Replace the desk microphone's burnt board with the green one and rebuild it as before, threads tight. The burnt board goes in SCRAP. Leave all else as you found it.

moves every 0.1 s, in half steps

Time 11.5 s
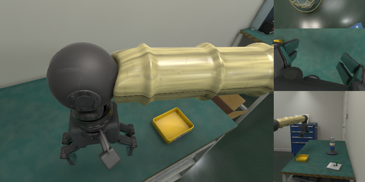C547 R487594292500600500402500482112e606546304

hold
R502500501
R503500502 B500500501
B501500503
R503500500 B501500505
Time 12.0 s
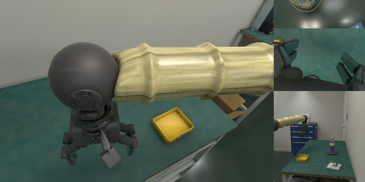C547 R487594292500600500402500482112e606546305

R504500501500502500500 B501500506
R508498503 B501500507
R510498507500502500500 B502500508
R511500508500502500500 B502500509
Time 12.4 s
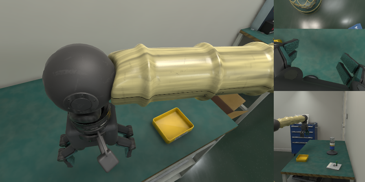C547 R486594291500600500402500481112e604545306

R513502509500504500500 B502500511
R516500509500504500500 B502500512
R518500513500504500500 B503500513
R520500517500504500500 B503500514
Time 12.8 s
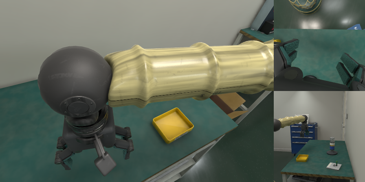C547 R485594289500600500402500480112e603545309

R523500516500506500500 B503500516
R524498517500506500500 B504500517
R526498519500506500500 B504500517
R528500523498506499500 B504500518
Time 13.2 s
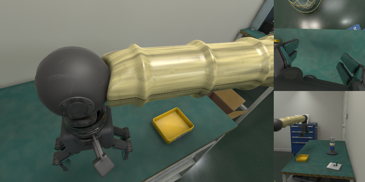C547 R484594289499600500402499480112e602545313

R529500521501508498500 B504500520
R531498522501508498500 B504500521
R533500523500508500500 B504500521
R535500527500508500500 B505500521
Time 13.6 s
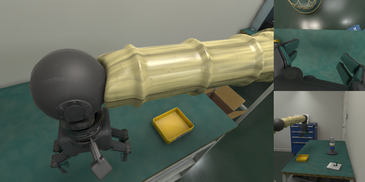C547 R483594288500600500402500480112e600544317

R536500528500508500500 B505500522
R536500528498508499500 B505500523
R536498528498508499500 B505500524
R538498530500510500500 B505500524
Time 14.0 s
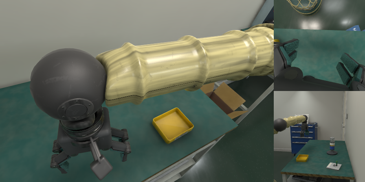C547 R483594288500600500402500479112e598544323

R539500531500510500500 B505500524
R541500532500510500500 B505500525
R540500534501510498500 B505500525
R541500532501510498500 B505500525
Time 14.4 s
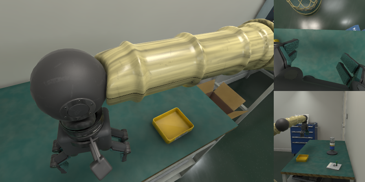C547 R483594288500600500402500479112e596543328

R541498532500510500500 B505500525
R543498533500510500500 B505500525
R542500535498510499500 B505500525
R541500532498510499500 B506500525
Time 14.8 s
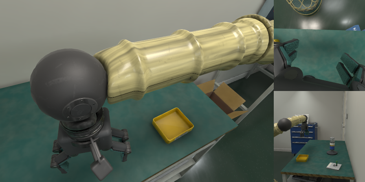C547 R483594288500600500402500479112e594543334

R540500534500510500500 B506500525
R542500535501510498500 B505500525
R541498532501510498500 B505500524
R541498532500508500500 B505500523
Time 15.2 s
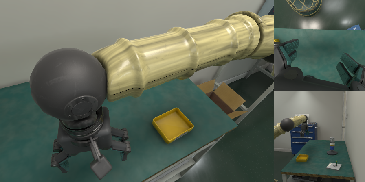C547 R483594288500600500402500479112e591543340

R540500534500510500500 B505500523
R541500532500510500500 B504500523
R538498530500508500500 B504500522
R538498530501508498500 B504500521
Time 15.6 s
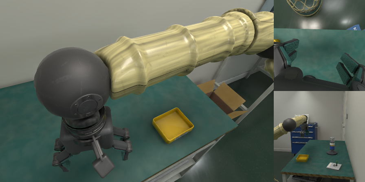C547 R484594289499600500402499479112e590543345

R535500530501510498500 B505500520
R533500529498510499500 B505500519
R535500527498508499500 B504500518
R533500526500506500500 B503500518
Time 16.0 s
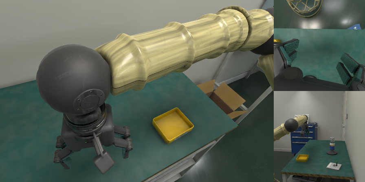C547 R484594290500600500402500480112e588544349

R530500524500506500500 B503500517
R528498523501508498500 B503500515
R527500524501508498500 B503500514
R526498521500506500500 B503500513
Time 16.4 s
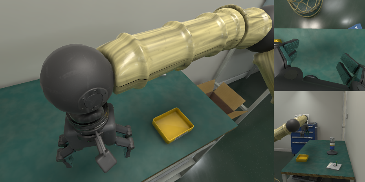C547 R485594290500600500402500481112e587544352

R523498519500506500500 B503500512
R522500518500506500500 B502500511
R520500514 B502500510
R518500513500504500500 B502500508
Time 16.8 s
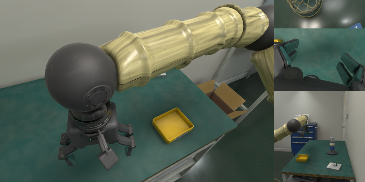C547 R486594291499600500402499481112e587545355

R514500515501504498500 B502500506
R512500514501504498500 B501500505
R511500508 B501500504
R510500507500502500500 B500500503
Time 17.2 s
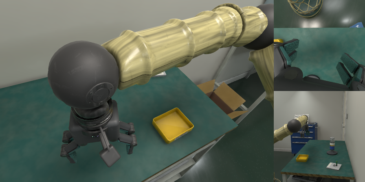C547 R487594293500600500402500482112e588545356

R505500506500502500500
R505498503
R503498502
R503500502500502500500
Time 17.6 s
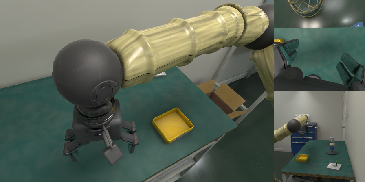C547 R487594293500600500401500483112e589545357

hold
hold
hold
R493490517500546500468
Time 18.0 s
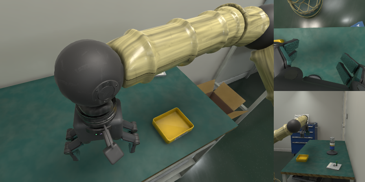C547 R488594294500600500401500484112e589545357

R486480537500590500500
R483472552500608500500
R480472559500610500500
R477472563500610500500
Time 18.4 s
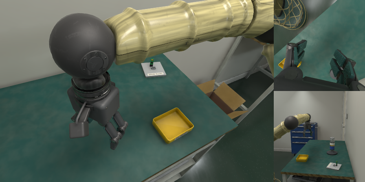C547 R484589304500600500416500555080e593537353

R476474561502608501500e511468481
R476476561502608501500
R476480564502610501500
R478482565502610501500
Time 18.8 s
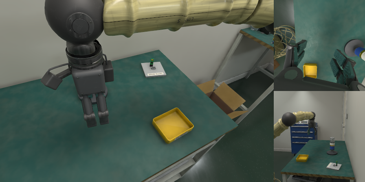C547 R479584318500600500483500598080e595530349

R476482564502608501500
R475484566501608498500
R476486564501610498500
R476488564502610501500
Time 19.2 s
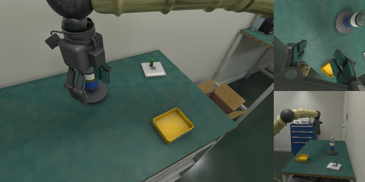C547 R474581332501600499560500580080e593523343

R476490564502608501500
R477494567502608501500
R474496567503608500500
R475498566503608500500
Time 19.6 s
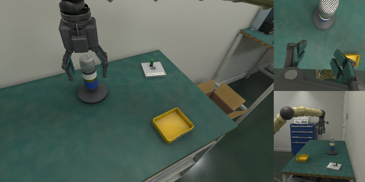C547 R469579347500600499599500511080e589518337

R475498566502610501500
R475500566502610501500
R477500567503608500500
R475502566501608498500
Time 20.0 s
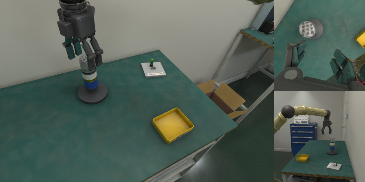C547 R464579361500600500576500435080e580516331

R476502564502610501500
R480504559502610501500
R482502549502600501500
R489500526503562500500
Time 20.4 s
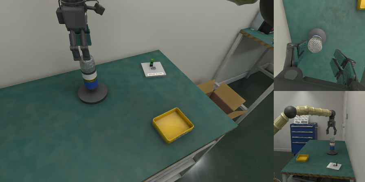C547 R459579374500600499506499400080e570517326

R496500509501522498500
R500498500500504500500
hold
hold
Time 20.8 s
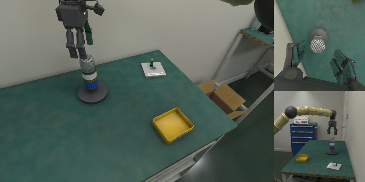C547 R459579375500600500495500400080e568517325

hold
hold
R503518502500504500500
R505538506500512500500
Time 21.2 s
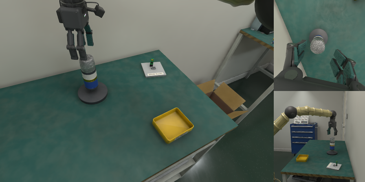C547 R459582376500600500493500400080e568517326

R504560508502514501500
R503570507500514500500
R503560502500516500500
R500542500500514500500
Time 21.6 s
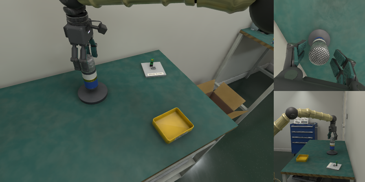C547 R460595377500600500482500402080e568519328

R501520498500508500500
hold
hold
R500498500502500501460
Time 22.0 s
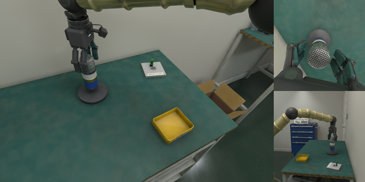C547 R460597377500600500480500402080e568520328

R498498499502500501460
R498498499500500500460
R500500500500500500460
R500500497500500500490
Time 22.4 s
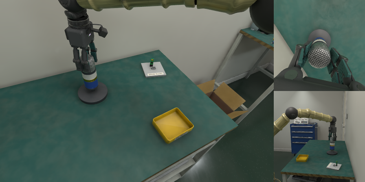C547 R460597377500600501479501402055e568519328

R500500497498500499490
R500502497500500500490
R500512497
R500520497
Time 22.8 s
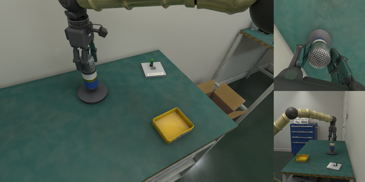C547 R460597377500600501479501402055e568519328

R500522497
hold
hold
R500522500498454499500
R500522500498406499500
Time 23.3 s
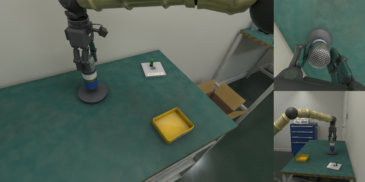C547 R460597377500600501492501400055e569520329

R500520500498386499500
R500520500498384499500
R500518500498386499500
R499514502500388497500
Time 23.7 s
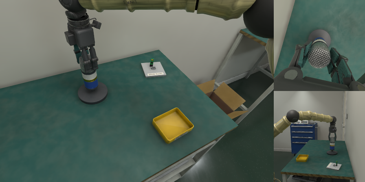C547 R460597377499600500569501427055e573527338

R497514500501390498500
R497512500500390500500
R497512500498390499500
R497512500498390499500
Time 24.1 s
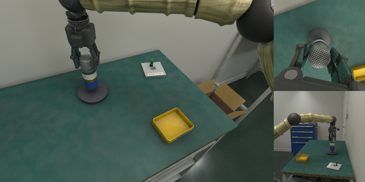C547 R460597377500600501600500500055e575533344

R497512500498390499500
R497512500498390499500
R497512500501390498500
R497512500501390498500e500526517
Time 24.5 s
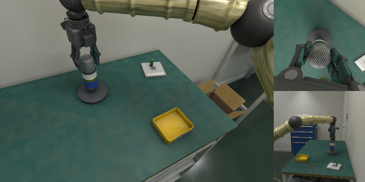C547 R460597377499600500569500572055e577539349

R496512499501390498500e498524516
R496512499501390498500e500526517
R496512499501390498500e498528516
R497512498501390498500e500528514
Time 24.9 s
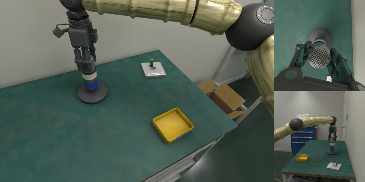C547 R460597377499600500495500600055e577544353

R497512498501390498500e500526514
R497512498501390498500e498526513
R497512498502392501500e501524513
R497512498502394501500
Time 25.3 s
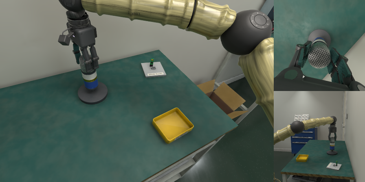C547 R460596377500600500425500566055e577549355

R497512498500396500500
R498512496500396500500
R498510496502394501500
R498508496500394500500
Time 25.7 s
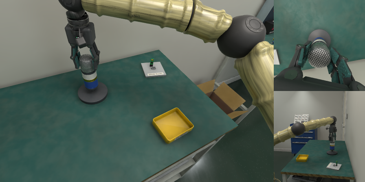C547 R460596377500600500400500495055e577553357

R498508496500394500500
R500506497500394500500
R500506497500394500500
R500506497500396500500
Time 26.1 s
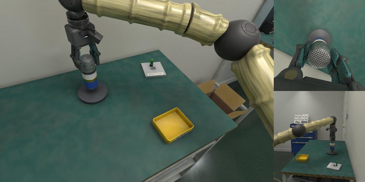C547 R460596377500600500433500426055e577557359

R500506497500400500513
R500506497500434500500
R498506499500474500500
R500502500500494500500
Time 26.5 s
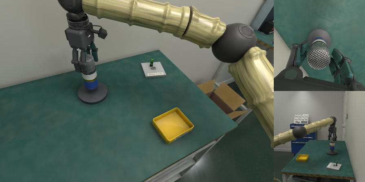C547 R460597377500600500475500403068e577559360

hold
hold
hold
R500496500500520500500
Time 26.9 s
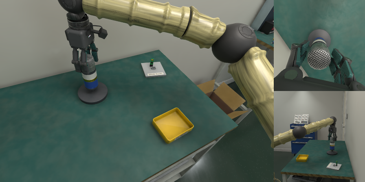C547 R460597377500600500474500403068e577559360

R500496500500544500500
R498496499500570500500
R498500499500592500500
R500500500500604500500
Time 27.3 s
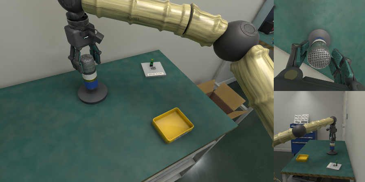C547 R460597377500600500426500433068e577557359

R501498498500606500500
R501498498500606500500
R500500500500606500500
R500500500500606500500
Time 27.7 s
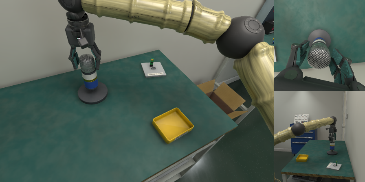C547 R460597377500600500400500506068e577553357

R500498500502604501500
R500498497502604501500
R500500497500606500500
R498498499499606502500
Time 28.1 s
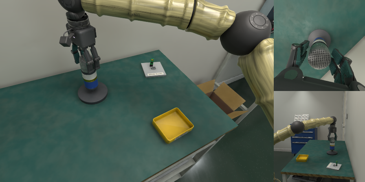C547 R460597377500600500434500575068e578549355

R500500500500604500500
R500500500500604500500
R500498500500606500500
R501498498500606500500
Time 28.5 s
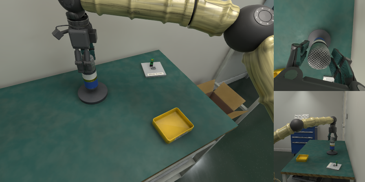C547 R460597377500600500506500600068e577545353

R501498498500606500500
R500500497502606501500
R498500499502606501500
R500498500500608500500
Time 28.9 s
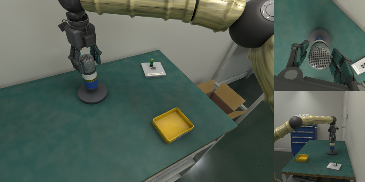C547 R460597377500600500575500566068e577539349

R500498500500610500500
R498500499500610500500e491466474
R501498498500610500500
R501498498500610500500
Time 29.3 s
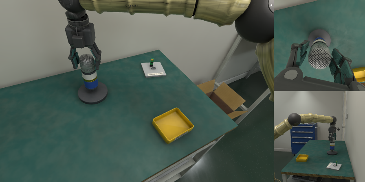C547 R460597377500600500599500489068e575533344

R500500500500610500500
R499500502500610500500
R498498499500610500500
R500498497500610500500
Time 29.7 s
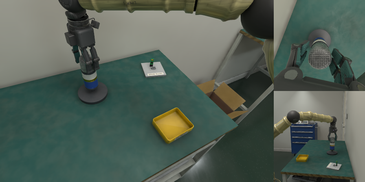C547 R460597377500600500560500420068e573527338

R501498498500610500500
R500500500501612498500
R500500500501610498460
R498498499502572501460
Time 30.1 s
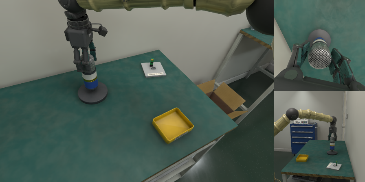C547 R460597377500600500484500401055e569521331

R501498498502528501460
R501498498500504500490
R501498498500498500490
R501498498500498500490
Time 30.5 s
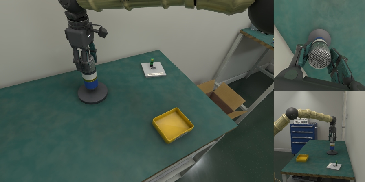C547 R460597377500600500479500402054e569520330

hold
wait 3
R501498498500452500500
R501498498500406500500e512520528
R501498498500386500500
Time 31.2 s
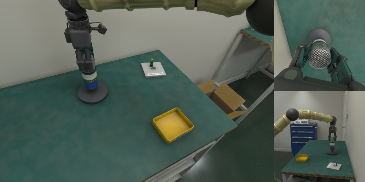C547 R460597377500600500523500403054e570522332

R500498500501384498500
R500498500500384500500
R500498500500386500500
R500498500500388500500
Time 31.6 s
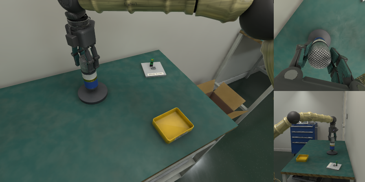C547 R460597377500600500588500453054e574529340

R500498500500390500500
R500498500500390500500
R500498500500390500500
R500498500500392500500
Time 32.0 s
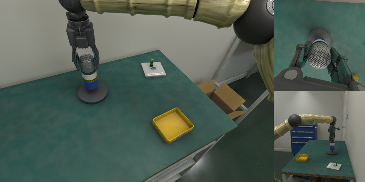C547 R460597377500600500595500533054e576535346

R500498500500392500500
R499498502500392500500
R499498502500392500500
R497498500500392500500
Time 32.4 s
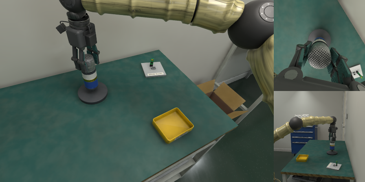C547 R460597377500600500542500591054e578541351

R497498500501390498500
R497498500501390498500
R498498499500394500500
R498498499500396500500
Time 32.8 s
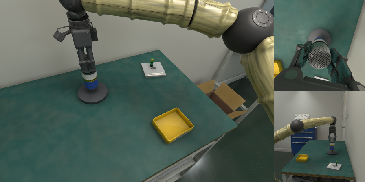C547 R460597377500600500464500593054e578547354

R498498499502396501500
R498498499500396500500
R498498499500396500500
R498498499499396502500
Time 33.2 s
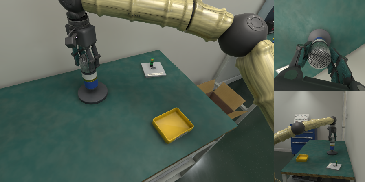C547 R460597377500600500409500541054e578551356

R498498499500396500500
R498498499500396500500
R498498499500396500500
R500500497500396500500
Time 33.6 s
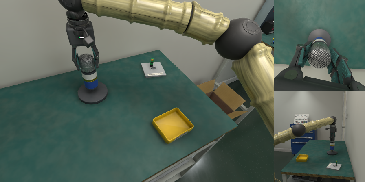C547 R460597377500600500406500465054e577555358

R500502497500396500500
R498500499500396500500
R498498499500396500500
R501498498500400500500
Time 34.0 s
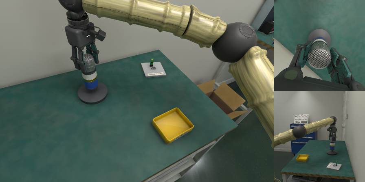C547 R460597377500600500457500410054e577559360

R501496498500436500500
R498492499500476500500
R498490499
hold
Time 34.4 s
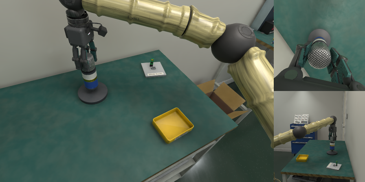C547 R460595377499600500476500403054e577560360

hold
R501500498
R501498498
R501480498500504500500
R500460497500510500500
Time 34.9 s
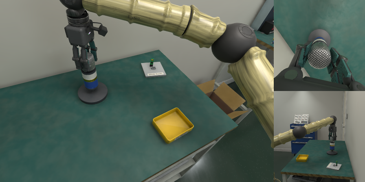C547 R460594377499600500475500403054e577559360

R500448490501526498500
R500452480501542498500
R499464453500550500500
R500476421500550500500
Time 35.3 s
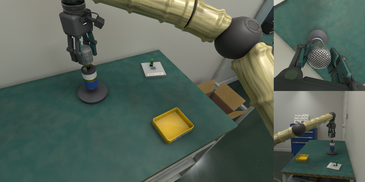C547 R460585372500600500449500414054e576553357

R502490401500550500500
R502504391500550500500
R501528395497550500500
R502550405497550500500
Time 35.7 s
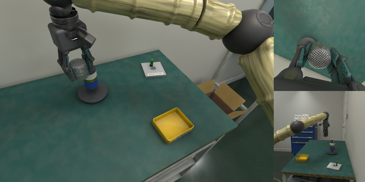C547 R460586350500600501421501438054e578548355

R502574422497552500500
R500592441497552500500
R500604463497550500500
R501610478498550499500
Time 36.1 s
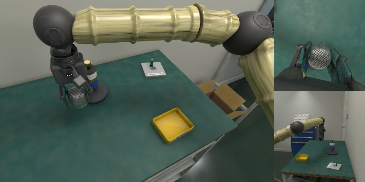C547 R460604337500600501404500472054e579550356

R500612490500552500500
R501610496499550502500
R500594500499546502500
R502574501500542500500
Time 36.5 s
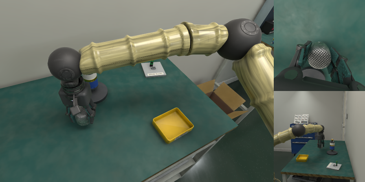C547 R460627336500600500400500509054e577556359

R500550500500526500500
R500528497
R500512500
R500504500500500500500
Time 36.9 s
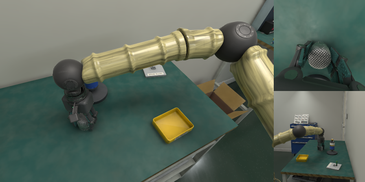C547 R460634336500600500402500520054e576558359

hold
hold
R500504500500500500520
hold
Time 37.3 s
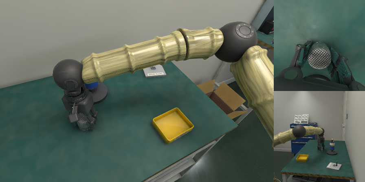C547 R460634336500600500402500521062e576558359

hold
hold
R501488498
R500468500
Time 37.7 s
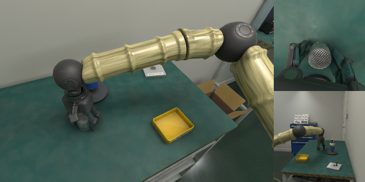C547 R460633336500600500402500521074e577558359

R500442500500504500500
R500416500500514500500
R500400500500530500474
R498394506500548500500
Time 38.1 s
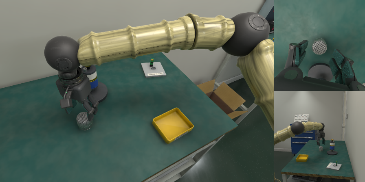C547 R460615336500600500407500536069e578550356

R500396514500560500500
R499398526501566498500
R499406539501566498500
R499420556500566500500
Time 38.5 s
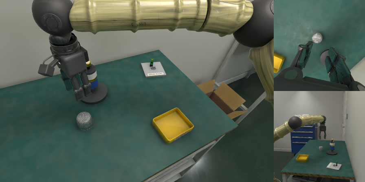C547 R460594343500600500435500576048e580539351

R500440576500564500500
R498466592500564500500
R498488599502566501500
R498502602503566500500
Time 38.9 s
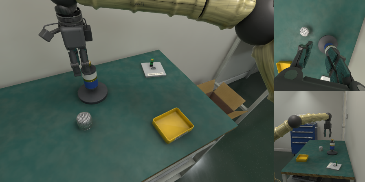C547 R460587363500600499479500598048e579537349

R500508593503564500500
R498508572502564501500
R499506546502552501500
R500502520503528500500
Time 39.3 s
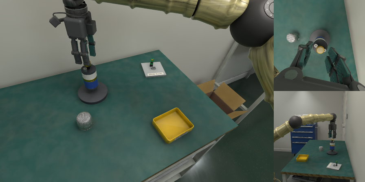C547 R460588377500600500520500598048e577538348

Re497494493
R498500499
R498500499500498500500
R500500500
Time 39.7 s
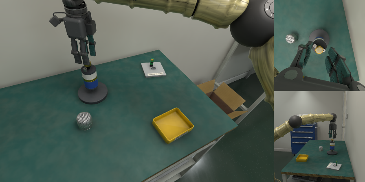C547 R460589377500600500521500598048e576538348

hold
R501504498500500500494
R501514498
R500526500
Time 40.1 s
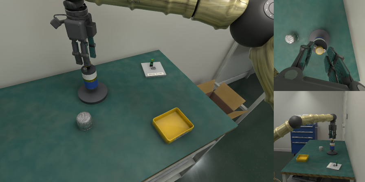C547 R460591377500600500521500598042e576538348

R500528500
R500522500
hold
hold
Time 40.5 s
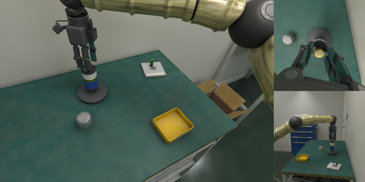C547 R460595377500600500521500598042e577540349

R500500497500500500460
R500500497500500500460
R500500500500500500460
hold
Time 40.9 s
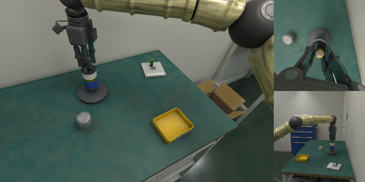C547 R460595377500600500521500598023e577540349

hold
hold
R500492500
R500484500
R501480498
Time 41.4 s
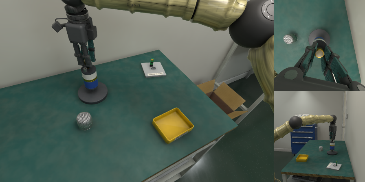C547 R460593377500600500521500598022e577539349

R498486499
R498490499
hold
R501498498
hold
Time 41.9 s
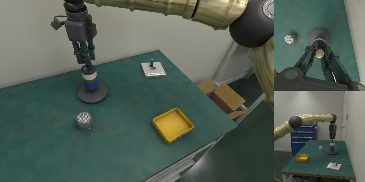C547 R460591377500600500521500598022e576538348

hold
hold
R498498499
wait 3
R507484490500520500500
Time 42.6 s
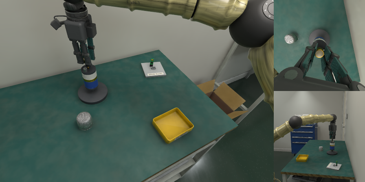C547 R460591377500600500521500598022e576538348

R515468476500540500500
R533466450502552501500
R551482426500558500500
R561504415499560502500
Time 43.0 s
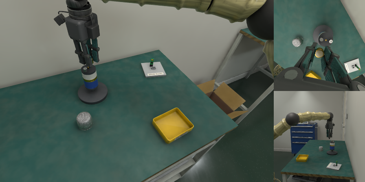C547 R467586367500600501554499584022e585530346

R559524414497560500500e567454486
R553552422498560499500
R543576437498560499500
R530596455498560499500
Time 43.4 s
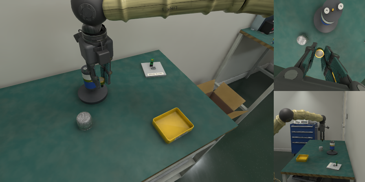C547 R478596351499600501585500553022e597522343

R520606472498560499500
R509610484498558499500
R503608492499558502500
R502594497499556502500
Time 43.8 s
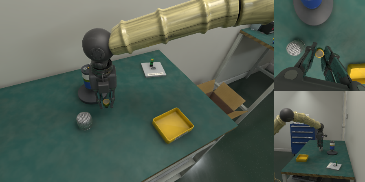C547 R480620347500600500599500511022e594523343

R503574500500548500500
R500548500502528501500
R498528499502510501500
R501510498
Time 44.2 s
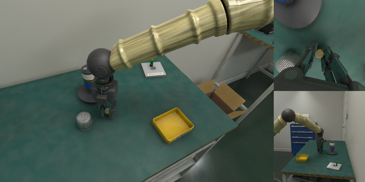C547 R480631347499600500599501488022e590523342

hold
R500504500
hold
R500504500500500500518
hold
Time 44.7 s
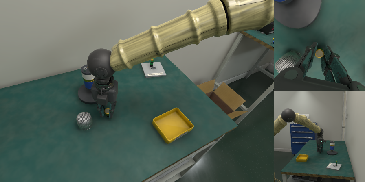C547 R480632347499600500599501487025e590523342

hold
hold
R500494500
R500478500500504500500
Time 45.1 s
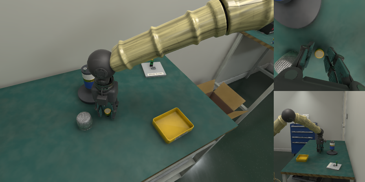C547 R480632347499600500599501487041e590523342

R500456500500512500491
R497428500500530500500
R496410502500548500500
R491402509500556500500
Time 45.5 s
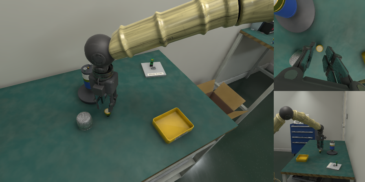C547 R480618347499600500594501467032e592517337

R484402516498558499500
R475406529498560499500
R466416537501558498500e474486474
R455436549501558498500e462508495
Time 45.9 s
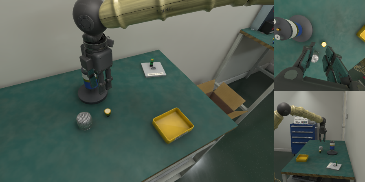C547 R475598353500600500571500430032e589511329

R447460560500558500500e444518496
R440486570500558500500
R438500569500558500500
R446506558502558501500
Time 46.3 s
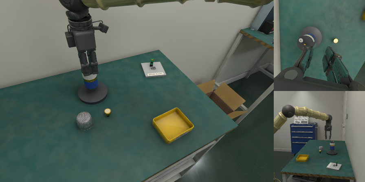C547 R463592367500600499534499406032e575516328

R462510542502554501500
R481506523502534501500
hold
hold
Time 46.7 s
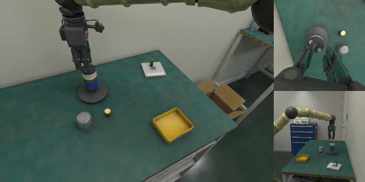C547 R458593373499600499509500400032e568519327

hold
R500508497515500493482
R498518496528498488500
R497520493528498488500
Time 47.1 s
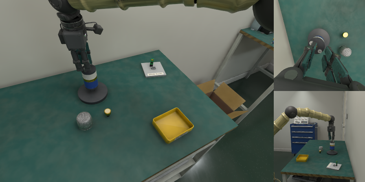C547 R458595373503600509510509401018e565516322

R500516497520498492500
R502512501511498495500
R500506500
hold
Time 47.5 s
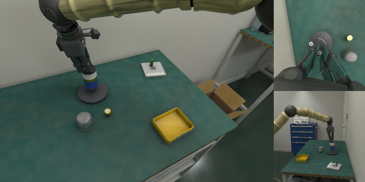C547 R458598373507598519511518402014e563515318

R500500497500500500493
hold
hold
hold
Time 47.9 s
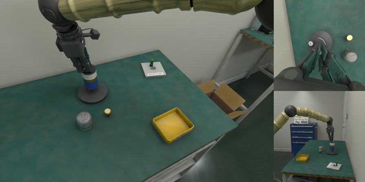C547 R458598372507598519511518402007e563515318

hold
R500500500500500500497
hold
hold
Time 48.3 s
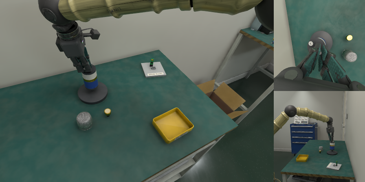C547 R458598372507598519511518402007e563515318

R498500499497456490500
R500500497493410483500
R500500497491392481500
R500500497492390480500
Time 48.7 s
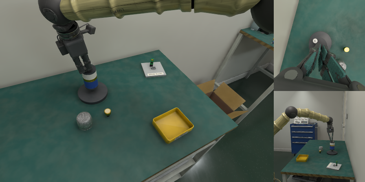C547 R458598372507598518560511420006e566518325

R498500499491390479500
R498500499491390479500
R498500499491388479500e511524533
R500500497491388479500
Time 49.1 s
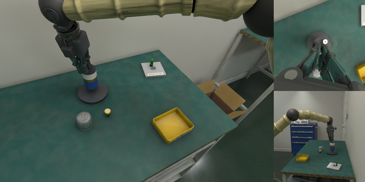C547 R458598372507598518599495489006e569523333

R500500497492392480500
R500500497491394481500
R500500497490394480500
R498500499491394479500
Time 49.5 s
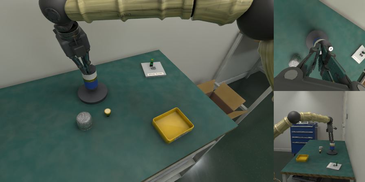C547 R458598372507598518575483563006e571529339

R500500497492396480500
R500500497491396481500
R498500499490394480500
R498500499490394480500
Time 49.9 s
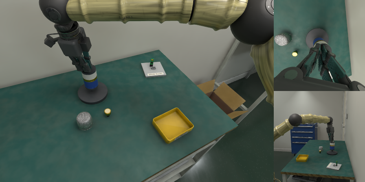C547 R458598372507598518506482598006e573535344

R500500497491396481500
R500502497492396480500
R500502497492394480500
R500502497492394480500
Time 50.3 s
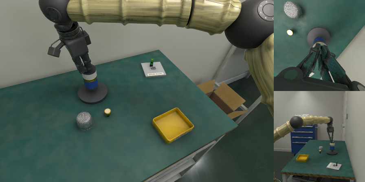C547 R458598372507598518434491574006e573540348

R500502497491394481500
R498502499491396481500
R498502499491396481500
R498502499492394480500
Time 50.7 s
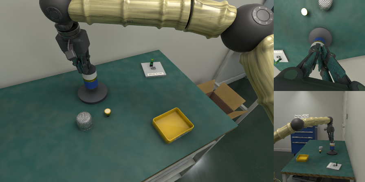C547 R458598372506598517400505506006e574544351

R498502499491394481500
R498502499491396481500
R500502500493402483500
R500504500495432487500
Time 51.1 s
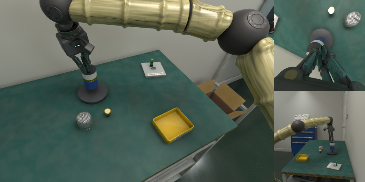C547 R458597372506598517425516436006e574548353

R498504499496464492518
R500504500498484496500
hold
hold
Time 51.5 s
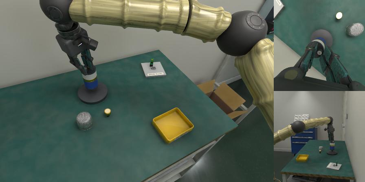C547 R458598373507598517438518424023e574549354

R500498497500510503490e499484492
R500490497503548510500
R500486497505584513500e498470482
R500490500506600516500e497472483
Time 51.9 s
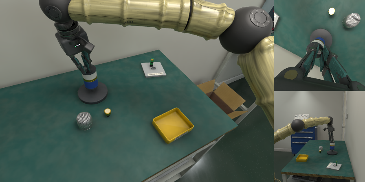C547 R458597372507598517416515448014e573545351

R500496500507602517500
R500498500507602517500
R498498499507604517500
R500500500507606517500
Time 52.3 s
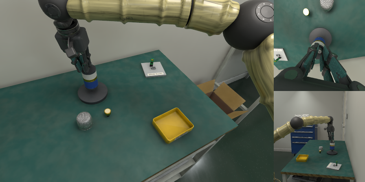C547 R458596372507598517403503522014e573540348

R500500500509606519500
R500498500508606520500
R501498498506606519500
R501500498507606517500
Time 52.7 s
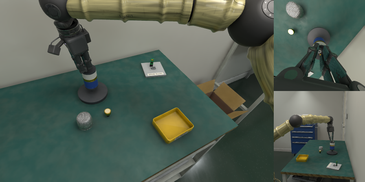C547 R458596372506598516448489585014e573536345

R498498499507606517500
R498498499507606517500e494472474
R500498500507606517500
R501498498509606519500
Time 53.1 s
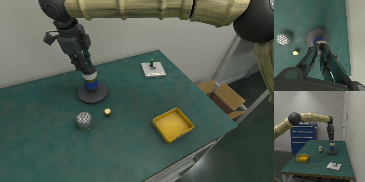C547 R458596372507598516525482595014e571530340

R501500498509606519500
R500500500507606517500
R498500499506606519500
R498498499508608520500
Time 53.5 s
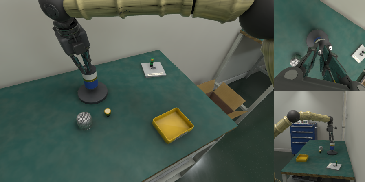C547 R458596372507598516587486547014e570525335

R501498498509610519500e486468461
R501498498507612517500
R498498499507612517500
R500500500509610519500
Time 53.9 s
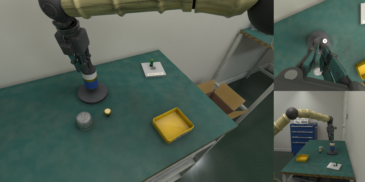C547 R458596372507598516594499467014e567519327

R500500500509610519500
R500498497508612520500
R498498499508612520500e476474451
R500504500509612519500
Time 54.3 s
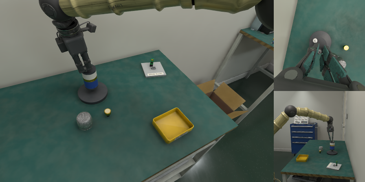C547 R458596372506598516539513409014e563514318

R500510500507608517500
R500510500505574513500
hold
R501500498500506500500
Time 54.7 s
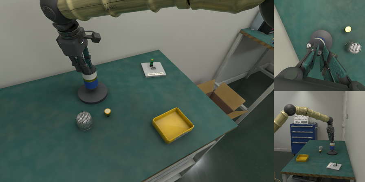C547 R458598372506598517485518403014e559512311

hold
hold
R500498500500514503500e493496485
R501498498502526504493e481490464
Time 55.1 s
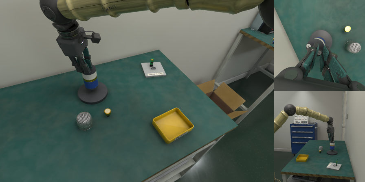C547 R458598372506598516480517403014e558512310

R500498497502520504500
hold
hold
R498498499500492497500
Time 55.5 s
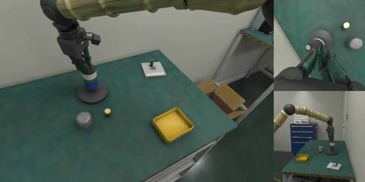C547 R458598372506598516471518406007e556511307

R498498499497452490497
R498498499493408485500e524510539
R501500498491386481500
R500500497492382480500
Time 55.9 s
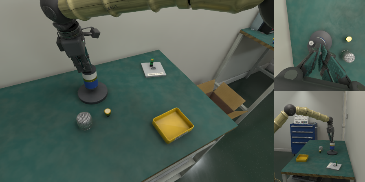C547 R458598372506598516528514405006e560513314

R500500497491386481500
R498500499491388481500
R498500499491388481500
R498500499491388481500e518526540
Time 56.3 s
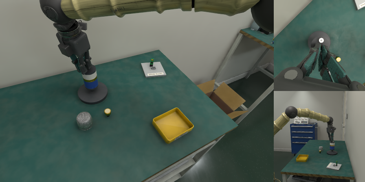C547 R458598372506598516591501458006e566518325

R500500497493388483500
R500500497493388483500
R500500497491390481500
R498500499491392481500
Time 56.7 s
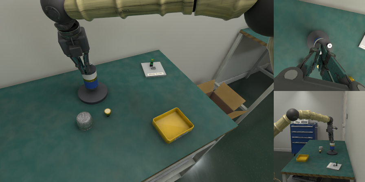C547 R458598372506598516592488538006e570523333

R500500497493394483500
R500500497493394483500e509524526
R500500497493394483500
R498500499491394481500
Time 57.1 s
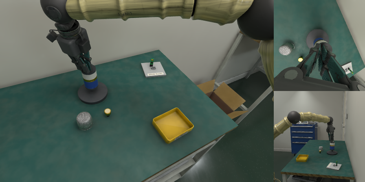C547 R458598372506598517535483592006e572529339

R498500499491394481500
R500500497493394483500
R500502497493394483500
R500502497493394483500
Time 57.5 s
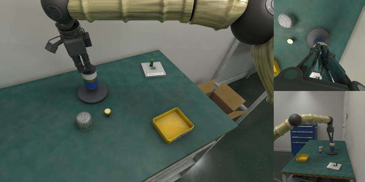C547 R458598372506599516457488590006e573535345

R500502497493394483500
R498502499493394483500e498520513
R498502499493394483500
R500502497493394483500
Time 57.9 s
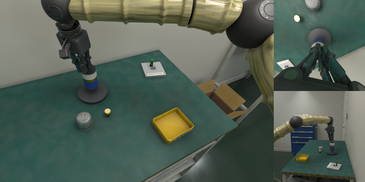C547 R458598373505599515406500533006e574540348

R500502497493392483500
R500502497493394483500
R500502497493396483500
R500502497494404484500
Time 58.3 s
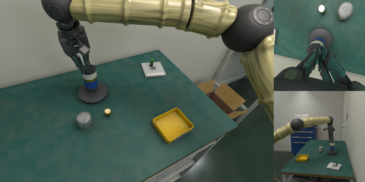C547 R458598373505599515411512456006e574544351

R500502497495430489500
R500502497497460493514
R500502497498484496500
hold
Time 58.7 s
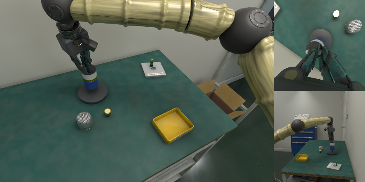C547 R458598372505599515432515428020e574546353

R500500500
R500498500500508500494e499488492
R500494500503542507500e497462476
R500486497506582512500
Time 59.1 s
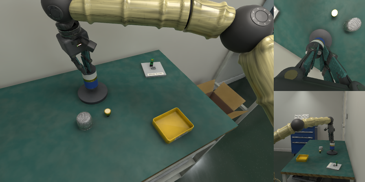C547 R458598373506599515423514437015e574543350

R500486497507602515500
R500496500506606516500
R500500503506606516500e500474483
R501498498506606516500
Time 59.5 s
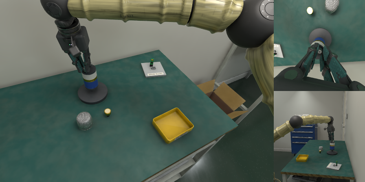C547 R458596373506599514401505510014e573537346

R498498496506606516500
R498500499507606515500
R502500501507604515500
R501498498507598515500e497472476
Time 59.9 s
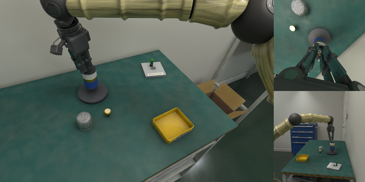C547 R458596373506599514437493577014e572532342

R500498497507592515500
R498500499507594515500e498486486
R500500500506600516500
R500500500506604516500
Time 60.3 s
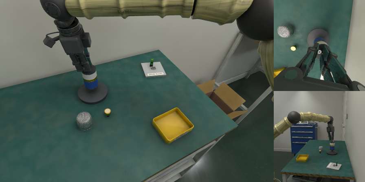C547 R458596372506599515504485599014e572528338

R500498497507606515500
R500498497507608515500
R500498500507610517500
R500498500507610517500e488470462
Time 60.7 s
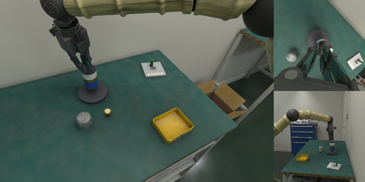C547 R458596372506599515575486564014e569523332

R500498500506610516500
R500498497506610516500
R500500500507612517500e480472456
R500500500508612516500
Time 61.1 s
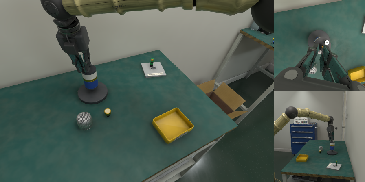C547 R458596373505599514599496487014e566517324

R500498497508612516500
R500498500507616517500
R502500501507618517500e471480447
R500498500507616517500
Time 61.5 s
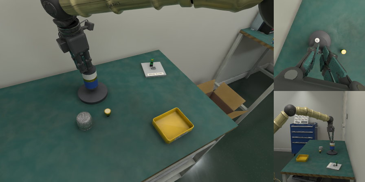C547 R458596373506599514555509417014e560512313

R497502498507614517500
R501510498506612516500
R500512500505580511500
R500504500504534505500
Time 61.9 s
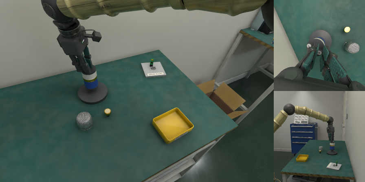C547 R458598372506599514481515403014e554510304

R500498500502508501500
hold
R500500500500498500493
hold
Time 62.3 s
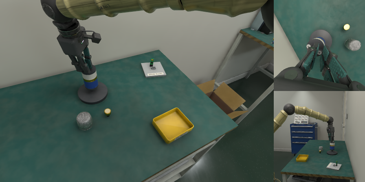C547 R458598372506599515478516404015e554510303

R501498498500500500500
R498498499500500500497
hold
hold
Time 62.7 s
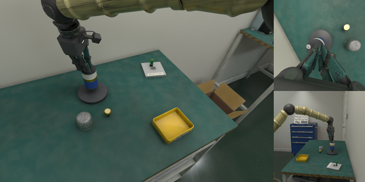C547 R458598372506599515478516404007e554510304

hold
R501498498499466494500
R501498498497418488500e522506535
R501498498492390484500
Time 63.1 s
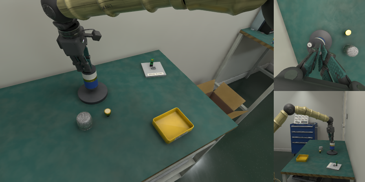C547 R458598372506599515507515401007e556511307

R500498500491384481500
R500498500493382483500e527518551
R498500499493382483500
R500500497493384483500
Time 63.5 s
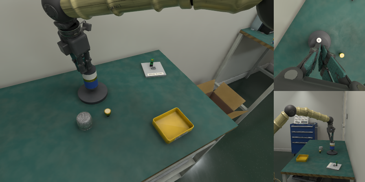C547 R458598372506599515581504442006e563515318

R500500497493388483500
R500500497493390483500
R500500497492388484500e518526540
R501500498492388484500
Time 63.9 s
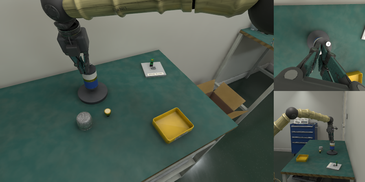C547 R458598372506599515597491521006e568520328

R501500498493388483500
R501500498493390483500
R498500499492392484500
R498500499492394484500
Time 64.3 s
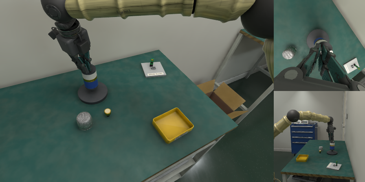C547 R458598372505599515549485586006e571526336

R498500499493394485500e507522525
R501500498494394484500
R501502498494394484500
R501502498493394483500
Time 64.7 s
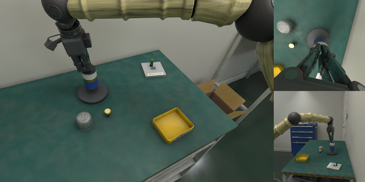C547 R458597372505599515472487595006e573531342

R500502500493394483500
R498502499493394483500
R500502497494394484500
R500502497494394484500
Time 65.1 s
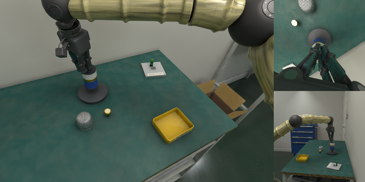C547 R458597373505599515412498547006e574537346

R501502498493394483500
R500502500493394483500e499520512
R501502498494392484500
R501502498494392484500
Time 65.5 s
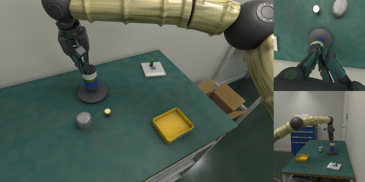C547 R458597373505599515405509470006e574542350

R500502500492394484500
R500502500488398489500
R500502500483402493500
R502502501481422499500
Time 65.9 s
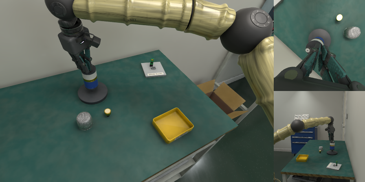C547 R458597373503599510454510412006e576547354

R502500501480448503500
R500498500486472502500
R500496500
R500494497
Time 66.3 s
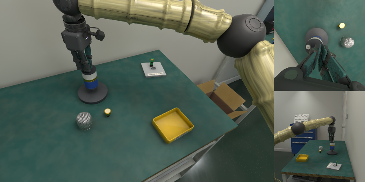C547 R458597373500600501477500403006e577552356

hold
hold
R501494498500500500514
hold
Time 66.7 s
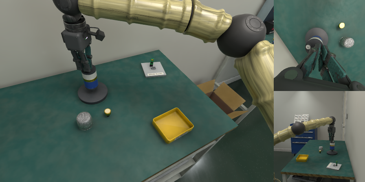C547 R458597373500600500477500403013e577552356

hold
R498500499
R498502499500514500494
R498498499500552500500
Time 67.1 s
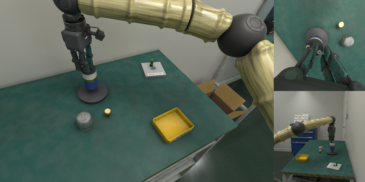C547 R458597373500600500469500405014e577551356

R500494497499588502500
R500494497500602500500e500472486
R500496500500604500500
R500498500500604500500
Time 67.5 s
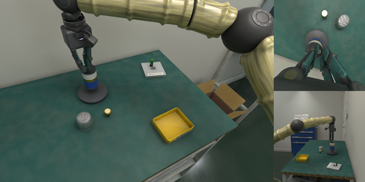C547 R458596373500600500412500452015e576546353

R500500500500604500500
R500500500500606500500
R498498499499608502500
R501498498499608502500e500470480
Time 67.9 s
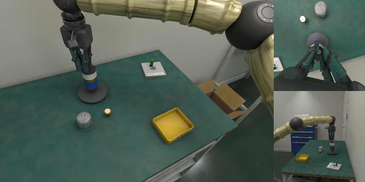C547 R458596373499600500404500529015e576542351

R503500500500608500500
R500498500500610500500
R498498499500610500500
R500498500500610500500
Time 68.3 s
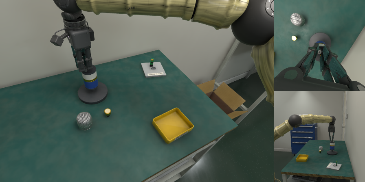C547 R458596373500600500455500589015e575536346

R501500498500610500500
R498498499500610500500e491468471
R498498499500608500500
R500498500500608500500
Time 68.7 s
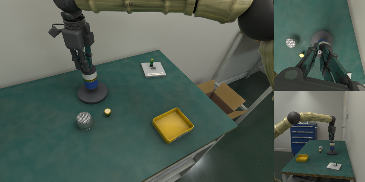C547 R458596373500600500534500594015e574529340

R501500498500610500500
R500500500500612500500e487468463
R498498499500614500500
R498498499500614500500
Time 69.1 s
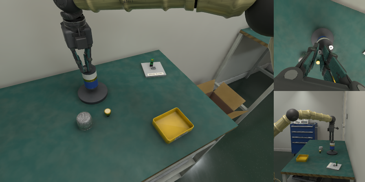C547 R458596373499600500593501537015e571523333

R501498498500614500500
R500500500500614500500e478470455
R500498500500616500500
R500498497500618500500
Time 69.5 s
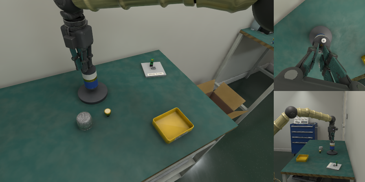C547 R458596373499600500589501454015e566517324

R501500498500618500500e471476447
R500498500500612500500
R498498499501608498500e479490470
R500504500501606498500e493498493
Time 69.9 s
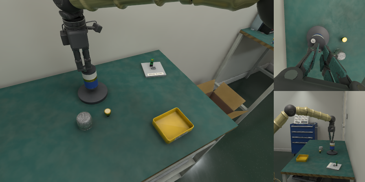C547 R458596373500600500525500403015e561513315

R502512501500604500500e497502500
R500510500499584502500e499502502
R500504497500544500500e499500502
hold
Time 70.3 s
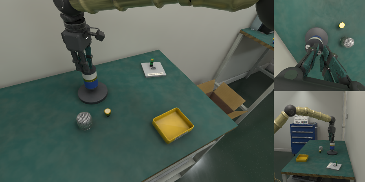C547 R458597373500600500477500403015e561513315

R500500500
hold
R498498499507496497500e500500497
R500498497519486491500e497496490
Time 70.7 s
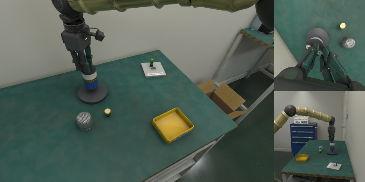C547 R458598373501600504479504402015e561514315

R499498494523482489493
R498498496
hold
R500500500500500500497
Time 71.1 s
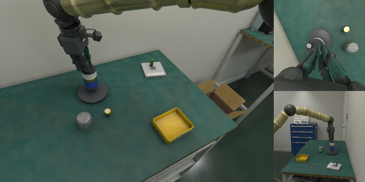C547 R458597372505599512486513402007e560512313

hold
hold
R500500500500480497500
R500500500496436492500
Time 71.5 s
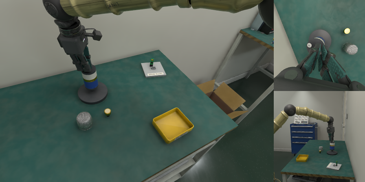C547 R458597372505599513498513401006e560513313

R500500500494400488500
R500500500495388487500
R498500499495388487500
R498500499496388485500
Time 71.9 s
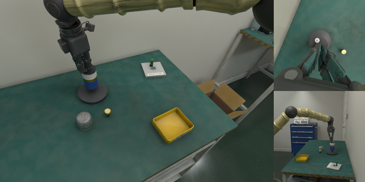C547 R458597373504599512572506431006e566517324

R498500499494388484500
R498500499493388485500
R498500499493386485500e514526535
R500502500495386487500
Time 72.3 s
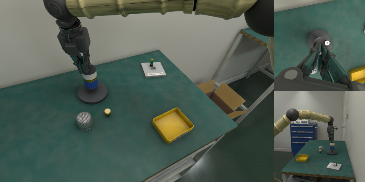C547 R458597373504599513600494508006e570523332

R498502499496388485500
R500502500493392485500
R500502500493394485500
R500502500495392487500
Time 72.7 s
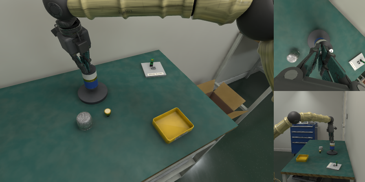C547 R458597373505599513562487577006e572529339

R501502498495392487500
R501502498495394487500
R501502498495394487500e504522518
R501502498494394484500
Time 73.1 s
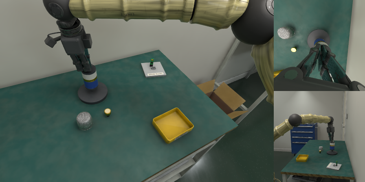C547 R458597372504599513487488598006e574534344

R501502498494394484500
R500502500493392485500
R502502501495392487500
R502502501496394485500
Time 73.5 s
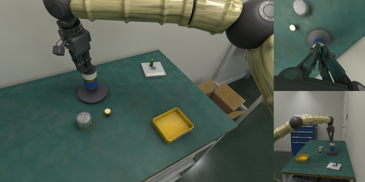C547 R458597372504599513419496559006e574540348

R502504501496394485500
R500504500496394485500
R500504500496394485500
R502502501492394487500
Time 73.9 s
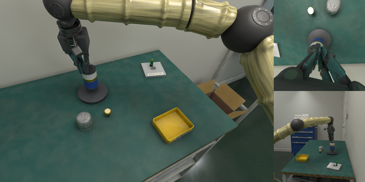C547 R458597372504599512402506484006e575545351

R502502501486396492500
R502502504484414498500
R500502503483440503500
R502500501488468503500
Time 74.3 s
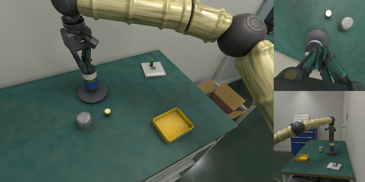C547 R458597373500600502425501434006e576551356

R502496501493488503500
R500494500
hold
hold
hold
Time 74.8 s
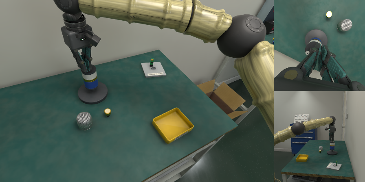C547 R458597373499600500427499432006e577552356

R500484497500514500500
R497468490500532500500e493468483
R487462471500558500500e486450468
R475466453500582500500
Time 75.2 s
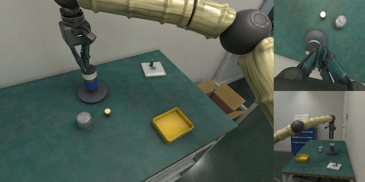C547 R457592371499600500413499451006e576546353

R465480436501594498500
R462492423500594500500
R457504415500594500500
R457516415500594500500
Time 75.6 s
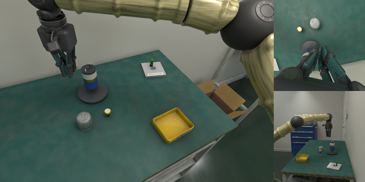C547 R449589355500600500402500518006e568538345

R458532421499594502500
R466554431499594502500e468478465
R472572443499596502500
R479588458500600500500
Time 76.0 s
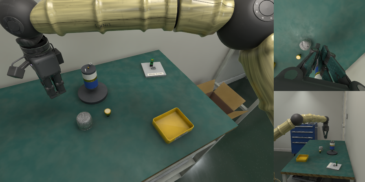C547 R441600340500600500437499578006e561534337

R485598472499602502500
R492604484499604502500
R497606493499604502500e474500481
R500594497500598500500
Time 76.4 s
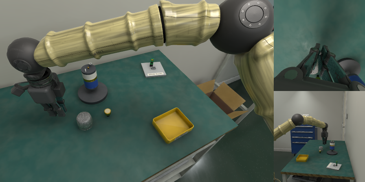C547 R439623336500600500509500600006e555534333

R500574500500588500500
R501548498500556500500
R502528501
R500512500
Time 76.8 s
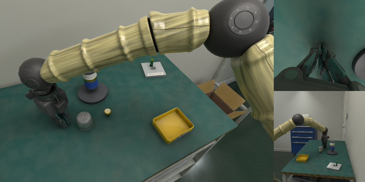C547 R439634336500600500549500587006e551535330

hold
hold
R500506500500500500512
hold
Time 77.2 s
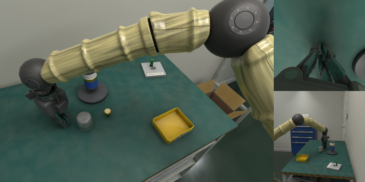C547 R439634336500600500549500587010e551535330

hold
hold
R501486498500508500500
R500464500500530500500
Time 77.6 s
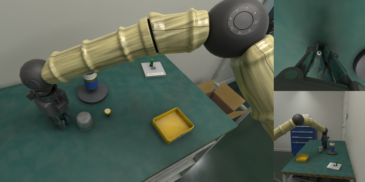C547 R439635336500600500551500586018e551535330

R502436501500556500514
R502410504500584500500e509440450
R504394508500602500500e510432438
R507390515500608500500e513436438
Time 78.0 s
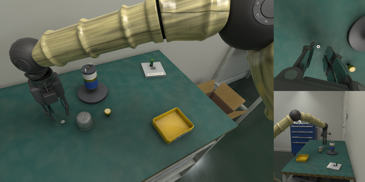C547 R439617337500600500590500544032e553523321

R513394527500608500500e514444443
R520400541500606500500e513452451
R529414555500606500500e514462460
R538438571500608500500e513474472
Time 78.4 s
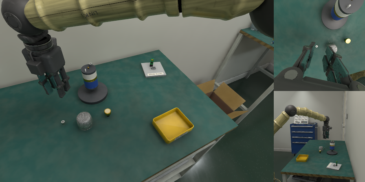C547 R444596345499600500594501466032e556513310

R543466585500608500500e508486489
R547490595498608499500e512498511
R549504599498608499500e515508530
R548510601501606498500e518514537
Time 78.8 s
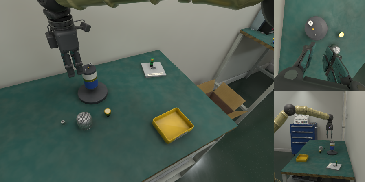C547 R454592365499600499540500408032e560512312

R545510589501606498500e514516535
R534506569500608500500e513512527
R523502544500588500500e507508517
R510500520501546498500e503504507
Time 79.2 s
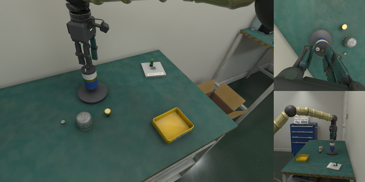C547 R461593380499600499467499406032e562515318

hold
hold
hold
R500508500498460503485
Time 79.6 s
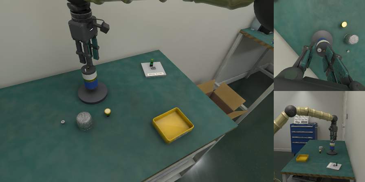C547 R462593381500600500462500408032e562515318

R498518499494424505500
R502524501491428506500e537536566
R500520500494452505500e537538566
R498510499498476503500e525530547
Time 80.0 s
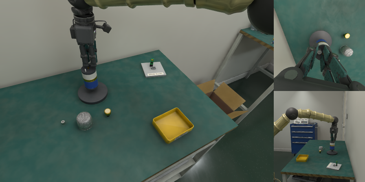C547 R462598381497600494508495400017e569521330

R498502499500492500490e514516525
R498500499500498500500
R498500499
R498500499500500500497
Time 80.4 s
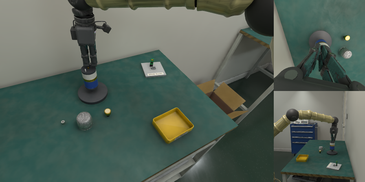C547 R462598381497600494512495401007e571523334

hold
hold
hold
hold
R498500499500454503500
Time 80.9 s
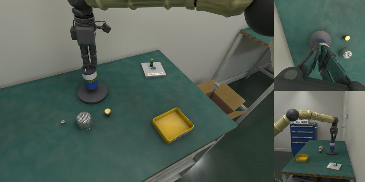C547 R462598381498600495516495401006e571523334

R498500499503408507500
R498500499503388507500
R498500499503386507500
R498500499501386508500
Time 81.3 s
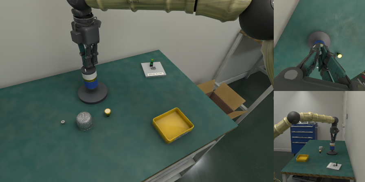C547 R462598381498600495583498444006e574529340

R498500499501384508500
R498500499503386510500
R498500499501390508500
R498500499503392507500
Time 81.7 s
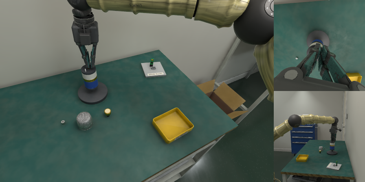C547 R462598381498600495597503523006e577536347

R498500499503392507500e509522519
R498500499503390507500
R498500499503390507500
R498500499503392507500
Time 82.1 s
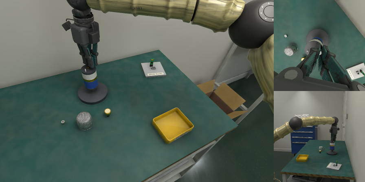C547 R462598381498600495550505587006e578541351

R498500499503392507500
R498500499503392507500
R498500499503392507500
R498500499503392507500
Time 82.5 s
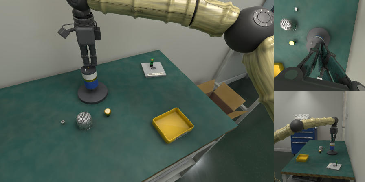C547 R462598381499600496472504596006e579546354

R498500499501392506500
R498500499501392506500
R498500499503392507500
R498500499501394508500
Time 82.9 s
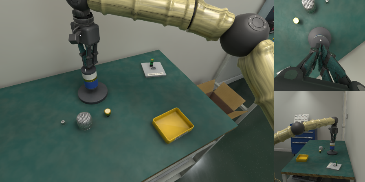C547 R462598381498600496411500546006e579551357

R498500499501396506500
R498500499502396504500
R498500499501396506500
R498500499503396507500
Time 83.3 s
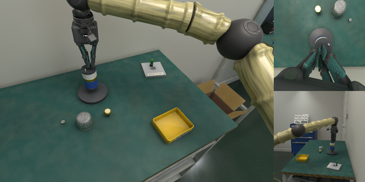C547 R462598381498600496404497471006e579556359

R498500499503396507500
R498500499502418504500
R498500499500450503517
R498500499502476501500
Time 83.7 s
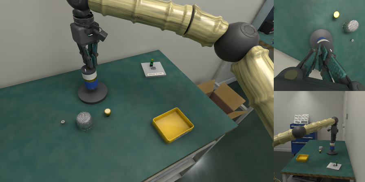C547 R462598381498600496431496428014e579559361

R500500500502492501500
hold
R501498498500500500492
R498498499500528500500
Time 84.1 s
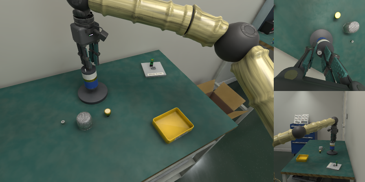C547 R462598381498600496431496428023e579559361

R498494499498570499500
R501492498498596496500
R501494498498602496500
R498498499498602496500
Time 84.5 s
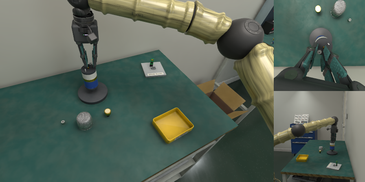C547 R462597381498600496401497489015e580555359

R498500499498604496500
R498498499498608496500
R500498497498608496500e500472486
R501498498498608496500
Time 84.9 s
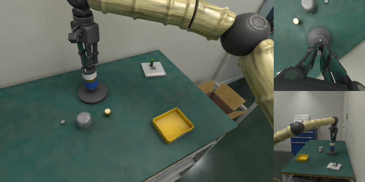C547 R462597381498600496423501563015e579551357

R501498498498608496500
R500500500498608496500
R500500500498606496500
R498498499498606496500
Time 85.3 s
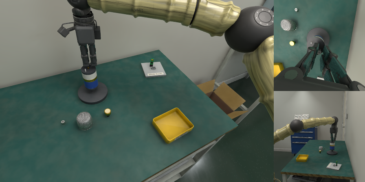C547 R462597381498600496492504600015e579546354

R501498498498608496500
R501498498498608496500
R500498500498608496500
R498500499498608496500
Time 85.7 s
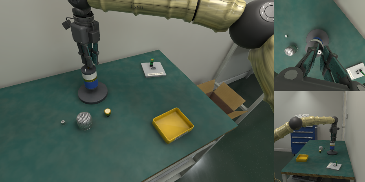C547 R462597381498600496566505575015e579541351

R498498499498608496500
R501498498498608496500
R501498498498608496500e491468474
R498500499498608496500
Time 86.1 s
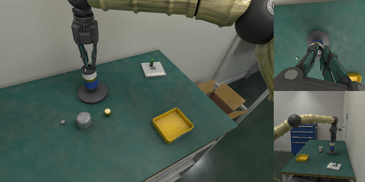C547 R462597381497600496600503504015e577535346

R498498499499610494500
R500498500498612496500
R501498498498612496500
R501498498498612496500
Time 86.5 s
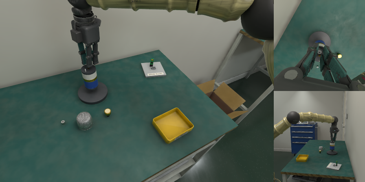C547 R462597381497600496570499429015e575529340

R498500499496612495500
R500500500496614495500
R500504500499614494500e476470458
R501506498499600494500
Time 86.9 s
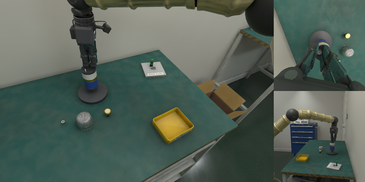C547 R462598381498600496494496400015e571523333

R500502497500558497500
hold
hold
hold
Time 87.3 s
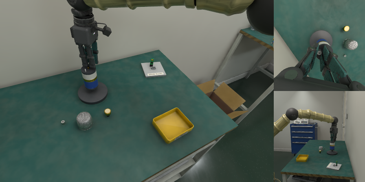C547 R462598381498600496478496403015e569521330

R500500500500508500500
R502500501500514500492
R502500501500510500500
hold
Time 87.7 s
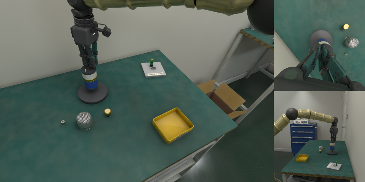C547 R462598381498600496471496404007e569521330

R500498500500500500497
R500498500500492500500
R500498500502452501500
R500498500502412504500
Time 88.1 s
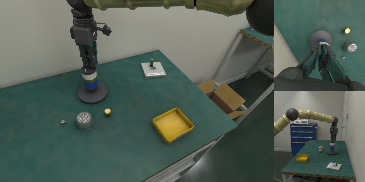C547 R462598381498600496495496400006e570522331

R500498500502392504500
R500498500504388505500
R500498500503386507500
R500498500501386506500e517526532
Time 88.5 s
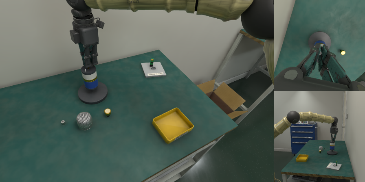C547 R462598381498600496571499429006e574528339

R500498500502386504500
R500498500502388504500
R500498500501390506500
R500498500501390506500
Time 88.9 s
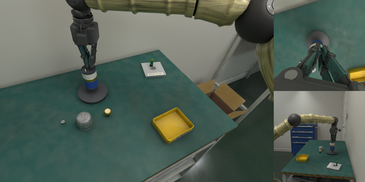C547 R462598381499600497600501505006e576534345

R500498500503392507500
R500498500502392504500
R500498500502392504500
R500498500502392504500
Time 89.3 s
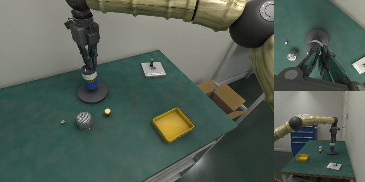C547 R462598381499600497566503575006e578540350

R500498500501392506500
R500498500502392504500
R500498500502392504500
R500498500502392504500e506518512
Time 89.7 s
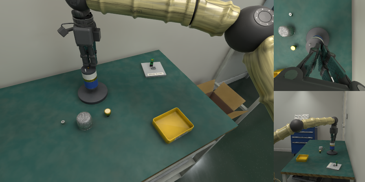C547 R462598381499600497491503600006e579545354

R502498501502392504500
R502498501502394504500
R500498500502394504500
R500498500502392504500
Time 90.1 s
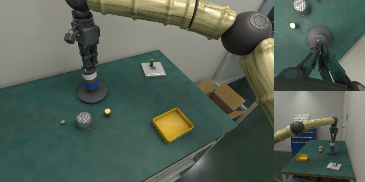C547 R462598381499600498422501563006e579550356

R500498500502392504500
R500498500502392504500
R502498501500394503500
R500498503500396503500
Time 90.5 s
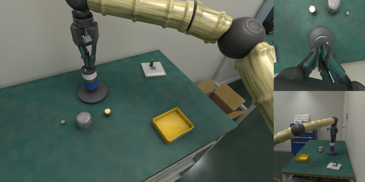C547 R462598381499600497401499489006e579554359

R500498500502398504500
R500498500503398502500
R500498500503418502500
R500498500502448501514
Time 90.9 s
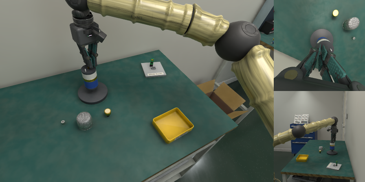C547 R462598381499600498428498430006e579558360

R502498501502476501500
R502498501502492501500
R498500499
R497500498500500500495
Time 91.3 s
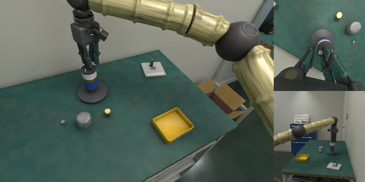C547 R462598382498600498433498426020e580558360

R498500496498528499500
R500496497498570499500
R500492500500596497500
R501494498500602497500
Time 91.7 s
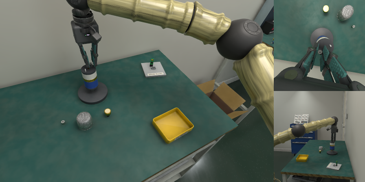C547 R462597382499600498405498469015e579556359

R500498497498604499500
R500500500498606499500
R500498500498606499500
R498498499500606497500
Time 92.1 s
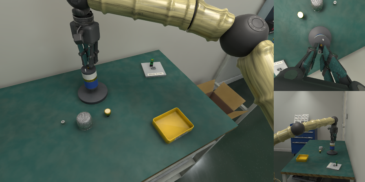C547 R462597382498600498411500546015e580552358

R500498497500608497500
R500498500498608499500
R501498498498608499500
R501500498498608499500e496472485
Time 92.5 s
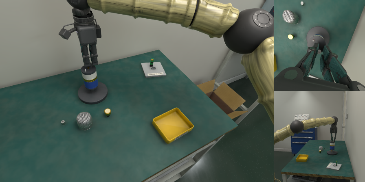C547 R462597382499600498471502596015e579548355

R498498499500608497500
R500498497500608497500
R500498500498608499500
R500500500498608499500
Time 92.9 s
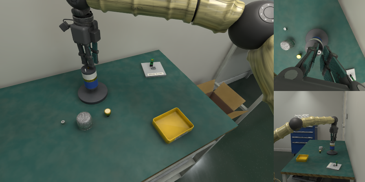C547 R462597382498600498549503587015e579542352

R500498500498606499500
R500498497500606497500
R501500498500608497500
R500498500498608499500
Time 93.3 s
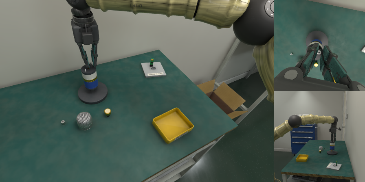C547 R462597382499600498597502525015e578536348

R498498499498610499500
R498498499500612497500e488466469
R500498497500612497500
R500498497498612499500
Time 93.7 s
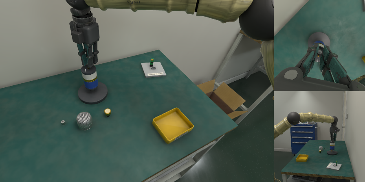C547 R462597381499600498584500446015e575530342

R502500501498612499500
R500500500497612498500
R500500497498612496500
R500504497500614497500
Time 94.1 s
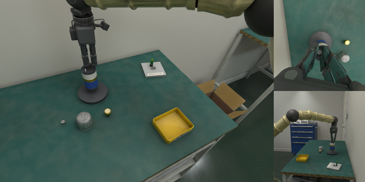C547 R462597381499600498516498401015e572524336

R500504500500600497500e480474463
R500502500500558500500
hold
R502500501500502500500
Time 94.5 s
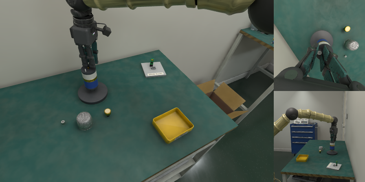C547 R462598381498600498479498402015e570521331

hold
R498500499500500500492
hold
hold
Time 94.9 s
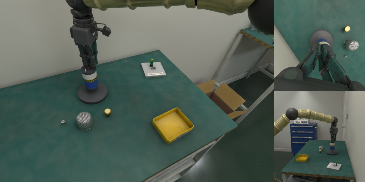C547 R462598381498600498479498402007e569521331

R500498500500500500497
R500498500500484500500
R500498500502442501500
R500498500502402501500
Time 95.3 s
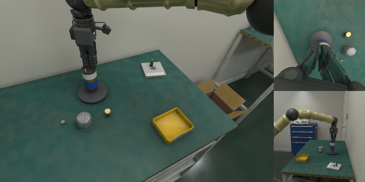C547 R462598381499600498507498400006e571522333

R500498500502388501500
R500498500502388504500
R500498500502388504500
R500498500500388503500
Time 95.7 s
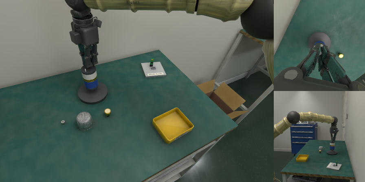C547 R462598381499600498579500439006e574528340

R500498500502388501500
R500498500502388504500
R500498500500390503500e511524523
R500498500500390503500
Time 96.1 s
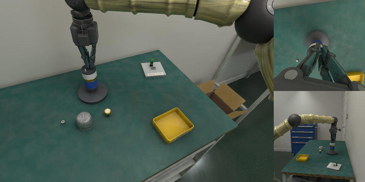C547 R462598381499600499599501517006e577534346

R500498500502390501500
R500498500502392501500
R500498500500392503500
R500498500500394503500
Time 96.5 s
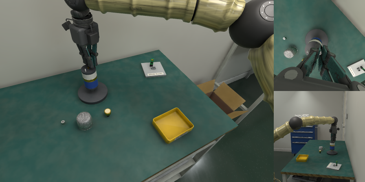C547 R462598381499600499556502583006e578540350

R500498500500394503500
R500498500502394501500
R500498500503394502500
R500498500500394503500
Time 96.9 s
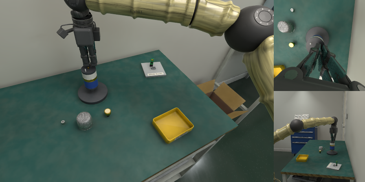C547 R462598381500600499480501598006e579545354

R500498500500392503500
R500498500502392501500
R500498500502394501500
R500498500502394501500
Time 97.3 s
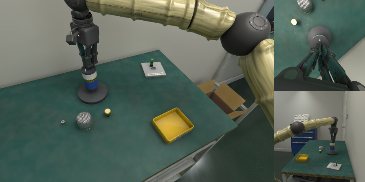C547 R462598381500600499416500554006e579550357

R500498500502394501500
R500498500502394501500
R500498500502394501500
R500498500502392501500
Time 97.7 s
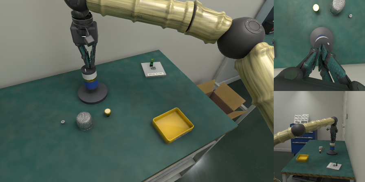C547 R462598381499600500402499478006e579554359

R500498500502392501500
R500498500502404501500
R500498500502436501500
R500498500502466501514
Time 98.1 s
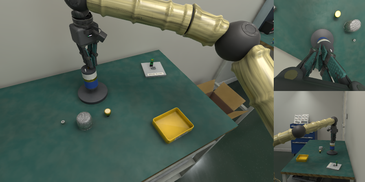C547 R462598381499600499431499427006e579558360

R500500500503486500500
hold
R498500499500500500500
R498498499500514500495e500480490
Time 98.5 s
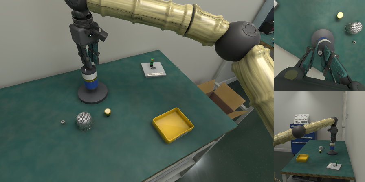C547 R462598382499600500433500426020e579558360

R500496497500552500500e501460481
R500490497500588500500
R500492497500604500500
R500498500499606502500
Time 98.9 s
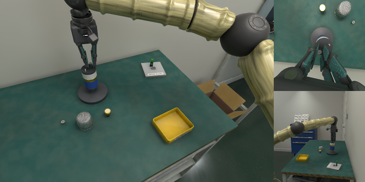C547 R462597381500600500402500480015e579551357

R500500500499608502500
R501498498500608500500
R500498497500608500500e496472485
R498498499500608500500
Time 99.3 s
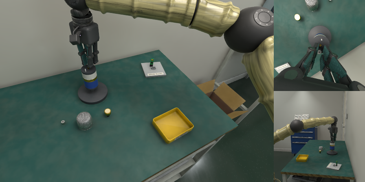C547 R462597381499600500418499557015e579546354

R500498500500608500500
R500500500500608500500
R501500498499606502500
R500498497499600502500
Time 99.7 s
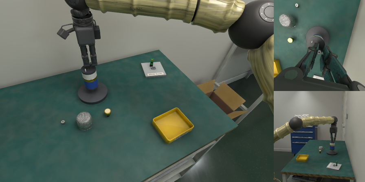C547 R462597381499600500483500599015e578541351

R498498499500594500500
R498498499500594500500e495486489
R500500500500600500500
R503498500500606500500
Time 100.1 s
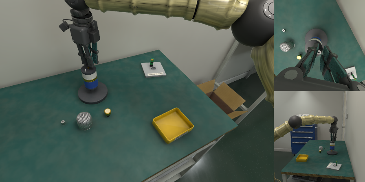C547 R462597382499600500553500585015e578538349

R501498498500608500500
R498498496500608500500
R498500499499608502500
R500500500499608502500
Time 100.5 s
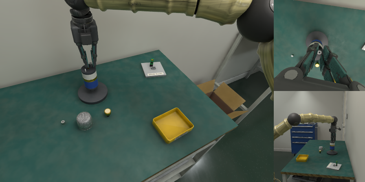C547 R462597381499600500598501520015e576532344

R500498500500610500500e486468468
R501498498500612500500
R500498497500612500500
R500498500498612499500
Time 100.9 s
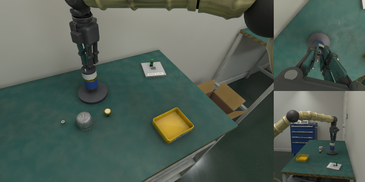C547 R462597381499600500581501441015e574526337

R500500500498612499500
R498500499500612500500
R501500498500614500500e477470456
R500504500500614500500
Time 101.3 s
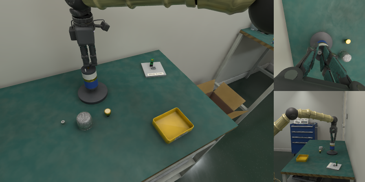C547 R462597381499600500510500400015e569520330

R498504499500588500500
R500502500500544500500
hold
hold
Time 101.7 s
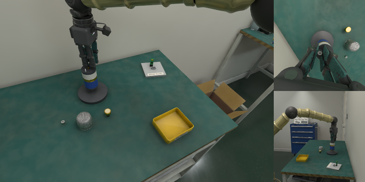C547 R462598382499600500480500402015e566518325

hold
R500500497500500500492
hold
hold
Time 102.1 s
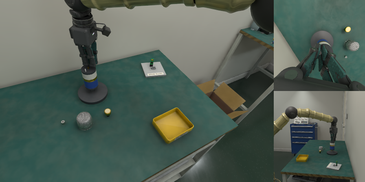C547 R462598381499600500480500402007e566518325

R500498500500498500497
R500498500501472498500
R500498500501428498500
R500498500500396500500
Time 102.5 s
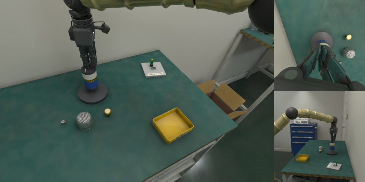C547 R462598381500600500515500401006e568520328

R500498500500384500500
R500498500500384500500
R500498500499386502500e520526534
R500498500499388502500
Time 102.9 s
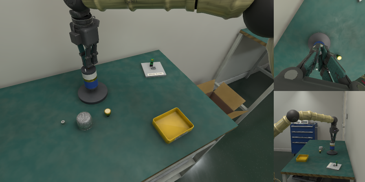C547 R462598381500600500584500446006e572525336

R500498500500390500500
R500498500500390500500
R500498500499388502500
R500498500499388502500
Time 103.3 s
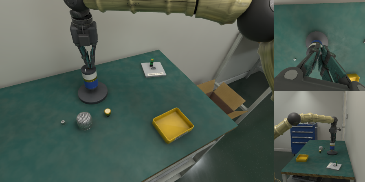C547 R462598381500600500597500526006e575532343

R500498500500390500500
R500500500502390501500
R500500500499390502500
R500502500500394500500e506524519
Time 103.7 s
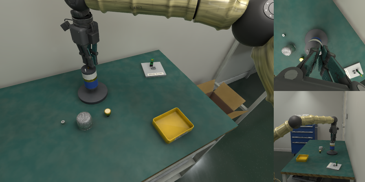C547 R462597381499600500547500588006e578538349

R500502500500394500500
R500500500500394500500
R500500500500394500500
R500500500500394500500
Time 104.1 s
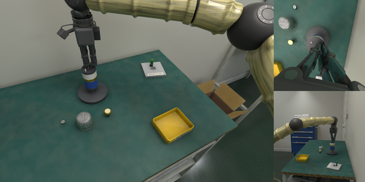C547 R462597381499600500471500596006e579543352

R500500500500394500500
R500500500503394500500
R500500500503394500500
R500500500500394500500
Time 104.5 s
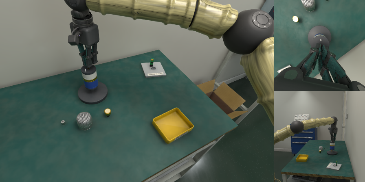C547 R462597381499600500411499546006e579548355

R500500500500394500500
R500500500500394500500
R500500500501394498500
R500500500503394500500
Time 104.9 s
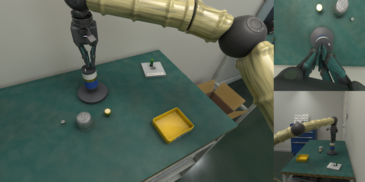C547 R462598381500600500405500470006e579553358

R500502500502394501500
R500500500500394500500
R500500500501394498500
R500500500501412498500
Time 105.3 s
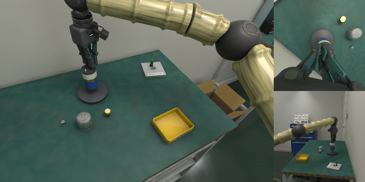C547 R462598381500600500453500412006e579557360

R500498500500442500500
R500496500500470500500
R500494500
R500494500503498500500
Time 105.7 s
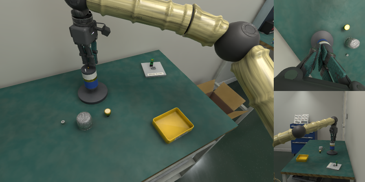C547 R462597381500600500472499404006e579558360

hold
hold
R500496500
R501482498500504500500
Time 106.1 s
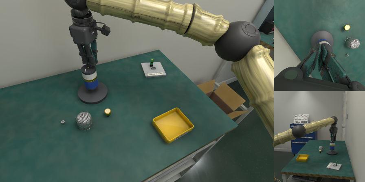C547 R462596381500600500472500404006e579558360

R505466493500510500500
R520462480500518500500e521472495
R536468460500524500500
R558480440500528500500
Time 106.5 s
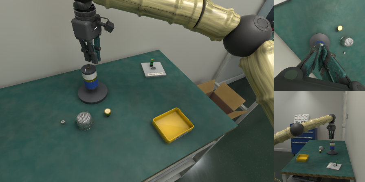C547 R468589376499600500459500409006e583553359

R571490428500528500500
R576498422498528499500
R577504420498528499500
R573518422498528499500
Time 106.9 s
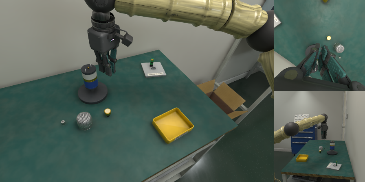C547 R483590359499600501441500419006e601549362

R570536427498528499500
R559560439498528499500
R548580451497528500500
R533596464496530499500
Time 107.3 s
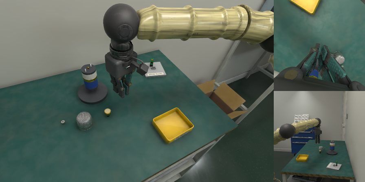C547 R495604347499600501426500433006e613551365

R521604478497530498500
R509608487498528499500
R505606493500526500500
R504590498500524500500
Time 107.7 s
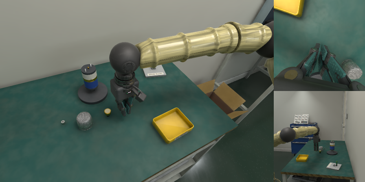C547 R497627345500600501414500450006e615558367

R501570498500522500500
R498544499500514500500
R498524499
R500510500
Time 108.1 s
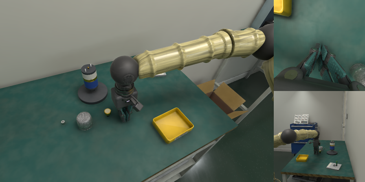C547 R497635345500600501410500457006e614561369

hold
hold
R500504500500500500512
hold
hold
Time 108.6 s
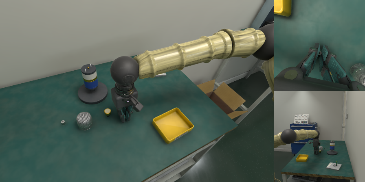C547 R497635345500600501409500457018e614561369

hold
R501484498500502500500
R501464498500508500500
R497436500500516500540
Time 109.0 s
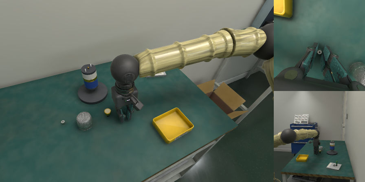C547 R497632345500600500408500460018e614560368

R495412504500524500540
R491396506500528500540
R485392511500530500523
R476398520500530500500e481464482
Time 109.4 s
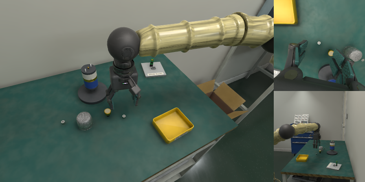C547 R495611346499600500402499479078e614551364

R465406529500530500500
R451422541500530500500
R437444553500530500500
R426474562500530500500
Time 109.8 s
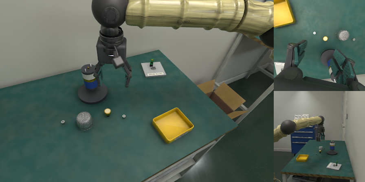C547 R486594355499600500400499501078e605544360

R421498569500530500500
R418510569500530500500
R418514569503530500500
R426514562503530500500
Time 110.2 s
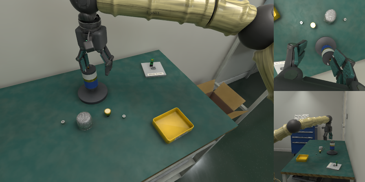C547 R469594370500600499403500524078e587545357

R443512548502530501500
R465508532503522502500
R485504514503510502500
hold
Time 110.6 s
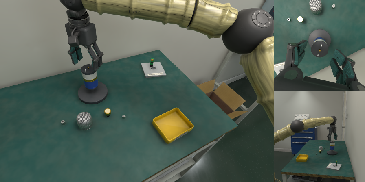C547 R460596377500600500408500539078e578547354

hold
hold
R500518500500500500493
R498536499
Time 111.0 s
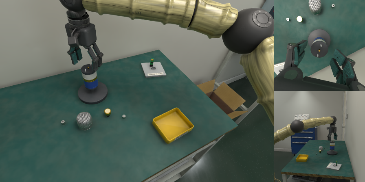C547 R460597377499600500408499539077e578548355

R498554499
R498560499
R500552497
R500534500
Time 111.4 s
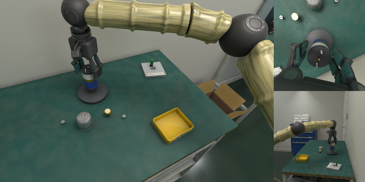C547 R460609377500600500408500539071e578552357

R501516498
hold
hold
R500500500500500500460
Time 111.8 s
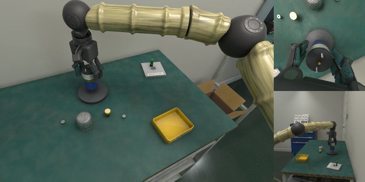C547 R460611377500600500408500539071e579553358

R500500500500500500460
R500500500500500500460
R498500499500500500490
R498498499500500500490
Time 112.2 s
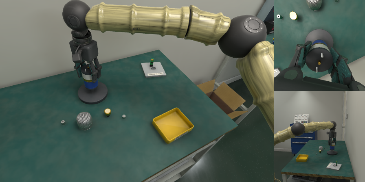C547 R460611377500600500408500539054e579553358

R500498500500500500490
hold
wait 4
R500488497
R500476497
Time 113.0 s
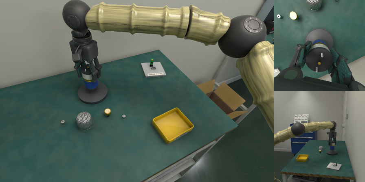C547 R460611377500600500408500539054e579553357

R501456498
R501442498
R500432497
R502434497
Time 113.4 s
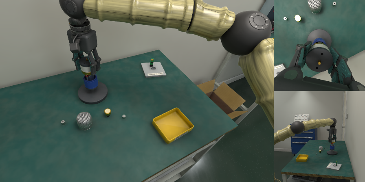C547 R460600377499600500408500539054e578549355

R515444493
R533456489
R563470481
R589486472
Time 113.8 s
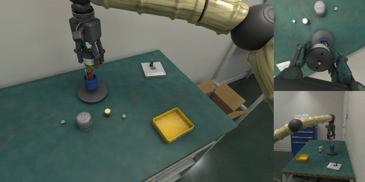C547 R467590375499600500408499539054e586544356

R601506469
R601526469
R589554472
R572576478
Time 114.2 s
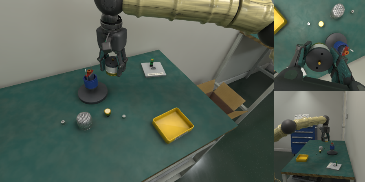C547 R488596368499600501408499538054e608545361

R550596485
R533606489
R517610493
R508608496
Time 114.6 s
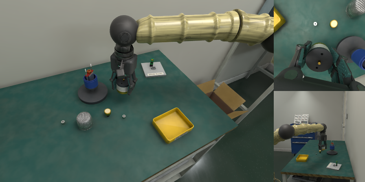C547 R496618366500600500408500539054e616553366

R502592497
R501570498
R501544498
R500524497
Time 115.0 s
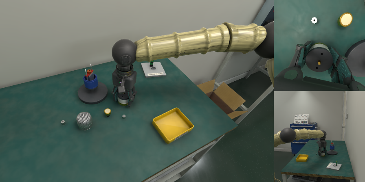C547 R496635366500600500408500539054e615559368

R498510499
hold
hold
R500504500500500500517
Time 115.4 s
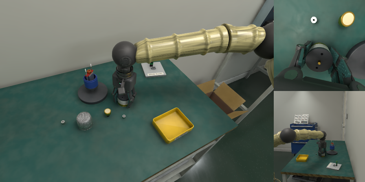C547 R496636366500600500408500539054e615559368

hold
hold
hold
R500484497
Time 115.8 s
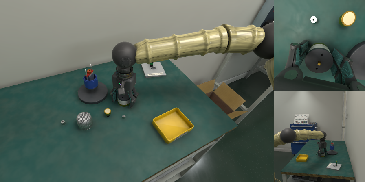C547 R496636366500600500408500538071e615559368

R498462499
R500434500
R498408499
R496392499500500500466
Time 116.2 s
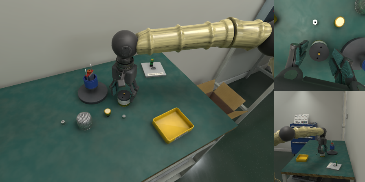C547 R496623366499600500408499538071e616555366

R489388502
R474394506
R455402512
R434424519
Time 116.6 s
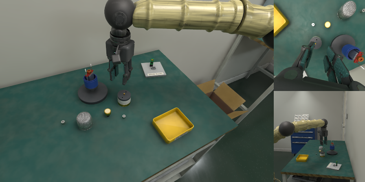C547 R491600368499600499408500539037e611546362

R414448524
R401476528
R395498530
R406508528
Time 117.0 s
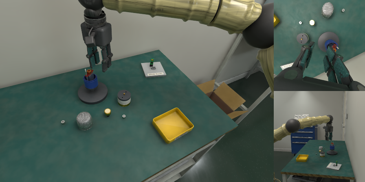C547 R471593374500600499408500539037e590544357

R425512522
R452508515
hold
R496502502
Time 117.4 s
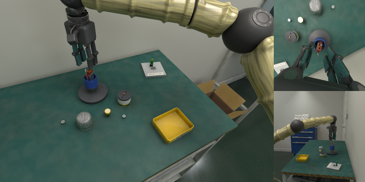C547 R460595377500600499408500539037e578547354

hold
hold
hold
R501516498503500500493
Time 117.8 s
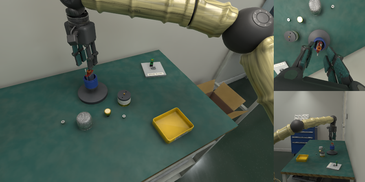C547 R460595377499600500408500539037e578547354

R501536498
R498556499500500500500
R498562499
R500552500
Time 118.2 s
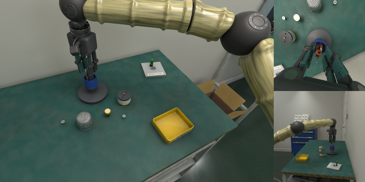C547 R460605377500600500408499539030e578550356

R500534500
R501516498
hold
hold
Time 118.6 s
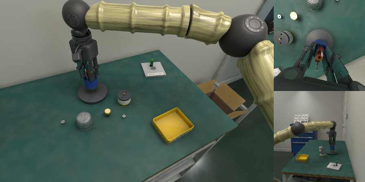C547 R460610377500600500408499538030e579552357

R498498499500502500481
hold
R500500500500500500500
hold
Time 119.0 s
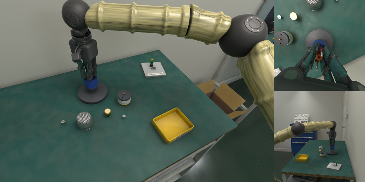C547 R460610377500600500408499539017e579552357

hold
R498500499500500500492
hold
hold
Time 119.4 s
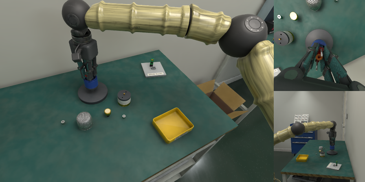C547 R460610377500600500408499539017e579552357

hold
R500490500
R501476498
R501458498
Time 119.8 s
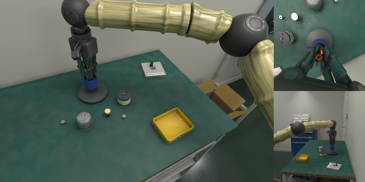C547 R460607377499600500408499539017e579551357

R501444498
R498434499
R498430499
R500428497
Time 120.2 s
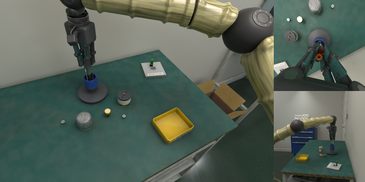C547 R460593377499600500408499539017e578547354

R503428500
R512440504
R526456511
R556472525
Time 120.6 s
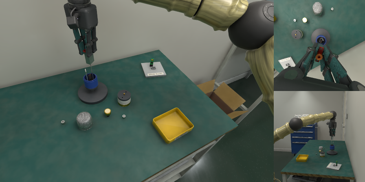C547 R464581379499600500408499539017e579542352

R581486538
R595506543
R593528542
R580556535500500497500
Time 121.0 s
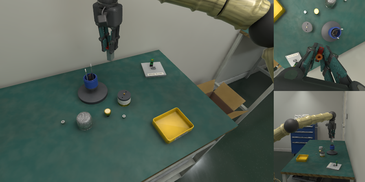C547 R484585388499600500408499539017e597543358

R565576529
R546594521
R530604514
R515610506
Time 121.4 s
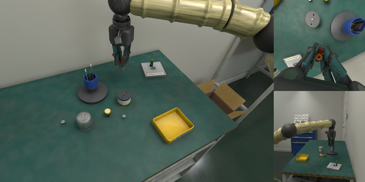C547 R493606392500600500408500539017e609551364

R506608502
R501592498
R498570499
R501544498
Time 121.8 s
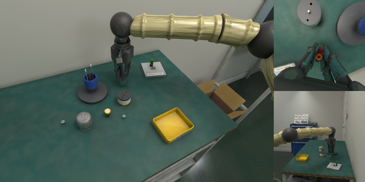C547 R493624392500600500408500539017e610559367

R500524500500500500500
R501510498
hold
hold
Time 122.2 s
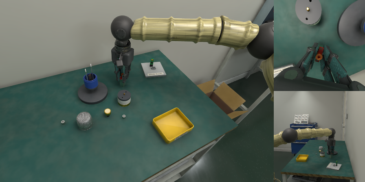C547 R493626392500600501408500539017e611560368

hold
R498504499498500499513
hold
hold
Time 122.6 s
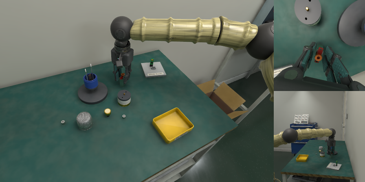C547 R493627392500600500408500539030e610560368

hold
R501486498
R501468498
R498444499
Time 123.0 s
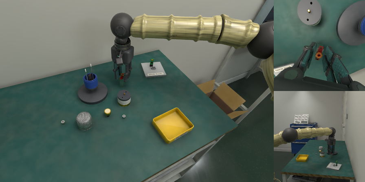C547 R493622392500600500408500539030e610559368

R497422498
R490408493500500500505
R481404489
R466412483
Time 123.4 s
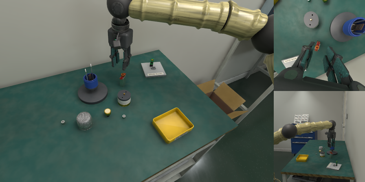C547 R490603391500600500408500539035e608552364

R450428477
R433450469
R421470463502500501500
R414488458
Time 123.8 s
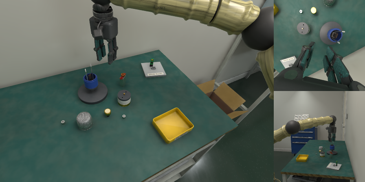C547 R476593384500600500408500539035e595547359

R413502460
R424508465
R441508472
R464502482
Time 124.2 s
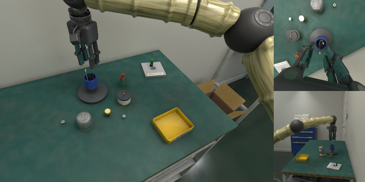C547 R461595378500600500408500539035e579547355

hold
R498500499
hold
hold
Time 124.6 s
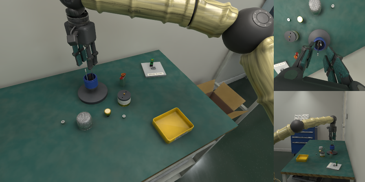C547 R460595377500600500408500539035e578547354

R501518498500500500484
R501538498
R502556501
R500562500
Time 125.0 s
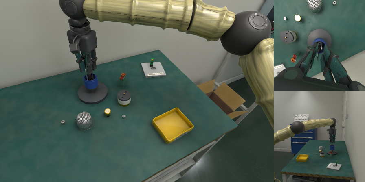C547 R460604377500600500408500539019e578549356

R498554499
R500536500
R500518500
R501506498
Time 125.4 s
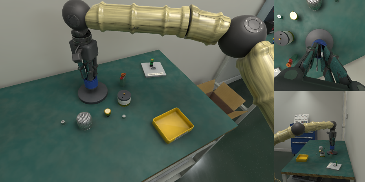C547 R460611377500600500408500539019e579553358

hold
R500500500
R500500500500500500480
hold
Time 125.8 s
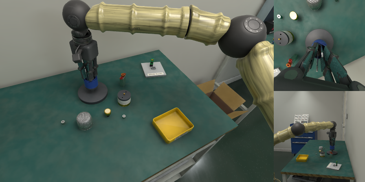C547 R460611377500600500408500539015e579553358

hold
hold
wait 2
R500494500
R500488500
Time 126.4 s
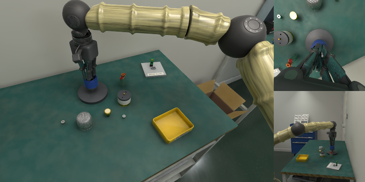C547 R460611377500600500408500539005e579553358

R498484499
R500478497
hold
hold
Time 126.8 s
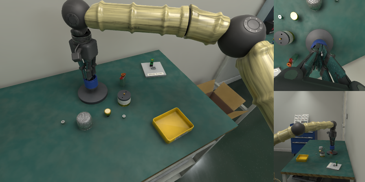C547 R460610377500600500408500539005e578552357

hold
hold
R500486500
R498486499
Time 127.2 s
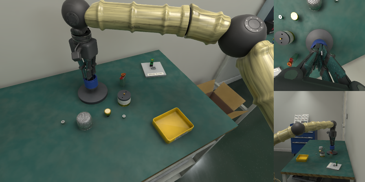C547 R460609377500600500408500539005e578552357

R500482497
R500484497
R500492500
hold
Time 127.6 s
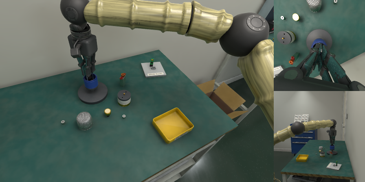C547 R460606377500600500408500539005e578551357

hold
hold
R500488497
R500474497
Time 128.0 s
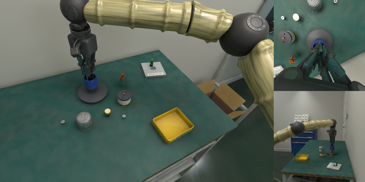C547 R460604377500600500408500539005e578551356

R501454498
R500438500
R498428499
R501426498
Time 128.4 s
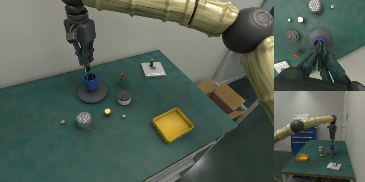C547 R460591377500600500408500539005e577546354

R509436494497508493500
R523450489494516488500
R548468478492522484500
R577480469491526481500
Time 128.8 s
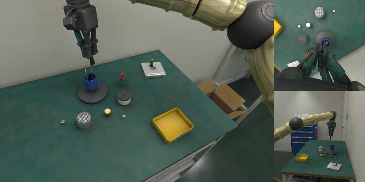C547 R467582374508600495414509550005e578542351

R594488462488526482500
R599496458487526481500
R603502456484526481500e577488516
R604500454484526481500
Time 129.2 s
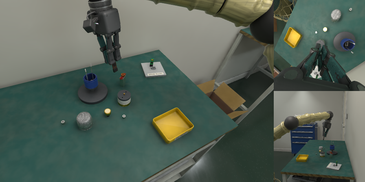C547 R489581365519597483427525564005e594538354

R604498454483526483500
R603500456482526484500
R602500457482526484500
R601500455482526484500
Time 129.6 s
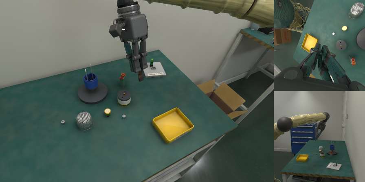C547 R511581355524592468444540572005e613539358

R601500455480526486500
R601504455479526488500
R597520457479526488500
R591540459478526489500
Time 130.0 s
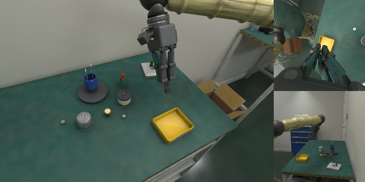C547 R532584346524584451462554575005e634543360

R576564466478526489500
R559582473477526491500
R538598481479526492500
R524606487477528494500
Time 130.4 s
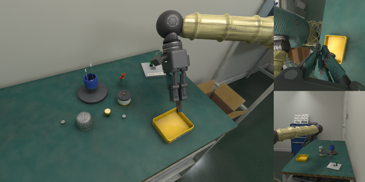C547 R543602341518573434480568571005e650556363

R513608492478528496500
R503606495480524498500
R500596497487516498500
R498582499
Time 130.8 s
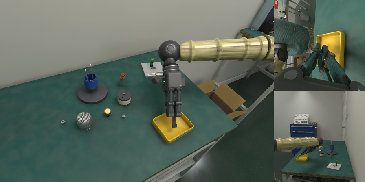C547 R544624340509564423492577563005e656568367

R500556500
R501534498
R500514497
R498504499
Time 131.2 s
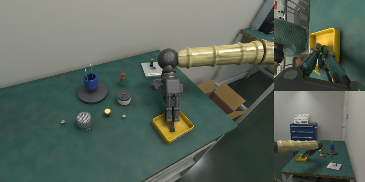C547 R544630340509564424492577563005e656571367

hold
hold
R500500500502500501511
hold
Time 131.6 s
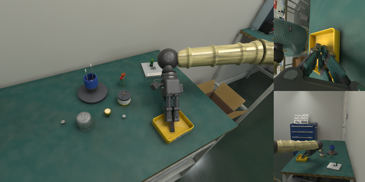C547 R544630340509564424491577563010e656571367

hold
hold
R498494503
R496488512
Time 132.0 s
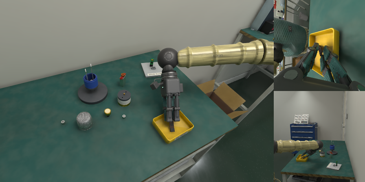C547 R544630341509564424491577564017e656571367

R496476519
R496464522
R498452523501500498500
R496444522503500500500
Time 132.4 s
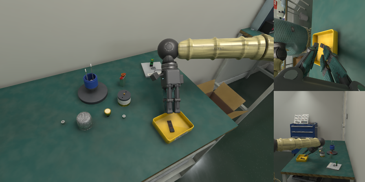C547 R543621346509565424492576564017e655569367

R493444537512502501523
R490452559523502502500
R486464581528502503500
R481478595530502502500
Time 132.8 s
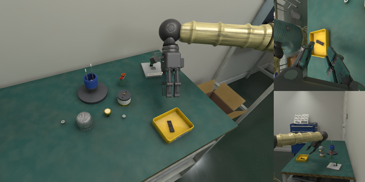C547 R541612360506576435492565576040e653563365

R480490604532504503500
R480496606532504503500
R482500608532502503500
R480502606533502502500
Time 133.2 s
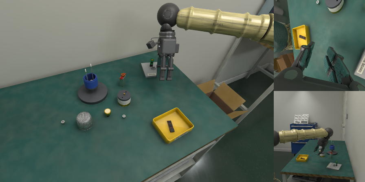C547 R537611383503589454492546588040e648558365

R479502608533504502500
R479502608533504502500
R482502608533502502500
R482504608533502502500
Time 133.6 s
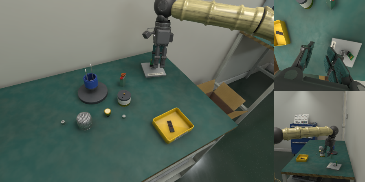C547 R533611407501597475494525597040e640555365

R481508605533504502500
R481514602535504503500
R484522584530502502500
R489530556522502501500
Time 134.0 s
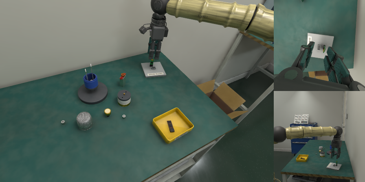C547 R530615426500600496496504600040e633554365

R495528528514500500500
R497516510
hold
hold
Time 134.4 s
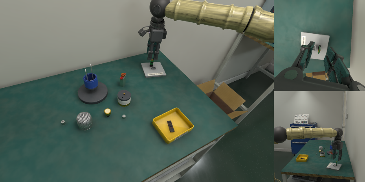C547 R530618429500600500496500600040e632555366

hold
hold
R504510501500504500482
R509520501500508500500
R506526502500506500500
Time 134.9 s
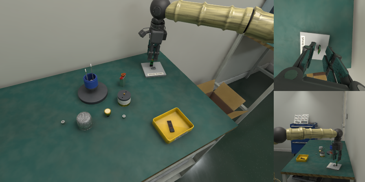C547 R531620429500600500499500600022e633555366

R502524501
R498516499
R500506497
R501500498
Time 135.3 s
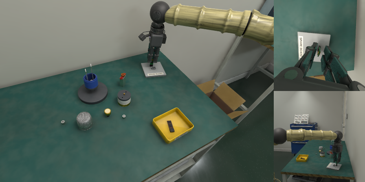C547 R531624429500600500500500600022e633557367

hold
R498498499500502500478
hold
hold
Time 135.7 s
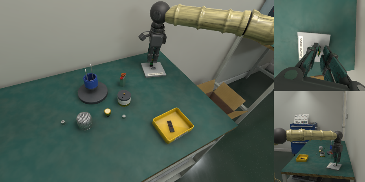C547 R531624429500600500501500600008e633557367

hold
hold
hold
R500486500
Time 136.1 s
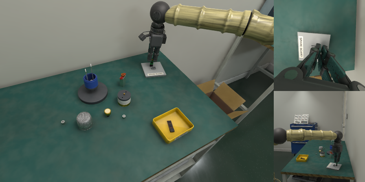C547 R531624429500600500501500600005e633557367

R497472500500498500500
R498454499500490500500
R498438496500480500500
R495416494500474500500
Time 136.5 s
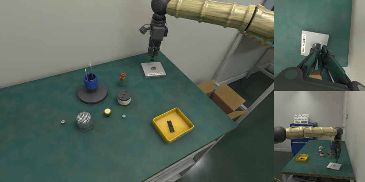C547 R531613429499600500491500600005e633554366

R490400490501472498500
R480394483501472498500
R470398476500472500500
R457412467500472500500
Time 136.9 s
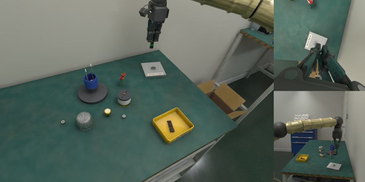C547 R526591426499600500470500595005e628547362

R444428458500470500500
R430452447500470500500
R420476440500472500500
R415494437501472498500
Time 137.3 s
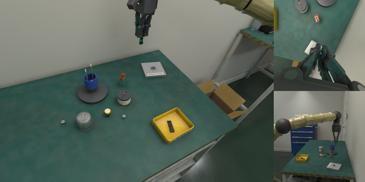C547 R510582414500600500450500587005e618541360

R413502435500472500500
R413506433500472500500
R413506433500470500500
R413504433499470502500
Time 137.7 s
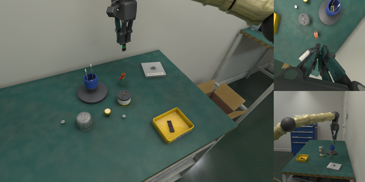C547 R491583400500600500432500574005e604540357

R412506434499472502500
R412504434500472500500
R412506434500472500500
R415504434500472503500
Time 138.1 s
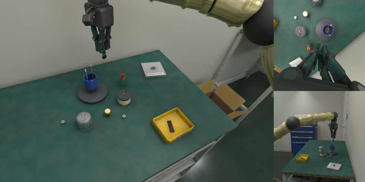C547 R472585386500600500418500558005e589540354

R423506440500472503500
R438502453500470500500
R456502466500472500500
R478502482500484500500
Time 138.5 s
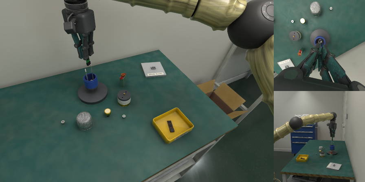C547 R460586377500600500408500540005e577541350

hold
R500498500
hold
R498502499
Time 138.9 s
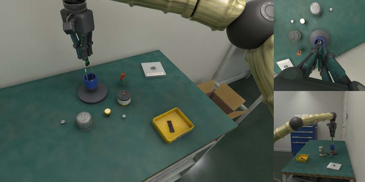C547 R460585377500600500408500539005e576541350

R500520500
R500542500
R500560500
R500568500
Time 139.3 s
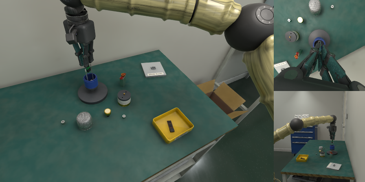C547 R460595377500600500408500539005e577544352

R501566498
R501560498
R501546498
R500534500
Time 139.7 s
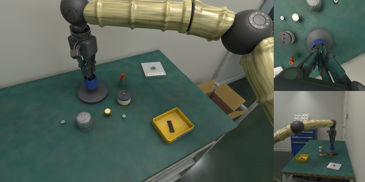C547 R460607377500600500408500540005e578548355

R498524499
R498520499
R500522500
R500524500
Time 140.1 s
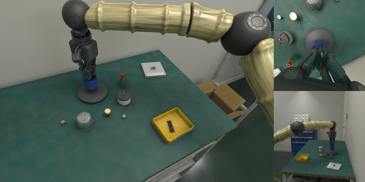C547 R460611377500600500408499539005e578550356

R500520500
hold
R500516500
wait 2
R500522500
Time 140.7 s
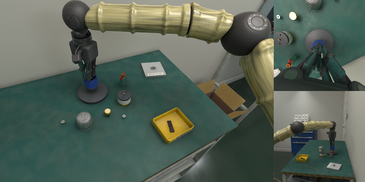C547 R460611377499600501408499539005e578550356

R500530500
R498536499
R498542499
hold
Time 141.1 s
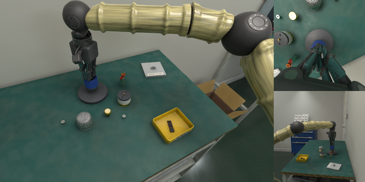C547 R460611377499600502408498540005e578550356

hold
R500522500
R500504500
R500500500
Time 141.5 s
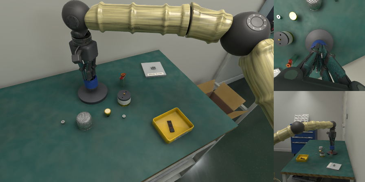C547 R460611377500600501408500539005e578550356

R501500498499500502532
hold
hold
hold
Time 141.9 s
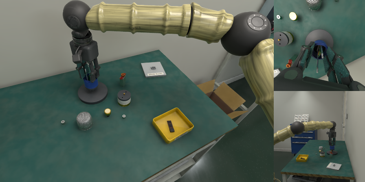C547 R460611377499600500408499539037e579550356

R498496499
R498484499
R498468499
R501450498
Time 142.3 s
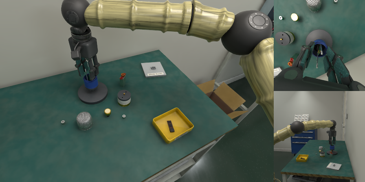C547 R460606377499600500408499540038e579549356

R501440498
R500446497e493476485
R498462499e492480487
R500480500
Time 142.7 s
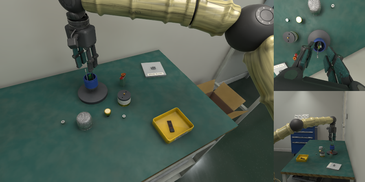C547 R460596377499600500408499539038e578544353

hold
hold
hold
R508484503
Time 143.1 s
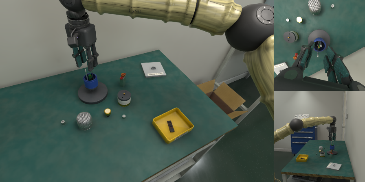C547 R460596377499600500408499539038e578544353

R522472511
R548470522
R572482534
R589498541498498499500
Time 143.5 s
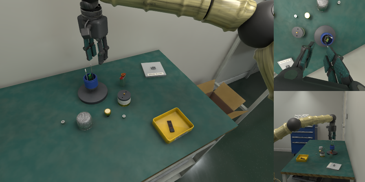C547 R472591383499600500408499539038e587542355

R593514545
R587536540
R576554535
R555574527
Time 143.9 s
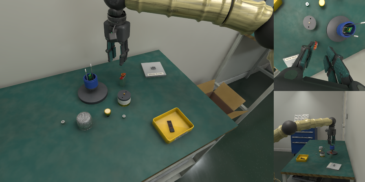C547 R490600391499600500408499539038e605546361

R534586517
R519578508
R509558501
R501528498
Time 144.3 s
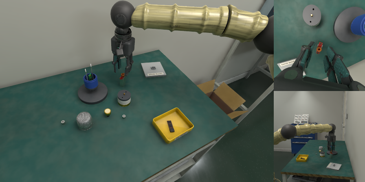C547 R494615393500600500408500539038e610552365

hold
hold
hold
R500524500500500500493
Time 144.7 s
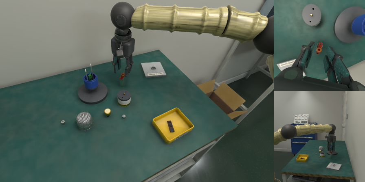C547 R493615393499600500408500539037e610553365

R500546500
R500554500
R500542497
R500522497
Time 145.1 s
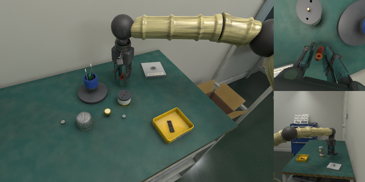C547 R493626392500600500408500539031e610556367

hold
hold
R500500500501500498481
hold
hold
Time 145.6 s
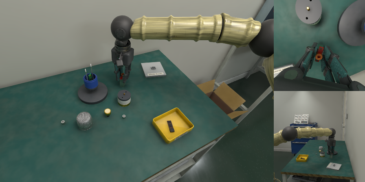C547 R493626393500600500408500539017e610556367

hold
hold
R500498497500500500492
hold
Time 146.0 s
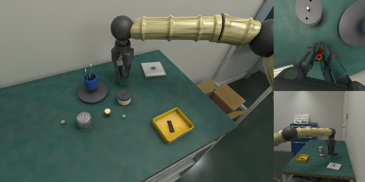C547 R493626392500600500408500539017e610556367

hold
hold
R500482500
R498462499
R497438498
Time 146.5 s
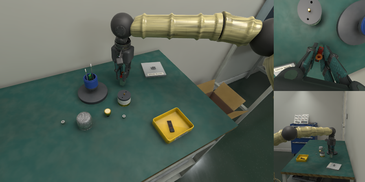C547 R493622393500600500408500539017e610555366

R495420497
R492406494
R487400493
R478402489
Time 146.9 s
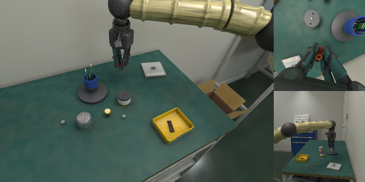C547 R492603392500600500408500539017e608548363

R467408484
R456420479
R444434472
R433458467
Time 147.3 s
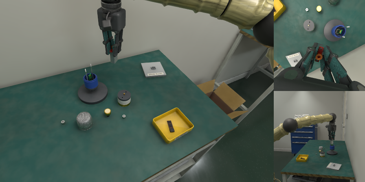C547 R483586388500600500408500539017e598541357

R422478464
R419496462
R421506463
R438508470
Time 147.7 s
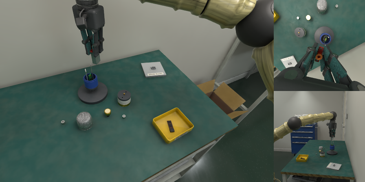C547 R466584380501600500408501539017e581540352

R456508479
R478502489500500503500
hold
hold
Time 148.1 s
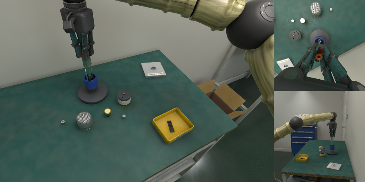C547 R460585377500600500408500539017e576541350

hold
R500514500
R498530499
R500550500
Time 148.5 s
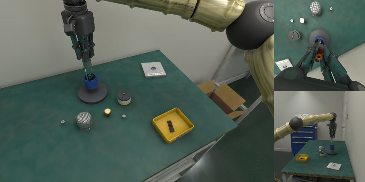C547 R460588377500600500408500539017e577542351

R500560500
R500556500
R498542499
R500530497
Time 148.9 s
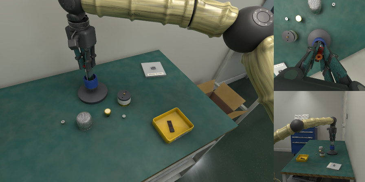C547 R460599377500600500408500539017e578546354

R501522498
R500512500
hold
hold
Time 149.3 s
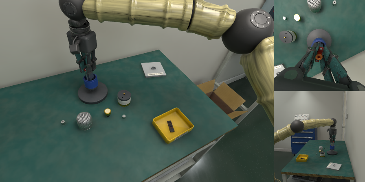C547 R460603377500600500408500539017e578547354

R501498498
R501500498
R501514498e501498498
R501526498
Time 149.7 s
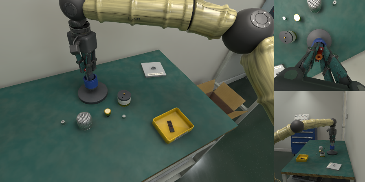C547 R460604377500600500408500539017e578547354

R501524498
R500518500
hold
R500502497
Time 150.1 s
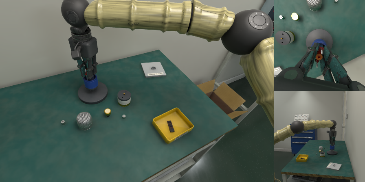C547 R460608377500600500408500539017e578548355

hold
hold
R500504500
R500510500
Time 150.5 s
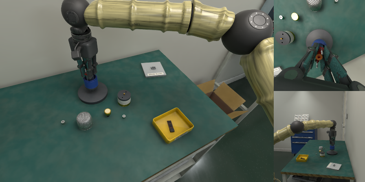C547 R460608377500600500408500539017e578548355

R500512500
R500510497
R500504497
hold
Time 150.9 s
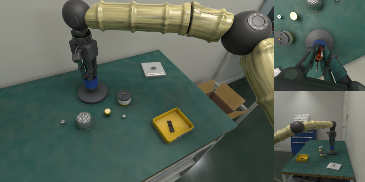C547 R460610377500600500408499539017e578549355

hold
hold
R500502500500502500513
hold
R500500500500500500500
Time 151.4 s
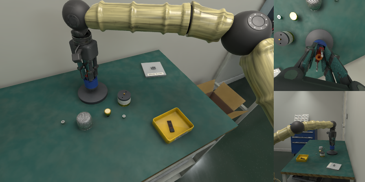C547 R460611377500600500408500540031e578549356

hold
R500494497
R500476497
R498454499
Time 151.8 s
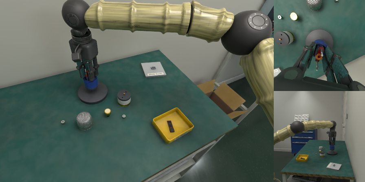C547 R460609377500600500408500539030e578548355

R501432498
R502426497
R516436494
R535454488500500500540
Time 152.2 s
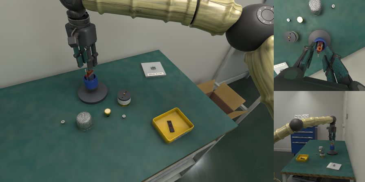C547 R461594376500600500408499539030e579543353

R566474481500500500540
R590488474500500500540
R601508472498500499524
R600526471498500499500
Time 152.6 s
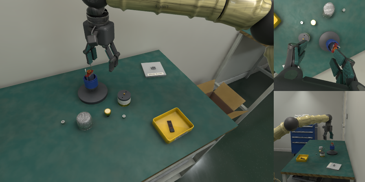C547 R479592371499600501408499539078e598540356

R587554474
R574574476
R550592485
R531598491
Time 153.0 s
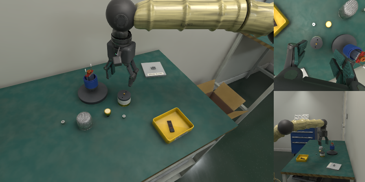C547 R494606367499600501408499539078e614545361

R516586494
R505562496
R501530498
R500508497
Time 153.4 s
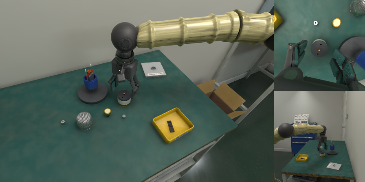C547 R496620366500600500408500539078e616550364

hold
R498500499
hold
hold
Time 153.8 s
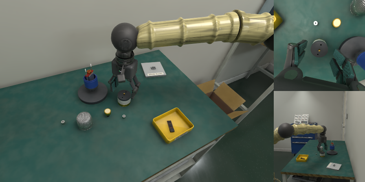C547 R496621366500600500408500539078e616550364

R500516500500500500493
R500536500
R500554500
R500560500
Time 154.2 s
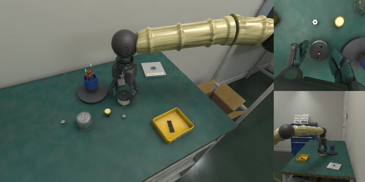C547 R496627366500600500408500539071e615552365

R498550499
R500534497
R500516497
hold
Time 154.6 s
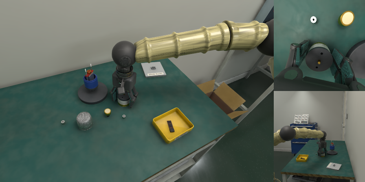C547 R496636366500600500408500539071e614555366

hold
R500498500500500500460
R500498500500500500460
R500500500500500500460
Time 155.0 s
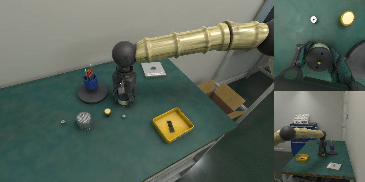C547 R496636366500600500408500539054e614555366

R498500499500500500490
R498500499500500500490
R498500499500500500490
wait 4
R500482500
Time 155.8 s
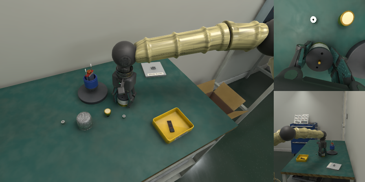C547 R496635366500600500408500539054e614555366

R500462500
R498434499
R494414498
R490402500
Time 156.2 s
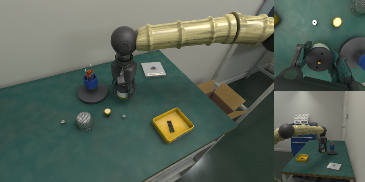C547 R495621366500600500408500539054e615551364

R485400504
R475400507
R464404509
R452420512
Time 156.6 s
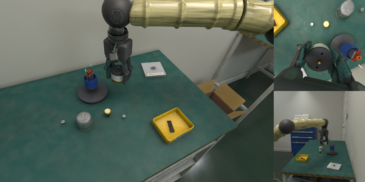C547 R489600368500600499408500539054e611543360

R440436516
R426458521
R416480524
R413498526
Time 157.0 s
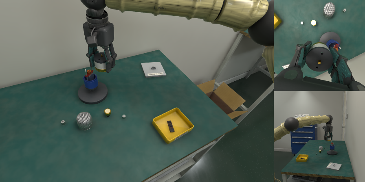C547 R473592373500600499408501539054e594541356

R415506525
R432508520
R452508512
R477504505
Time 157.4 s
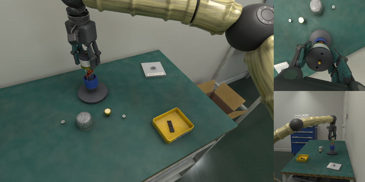C547 R460594377500600499408500539054e578544352

hold
R500498500502500501500
hold
R501500498
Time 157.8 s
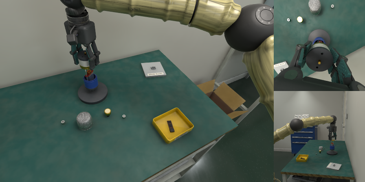C547 R460594377500600500408500539054e577544352

R501514498
R500528500
R500536500
R500536500
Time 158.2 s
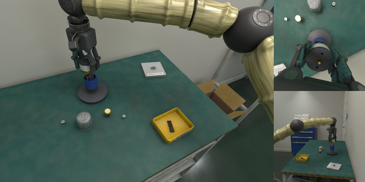C547 R460601377500600500408500539054e578546354

R501528498
R500520497
R501516498
R500514500
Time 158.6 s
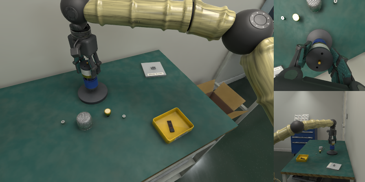C547 R460606377500600500408500539054e578548355

R500508500
hold
hold
hold
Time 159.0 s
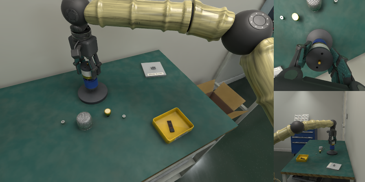C547 R460607377500600500408500539054e578548355

R498506499
R500514497
R500514497
R500504497
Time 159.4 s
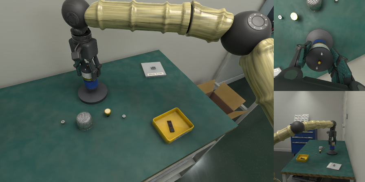C547 R460609377500600500408500539054e578549356

R500502497
R502502497
R503502500
hold
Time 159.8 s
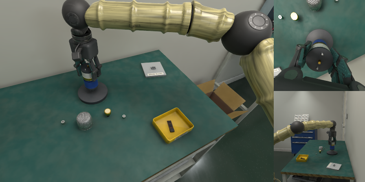C547 R460609377500600501408499539054e579549356

R500502503
hold
R498500503
R496496499
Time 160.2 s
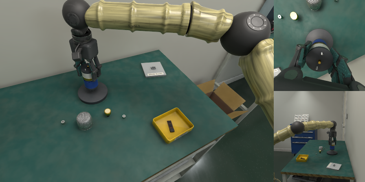C547 R460610378500600500408500539054e578550356

hold
R498498496
hold
R501500498
R501504498
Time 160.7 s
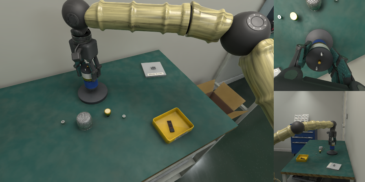C547 R460610377500600500408500539054e578550356

R501508498
R500506500
hold
hold
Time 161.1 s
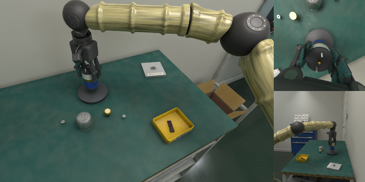C547 R460611377500600500408500539054e578550356

R500502500500500500517
hold
hold
hold
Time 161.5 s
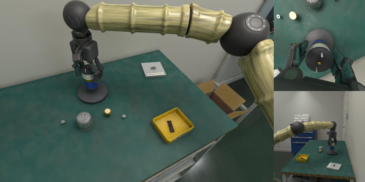C547 R460611377500600500408500539071e578550356

R500494497
R500476497
R498454499
R500432500
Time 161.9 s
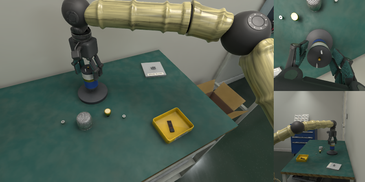C547 R460607377500600500408500539071e578549355

R502422497500498500500
R510432490501490498500e509468484
R522452479501480498460
R544470463500474500500
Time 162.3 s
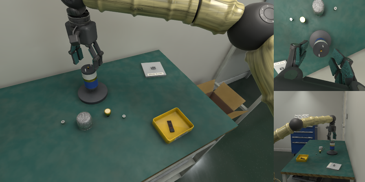C547 R462593375500600500405500532069e580543353

R566484446500470500500
R578492433500470500500
R580498427500470500500
R580510427498470499500
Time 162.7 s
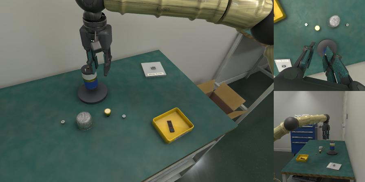C547 R477591362499600501401499511031e598540356

R579524431498470499500
R571548438498470499500
R560568447498470499500
R544588460497470498500
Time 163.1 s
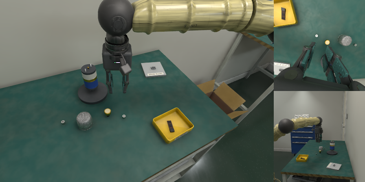C547 R493600349499600501401499488031e612543360

R530600472498470499500
R516606484498470499500
R509600491498472499500
R502584497498474499500
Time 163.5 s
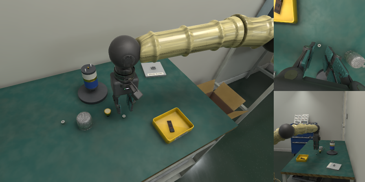C547 R497622345500600500406500467031e615552365

R501560498500478500500
R501530498500488500500
R501508498500496500500
hold
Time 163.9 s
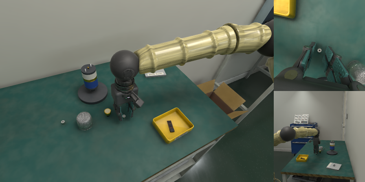C547 R497630345500600500410500457031e614556367

hold
R498510499500502500487
R497520500500504500500
R497522500
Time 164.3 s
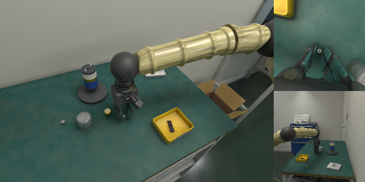C547 R497632345500600500409500458018e614557367

R500518500500502500500
R500512500
R500506500
hold
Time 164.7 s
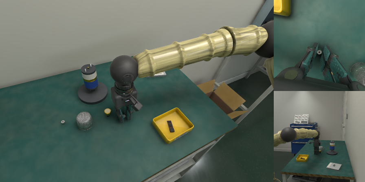C547 R497635345500600500409500459018e613558367

R501500498500500500489
hold
hold
hold
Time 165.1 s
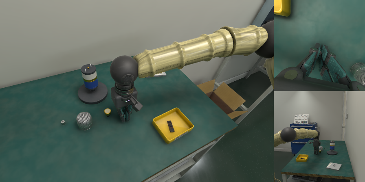C547 R497635345500600500409500459007e613558367

hold
R498500499500500500497
hold
hold
hold
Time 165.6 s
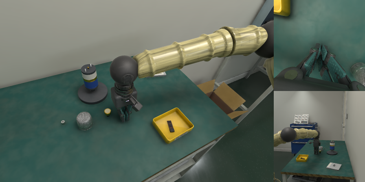C547 R497635345500600500409500459006e613558367

R500478500500494500500
R500452500500488500500
R497422500500482500500
R493404503500478500500
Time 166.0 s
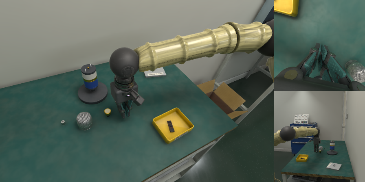C547 R497626345500600500412500452006e614555366

R490396507500474500500
R486394512500474500500
R478398521501474498500
R469404529501474498500
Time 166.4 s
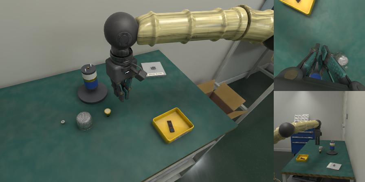C547 R494603348500600500423500436006e613548363

R458416541500474500500
R447432553502474501500
R436458565502474501500
R427480571503474500500
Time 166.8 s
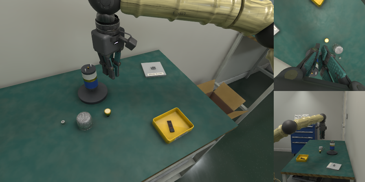C547 R483588359500600499437499422006e602545360

R424496576503474500500
R425504577502476501500
R430512570502476501500
R439520562502474501500
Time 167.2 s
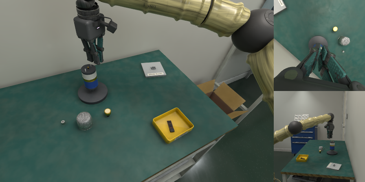C547 R468588375500600499453499412006e585549358

R458530541503478500500
R479536522503484500500
R494530508502490501500
R499522502
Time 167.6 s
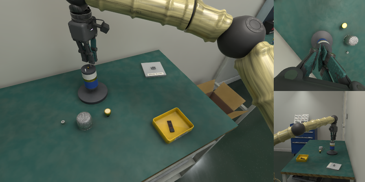C547 R462595381500600499465500406006e578553358

R500512500502500501500
hold
hold
hold
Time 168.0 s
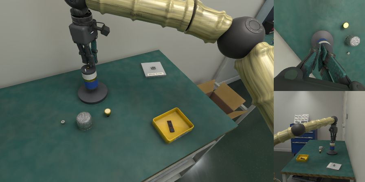C547 R462596381500600500465500406006e579554358

R498506499
R498512499500502500500
R500510500500516500500
R500504500500534500500
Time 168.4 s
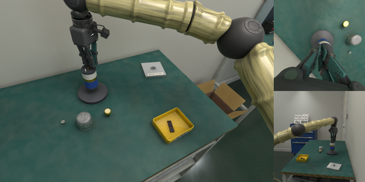C547 R462598381500600500458500409006e579554358

R498500499502560501500
R498500499502582501500
R498500499500596500500
R500500500500602500500
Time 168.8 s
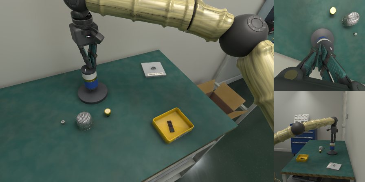C547 R462598381500600500413500451006e579552357

R500500500500604500500
R500500500500604500500
R498500499500604500500
R498500499500606500500
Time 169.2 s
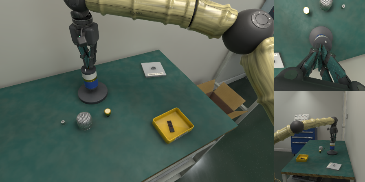C547 R462598381500600500404500526006e579548355

R498500499500606500500e499472484
R498500499500604500500
R498500499500604500500
R498500499500608500500
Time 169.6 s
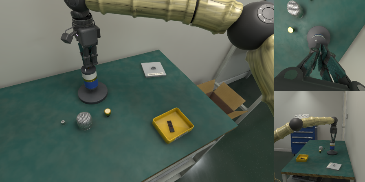C547 R462598381500600500451500587006e578542352

R498500499500610500500
R498498499500610500500
R498498499500610500500
R498498499500610500500e491470474
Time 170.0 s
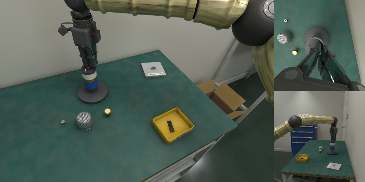C547 R462598381499600500530500595006e577537348

R498498499500608500500
R498498499500608500500
R498498499500610500500
R498498499500610500500
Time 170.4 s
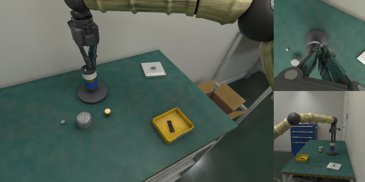C547 R462598381499600500590501543006e576531343

R498498499500610500500e484468467
R498498499498612499500
R498498499498614499500
R498498499500614500500
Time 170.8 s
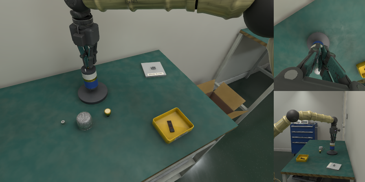C547 R462598381499600499593501462006e572525336

R498498499500616500500
R498498499498616499500e474472457
R498498499498614499500
R498498499500588500500e484484474
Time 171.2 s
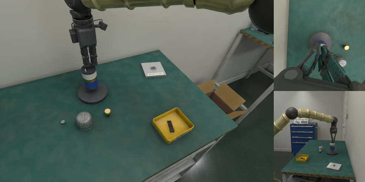C547 R462598381499600499534500406006e568519328

R498498499501550498515e498500499
R498498499501522498500
hold
hold
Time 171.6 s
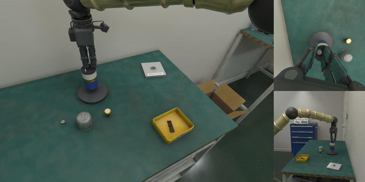C547 R461598381500600500519500402021e567519327

R503500500500498500495
R502498501500466500500
R500492500500420500500
R500492500499394502500
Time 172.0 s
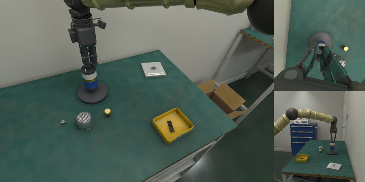C547 R462597381500600500554500416016e569521330

R500494500500386500500
R500498500500386500500
R500500497500388500500
R498500499500388500500
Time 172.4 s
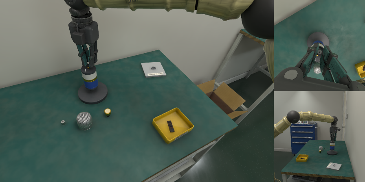C547 R462597381500600500599500485016e574527339

R500500500500386500500
R500500500499388502500e513526527
R501500498499390502500
R501498498502392501500
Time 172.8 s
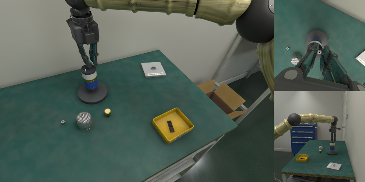C547 R462596381499600499578501563016e576533345

R498500499502392501500
R498502499500392500500
R500500500500392500500
R500500500500392500500
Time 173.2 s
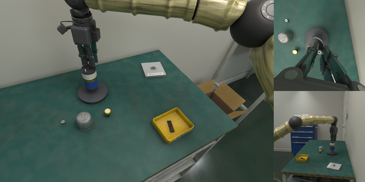C547 R462597381499600500509500600016e578539350

R500500500500392500500
R501500498500394500500
R500500497500394500500
R500500497500392500500e500518510
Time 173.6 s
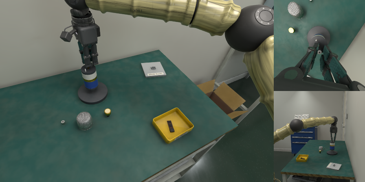C547 R462597381500600499435500576016e579545353

R498500499500392500500
R500498500502392501500
R500500500500392500500
R500500500500392500500
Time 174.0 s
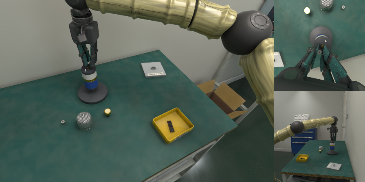C547 R462597381500600499400500505016e579549356

R498500499500392500500
R501500498500394500500
R500500500500396500500
R500502500500398500500
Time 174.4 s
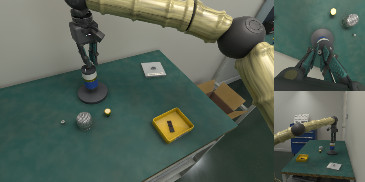C547 R462597381500600499426499433016e579554358

R498504499502396501500
R500504497502412501500
R501504498500452500500
hold
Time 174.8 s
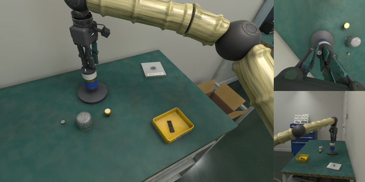C547 R462598381500600500467499406016e579557360

R498500499500498500500
hold
hold
R501498498500526500500
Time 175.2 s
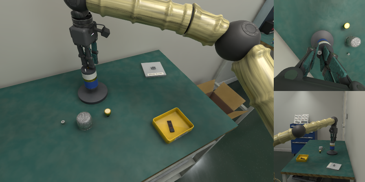C547 R462598381500600500466500406016e579557360

R501498498500548500491
R498498499500538500500
hold
R498500499
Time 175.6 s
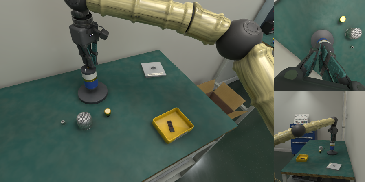C547 R462598381500600500446499416007e579556359

R498500499500506500500e499490494
R498500499500544500500e501476488
R498500499500584500500
R498500499500602500500
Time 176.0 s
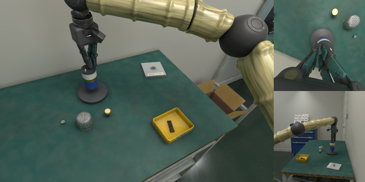C547 R462598381499600500417499445007e579552357

R498500499498606499500
R498500499498608499500
R498500499500608500500
R498500499500606500500
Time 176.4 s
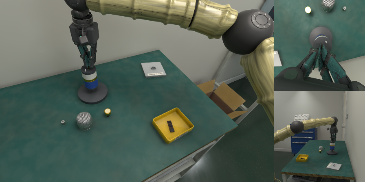C547 R462598381499600499402499521007e579548355

R498500499498606499500
R498500499498606499500e497472483
R498500499500606500500
R498500499500608500500
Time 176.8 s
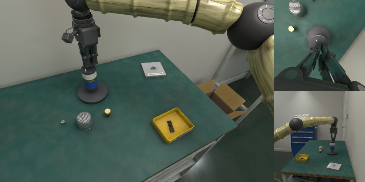C547 R462598381499600499446500584007e579543352

R498500499498608499500
R498500499500606497500
R498500499500606497500
R498500499498608499500
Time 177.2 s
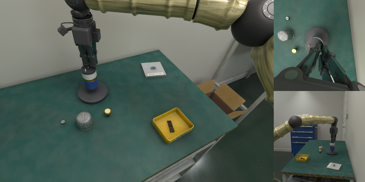C547 R462598381499600498523502597007e577538349

R498500499498610499500e493470475
R498500499500612497500
R498500499500612497500
R498500499500612497500
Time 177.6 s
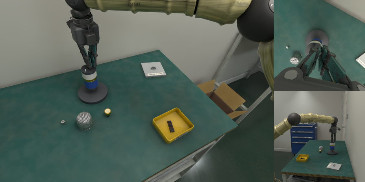C547 R462598381499600498587502548007e576532344

R498500499500612497500
R498500499500612497500
R498500499498612499500e484468464
R498500499500612497500
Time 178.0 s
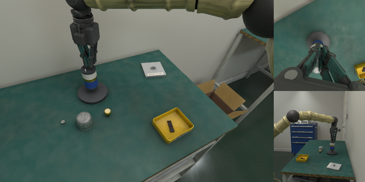C547 R462598381498600497595501467007e573526337

R498500499500612497500
R498500499500612497500
R498500499500612497500
R498498499500598497500
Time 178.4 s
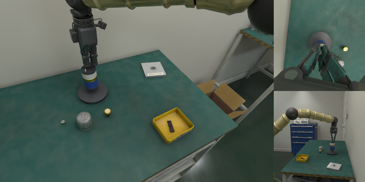C547 R462598381499600498540498408007e568520329

R498498499500564497500e492494487
R498498499498532499514e503504507
R498498499500512500500
hold
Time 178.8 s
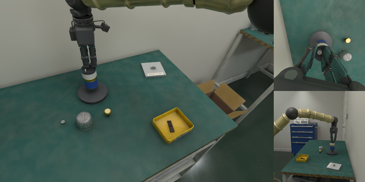C547 R461598381499600498518498402021e568520328

R500500497500500500500
R500498500500482500495
R502496501502438501500
R500492500500402503500
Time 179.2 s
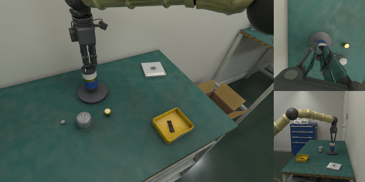C547 R461597381499600498547499412016e569521330

R501494498500388503500
R500500500500386503500
R500502500500386503500
R500500500500388503500
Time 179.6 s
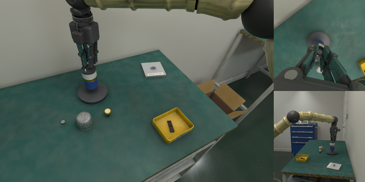C547 R462597381499600498597501476016e574527339

R500500500500388503500
R498498499502388504500e510526524
R500500497502390504500
R500498497502392501500
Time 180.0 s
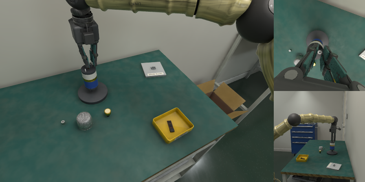C547 R462597381498600498583503555016e576533345

R500500500502392501500
R500502500500392503500
R500500500500392503500
R501500498500392503500
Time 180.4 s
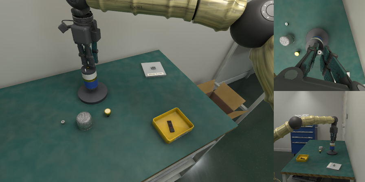C547 R462597381499600498517502598016e578539350

R498500499500392503500
R500500500502392501500e502520514
R500498500502392501500
R500500497500392503500
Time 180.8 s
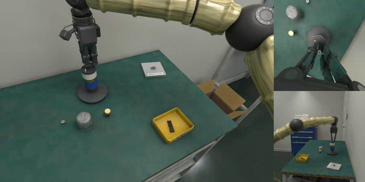C547 R462597381499600498441501581016e578544353

R500500500500392503500
R500500500500394503500
R500500497500394503500
R500500497500392503500
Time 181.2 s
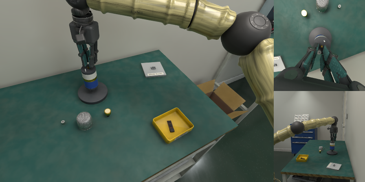C547 R462597381499600497401499514016e579550356

R500500500503392502500
R500500500503394502500
R498500499500396503500
R498500499500396503500
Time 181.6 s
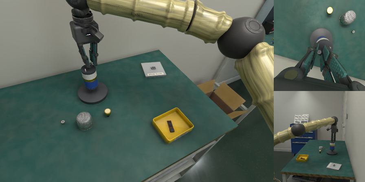C547 R462597381498600497420497440016e579554359

R500504500502396501500
R501506498502400501500
R500504497502434501500
R498500499500474500500
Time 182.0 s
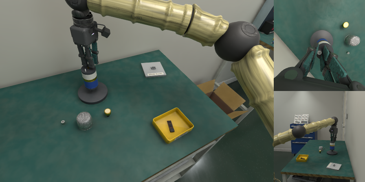C547 R462598381499600498467498406016e579558360

hold
hold
R501500498500502500491
hold
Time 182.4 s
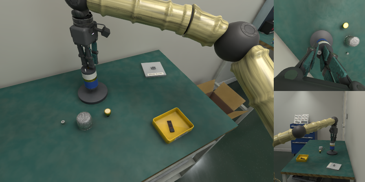C547 R462598381499600497467497406010e579558360

R500500500
hold
R498498499500504500500
R498498499500538500500
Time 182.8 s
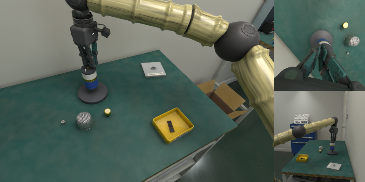C547 R462598381499600497463497407007e579558360

R498498499500580500500
R498498499500602497500
R498498499500606497500e499474487
R498498499500606497500
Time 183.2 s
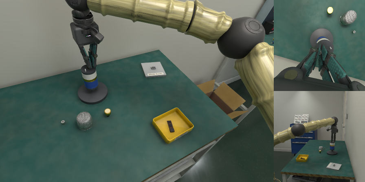C547 R462598381499600498410498457007e579554359

R498498499498606499500
R498498499497606498500
R498498499497606498500
R498498499500606497500
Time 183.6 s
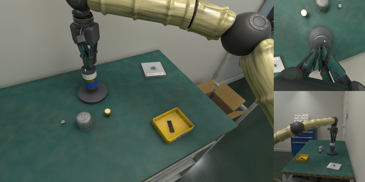C547 R462598381499600497406500534007e579550357

R498498499500606497500
R498498499498608496500
R498498499498606496500
R498498499500606497500
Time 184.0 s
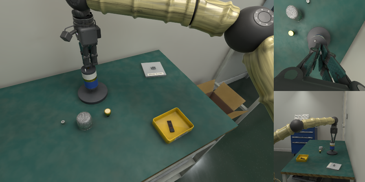C547 R462598381499600497458503591007e579546354

R498498499500606497500e498470482
R498498499500606497500
R498498499498608496500
R498498499498610496500
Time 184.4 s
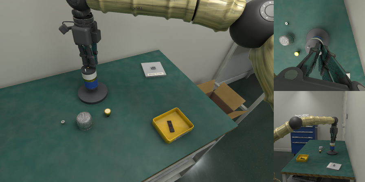C547 R462598381499600496536504593007e578540350

R498498499498610496500
R498498499498610496500
R498498499498610496500
R498498499498610496500e489466470
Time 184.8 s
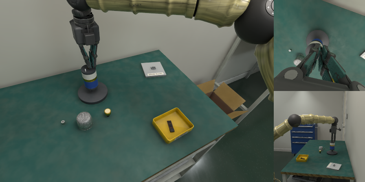C547 R462598381498600496593503537007e577535346

R498498499498612496500
R498498499499612494500
R498498499499610494500
R498498499499610494500
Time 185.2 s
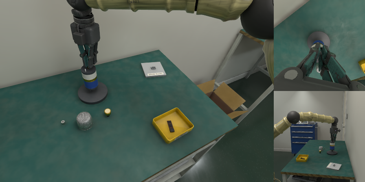C547 R462598381498600496590500457007e574528340

R498498499498612496500
R498498499498614496500
R498498499498610496500
R498498499498578496500
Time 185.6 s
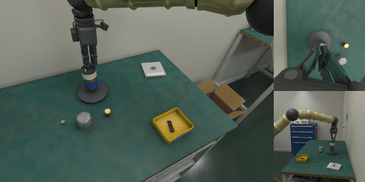C547 R462598381497600496531497405007e571523333

R498498499500540497514e498502499
R498498499501516498500
hold
hold
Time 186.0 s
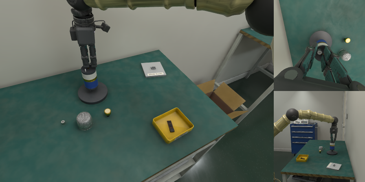C547 R461598381498600496520497402021e570522332

R500498497500492500495
R501496498499452502500
R500494500500410503500
R500496503502390504500
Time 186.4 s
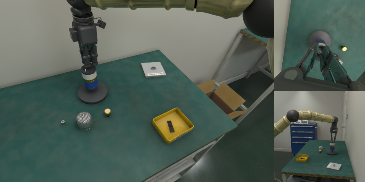C547 R462597381498600496560498420016e572525336

R500498500504386505500
R500500497501386506500
R501500498501388506500
R500500500501390506500
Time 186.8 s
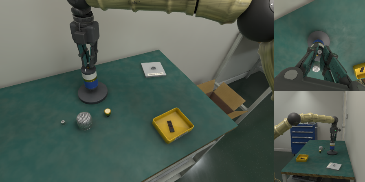C547 R462597381498600496600502492016e576532343

R500500500502390504500
R498500499502392504500
R498500499502392504500
R500500500501392506500
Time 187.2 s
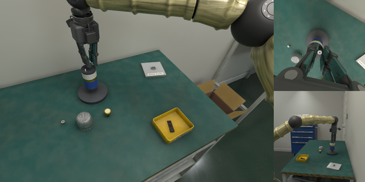C547 R462597381498600496574504567016e577538349

R501500498501392506500e508520516
R501500498502394504500
R500498497502394504500
R498500499502392504500
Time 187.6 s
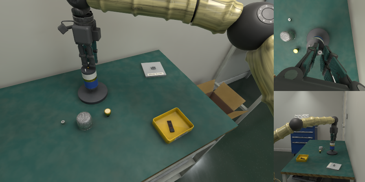C547 R462597381498600496504504600016e578543352

R499500502501392506500
R500500500501392506500
R501498498502392504500
R500500497502392504500
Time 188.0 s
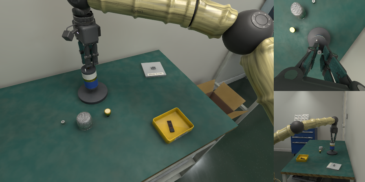C547 R462597381498600496431502572016e579548356

R498500499502394504500
R500500500502394504500
R500500500502392504500
R501500498501392506500
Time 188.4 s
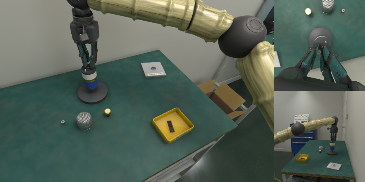C547 R462597381498600496400498500016e579553358

R500500500501392506500
R500498500502394504500
R500500497502396504500
R498504496502398504500
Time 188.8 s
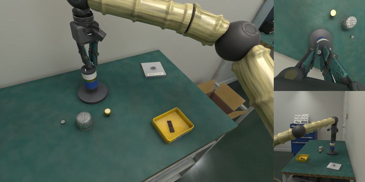C547 R462597381498600496429496430016e579558360

R500506500502396504500
R500506500502418504500
R500502500502460501500
hold
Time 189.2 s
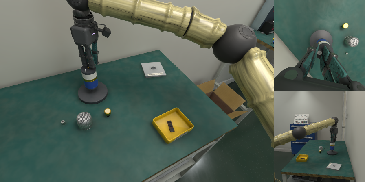C547 R462598381498600496469496405016e579561361

R500498497500500500500
hold
R500500500500500500490
hold
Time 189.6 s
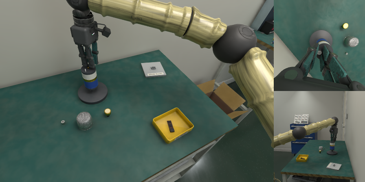C547 R462598381498600496469496405009e579560361

hold
hold
R498498499500524500500
R498498499498564499497
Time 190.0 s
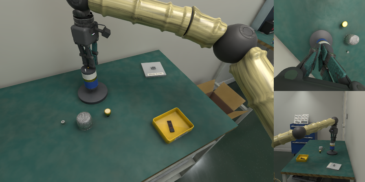C547 R462598381498600496457495410007e579560361

R498498499497594498500
R498498499498604496500
R498498499496604495500
R498498499496604495500
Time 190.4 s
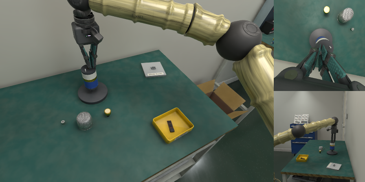C547 R462598381498600495407496464006e580557360

R498498499496604495500
R498498499496606495500
R498498499496608495500e499474487
R498498499496608495500
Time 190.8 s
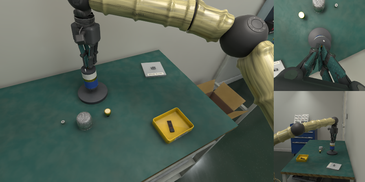C547 R462598381497600495409499541006e580553358

R498498499497608493500
R498498499496594495500
R498498499497554498500
R500498500498518499500
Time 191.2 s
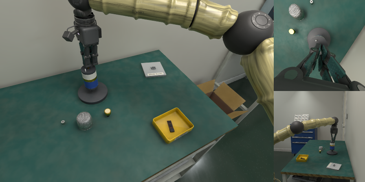C547 R462598381497600495443503582006e580549356

hold
hold
R498500499500544497500
R498500499496588495500
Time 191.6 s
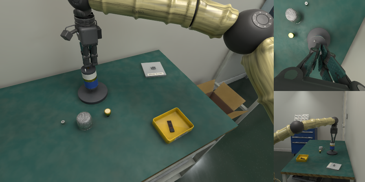C547 R462598381497600495462504593006e580548356

R498500499497604493500
R500500497497606493500
R500500497497608493500
R500500497497610493500
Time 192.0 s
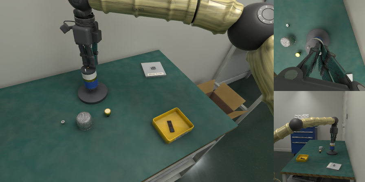C547 R462598381497600495539506592006e579543353

R498500499496588495500
R498500499498544496500
hold
hold
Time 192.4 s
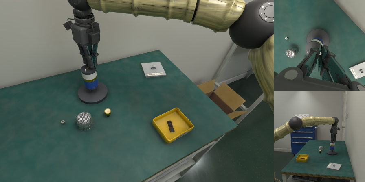C547 R462598381498600494564506577006e578541351

R500500497500502500513
hold
hold
hold
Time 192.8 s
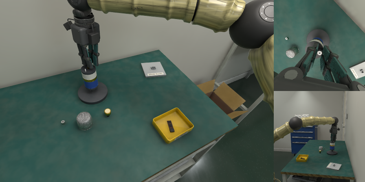C547 R462598381498600494564506577018e578541351

R500498500500502500500
R500494500500508500500
R498486499500510500500
R496474492500492500500
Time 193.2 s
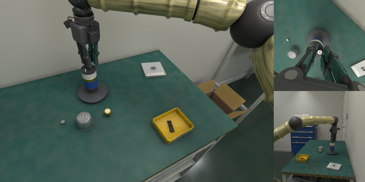C547 R462596381497600494567506574019e578540350

R491466481502468501513
R478470455503450502500
R465478426503440502500e477486481
R453488407504434501500
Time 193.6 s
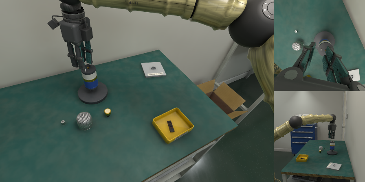C547 R456591370498600496534505594032e575538348

R449496399504434501500
R449508399503434502500
R449520402502434501500
R455540409502434501500
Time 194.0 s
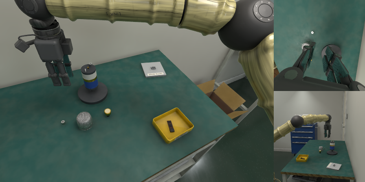C547 R445593348499600498485502599032e567538343

R461564420502436501500
R472586440502436501500
R479600460502434501500
R487608476502434501500
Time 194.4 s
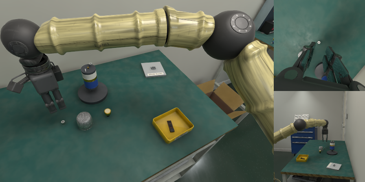C547 R439613337499600499440500580032e560546344

R497606488503436500500
R498588496501444498500
R500562497500454500500
R501532498500472500500
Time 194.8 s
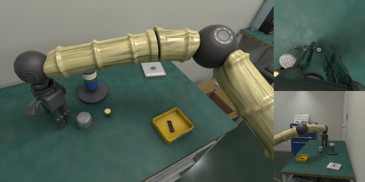C547 R439630336500600500414500551032e557557349

R501510498
hold
hold
R500508500500522500486
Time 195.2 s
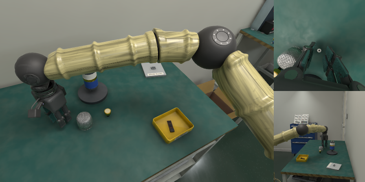C547 R439630336500600500414500551032e557558349

R500518500500540500500
R500522500502534501500
R500518500502520501500
R500510500
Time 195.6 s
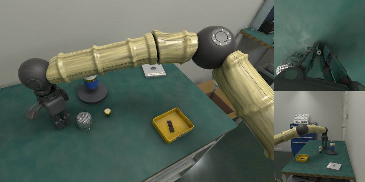C547 R439634336500600501427499568018e556557349

R500506500500502500489
R500502500
hold
hold
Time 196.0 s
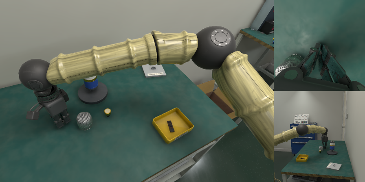C547 R439635336500600501427500568007e556558349

hold
hold
R500476500500484500500
R500448500500464500500
R502418501500446500500
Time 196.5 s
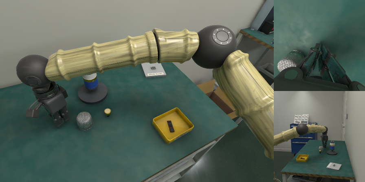C547 R439630336500600501419499559007e557556349

R504400505500432500500
R505390511498426499500
R507390517498424499500
R515394528500424500500
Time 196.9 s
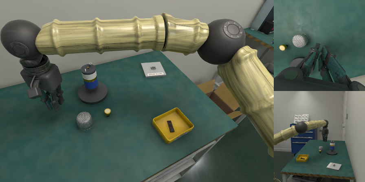C547 R440607338500600500400500509007e560552348

R521400540500424500500
R529418555501424498500
R536442570501426498500
R544468583500426500500
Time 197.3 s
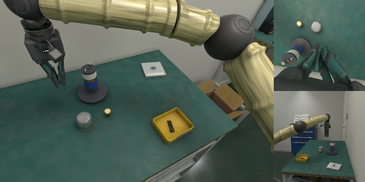C547 R446589350500600500411500455007e565550350

R550488592500424500500
R548504591501424498500
R542516582501426498500
R528528557500434500500
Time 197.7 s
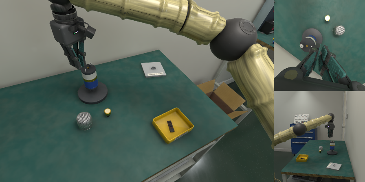C547 R456589369500600500448500414007e573555356

R515534530502444501500
R506532509503468500500
R501522498
R501510498
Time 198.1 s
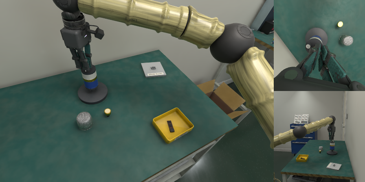C547 R458596373500600500472500404007e576559359

R500504500500500500500
hold
hold
R501504498
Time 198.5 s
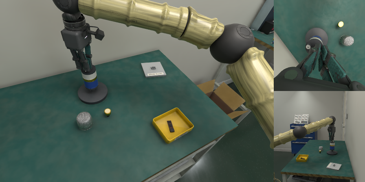C547 R458596373500600500472500404007e576560359

R500510500500502500500
R500510500500516500500
R500504500503534500500
R498500499514560498500
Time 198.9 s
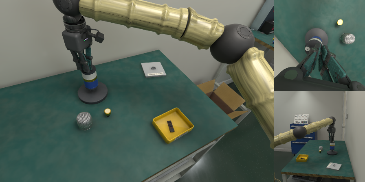C547 R458598373500600501461501408007e576560360

R498500496523582495500e489456475
R498500496520596500500e490450473
R498500499511602508500
R500500500506604512500
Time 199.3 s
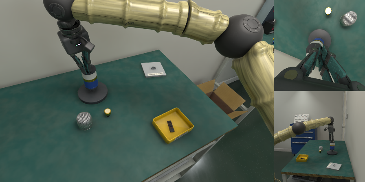C547 R458598373505599512412510454007e574551355

R500500500506606512500
R500500500506606512500
R500500500505606513500
R498500499507606515500
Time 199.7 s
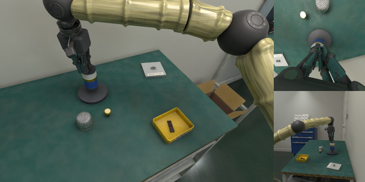C547 R458598373505599511405501530007e574548353

R498500499508604513500
R498500499506604512500
R500500500506604512500
R500500500508606513500
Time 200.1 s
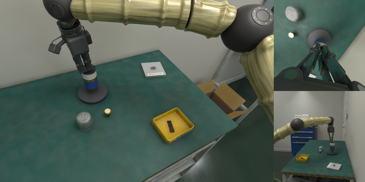C547 R458598373505599512454492588007e574543351

R500500500508606513500
R498500499507604515500
R498500499507604515500
R500500500507606515500
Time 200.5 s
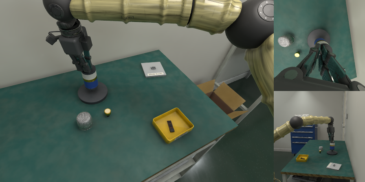C547 R458598373505599512530487594007e574539348

R500498500507606515500
R500498500508604513500
R498498499506604512500
R498498499507606515500e493470473
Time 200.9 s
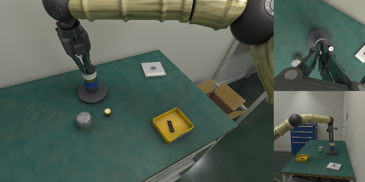C547 R458598373506599512589489544007e573534344

R498498499507606515500
R498498499508604513500
R500498500508606513500
R501498498510610514500
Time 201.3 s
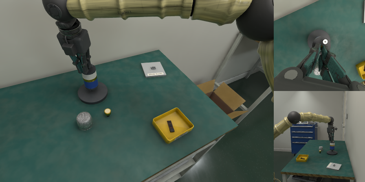C547 R458598373505599513595499468007e571528338

R500498497508610516500
R498498499507610515500
R498498499507610515500
R498498499508604513500
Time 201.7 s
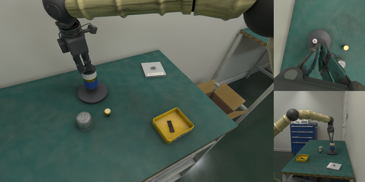C547 R458598373505599513540510409007e568522331

R501498498506574509500
R501498498504542505514
R500498500500518503500
hold
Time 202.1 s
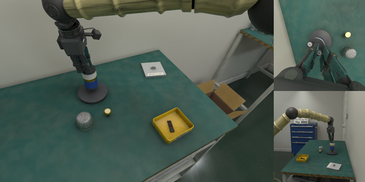C547 R458598372506599513503513401022e567519327

hold
R500500497501492498493
R500492497499454494500
R501486498495414489500
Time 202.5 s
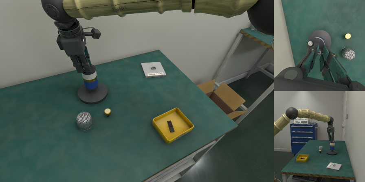C547 R458597372505599514517512402014e567520328

R502488501493396485500
R500496500493390485500
R498502499493390485500e509524529
R500500500494390484500
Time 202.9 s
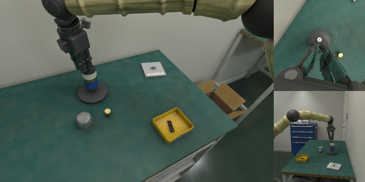C547 R458596372505599513583503444014e571525335

R498500499494390484500
R500500500493390485500
R502500501493392485500
R500500500493394485500
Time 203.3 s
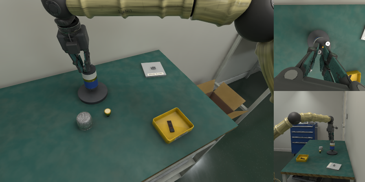C547 R458596373506599513597491522014e572531341

R498500499495396487500
R498500499495396487500
R501498498493396485500
R501500498493396485500
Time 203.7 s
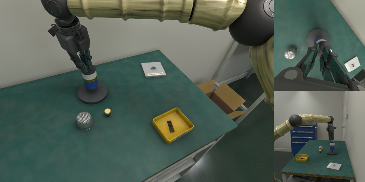C547 R458596373506599514552485584014e573536345

R500502500493394485500
R500500500493394485500
R500500500493396485500
R498500499495396487500
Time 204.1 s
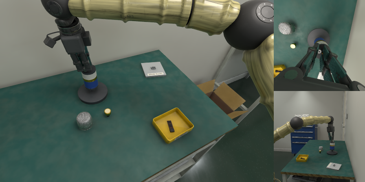C547 R458596373506599513476488597014e574541349

R500500500495396487500
R501500498493396485500
R498498499493396485500
R500500500493396485500
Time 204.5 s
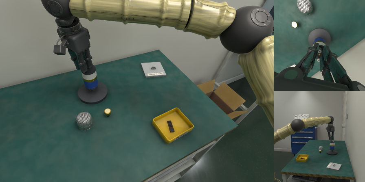C547 R458596373506599513415498552014e574546352

R500500500495396487500
R500500500495394487500
R501506498493396485500
R500512497493398485500
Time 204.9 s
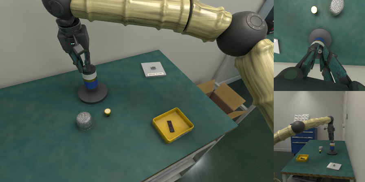C547 R458596373505599513403508477014e574550354

R498510499497430490500
hold
hold
R500500500500500500500
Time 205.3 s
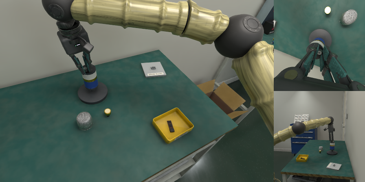C547 R458598373506599513415512449014e574551355

R500500500
R500500500500500500493
hold
hold
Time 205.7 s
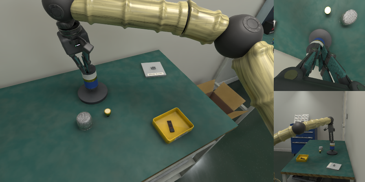C547 R458598373506599513415512448008e574552355

hold
R500498500500504500500
R500498500502534504497e500466483
R500498500506574509500
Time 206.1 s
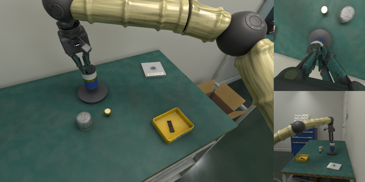C547 R458598373506599513407510464007e574549354

R500498500508598513500
R500498500507604515500
R500498500507604515500e500472483
R500498500508604513500
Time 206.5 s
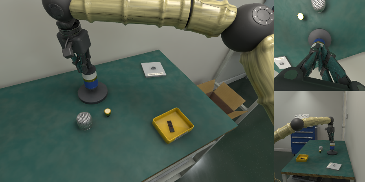C547 R458598373506599513408500539006e574543350

R500498500510604514500
R498498499510604514500
R500498500508604516500
R500498500508604516500
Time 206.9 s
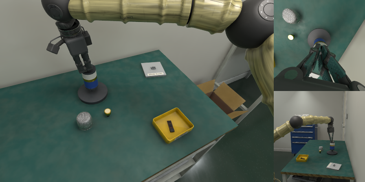C547 R458598373506599513462490592006e573539347

R500498500508604516500
R500498500508604513500
R498498499508604513500
R500498497508604516500
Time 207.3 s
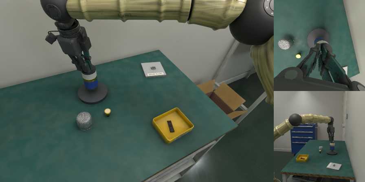C547 R458598373507599513538485591006e572534343

R501498498510606517500
R501498498508608516500
R501498498508608516500e491468469
R500498497508608516500
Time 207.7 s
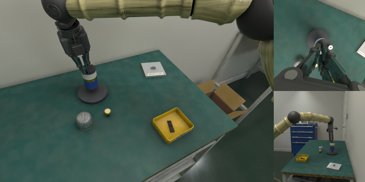C547 R458598373506599513593490535006e571528338

R500498497510608514500
R500498497508596513500
R500498497506564509500e498488489
R501498498504532505514
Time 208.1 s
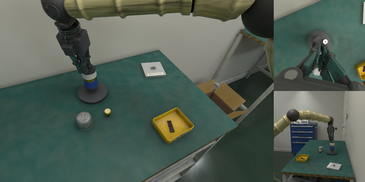C547 R458598373506599514597497476006e569524333

hold
hold
hold
R499498502500484497494
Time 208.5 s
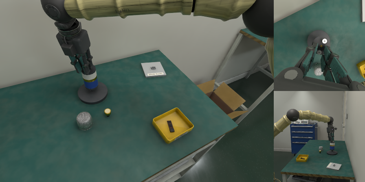C547 R458598372506599514597498475021e569524333

R498492499497442490500
R498488499495408487500
R500494500493394485500
R500498500493392485500
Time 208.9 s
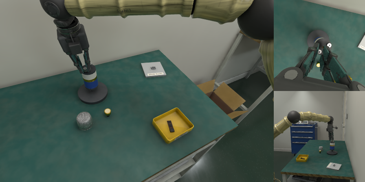C547 R458596372506599515591488541014e571527338

R500500500494394484500
R501500498494394484500
R500500500493394483500
R500500500493394483500
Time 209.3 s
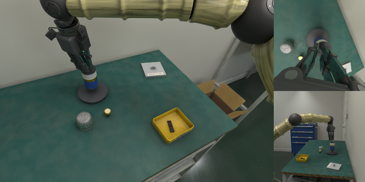C547 R458596373507599515533484593014e572533343

R498500499492392484500
R501500498492392484500
R502500501493394485500
R498500499494394484500
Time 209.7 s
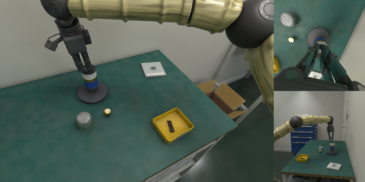C547 R458596373506599515455490588014e573539347

R498500499494394484500
R498500499493396485500
R503500500493398485500
R500500500494398484500
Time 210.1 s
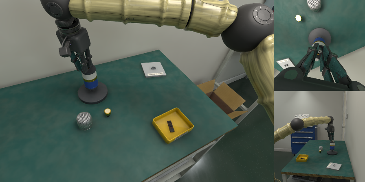C547 R458596373506599515405501531014e574543351

R498498499494398484500
R498500499494398484500
R501500498492398484500
R500500500493398485500
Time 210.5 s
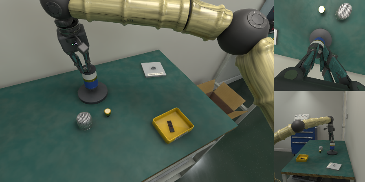C547 R458596373506599514411512457014e574547353

R500500500493398485500
R501504498494398484500
R500510500494398484500
R498510499495420487500e497524510
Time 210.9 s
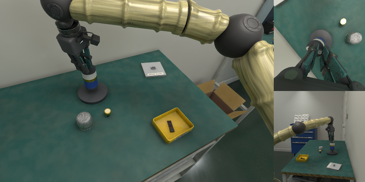C547 R458597373506599515465516408014e574551355

R498506499497460493500
hold
hold
R501500498500500500493
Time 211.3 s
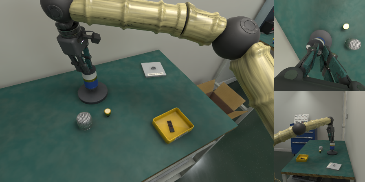C547 R458598373507599515475516405014e573553356

hold
R500500500
R500500500500502500497
hold
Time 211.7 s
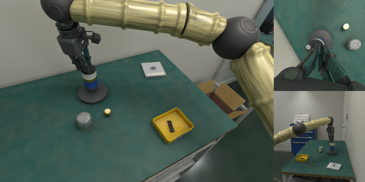C547 R458598373507599514474516405007e573553356

hold
R498500499502506501500e501492496
R498500499503542507500e502468484
R498500499506580512500
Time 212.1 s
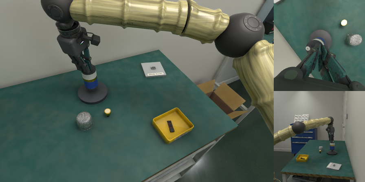C547 R458598373506599514454515412006e573550354

R501500498510598514500
R501500498508600516500
R500500500508600516500
R500500500508602516500
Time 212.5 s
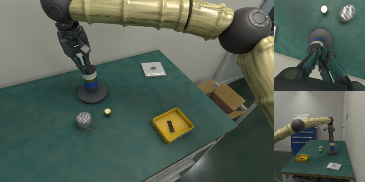C547 R458598373507599515406511468006e574546352

R498500499508604516500
R500500497508604516500
R501500498508604516500e500474483
R501500498508606516500
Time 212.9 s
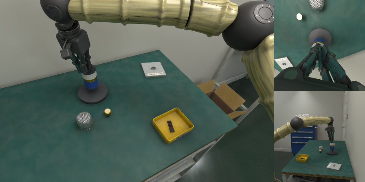C547 R458598373507599515410500544006e573542349

R501500498510606517500
R500500497510606517500
R500500497507606517500
R500500497507606517500
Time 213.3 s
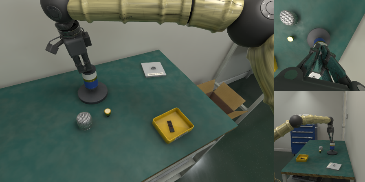C547 R458598373506599515469488594007e573537346

R501500498508606516500
R501500498508606516500
R501500498510606517500
R501500498509606519500e494468474
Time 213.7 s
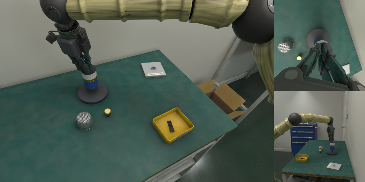C547 R458598372507599516546483587007e572532341

R500500497507606517500
R500500497507606517500
R500500497510606517500
R501500498510608517500
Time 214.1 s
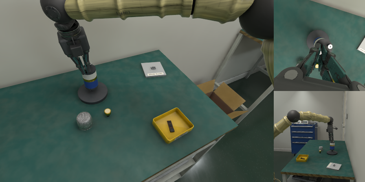C547 R458598372506599516596490527006e570526336

R501500498510608517500
R501500498508584513500
R500500497504550508514e495492489
R500498497502522504500
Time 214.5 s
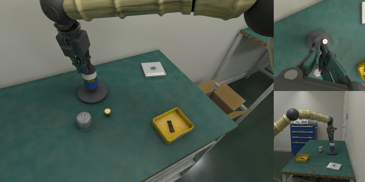C547 R458598372507599516597498475016e568522331

R500498500502508501500
R500498500
R500500500500498500494
R500496500499466494500
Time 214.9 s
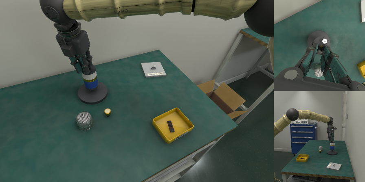C547 R458598372506598516597498476014e568522331

R500488500495424487500
R500488497493400483500
R500494500493394483500
R500500500493394483500
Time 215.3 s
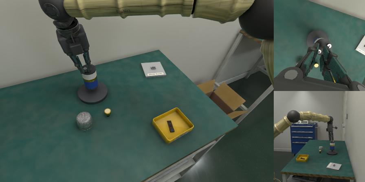C547 R458596372507598517587486547015e571527336

R498500499493394483500
R498500499493394483500
R501500498493394483500
R500500500493394483500
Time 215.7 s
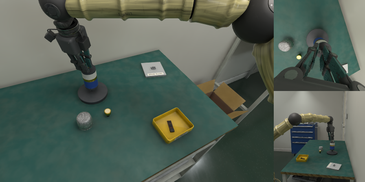C547 R458596372506598517526482595015e572532342

R500500500491392481500
R498500499491392481500
R500500500493394483500e502518514
R501500498493394483500
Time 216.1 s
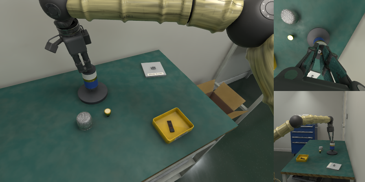C547 R458596373506598516448490585015e573537346

R501500498493396483500
R498500499493398483500
R499500502494398484500
R501500498494398484500
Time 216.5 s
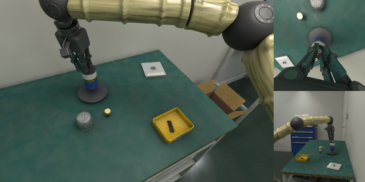C547 R458596373506598516403502524015e573542349

R501500498493398483500
R498500499493398483500
R498500499493398483500
R501500498493398483500
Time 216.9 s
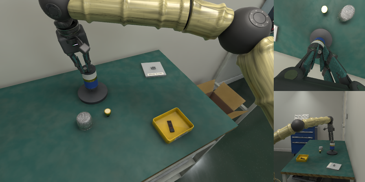C547 R458596372507598516414514451015e573546352

R500500500494400484500
R500506500494398484500e498528516
R500512500493402483500
R500510500495436489500
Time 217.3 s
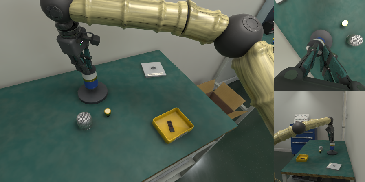C547 R458598373507598516469517406015e573551355

R498504499498476496500
R500498497
hold
R500500500500500500492
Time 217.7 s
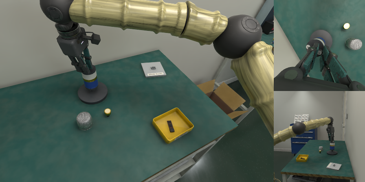C547 R458598373507598516474517405015e573552355

hold
hold
hold
R498498499502504501500
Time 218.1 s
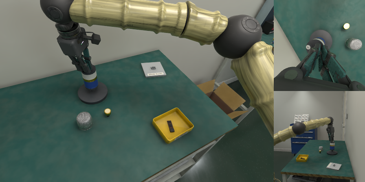C547 R458598373507599516474517405007e573552355

R498498499504538505497e501480488
R498498499506576512500
R500498497508598516500
R498498499510604517500
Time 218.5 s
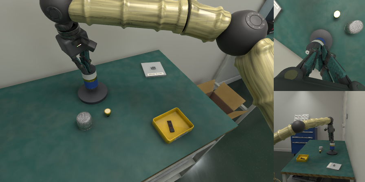C547 R458598373507598516426516435006e573548353

R498498499510606517500
R498498499509604519500
R500498497510604520500
R500498497512606518500
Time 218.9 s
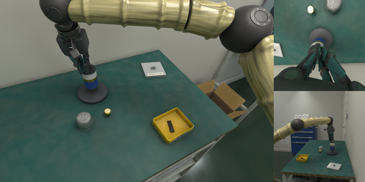C547 R458598373507598516400506508006e573544351

R500498497510606517500
R500498497509604519500
R500498497510604520500
R500498497510606517500
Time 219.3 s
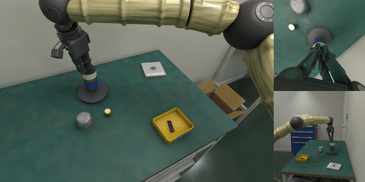C547 R458598372508598517435492576006e573540348

R500498497510606517500e495472479
R500498497510604520500
R500500497510604520500
R500500497509606519500
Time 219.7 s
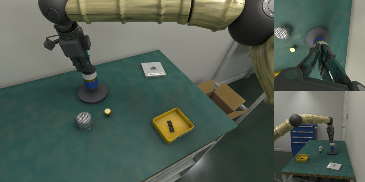C547 R458598372508598517509482598007e572535344

R500500497509606519500
R500500497510604520500
R500500497512604518500
R500500497510606520500e491470469
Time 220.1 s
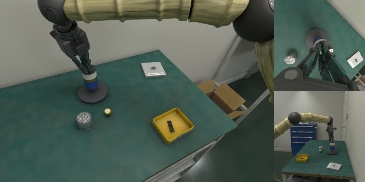C547 R458598372508598517577482561006e570530340

R500500497510606520500
R500500497510606520500
R500500497512606518500
R500500497508572513500
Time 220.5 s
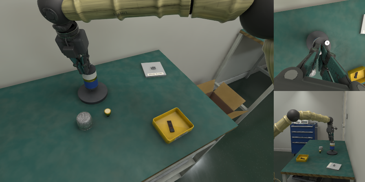C547 R458598372508598518599493489006e568524333

R500500497504530505500
hold
hold
R500500497504528505500
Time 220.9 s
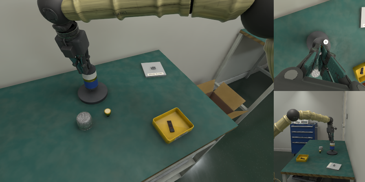C547 R458598372508598518598495481006e568524332

R498500499507556510500
R498500499508568513500
R498500499506566512500
R498500499504542508500
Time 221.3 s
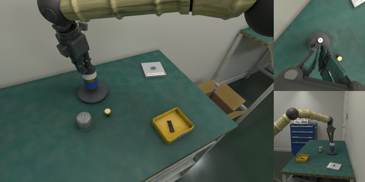C547 R458598372509598518579504439006e566521328

hold
hold
hold
R498500499504530505500
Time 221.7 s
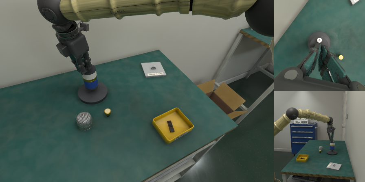C547 R458598372509598518576505435006e566520327

R498500499506556512500
R498500499506544509500
hold
hold
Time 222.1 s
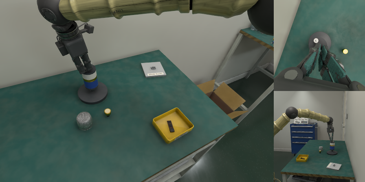C547 R458598372508598518557510419007e565518324

hold
R498500499504528505500e492490484
R498500499505550511500
R498500499504538508500
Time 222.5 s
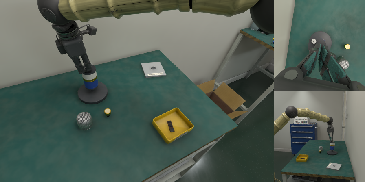C547 R458598372508598518538514408007e564517322

hold
hold
R498500499502526504500
R498500499504548508500
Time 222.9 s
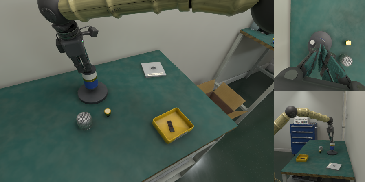C547 R458598372508598518523515404006e563516321

R498500499505538506500
hold
hold
hold
R498500499500502500513
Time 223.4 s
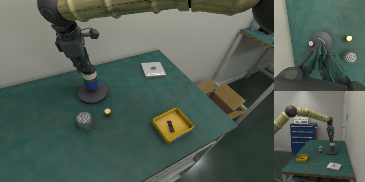C547 R458598372508598518512517402006e562515319

hold
hold
hold
R500496500502504501500
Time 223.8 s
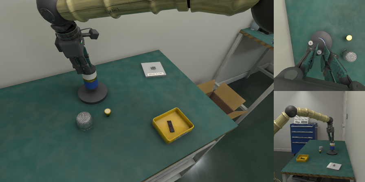C547 R457598372509598518511517402019e562515319

R503490500500510503500
R505480496499504502500
R507472493496484499500
R518470478492462497529
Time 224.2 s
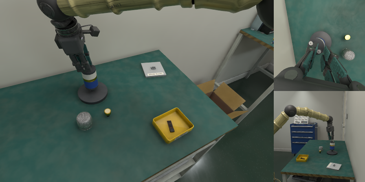C547 R458594371508598517513516402019e564514319

R538474458489448495500
R553484440489444495500
R563498429489442495500
R560522430488440496500
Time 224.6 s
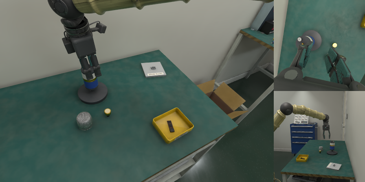C547 R469591360505599513551508414048e579509322

R555546436488442496500
R546570449488442496500
R535584461490440497500
R523594475488440499500
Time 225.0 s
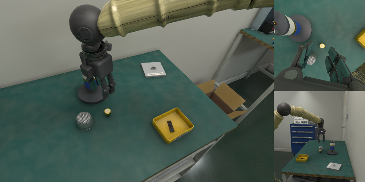C547 R479605349503600507583502444048e591512331

R513598485490442500500
R507588493492446501500
R502568497492454501500
R501542498494468501500
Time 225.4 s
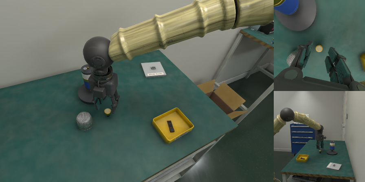C547 R481623347501600501598500481048e592523342

R500518500497486500500
hold
R501498498
hold
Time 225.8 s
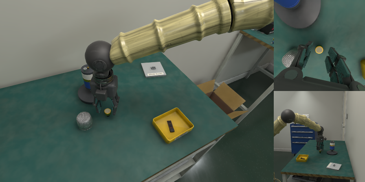C547 R481625347500600500599500487048e593525344

R500506500500500500492
R500518500
R500528500
R498528499
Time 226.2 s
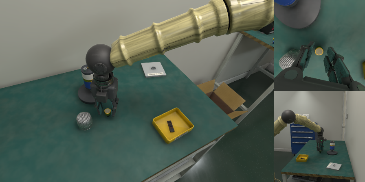C547 R481629347500600500599500487040e592526345

R500518497
hold
R501500498
R500500500500500500460
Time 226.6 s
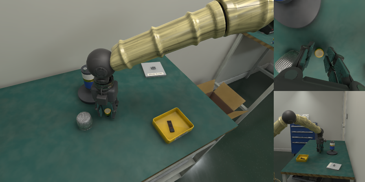C547 R481631347500600500599500487040e591527345

hold
hold
hold
hold
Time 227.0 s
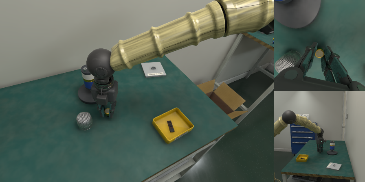C547 R481631347500600500599500487023e591527345

hold
R500476500500488500500
R500448500500474500500
R499418502500460500500
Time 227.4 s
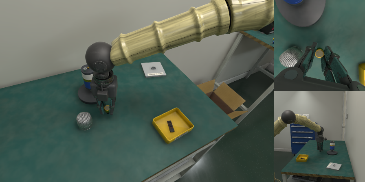C547 R481624347500600500600500500022e593526345

R498400503500448500500
R493392507500444500500
R488392513500444500500
R484392523500444500500
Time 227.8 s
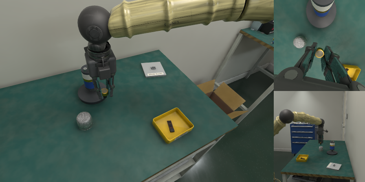C547 R479601349500600500591500541022e598525346

R477400533500444500500
R467418546501444498500
R456440557501444498500
R447470570500444500500
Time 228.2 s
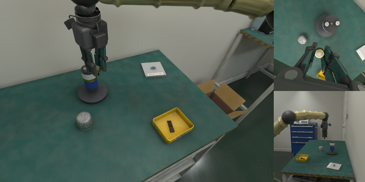C547 R472584360500600500567500575022e592527346

R442492581500444500500
R445512581502444501500
R451524568502446501500
R469534544503454500500
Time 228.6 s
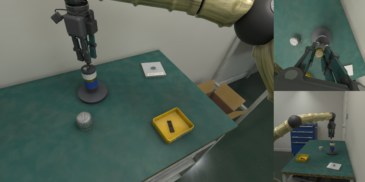C547 R461587376500600499532501595022e579537348

R485540521503468500500
R494534505502482501500
R499524502
hold
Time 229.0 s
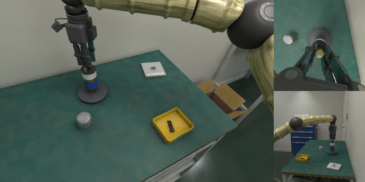C547 R460593377500600500521500598022e577541350

hold
hold
R498508499
R500516500
R500522500
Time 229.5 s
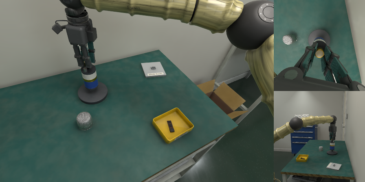C547 R460594377500600500521500598022e577542351

R500530500
R500542500
R500552500
R499554502
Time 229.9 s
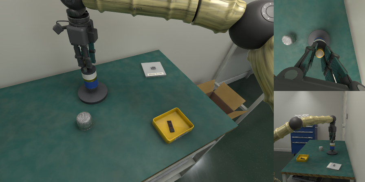C547 R460595377498600501521499598022e578542351

hold
hold
R500534500
R500516500
R501504498
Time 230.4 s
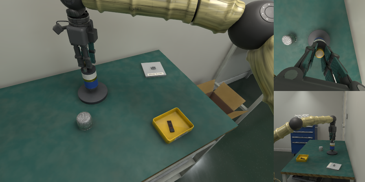C547 R460595377499600501521500598022e578542351

R501496498
R501494498
hold
hold
R502494497501500498518
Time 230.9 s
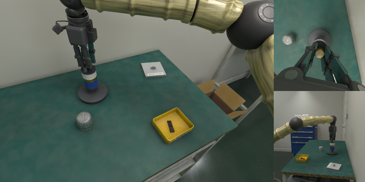C547 R460595377500600500521500598022e577542351

hold
hold
hold
R497494500
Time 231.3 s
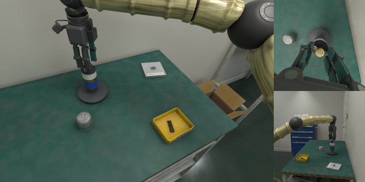C547 R460594377500600501521499598041e577541351

R498476499500496500500
R498464489500482500539
R500464473500460500500
R501472447500444500500
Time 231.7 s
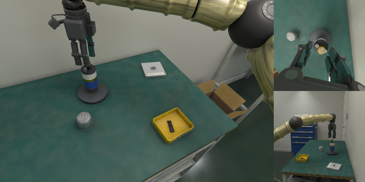C547 R460588374500600500506500600059e577540350

R501484420500438500500
R500496404500438500500
R499508398498438499500
R499526401498438499500
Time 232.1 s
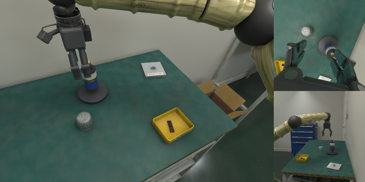C547 R460587356500600501461499592080e580538350

R501546410498438499500
R500566424498438499500
R501584444498440499500
R501596461498440499500
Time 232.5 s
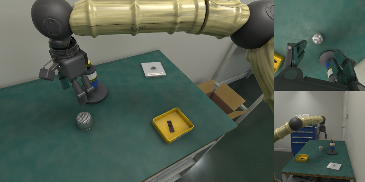C547 R460600339500600501424499565080e579543352

R500598476497440500500
R499588487497444500500
R501568496500450500500
R500542497500466500500
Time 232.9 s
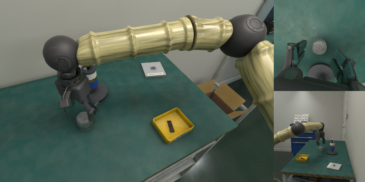C547 R460618336500600501404500528080e578553357

R501516498500484500500
R500502500
hold
hold
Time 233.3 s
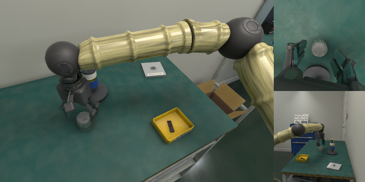C547 R460621336500600501402500521080e578554358

R500516500500500500493
R501532498
R500548500
R500552500
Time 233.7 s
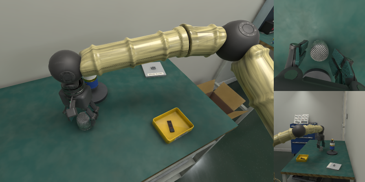C547 R460628336500600500402500521073e577557359

R500546500
R500532500
R501516498
hold
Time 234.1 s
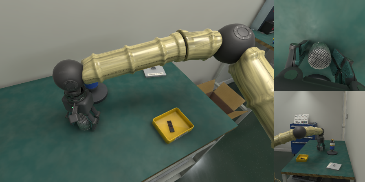C547 R460634336500600501402500521073e577560360

hold
R498498499500502500460
R498500499500502500460
R500500500500500500460
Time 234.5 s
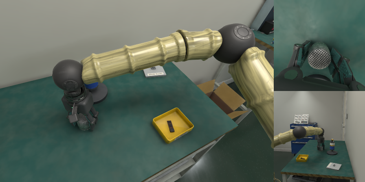C547 R460634336500600500402500521054e576560360

R500500500500500500460
R500500500500500500490
R500498500500500500490
R501498498500500500490
hold
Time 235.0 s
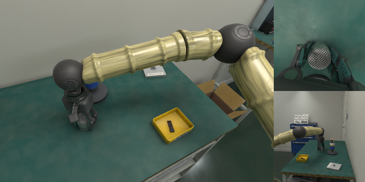C547 R460634336500600500402500521053e577560360

R498500499
hold
hold
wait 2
R500476500500488500500
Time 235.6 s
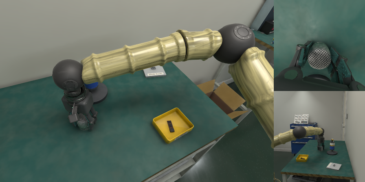C547 R460634336500600500402500521053e576560360

R500448500500476500500
R502418501500462500500
R499400504500452500500
R497390510500450500500
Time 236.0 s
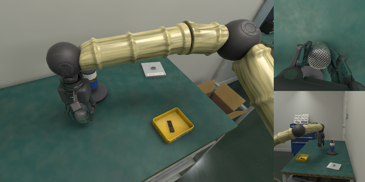C547 R460618337500600500400500495053e578555359

R498388513501448498500
R499390522501448498500
R499394532500448500500
R499406549500450500500
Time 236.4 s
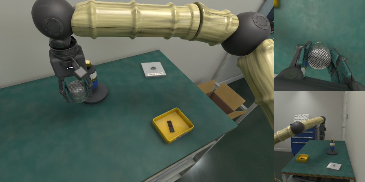C547 R460594341500600500410500457053e579550356

R498420565500450500500
R497446579501448498500
R500474593503448500500
R500496603502448501500
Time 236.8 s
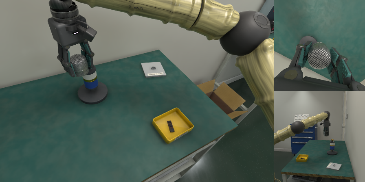C547 R460582358500600500432500427053e577550356

R499508605500448500500
R497522584503448500500
R498534555503452500500
R500546527503468500500
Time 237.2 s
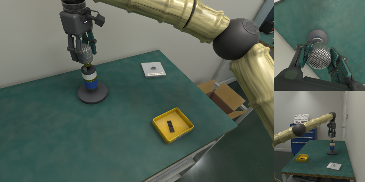C547 R460586376500600500464500407053e575556358

R500550510
R500540500
R501524498500500500500
R500510500
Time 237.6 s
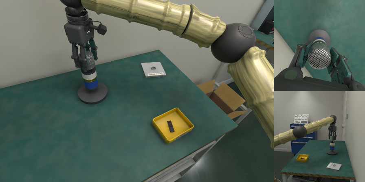C547 R460594377500600500470500405053e577559360

R498504499
hold
hold
R501502498
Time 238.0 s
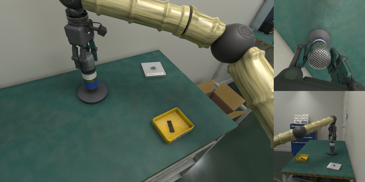C547 R460595377500600500470500405053e576560360

R500508500
R500512500
R498512499
R500512497
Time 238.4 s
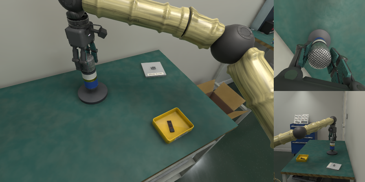C547 R460597377500600500470500405054e577560360

R501514498500506500500
R501516498500544500500
R501520498500582500500
R501520498500602500500
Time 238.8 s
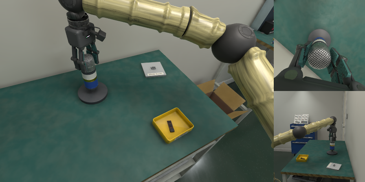C547 R460597377500600500442500419053e577559360

R500520497500606500500
R500518497498606499500
R500516497498606499500
R500514497498606499500
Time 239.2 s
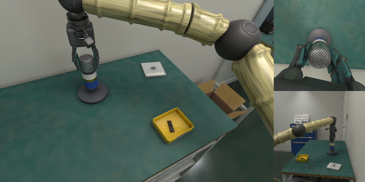C547 R460597377500600501401500483053e577556358

R500514497497606500500
R500514497499606502500
R500514497499606502500
R500514497499606502500
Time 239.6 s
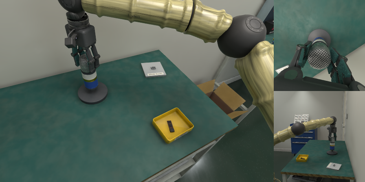C547 R460597377500600500418500558053e577552357

R500514497500606500500
R500514497500606500500
R500514497500606500500
R500514497500606500500
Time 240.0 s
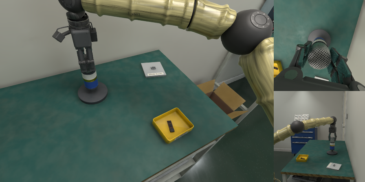C547 R460597377500600500483500599053e577548354

R500514497500606500500
R500514497500606500500
R500514497500606500500
R500514497500606500500
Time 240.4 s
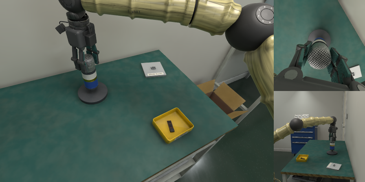C547 R460597377500600500557500582053e577543352

R500514497500606500500
R500514497500608500500
R500514497500610500500
R500514497500610500500
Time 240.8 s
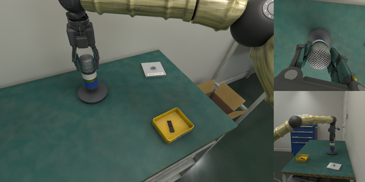C547 R460597377500600500599500516053e576537348

R500514497500610500500
R501514498500612500500
R501514498500612500500
R501514498500612500500
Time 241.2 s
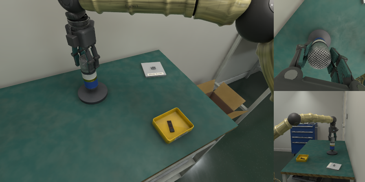C547 R460597377500600500579500439053e575532343

R501514498500610500500
R501514498500610500500
R501514498500610500500
R501514498500586500500
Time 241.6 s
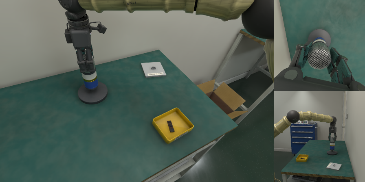C547 R460597377500600500510500400053e572526337

R501514498500552500500
R501514498500524500500
hold
hold
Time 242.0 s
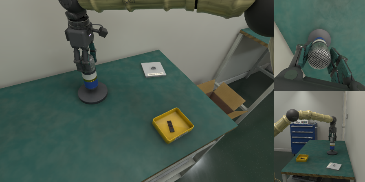C547 R460597377499600500485500401053e571524335

R501514498500500500514
hold
hold
hold
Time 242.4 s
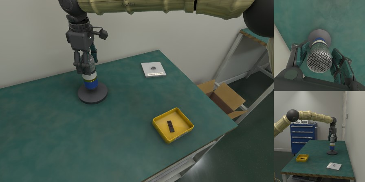C547 R460599377500600500485500401068e571524335

R500494497500498500500
R498494499500466500500
R497490500501422498500
R500490500501396498500
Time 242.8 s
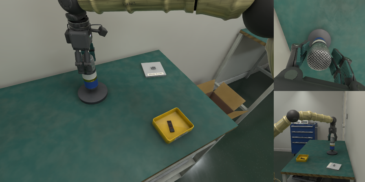C547 R460598377500600500513500401068e572526337

R500494500500390500500
R500498500500388500500
R500500500500388500500
R501500498500390500500
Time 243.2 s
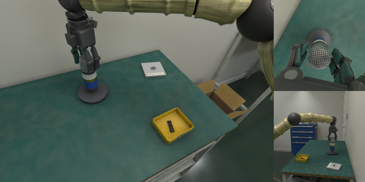C547 R460597377500600500582500443067e575532343

R500500500500392500500
R500500500500392500500
R498500499500392500500
R500500500501394498500
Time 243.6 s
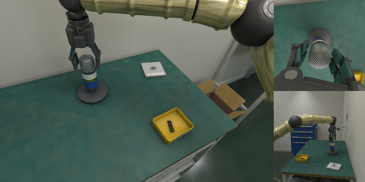C547 R460597377499600500598500520067e577538349

R501500498501394498500
R500500497498394499500
R500500500498392499500
R499500502500392500500
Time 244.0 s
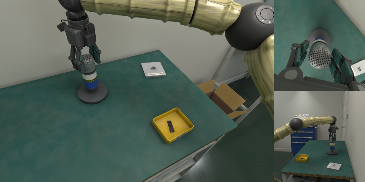C547 R460597377500600500554500584067e577544352

R498500499500394500500
R500498497500394500500
R501500498500394500500
R500500500500394500500
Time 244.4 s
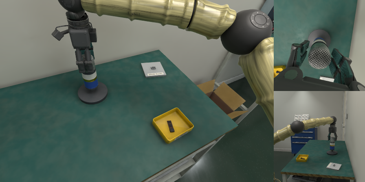C547 R460597377500600500478500597067e578549355

R500500500500392500500
R500500497500392500500
R500498497501394498500
R500500500501394498500
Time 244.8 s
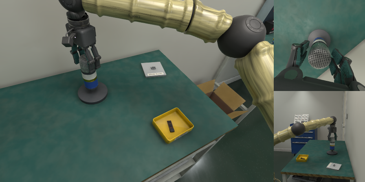C547 R460597377500600500414500552067e578553357

R500500500500394500500
R500498500498394499500
R500498500500396500500
R498500499500398500500
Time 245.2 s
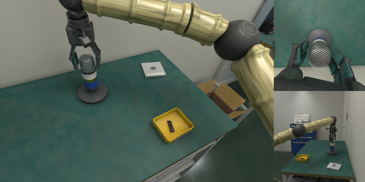C547 R460597377500600500403500476067e577557359

R501500498500398500500
R501500498501398498500
R498500499501398498500
R498498499500402500460
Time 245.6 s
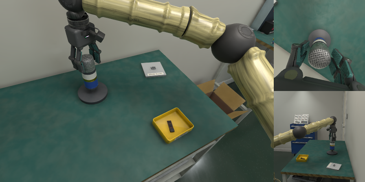C547 R460597377500600500447500415067e577560360

R498498499500436500460
R501500498500476500460
R501502498500496500490
R501502498500506500490
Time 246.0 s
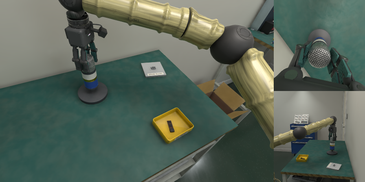C547 R460596377500600500473500404055e577561361

R501504498500540500490e504468488
R501508498500580500500
R501508498500600500500
R501510498500606500500
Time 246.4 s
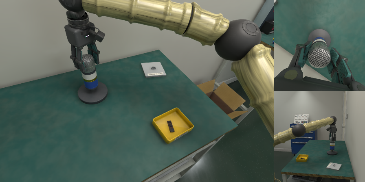C547 R460596377500600500432500427055e577556358

R501510498500606500500
R500510497500606500500
R500510497500606500500
R500510497500606500500
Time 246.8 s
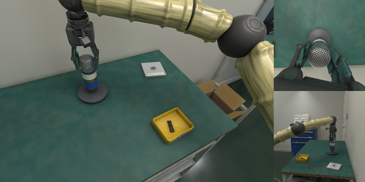C547 R460596377500600500400500496055e577552356

R500510497500606500500
R500510497500606500500
R500510497500606500500
R500510497500606500500e502474487
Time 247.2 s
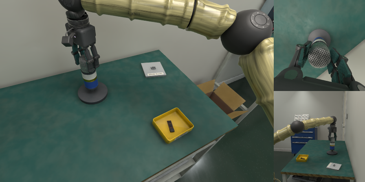C547 R460596377500600500426500567055e577548354

R500510497500608500500
R498510499500610500500
R498510499500612500500
R498510499502610501500
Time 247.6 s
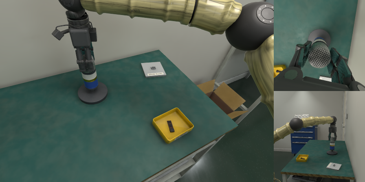C547 R460596377500600500497500600055e577542351

R498510499502604501500
R498510499500598500500e500486490
R498510499500598500500e499488492
R498514499500604500500
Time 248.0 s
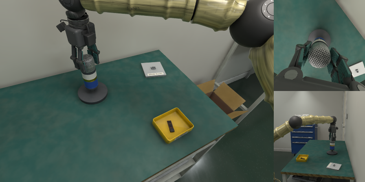C547 R460596377500600500565500576055e576538348

R498516499500608500500
R498520499500610500500
R498522499500610500500
R498522499500612500500
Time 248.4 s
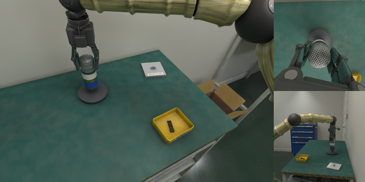C547 R460597377500600500600500507055e575533344

R498522499500610500500
R500522500500588500500
R500522500500558500500
R502520504497536498500
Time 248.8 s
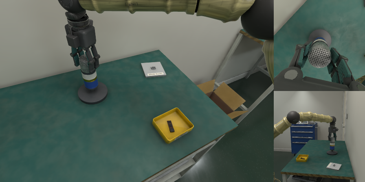C547 R460597377499600501586501449054e574528340

R500520500498518499490
R500518500500510500490
R500518500500506500490
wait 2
R500508500
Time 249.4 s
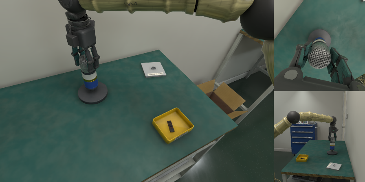C547 R460597377500600500583501444053e573528339

R500502500
R501500498
R501500498500506500519
hold
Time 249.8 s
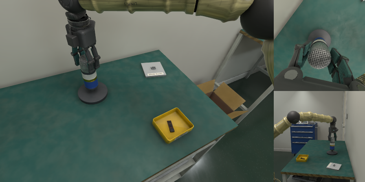C547 R460597377500600500583500444067e574528339

hold
hold
R500496500
R500480500
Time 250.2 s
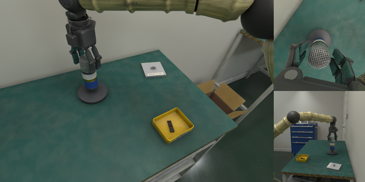C547 R460597377500600500582500442073e574528339

R498458499
R498434499
R501420496
R508422489
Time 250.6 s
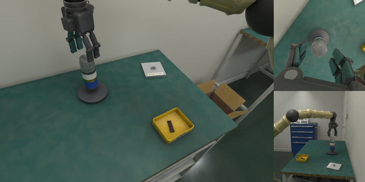C547 R460582377499600500582501442073e573525337

R517434476
R531450456
R541464443
R541474446
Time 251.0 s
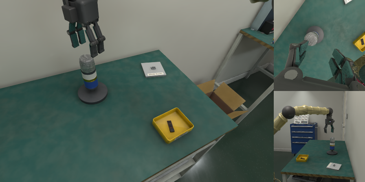C547 R467572367499600501582501442073e581517333

R532484459
R516496477
hold
hold
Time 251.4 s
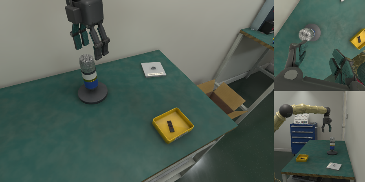C547 R470571363499600500582501442073e587514332

hold
hold
hold
hold
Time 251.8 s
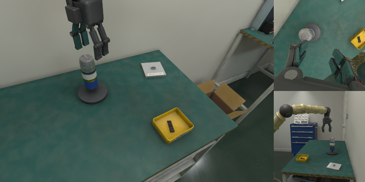C547 R470571363500600500582500442073e587514332

hold
hold
hold
hold
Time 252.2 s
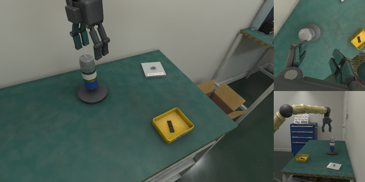C547 R470571363500600500582500442073e587514332

done
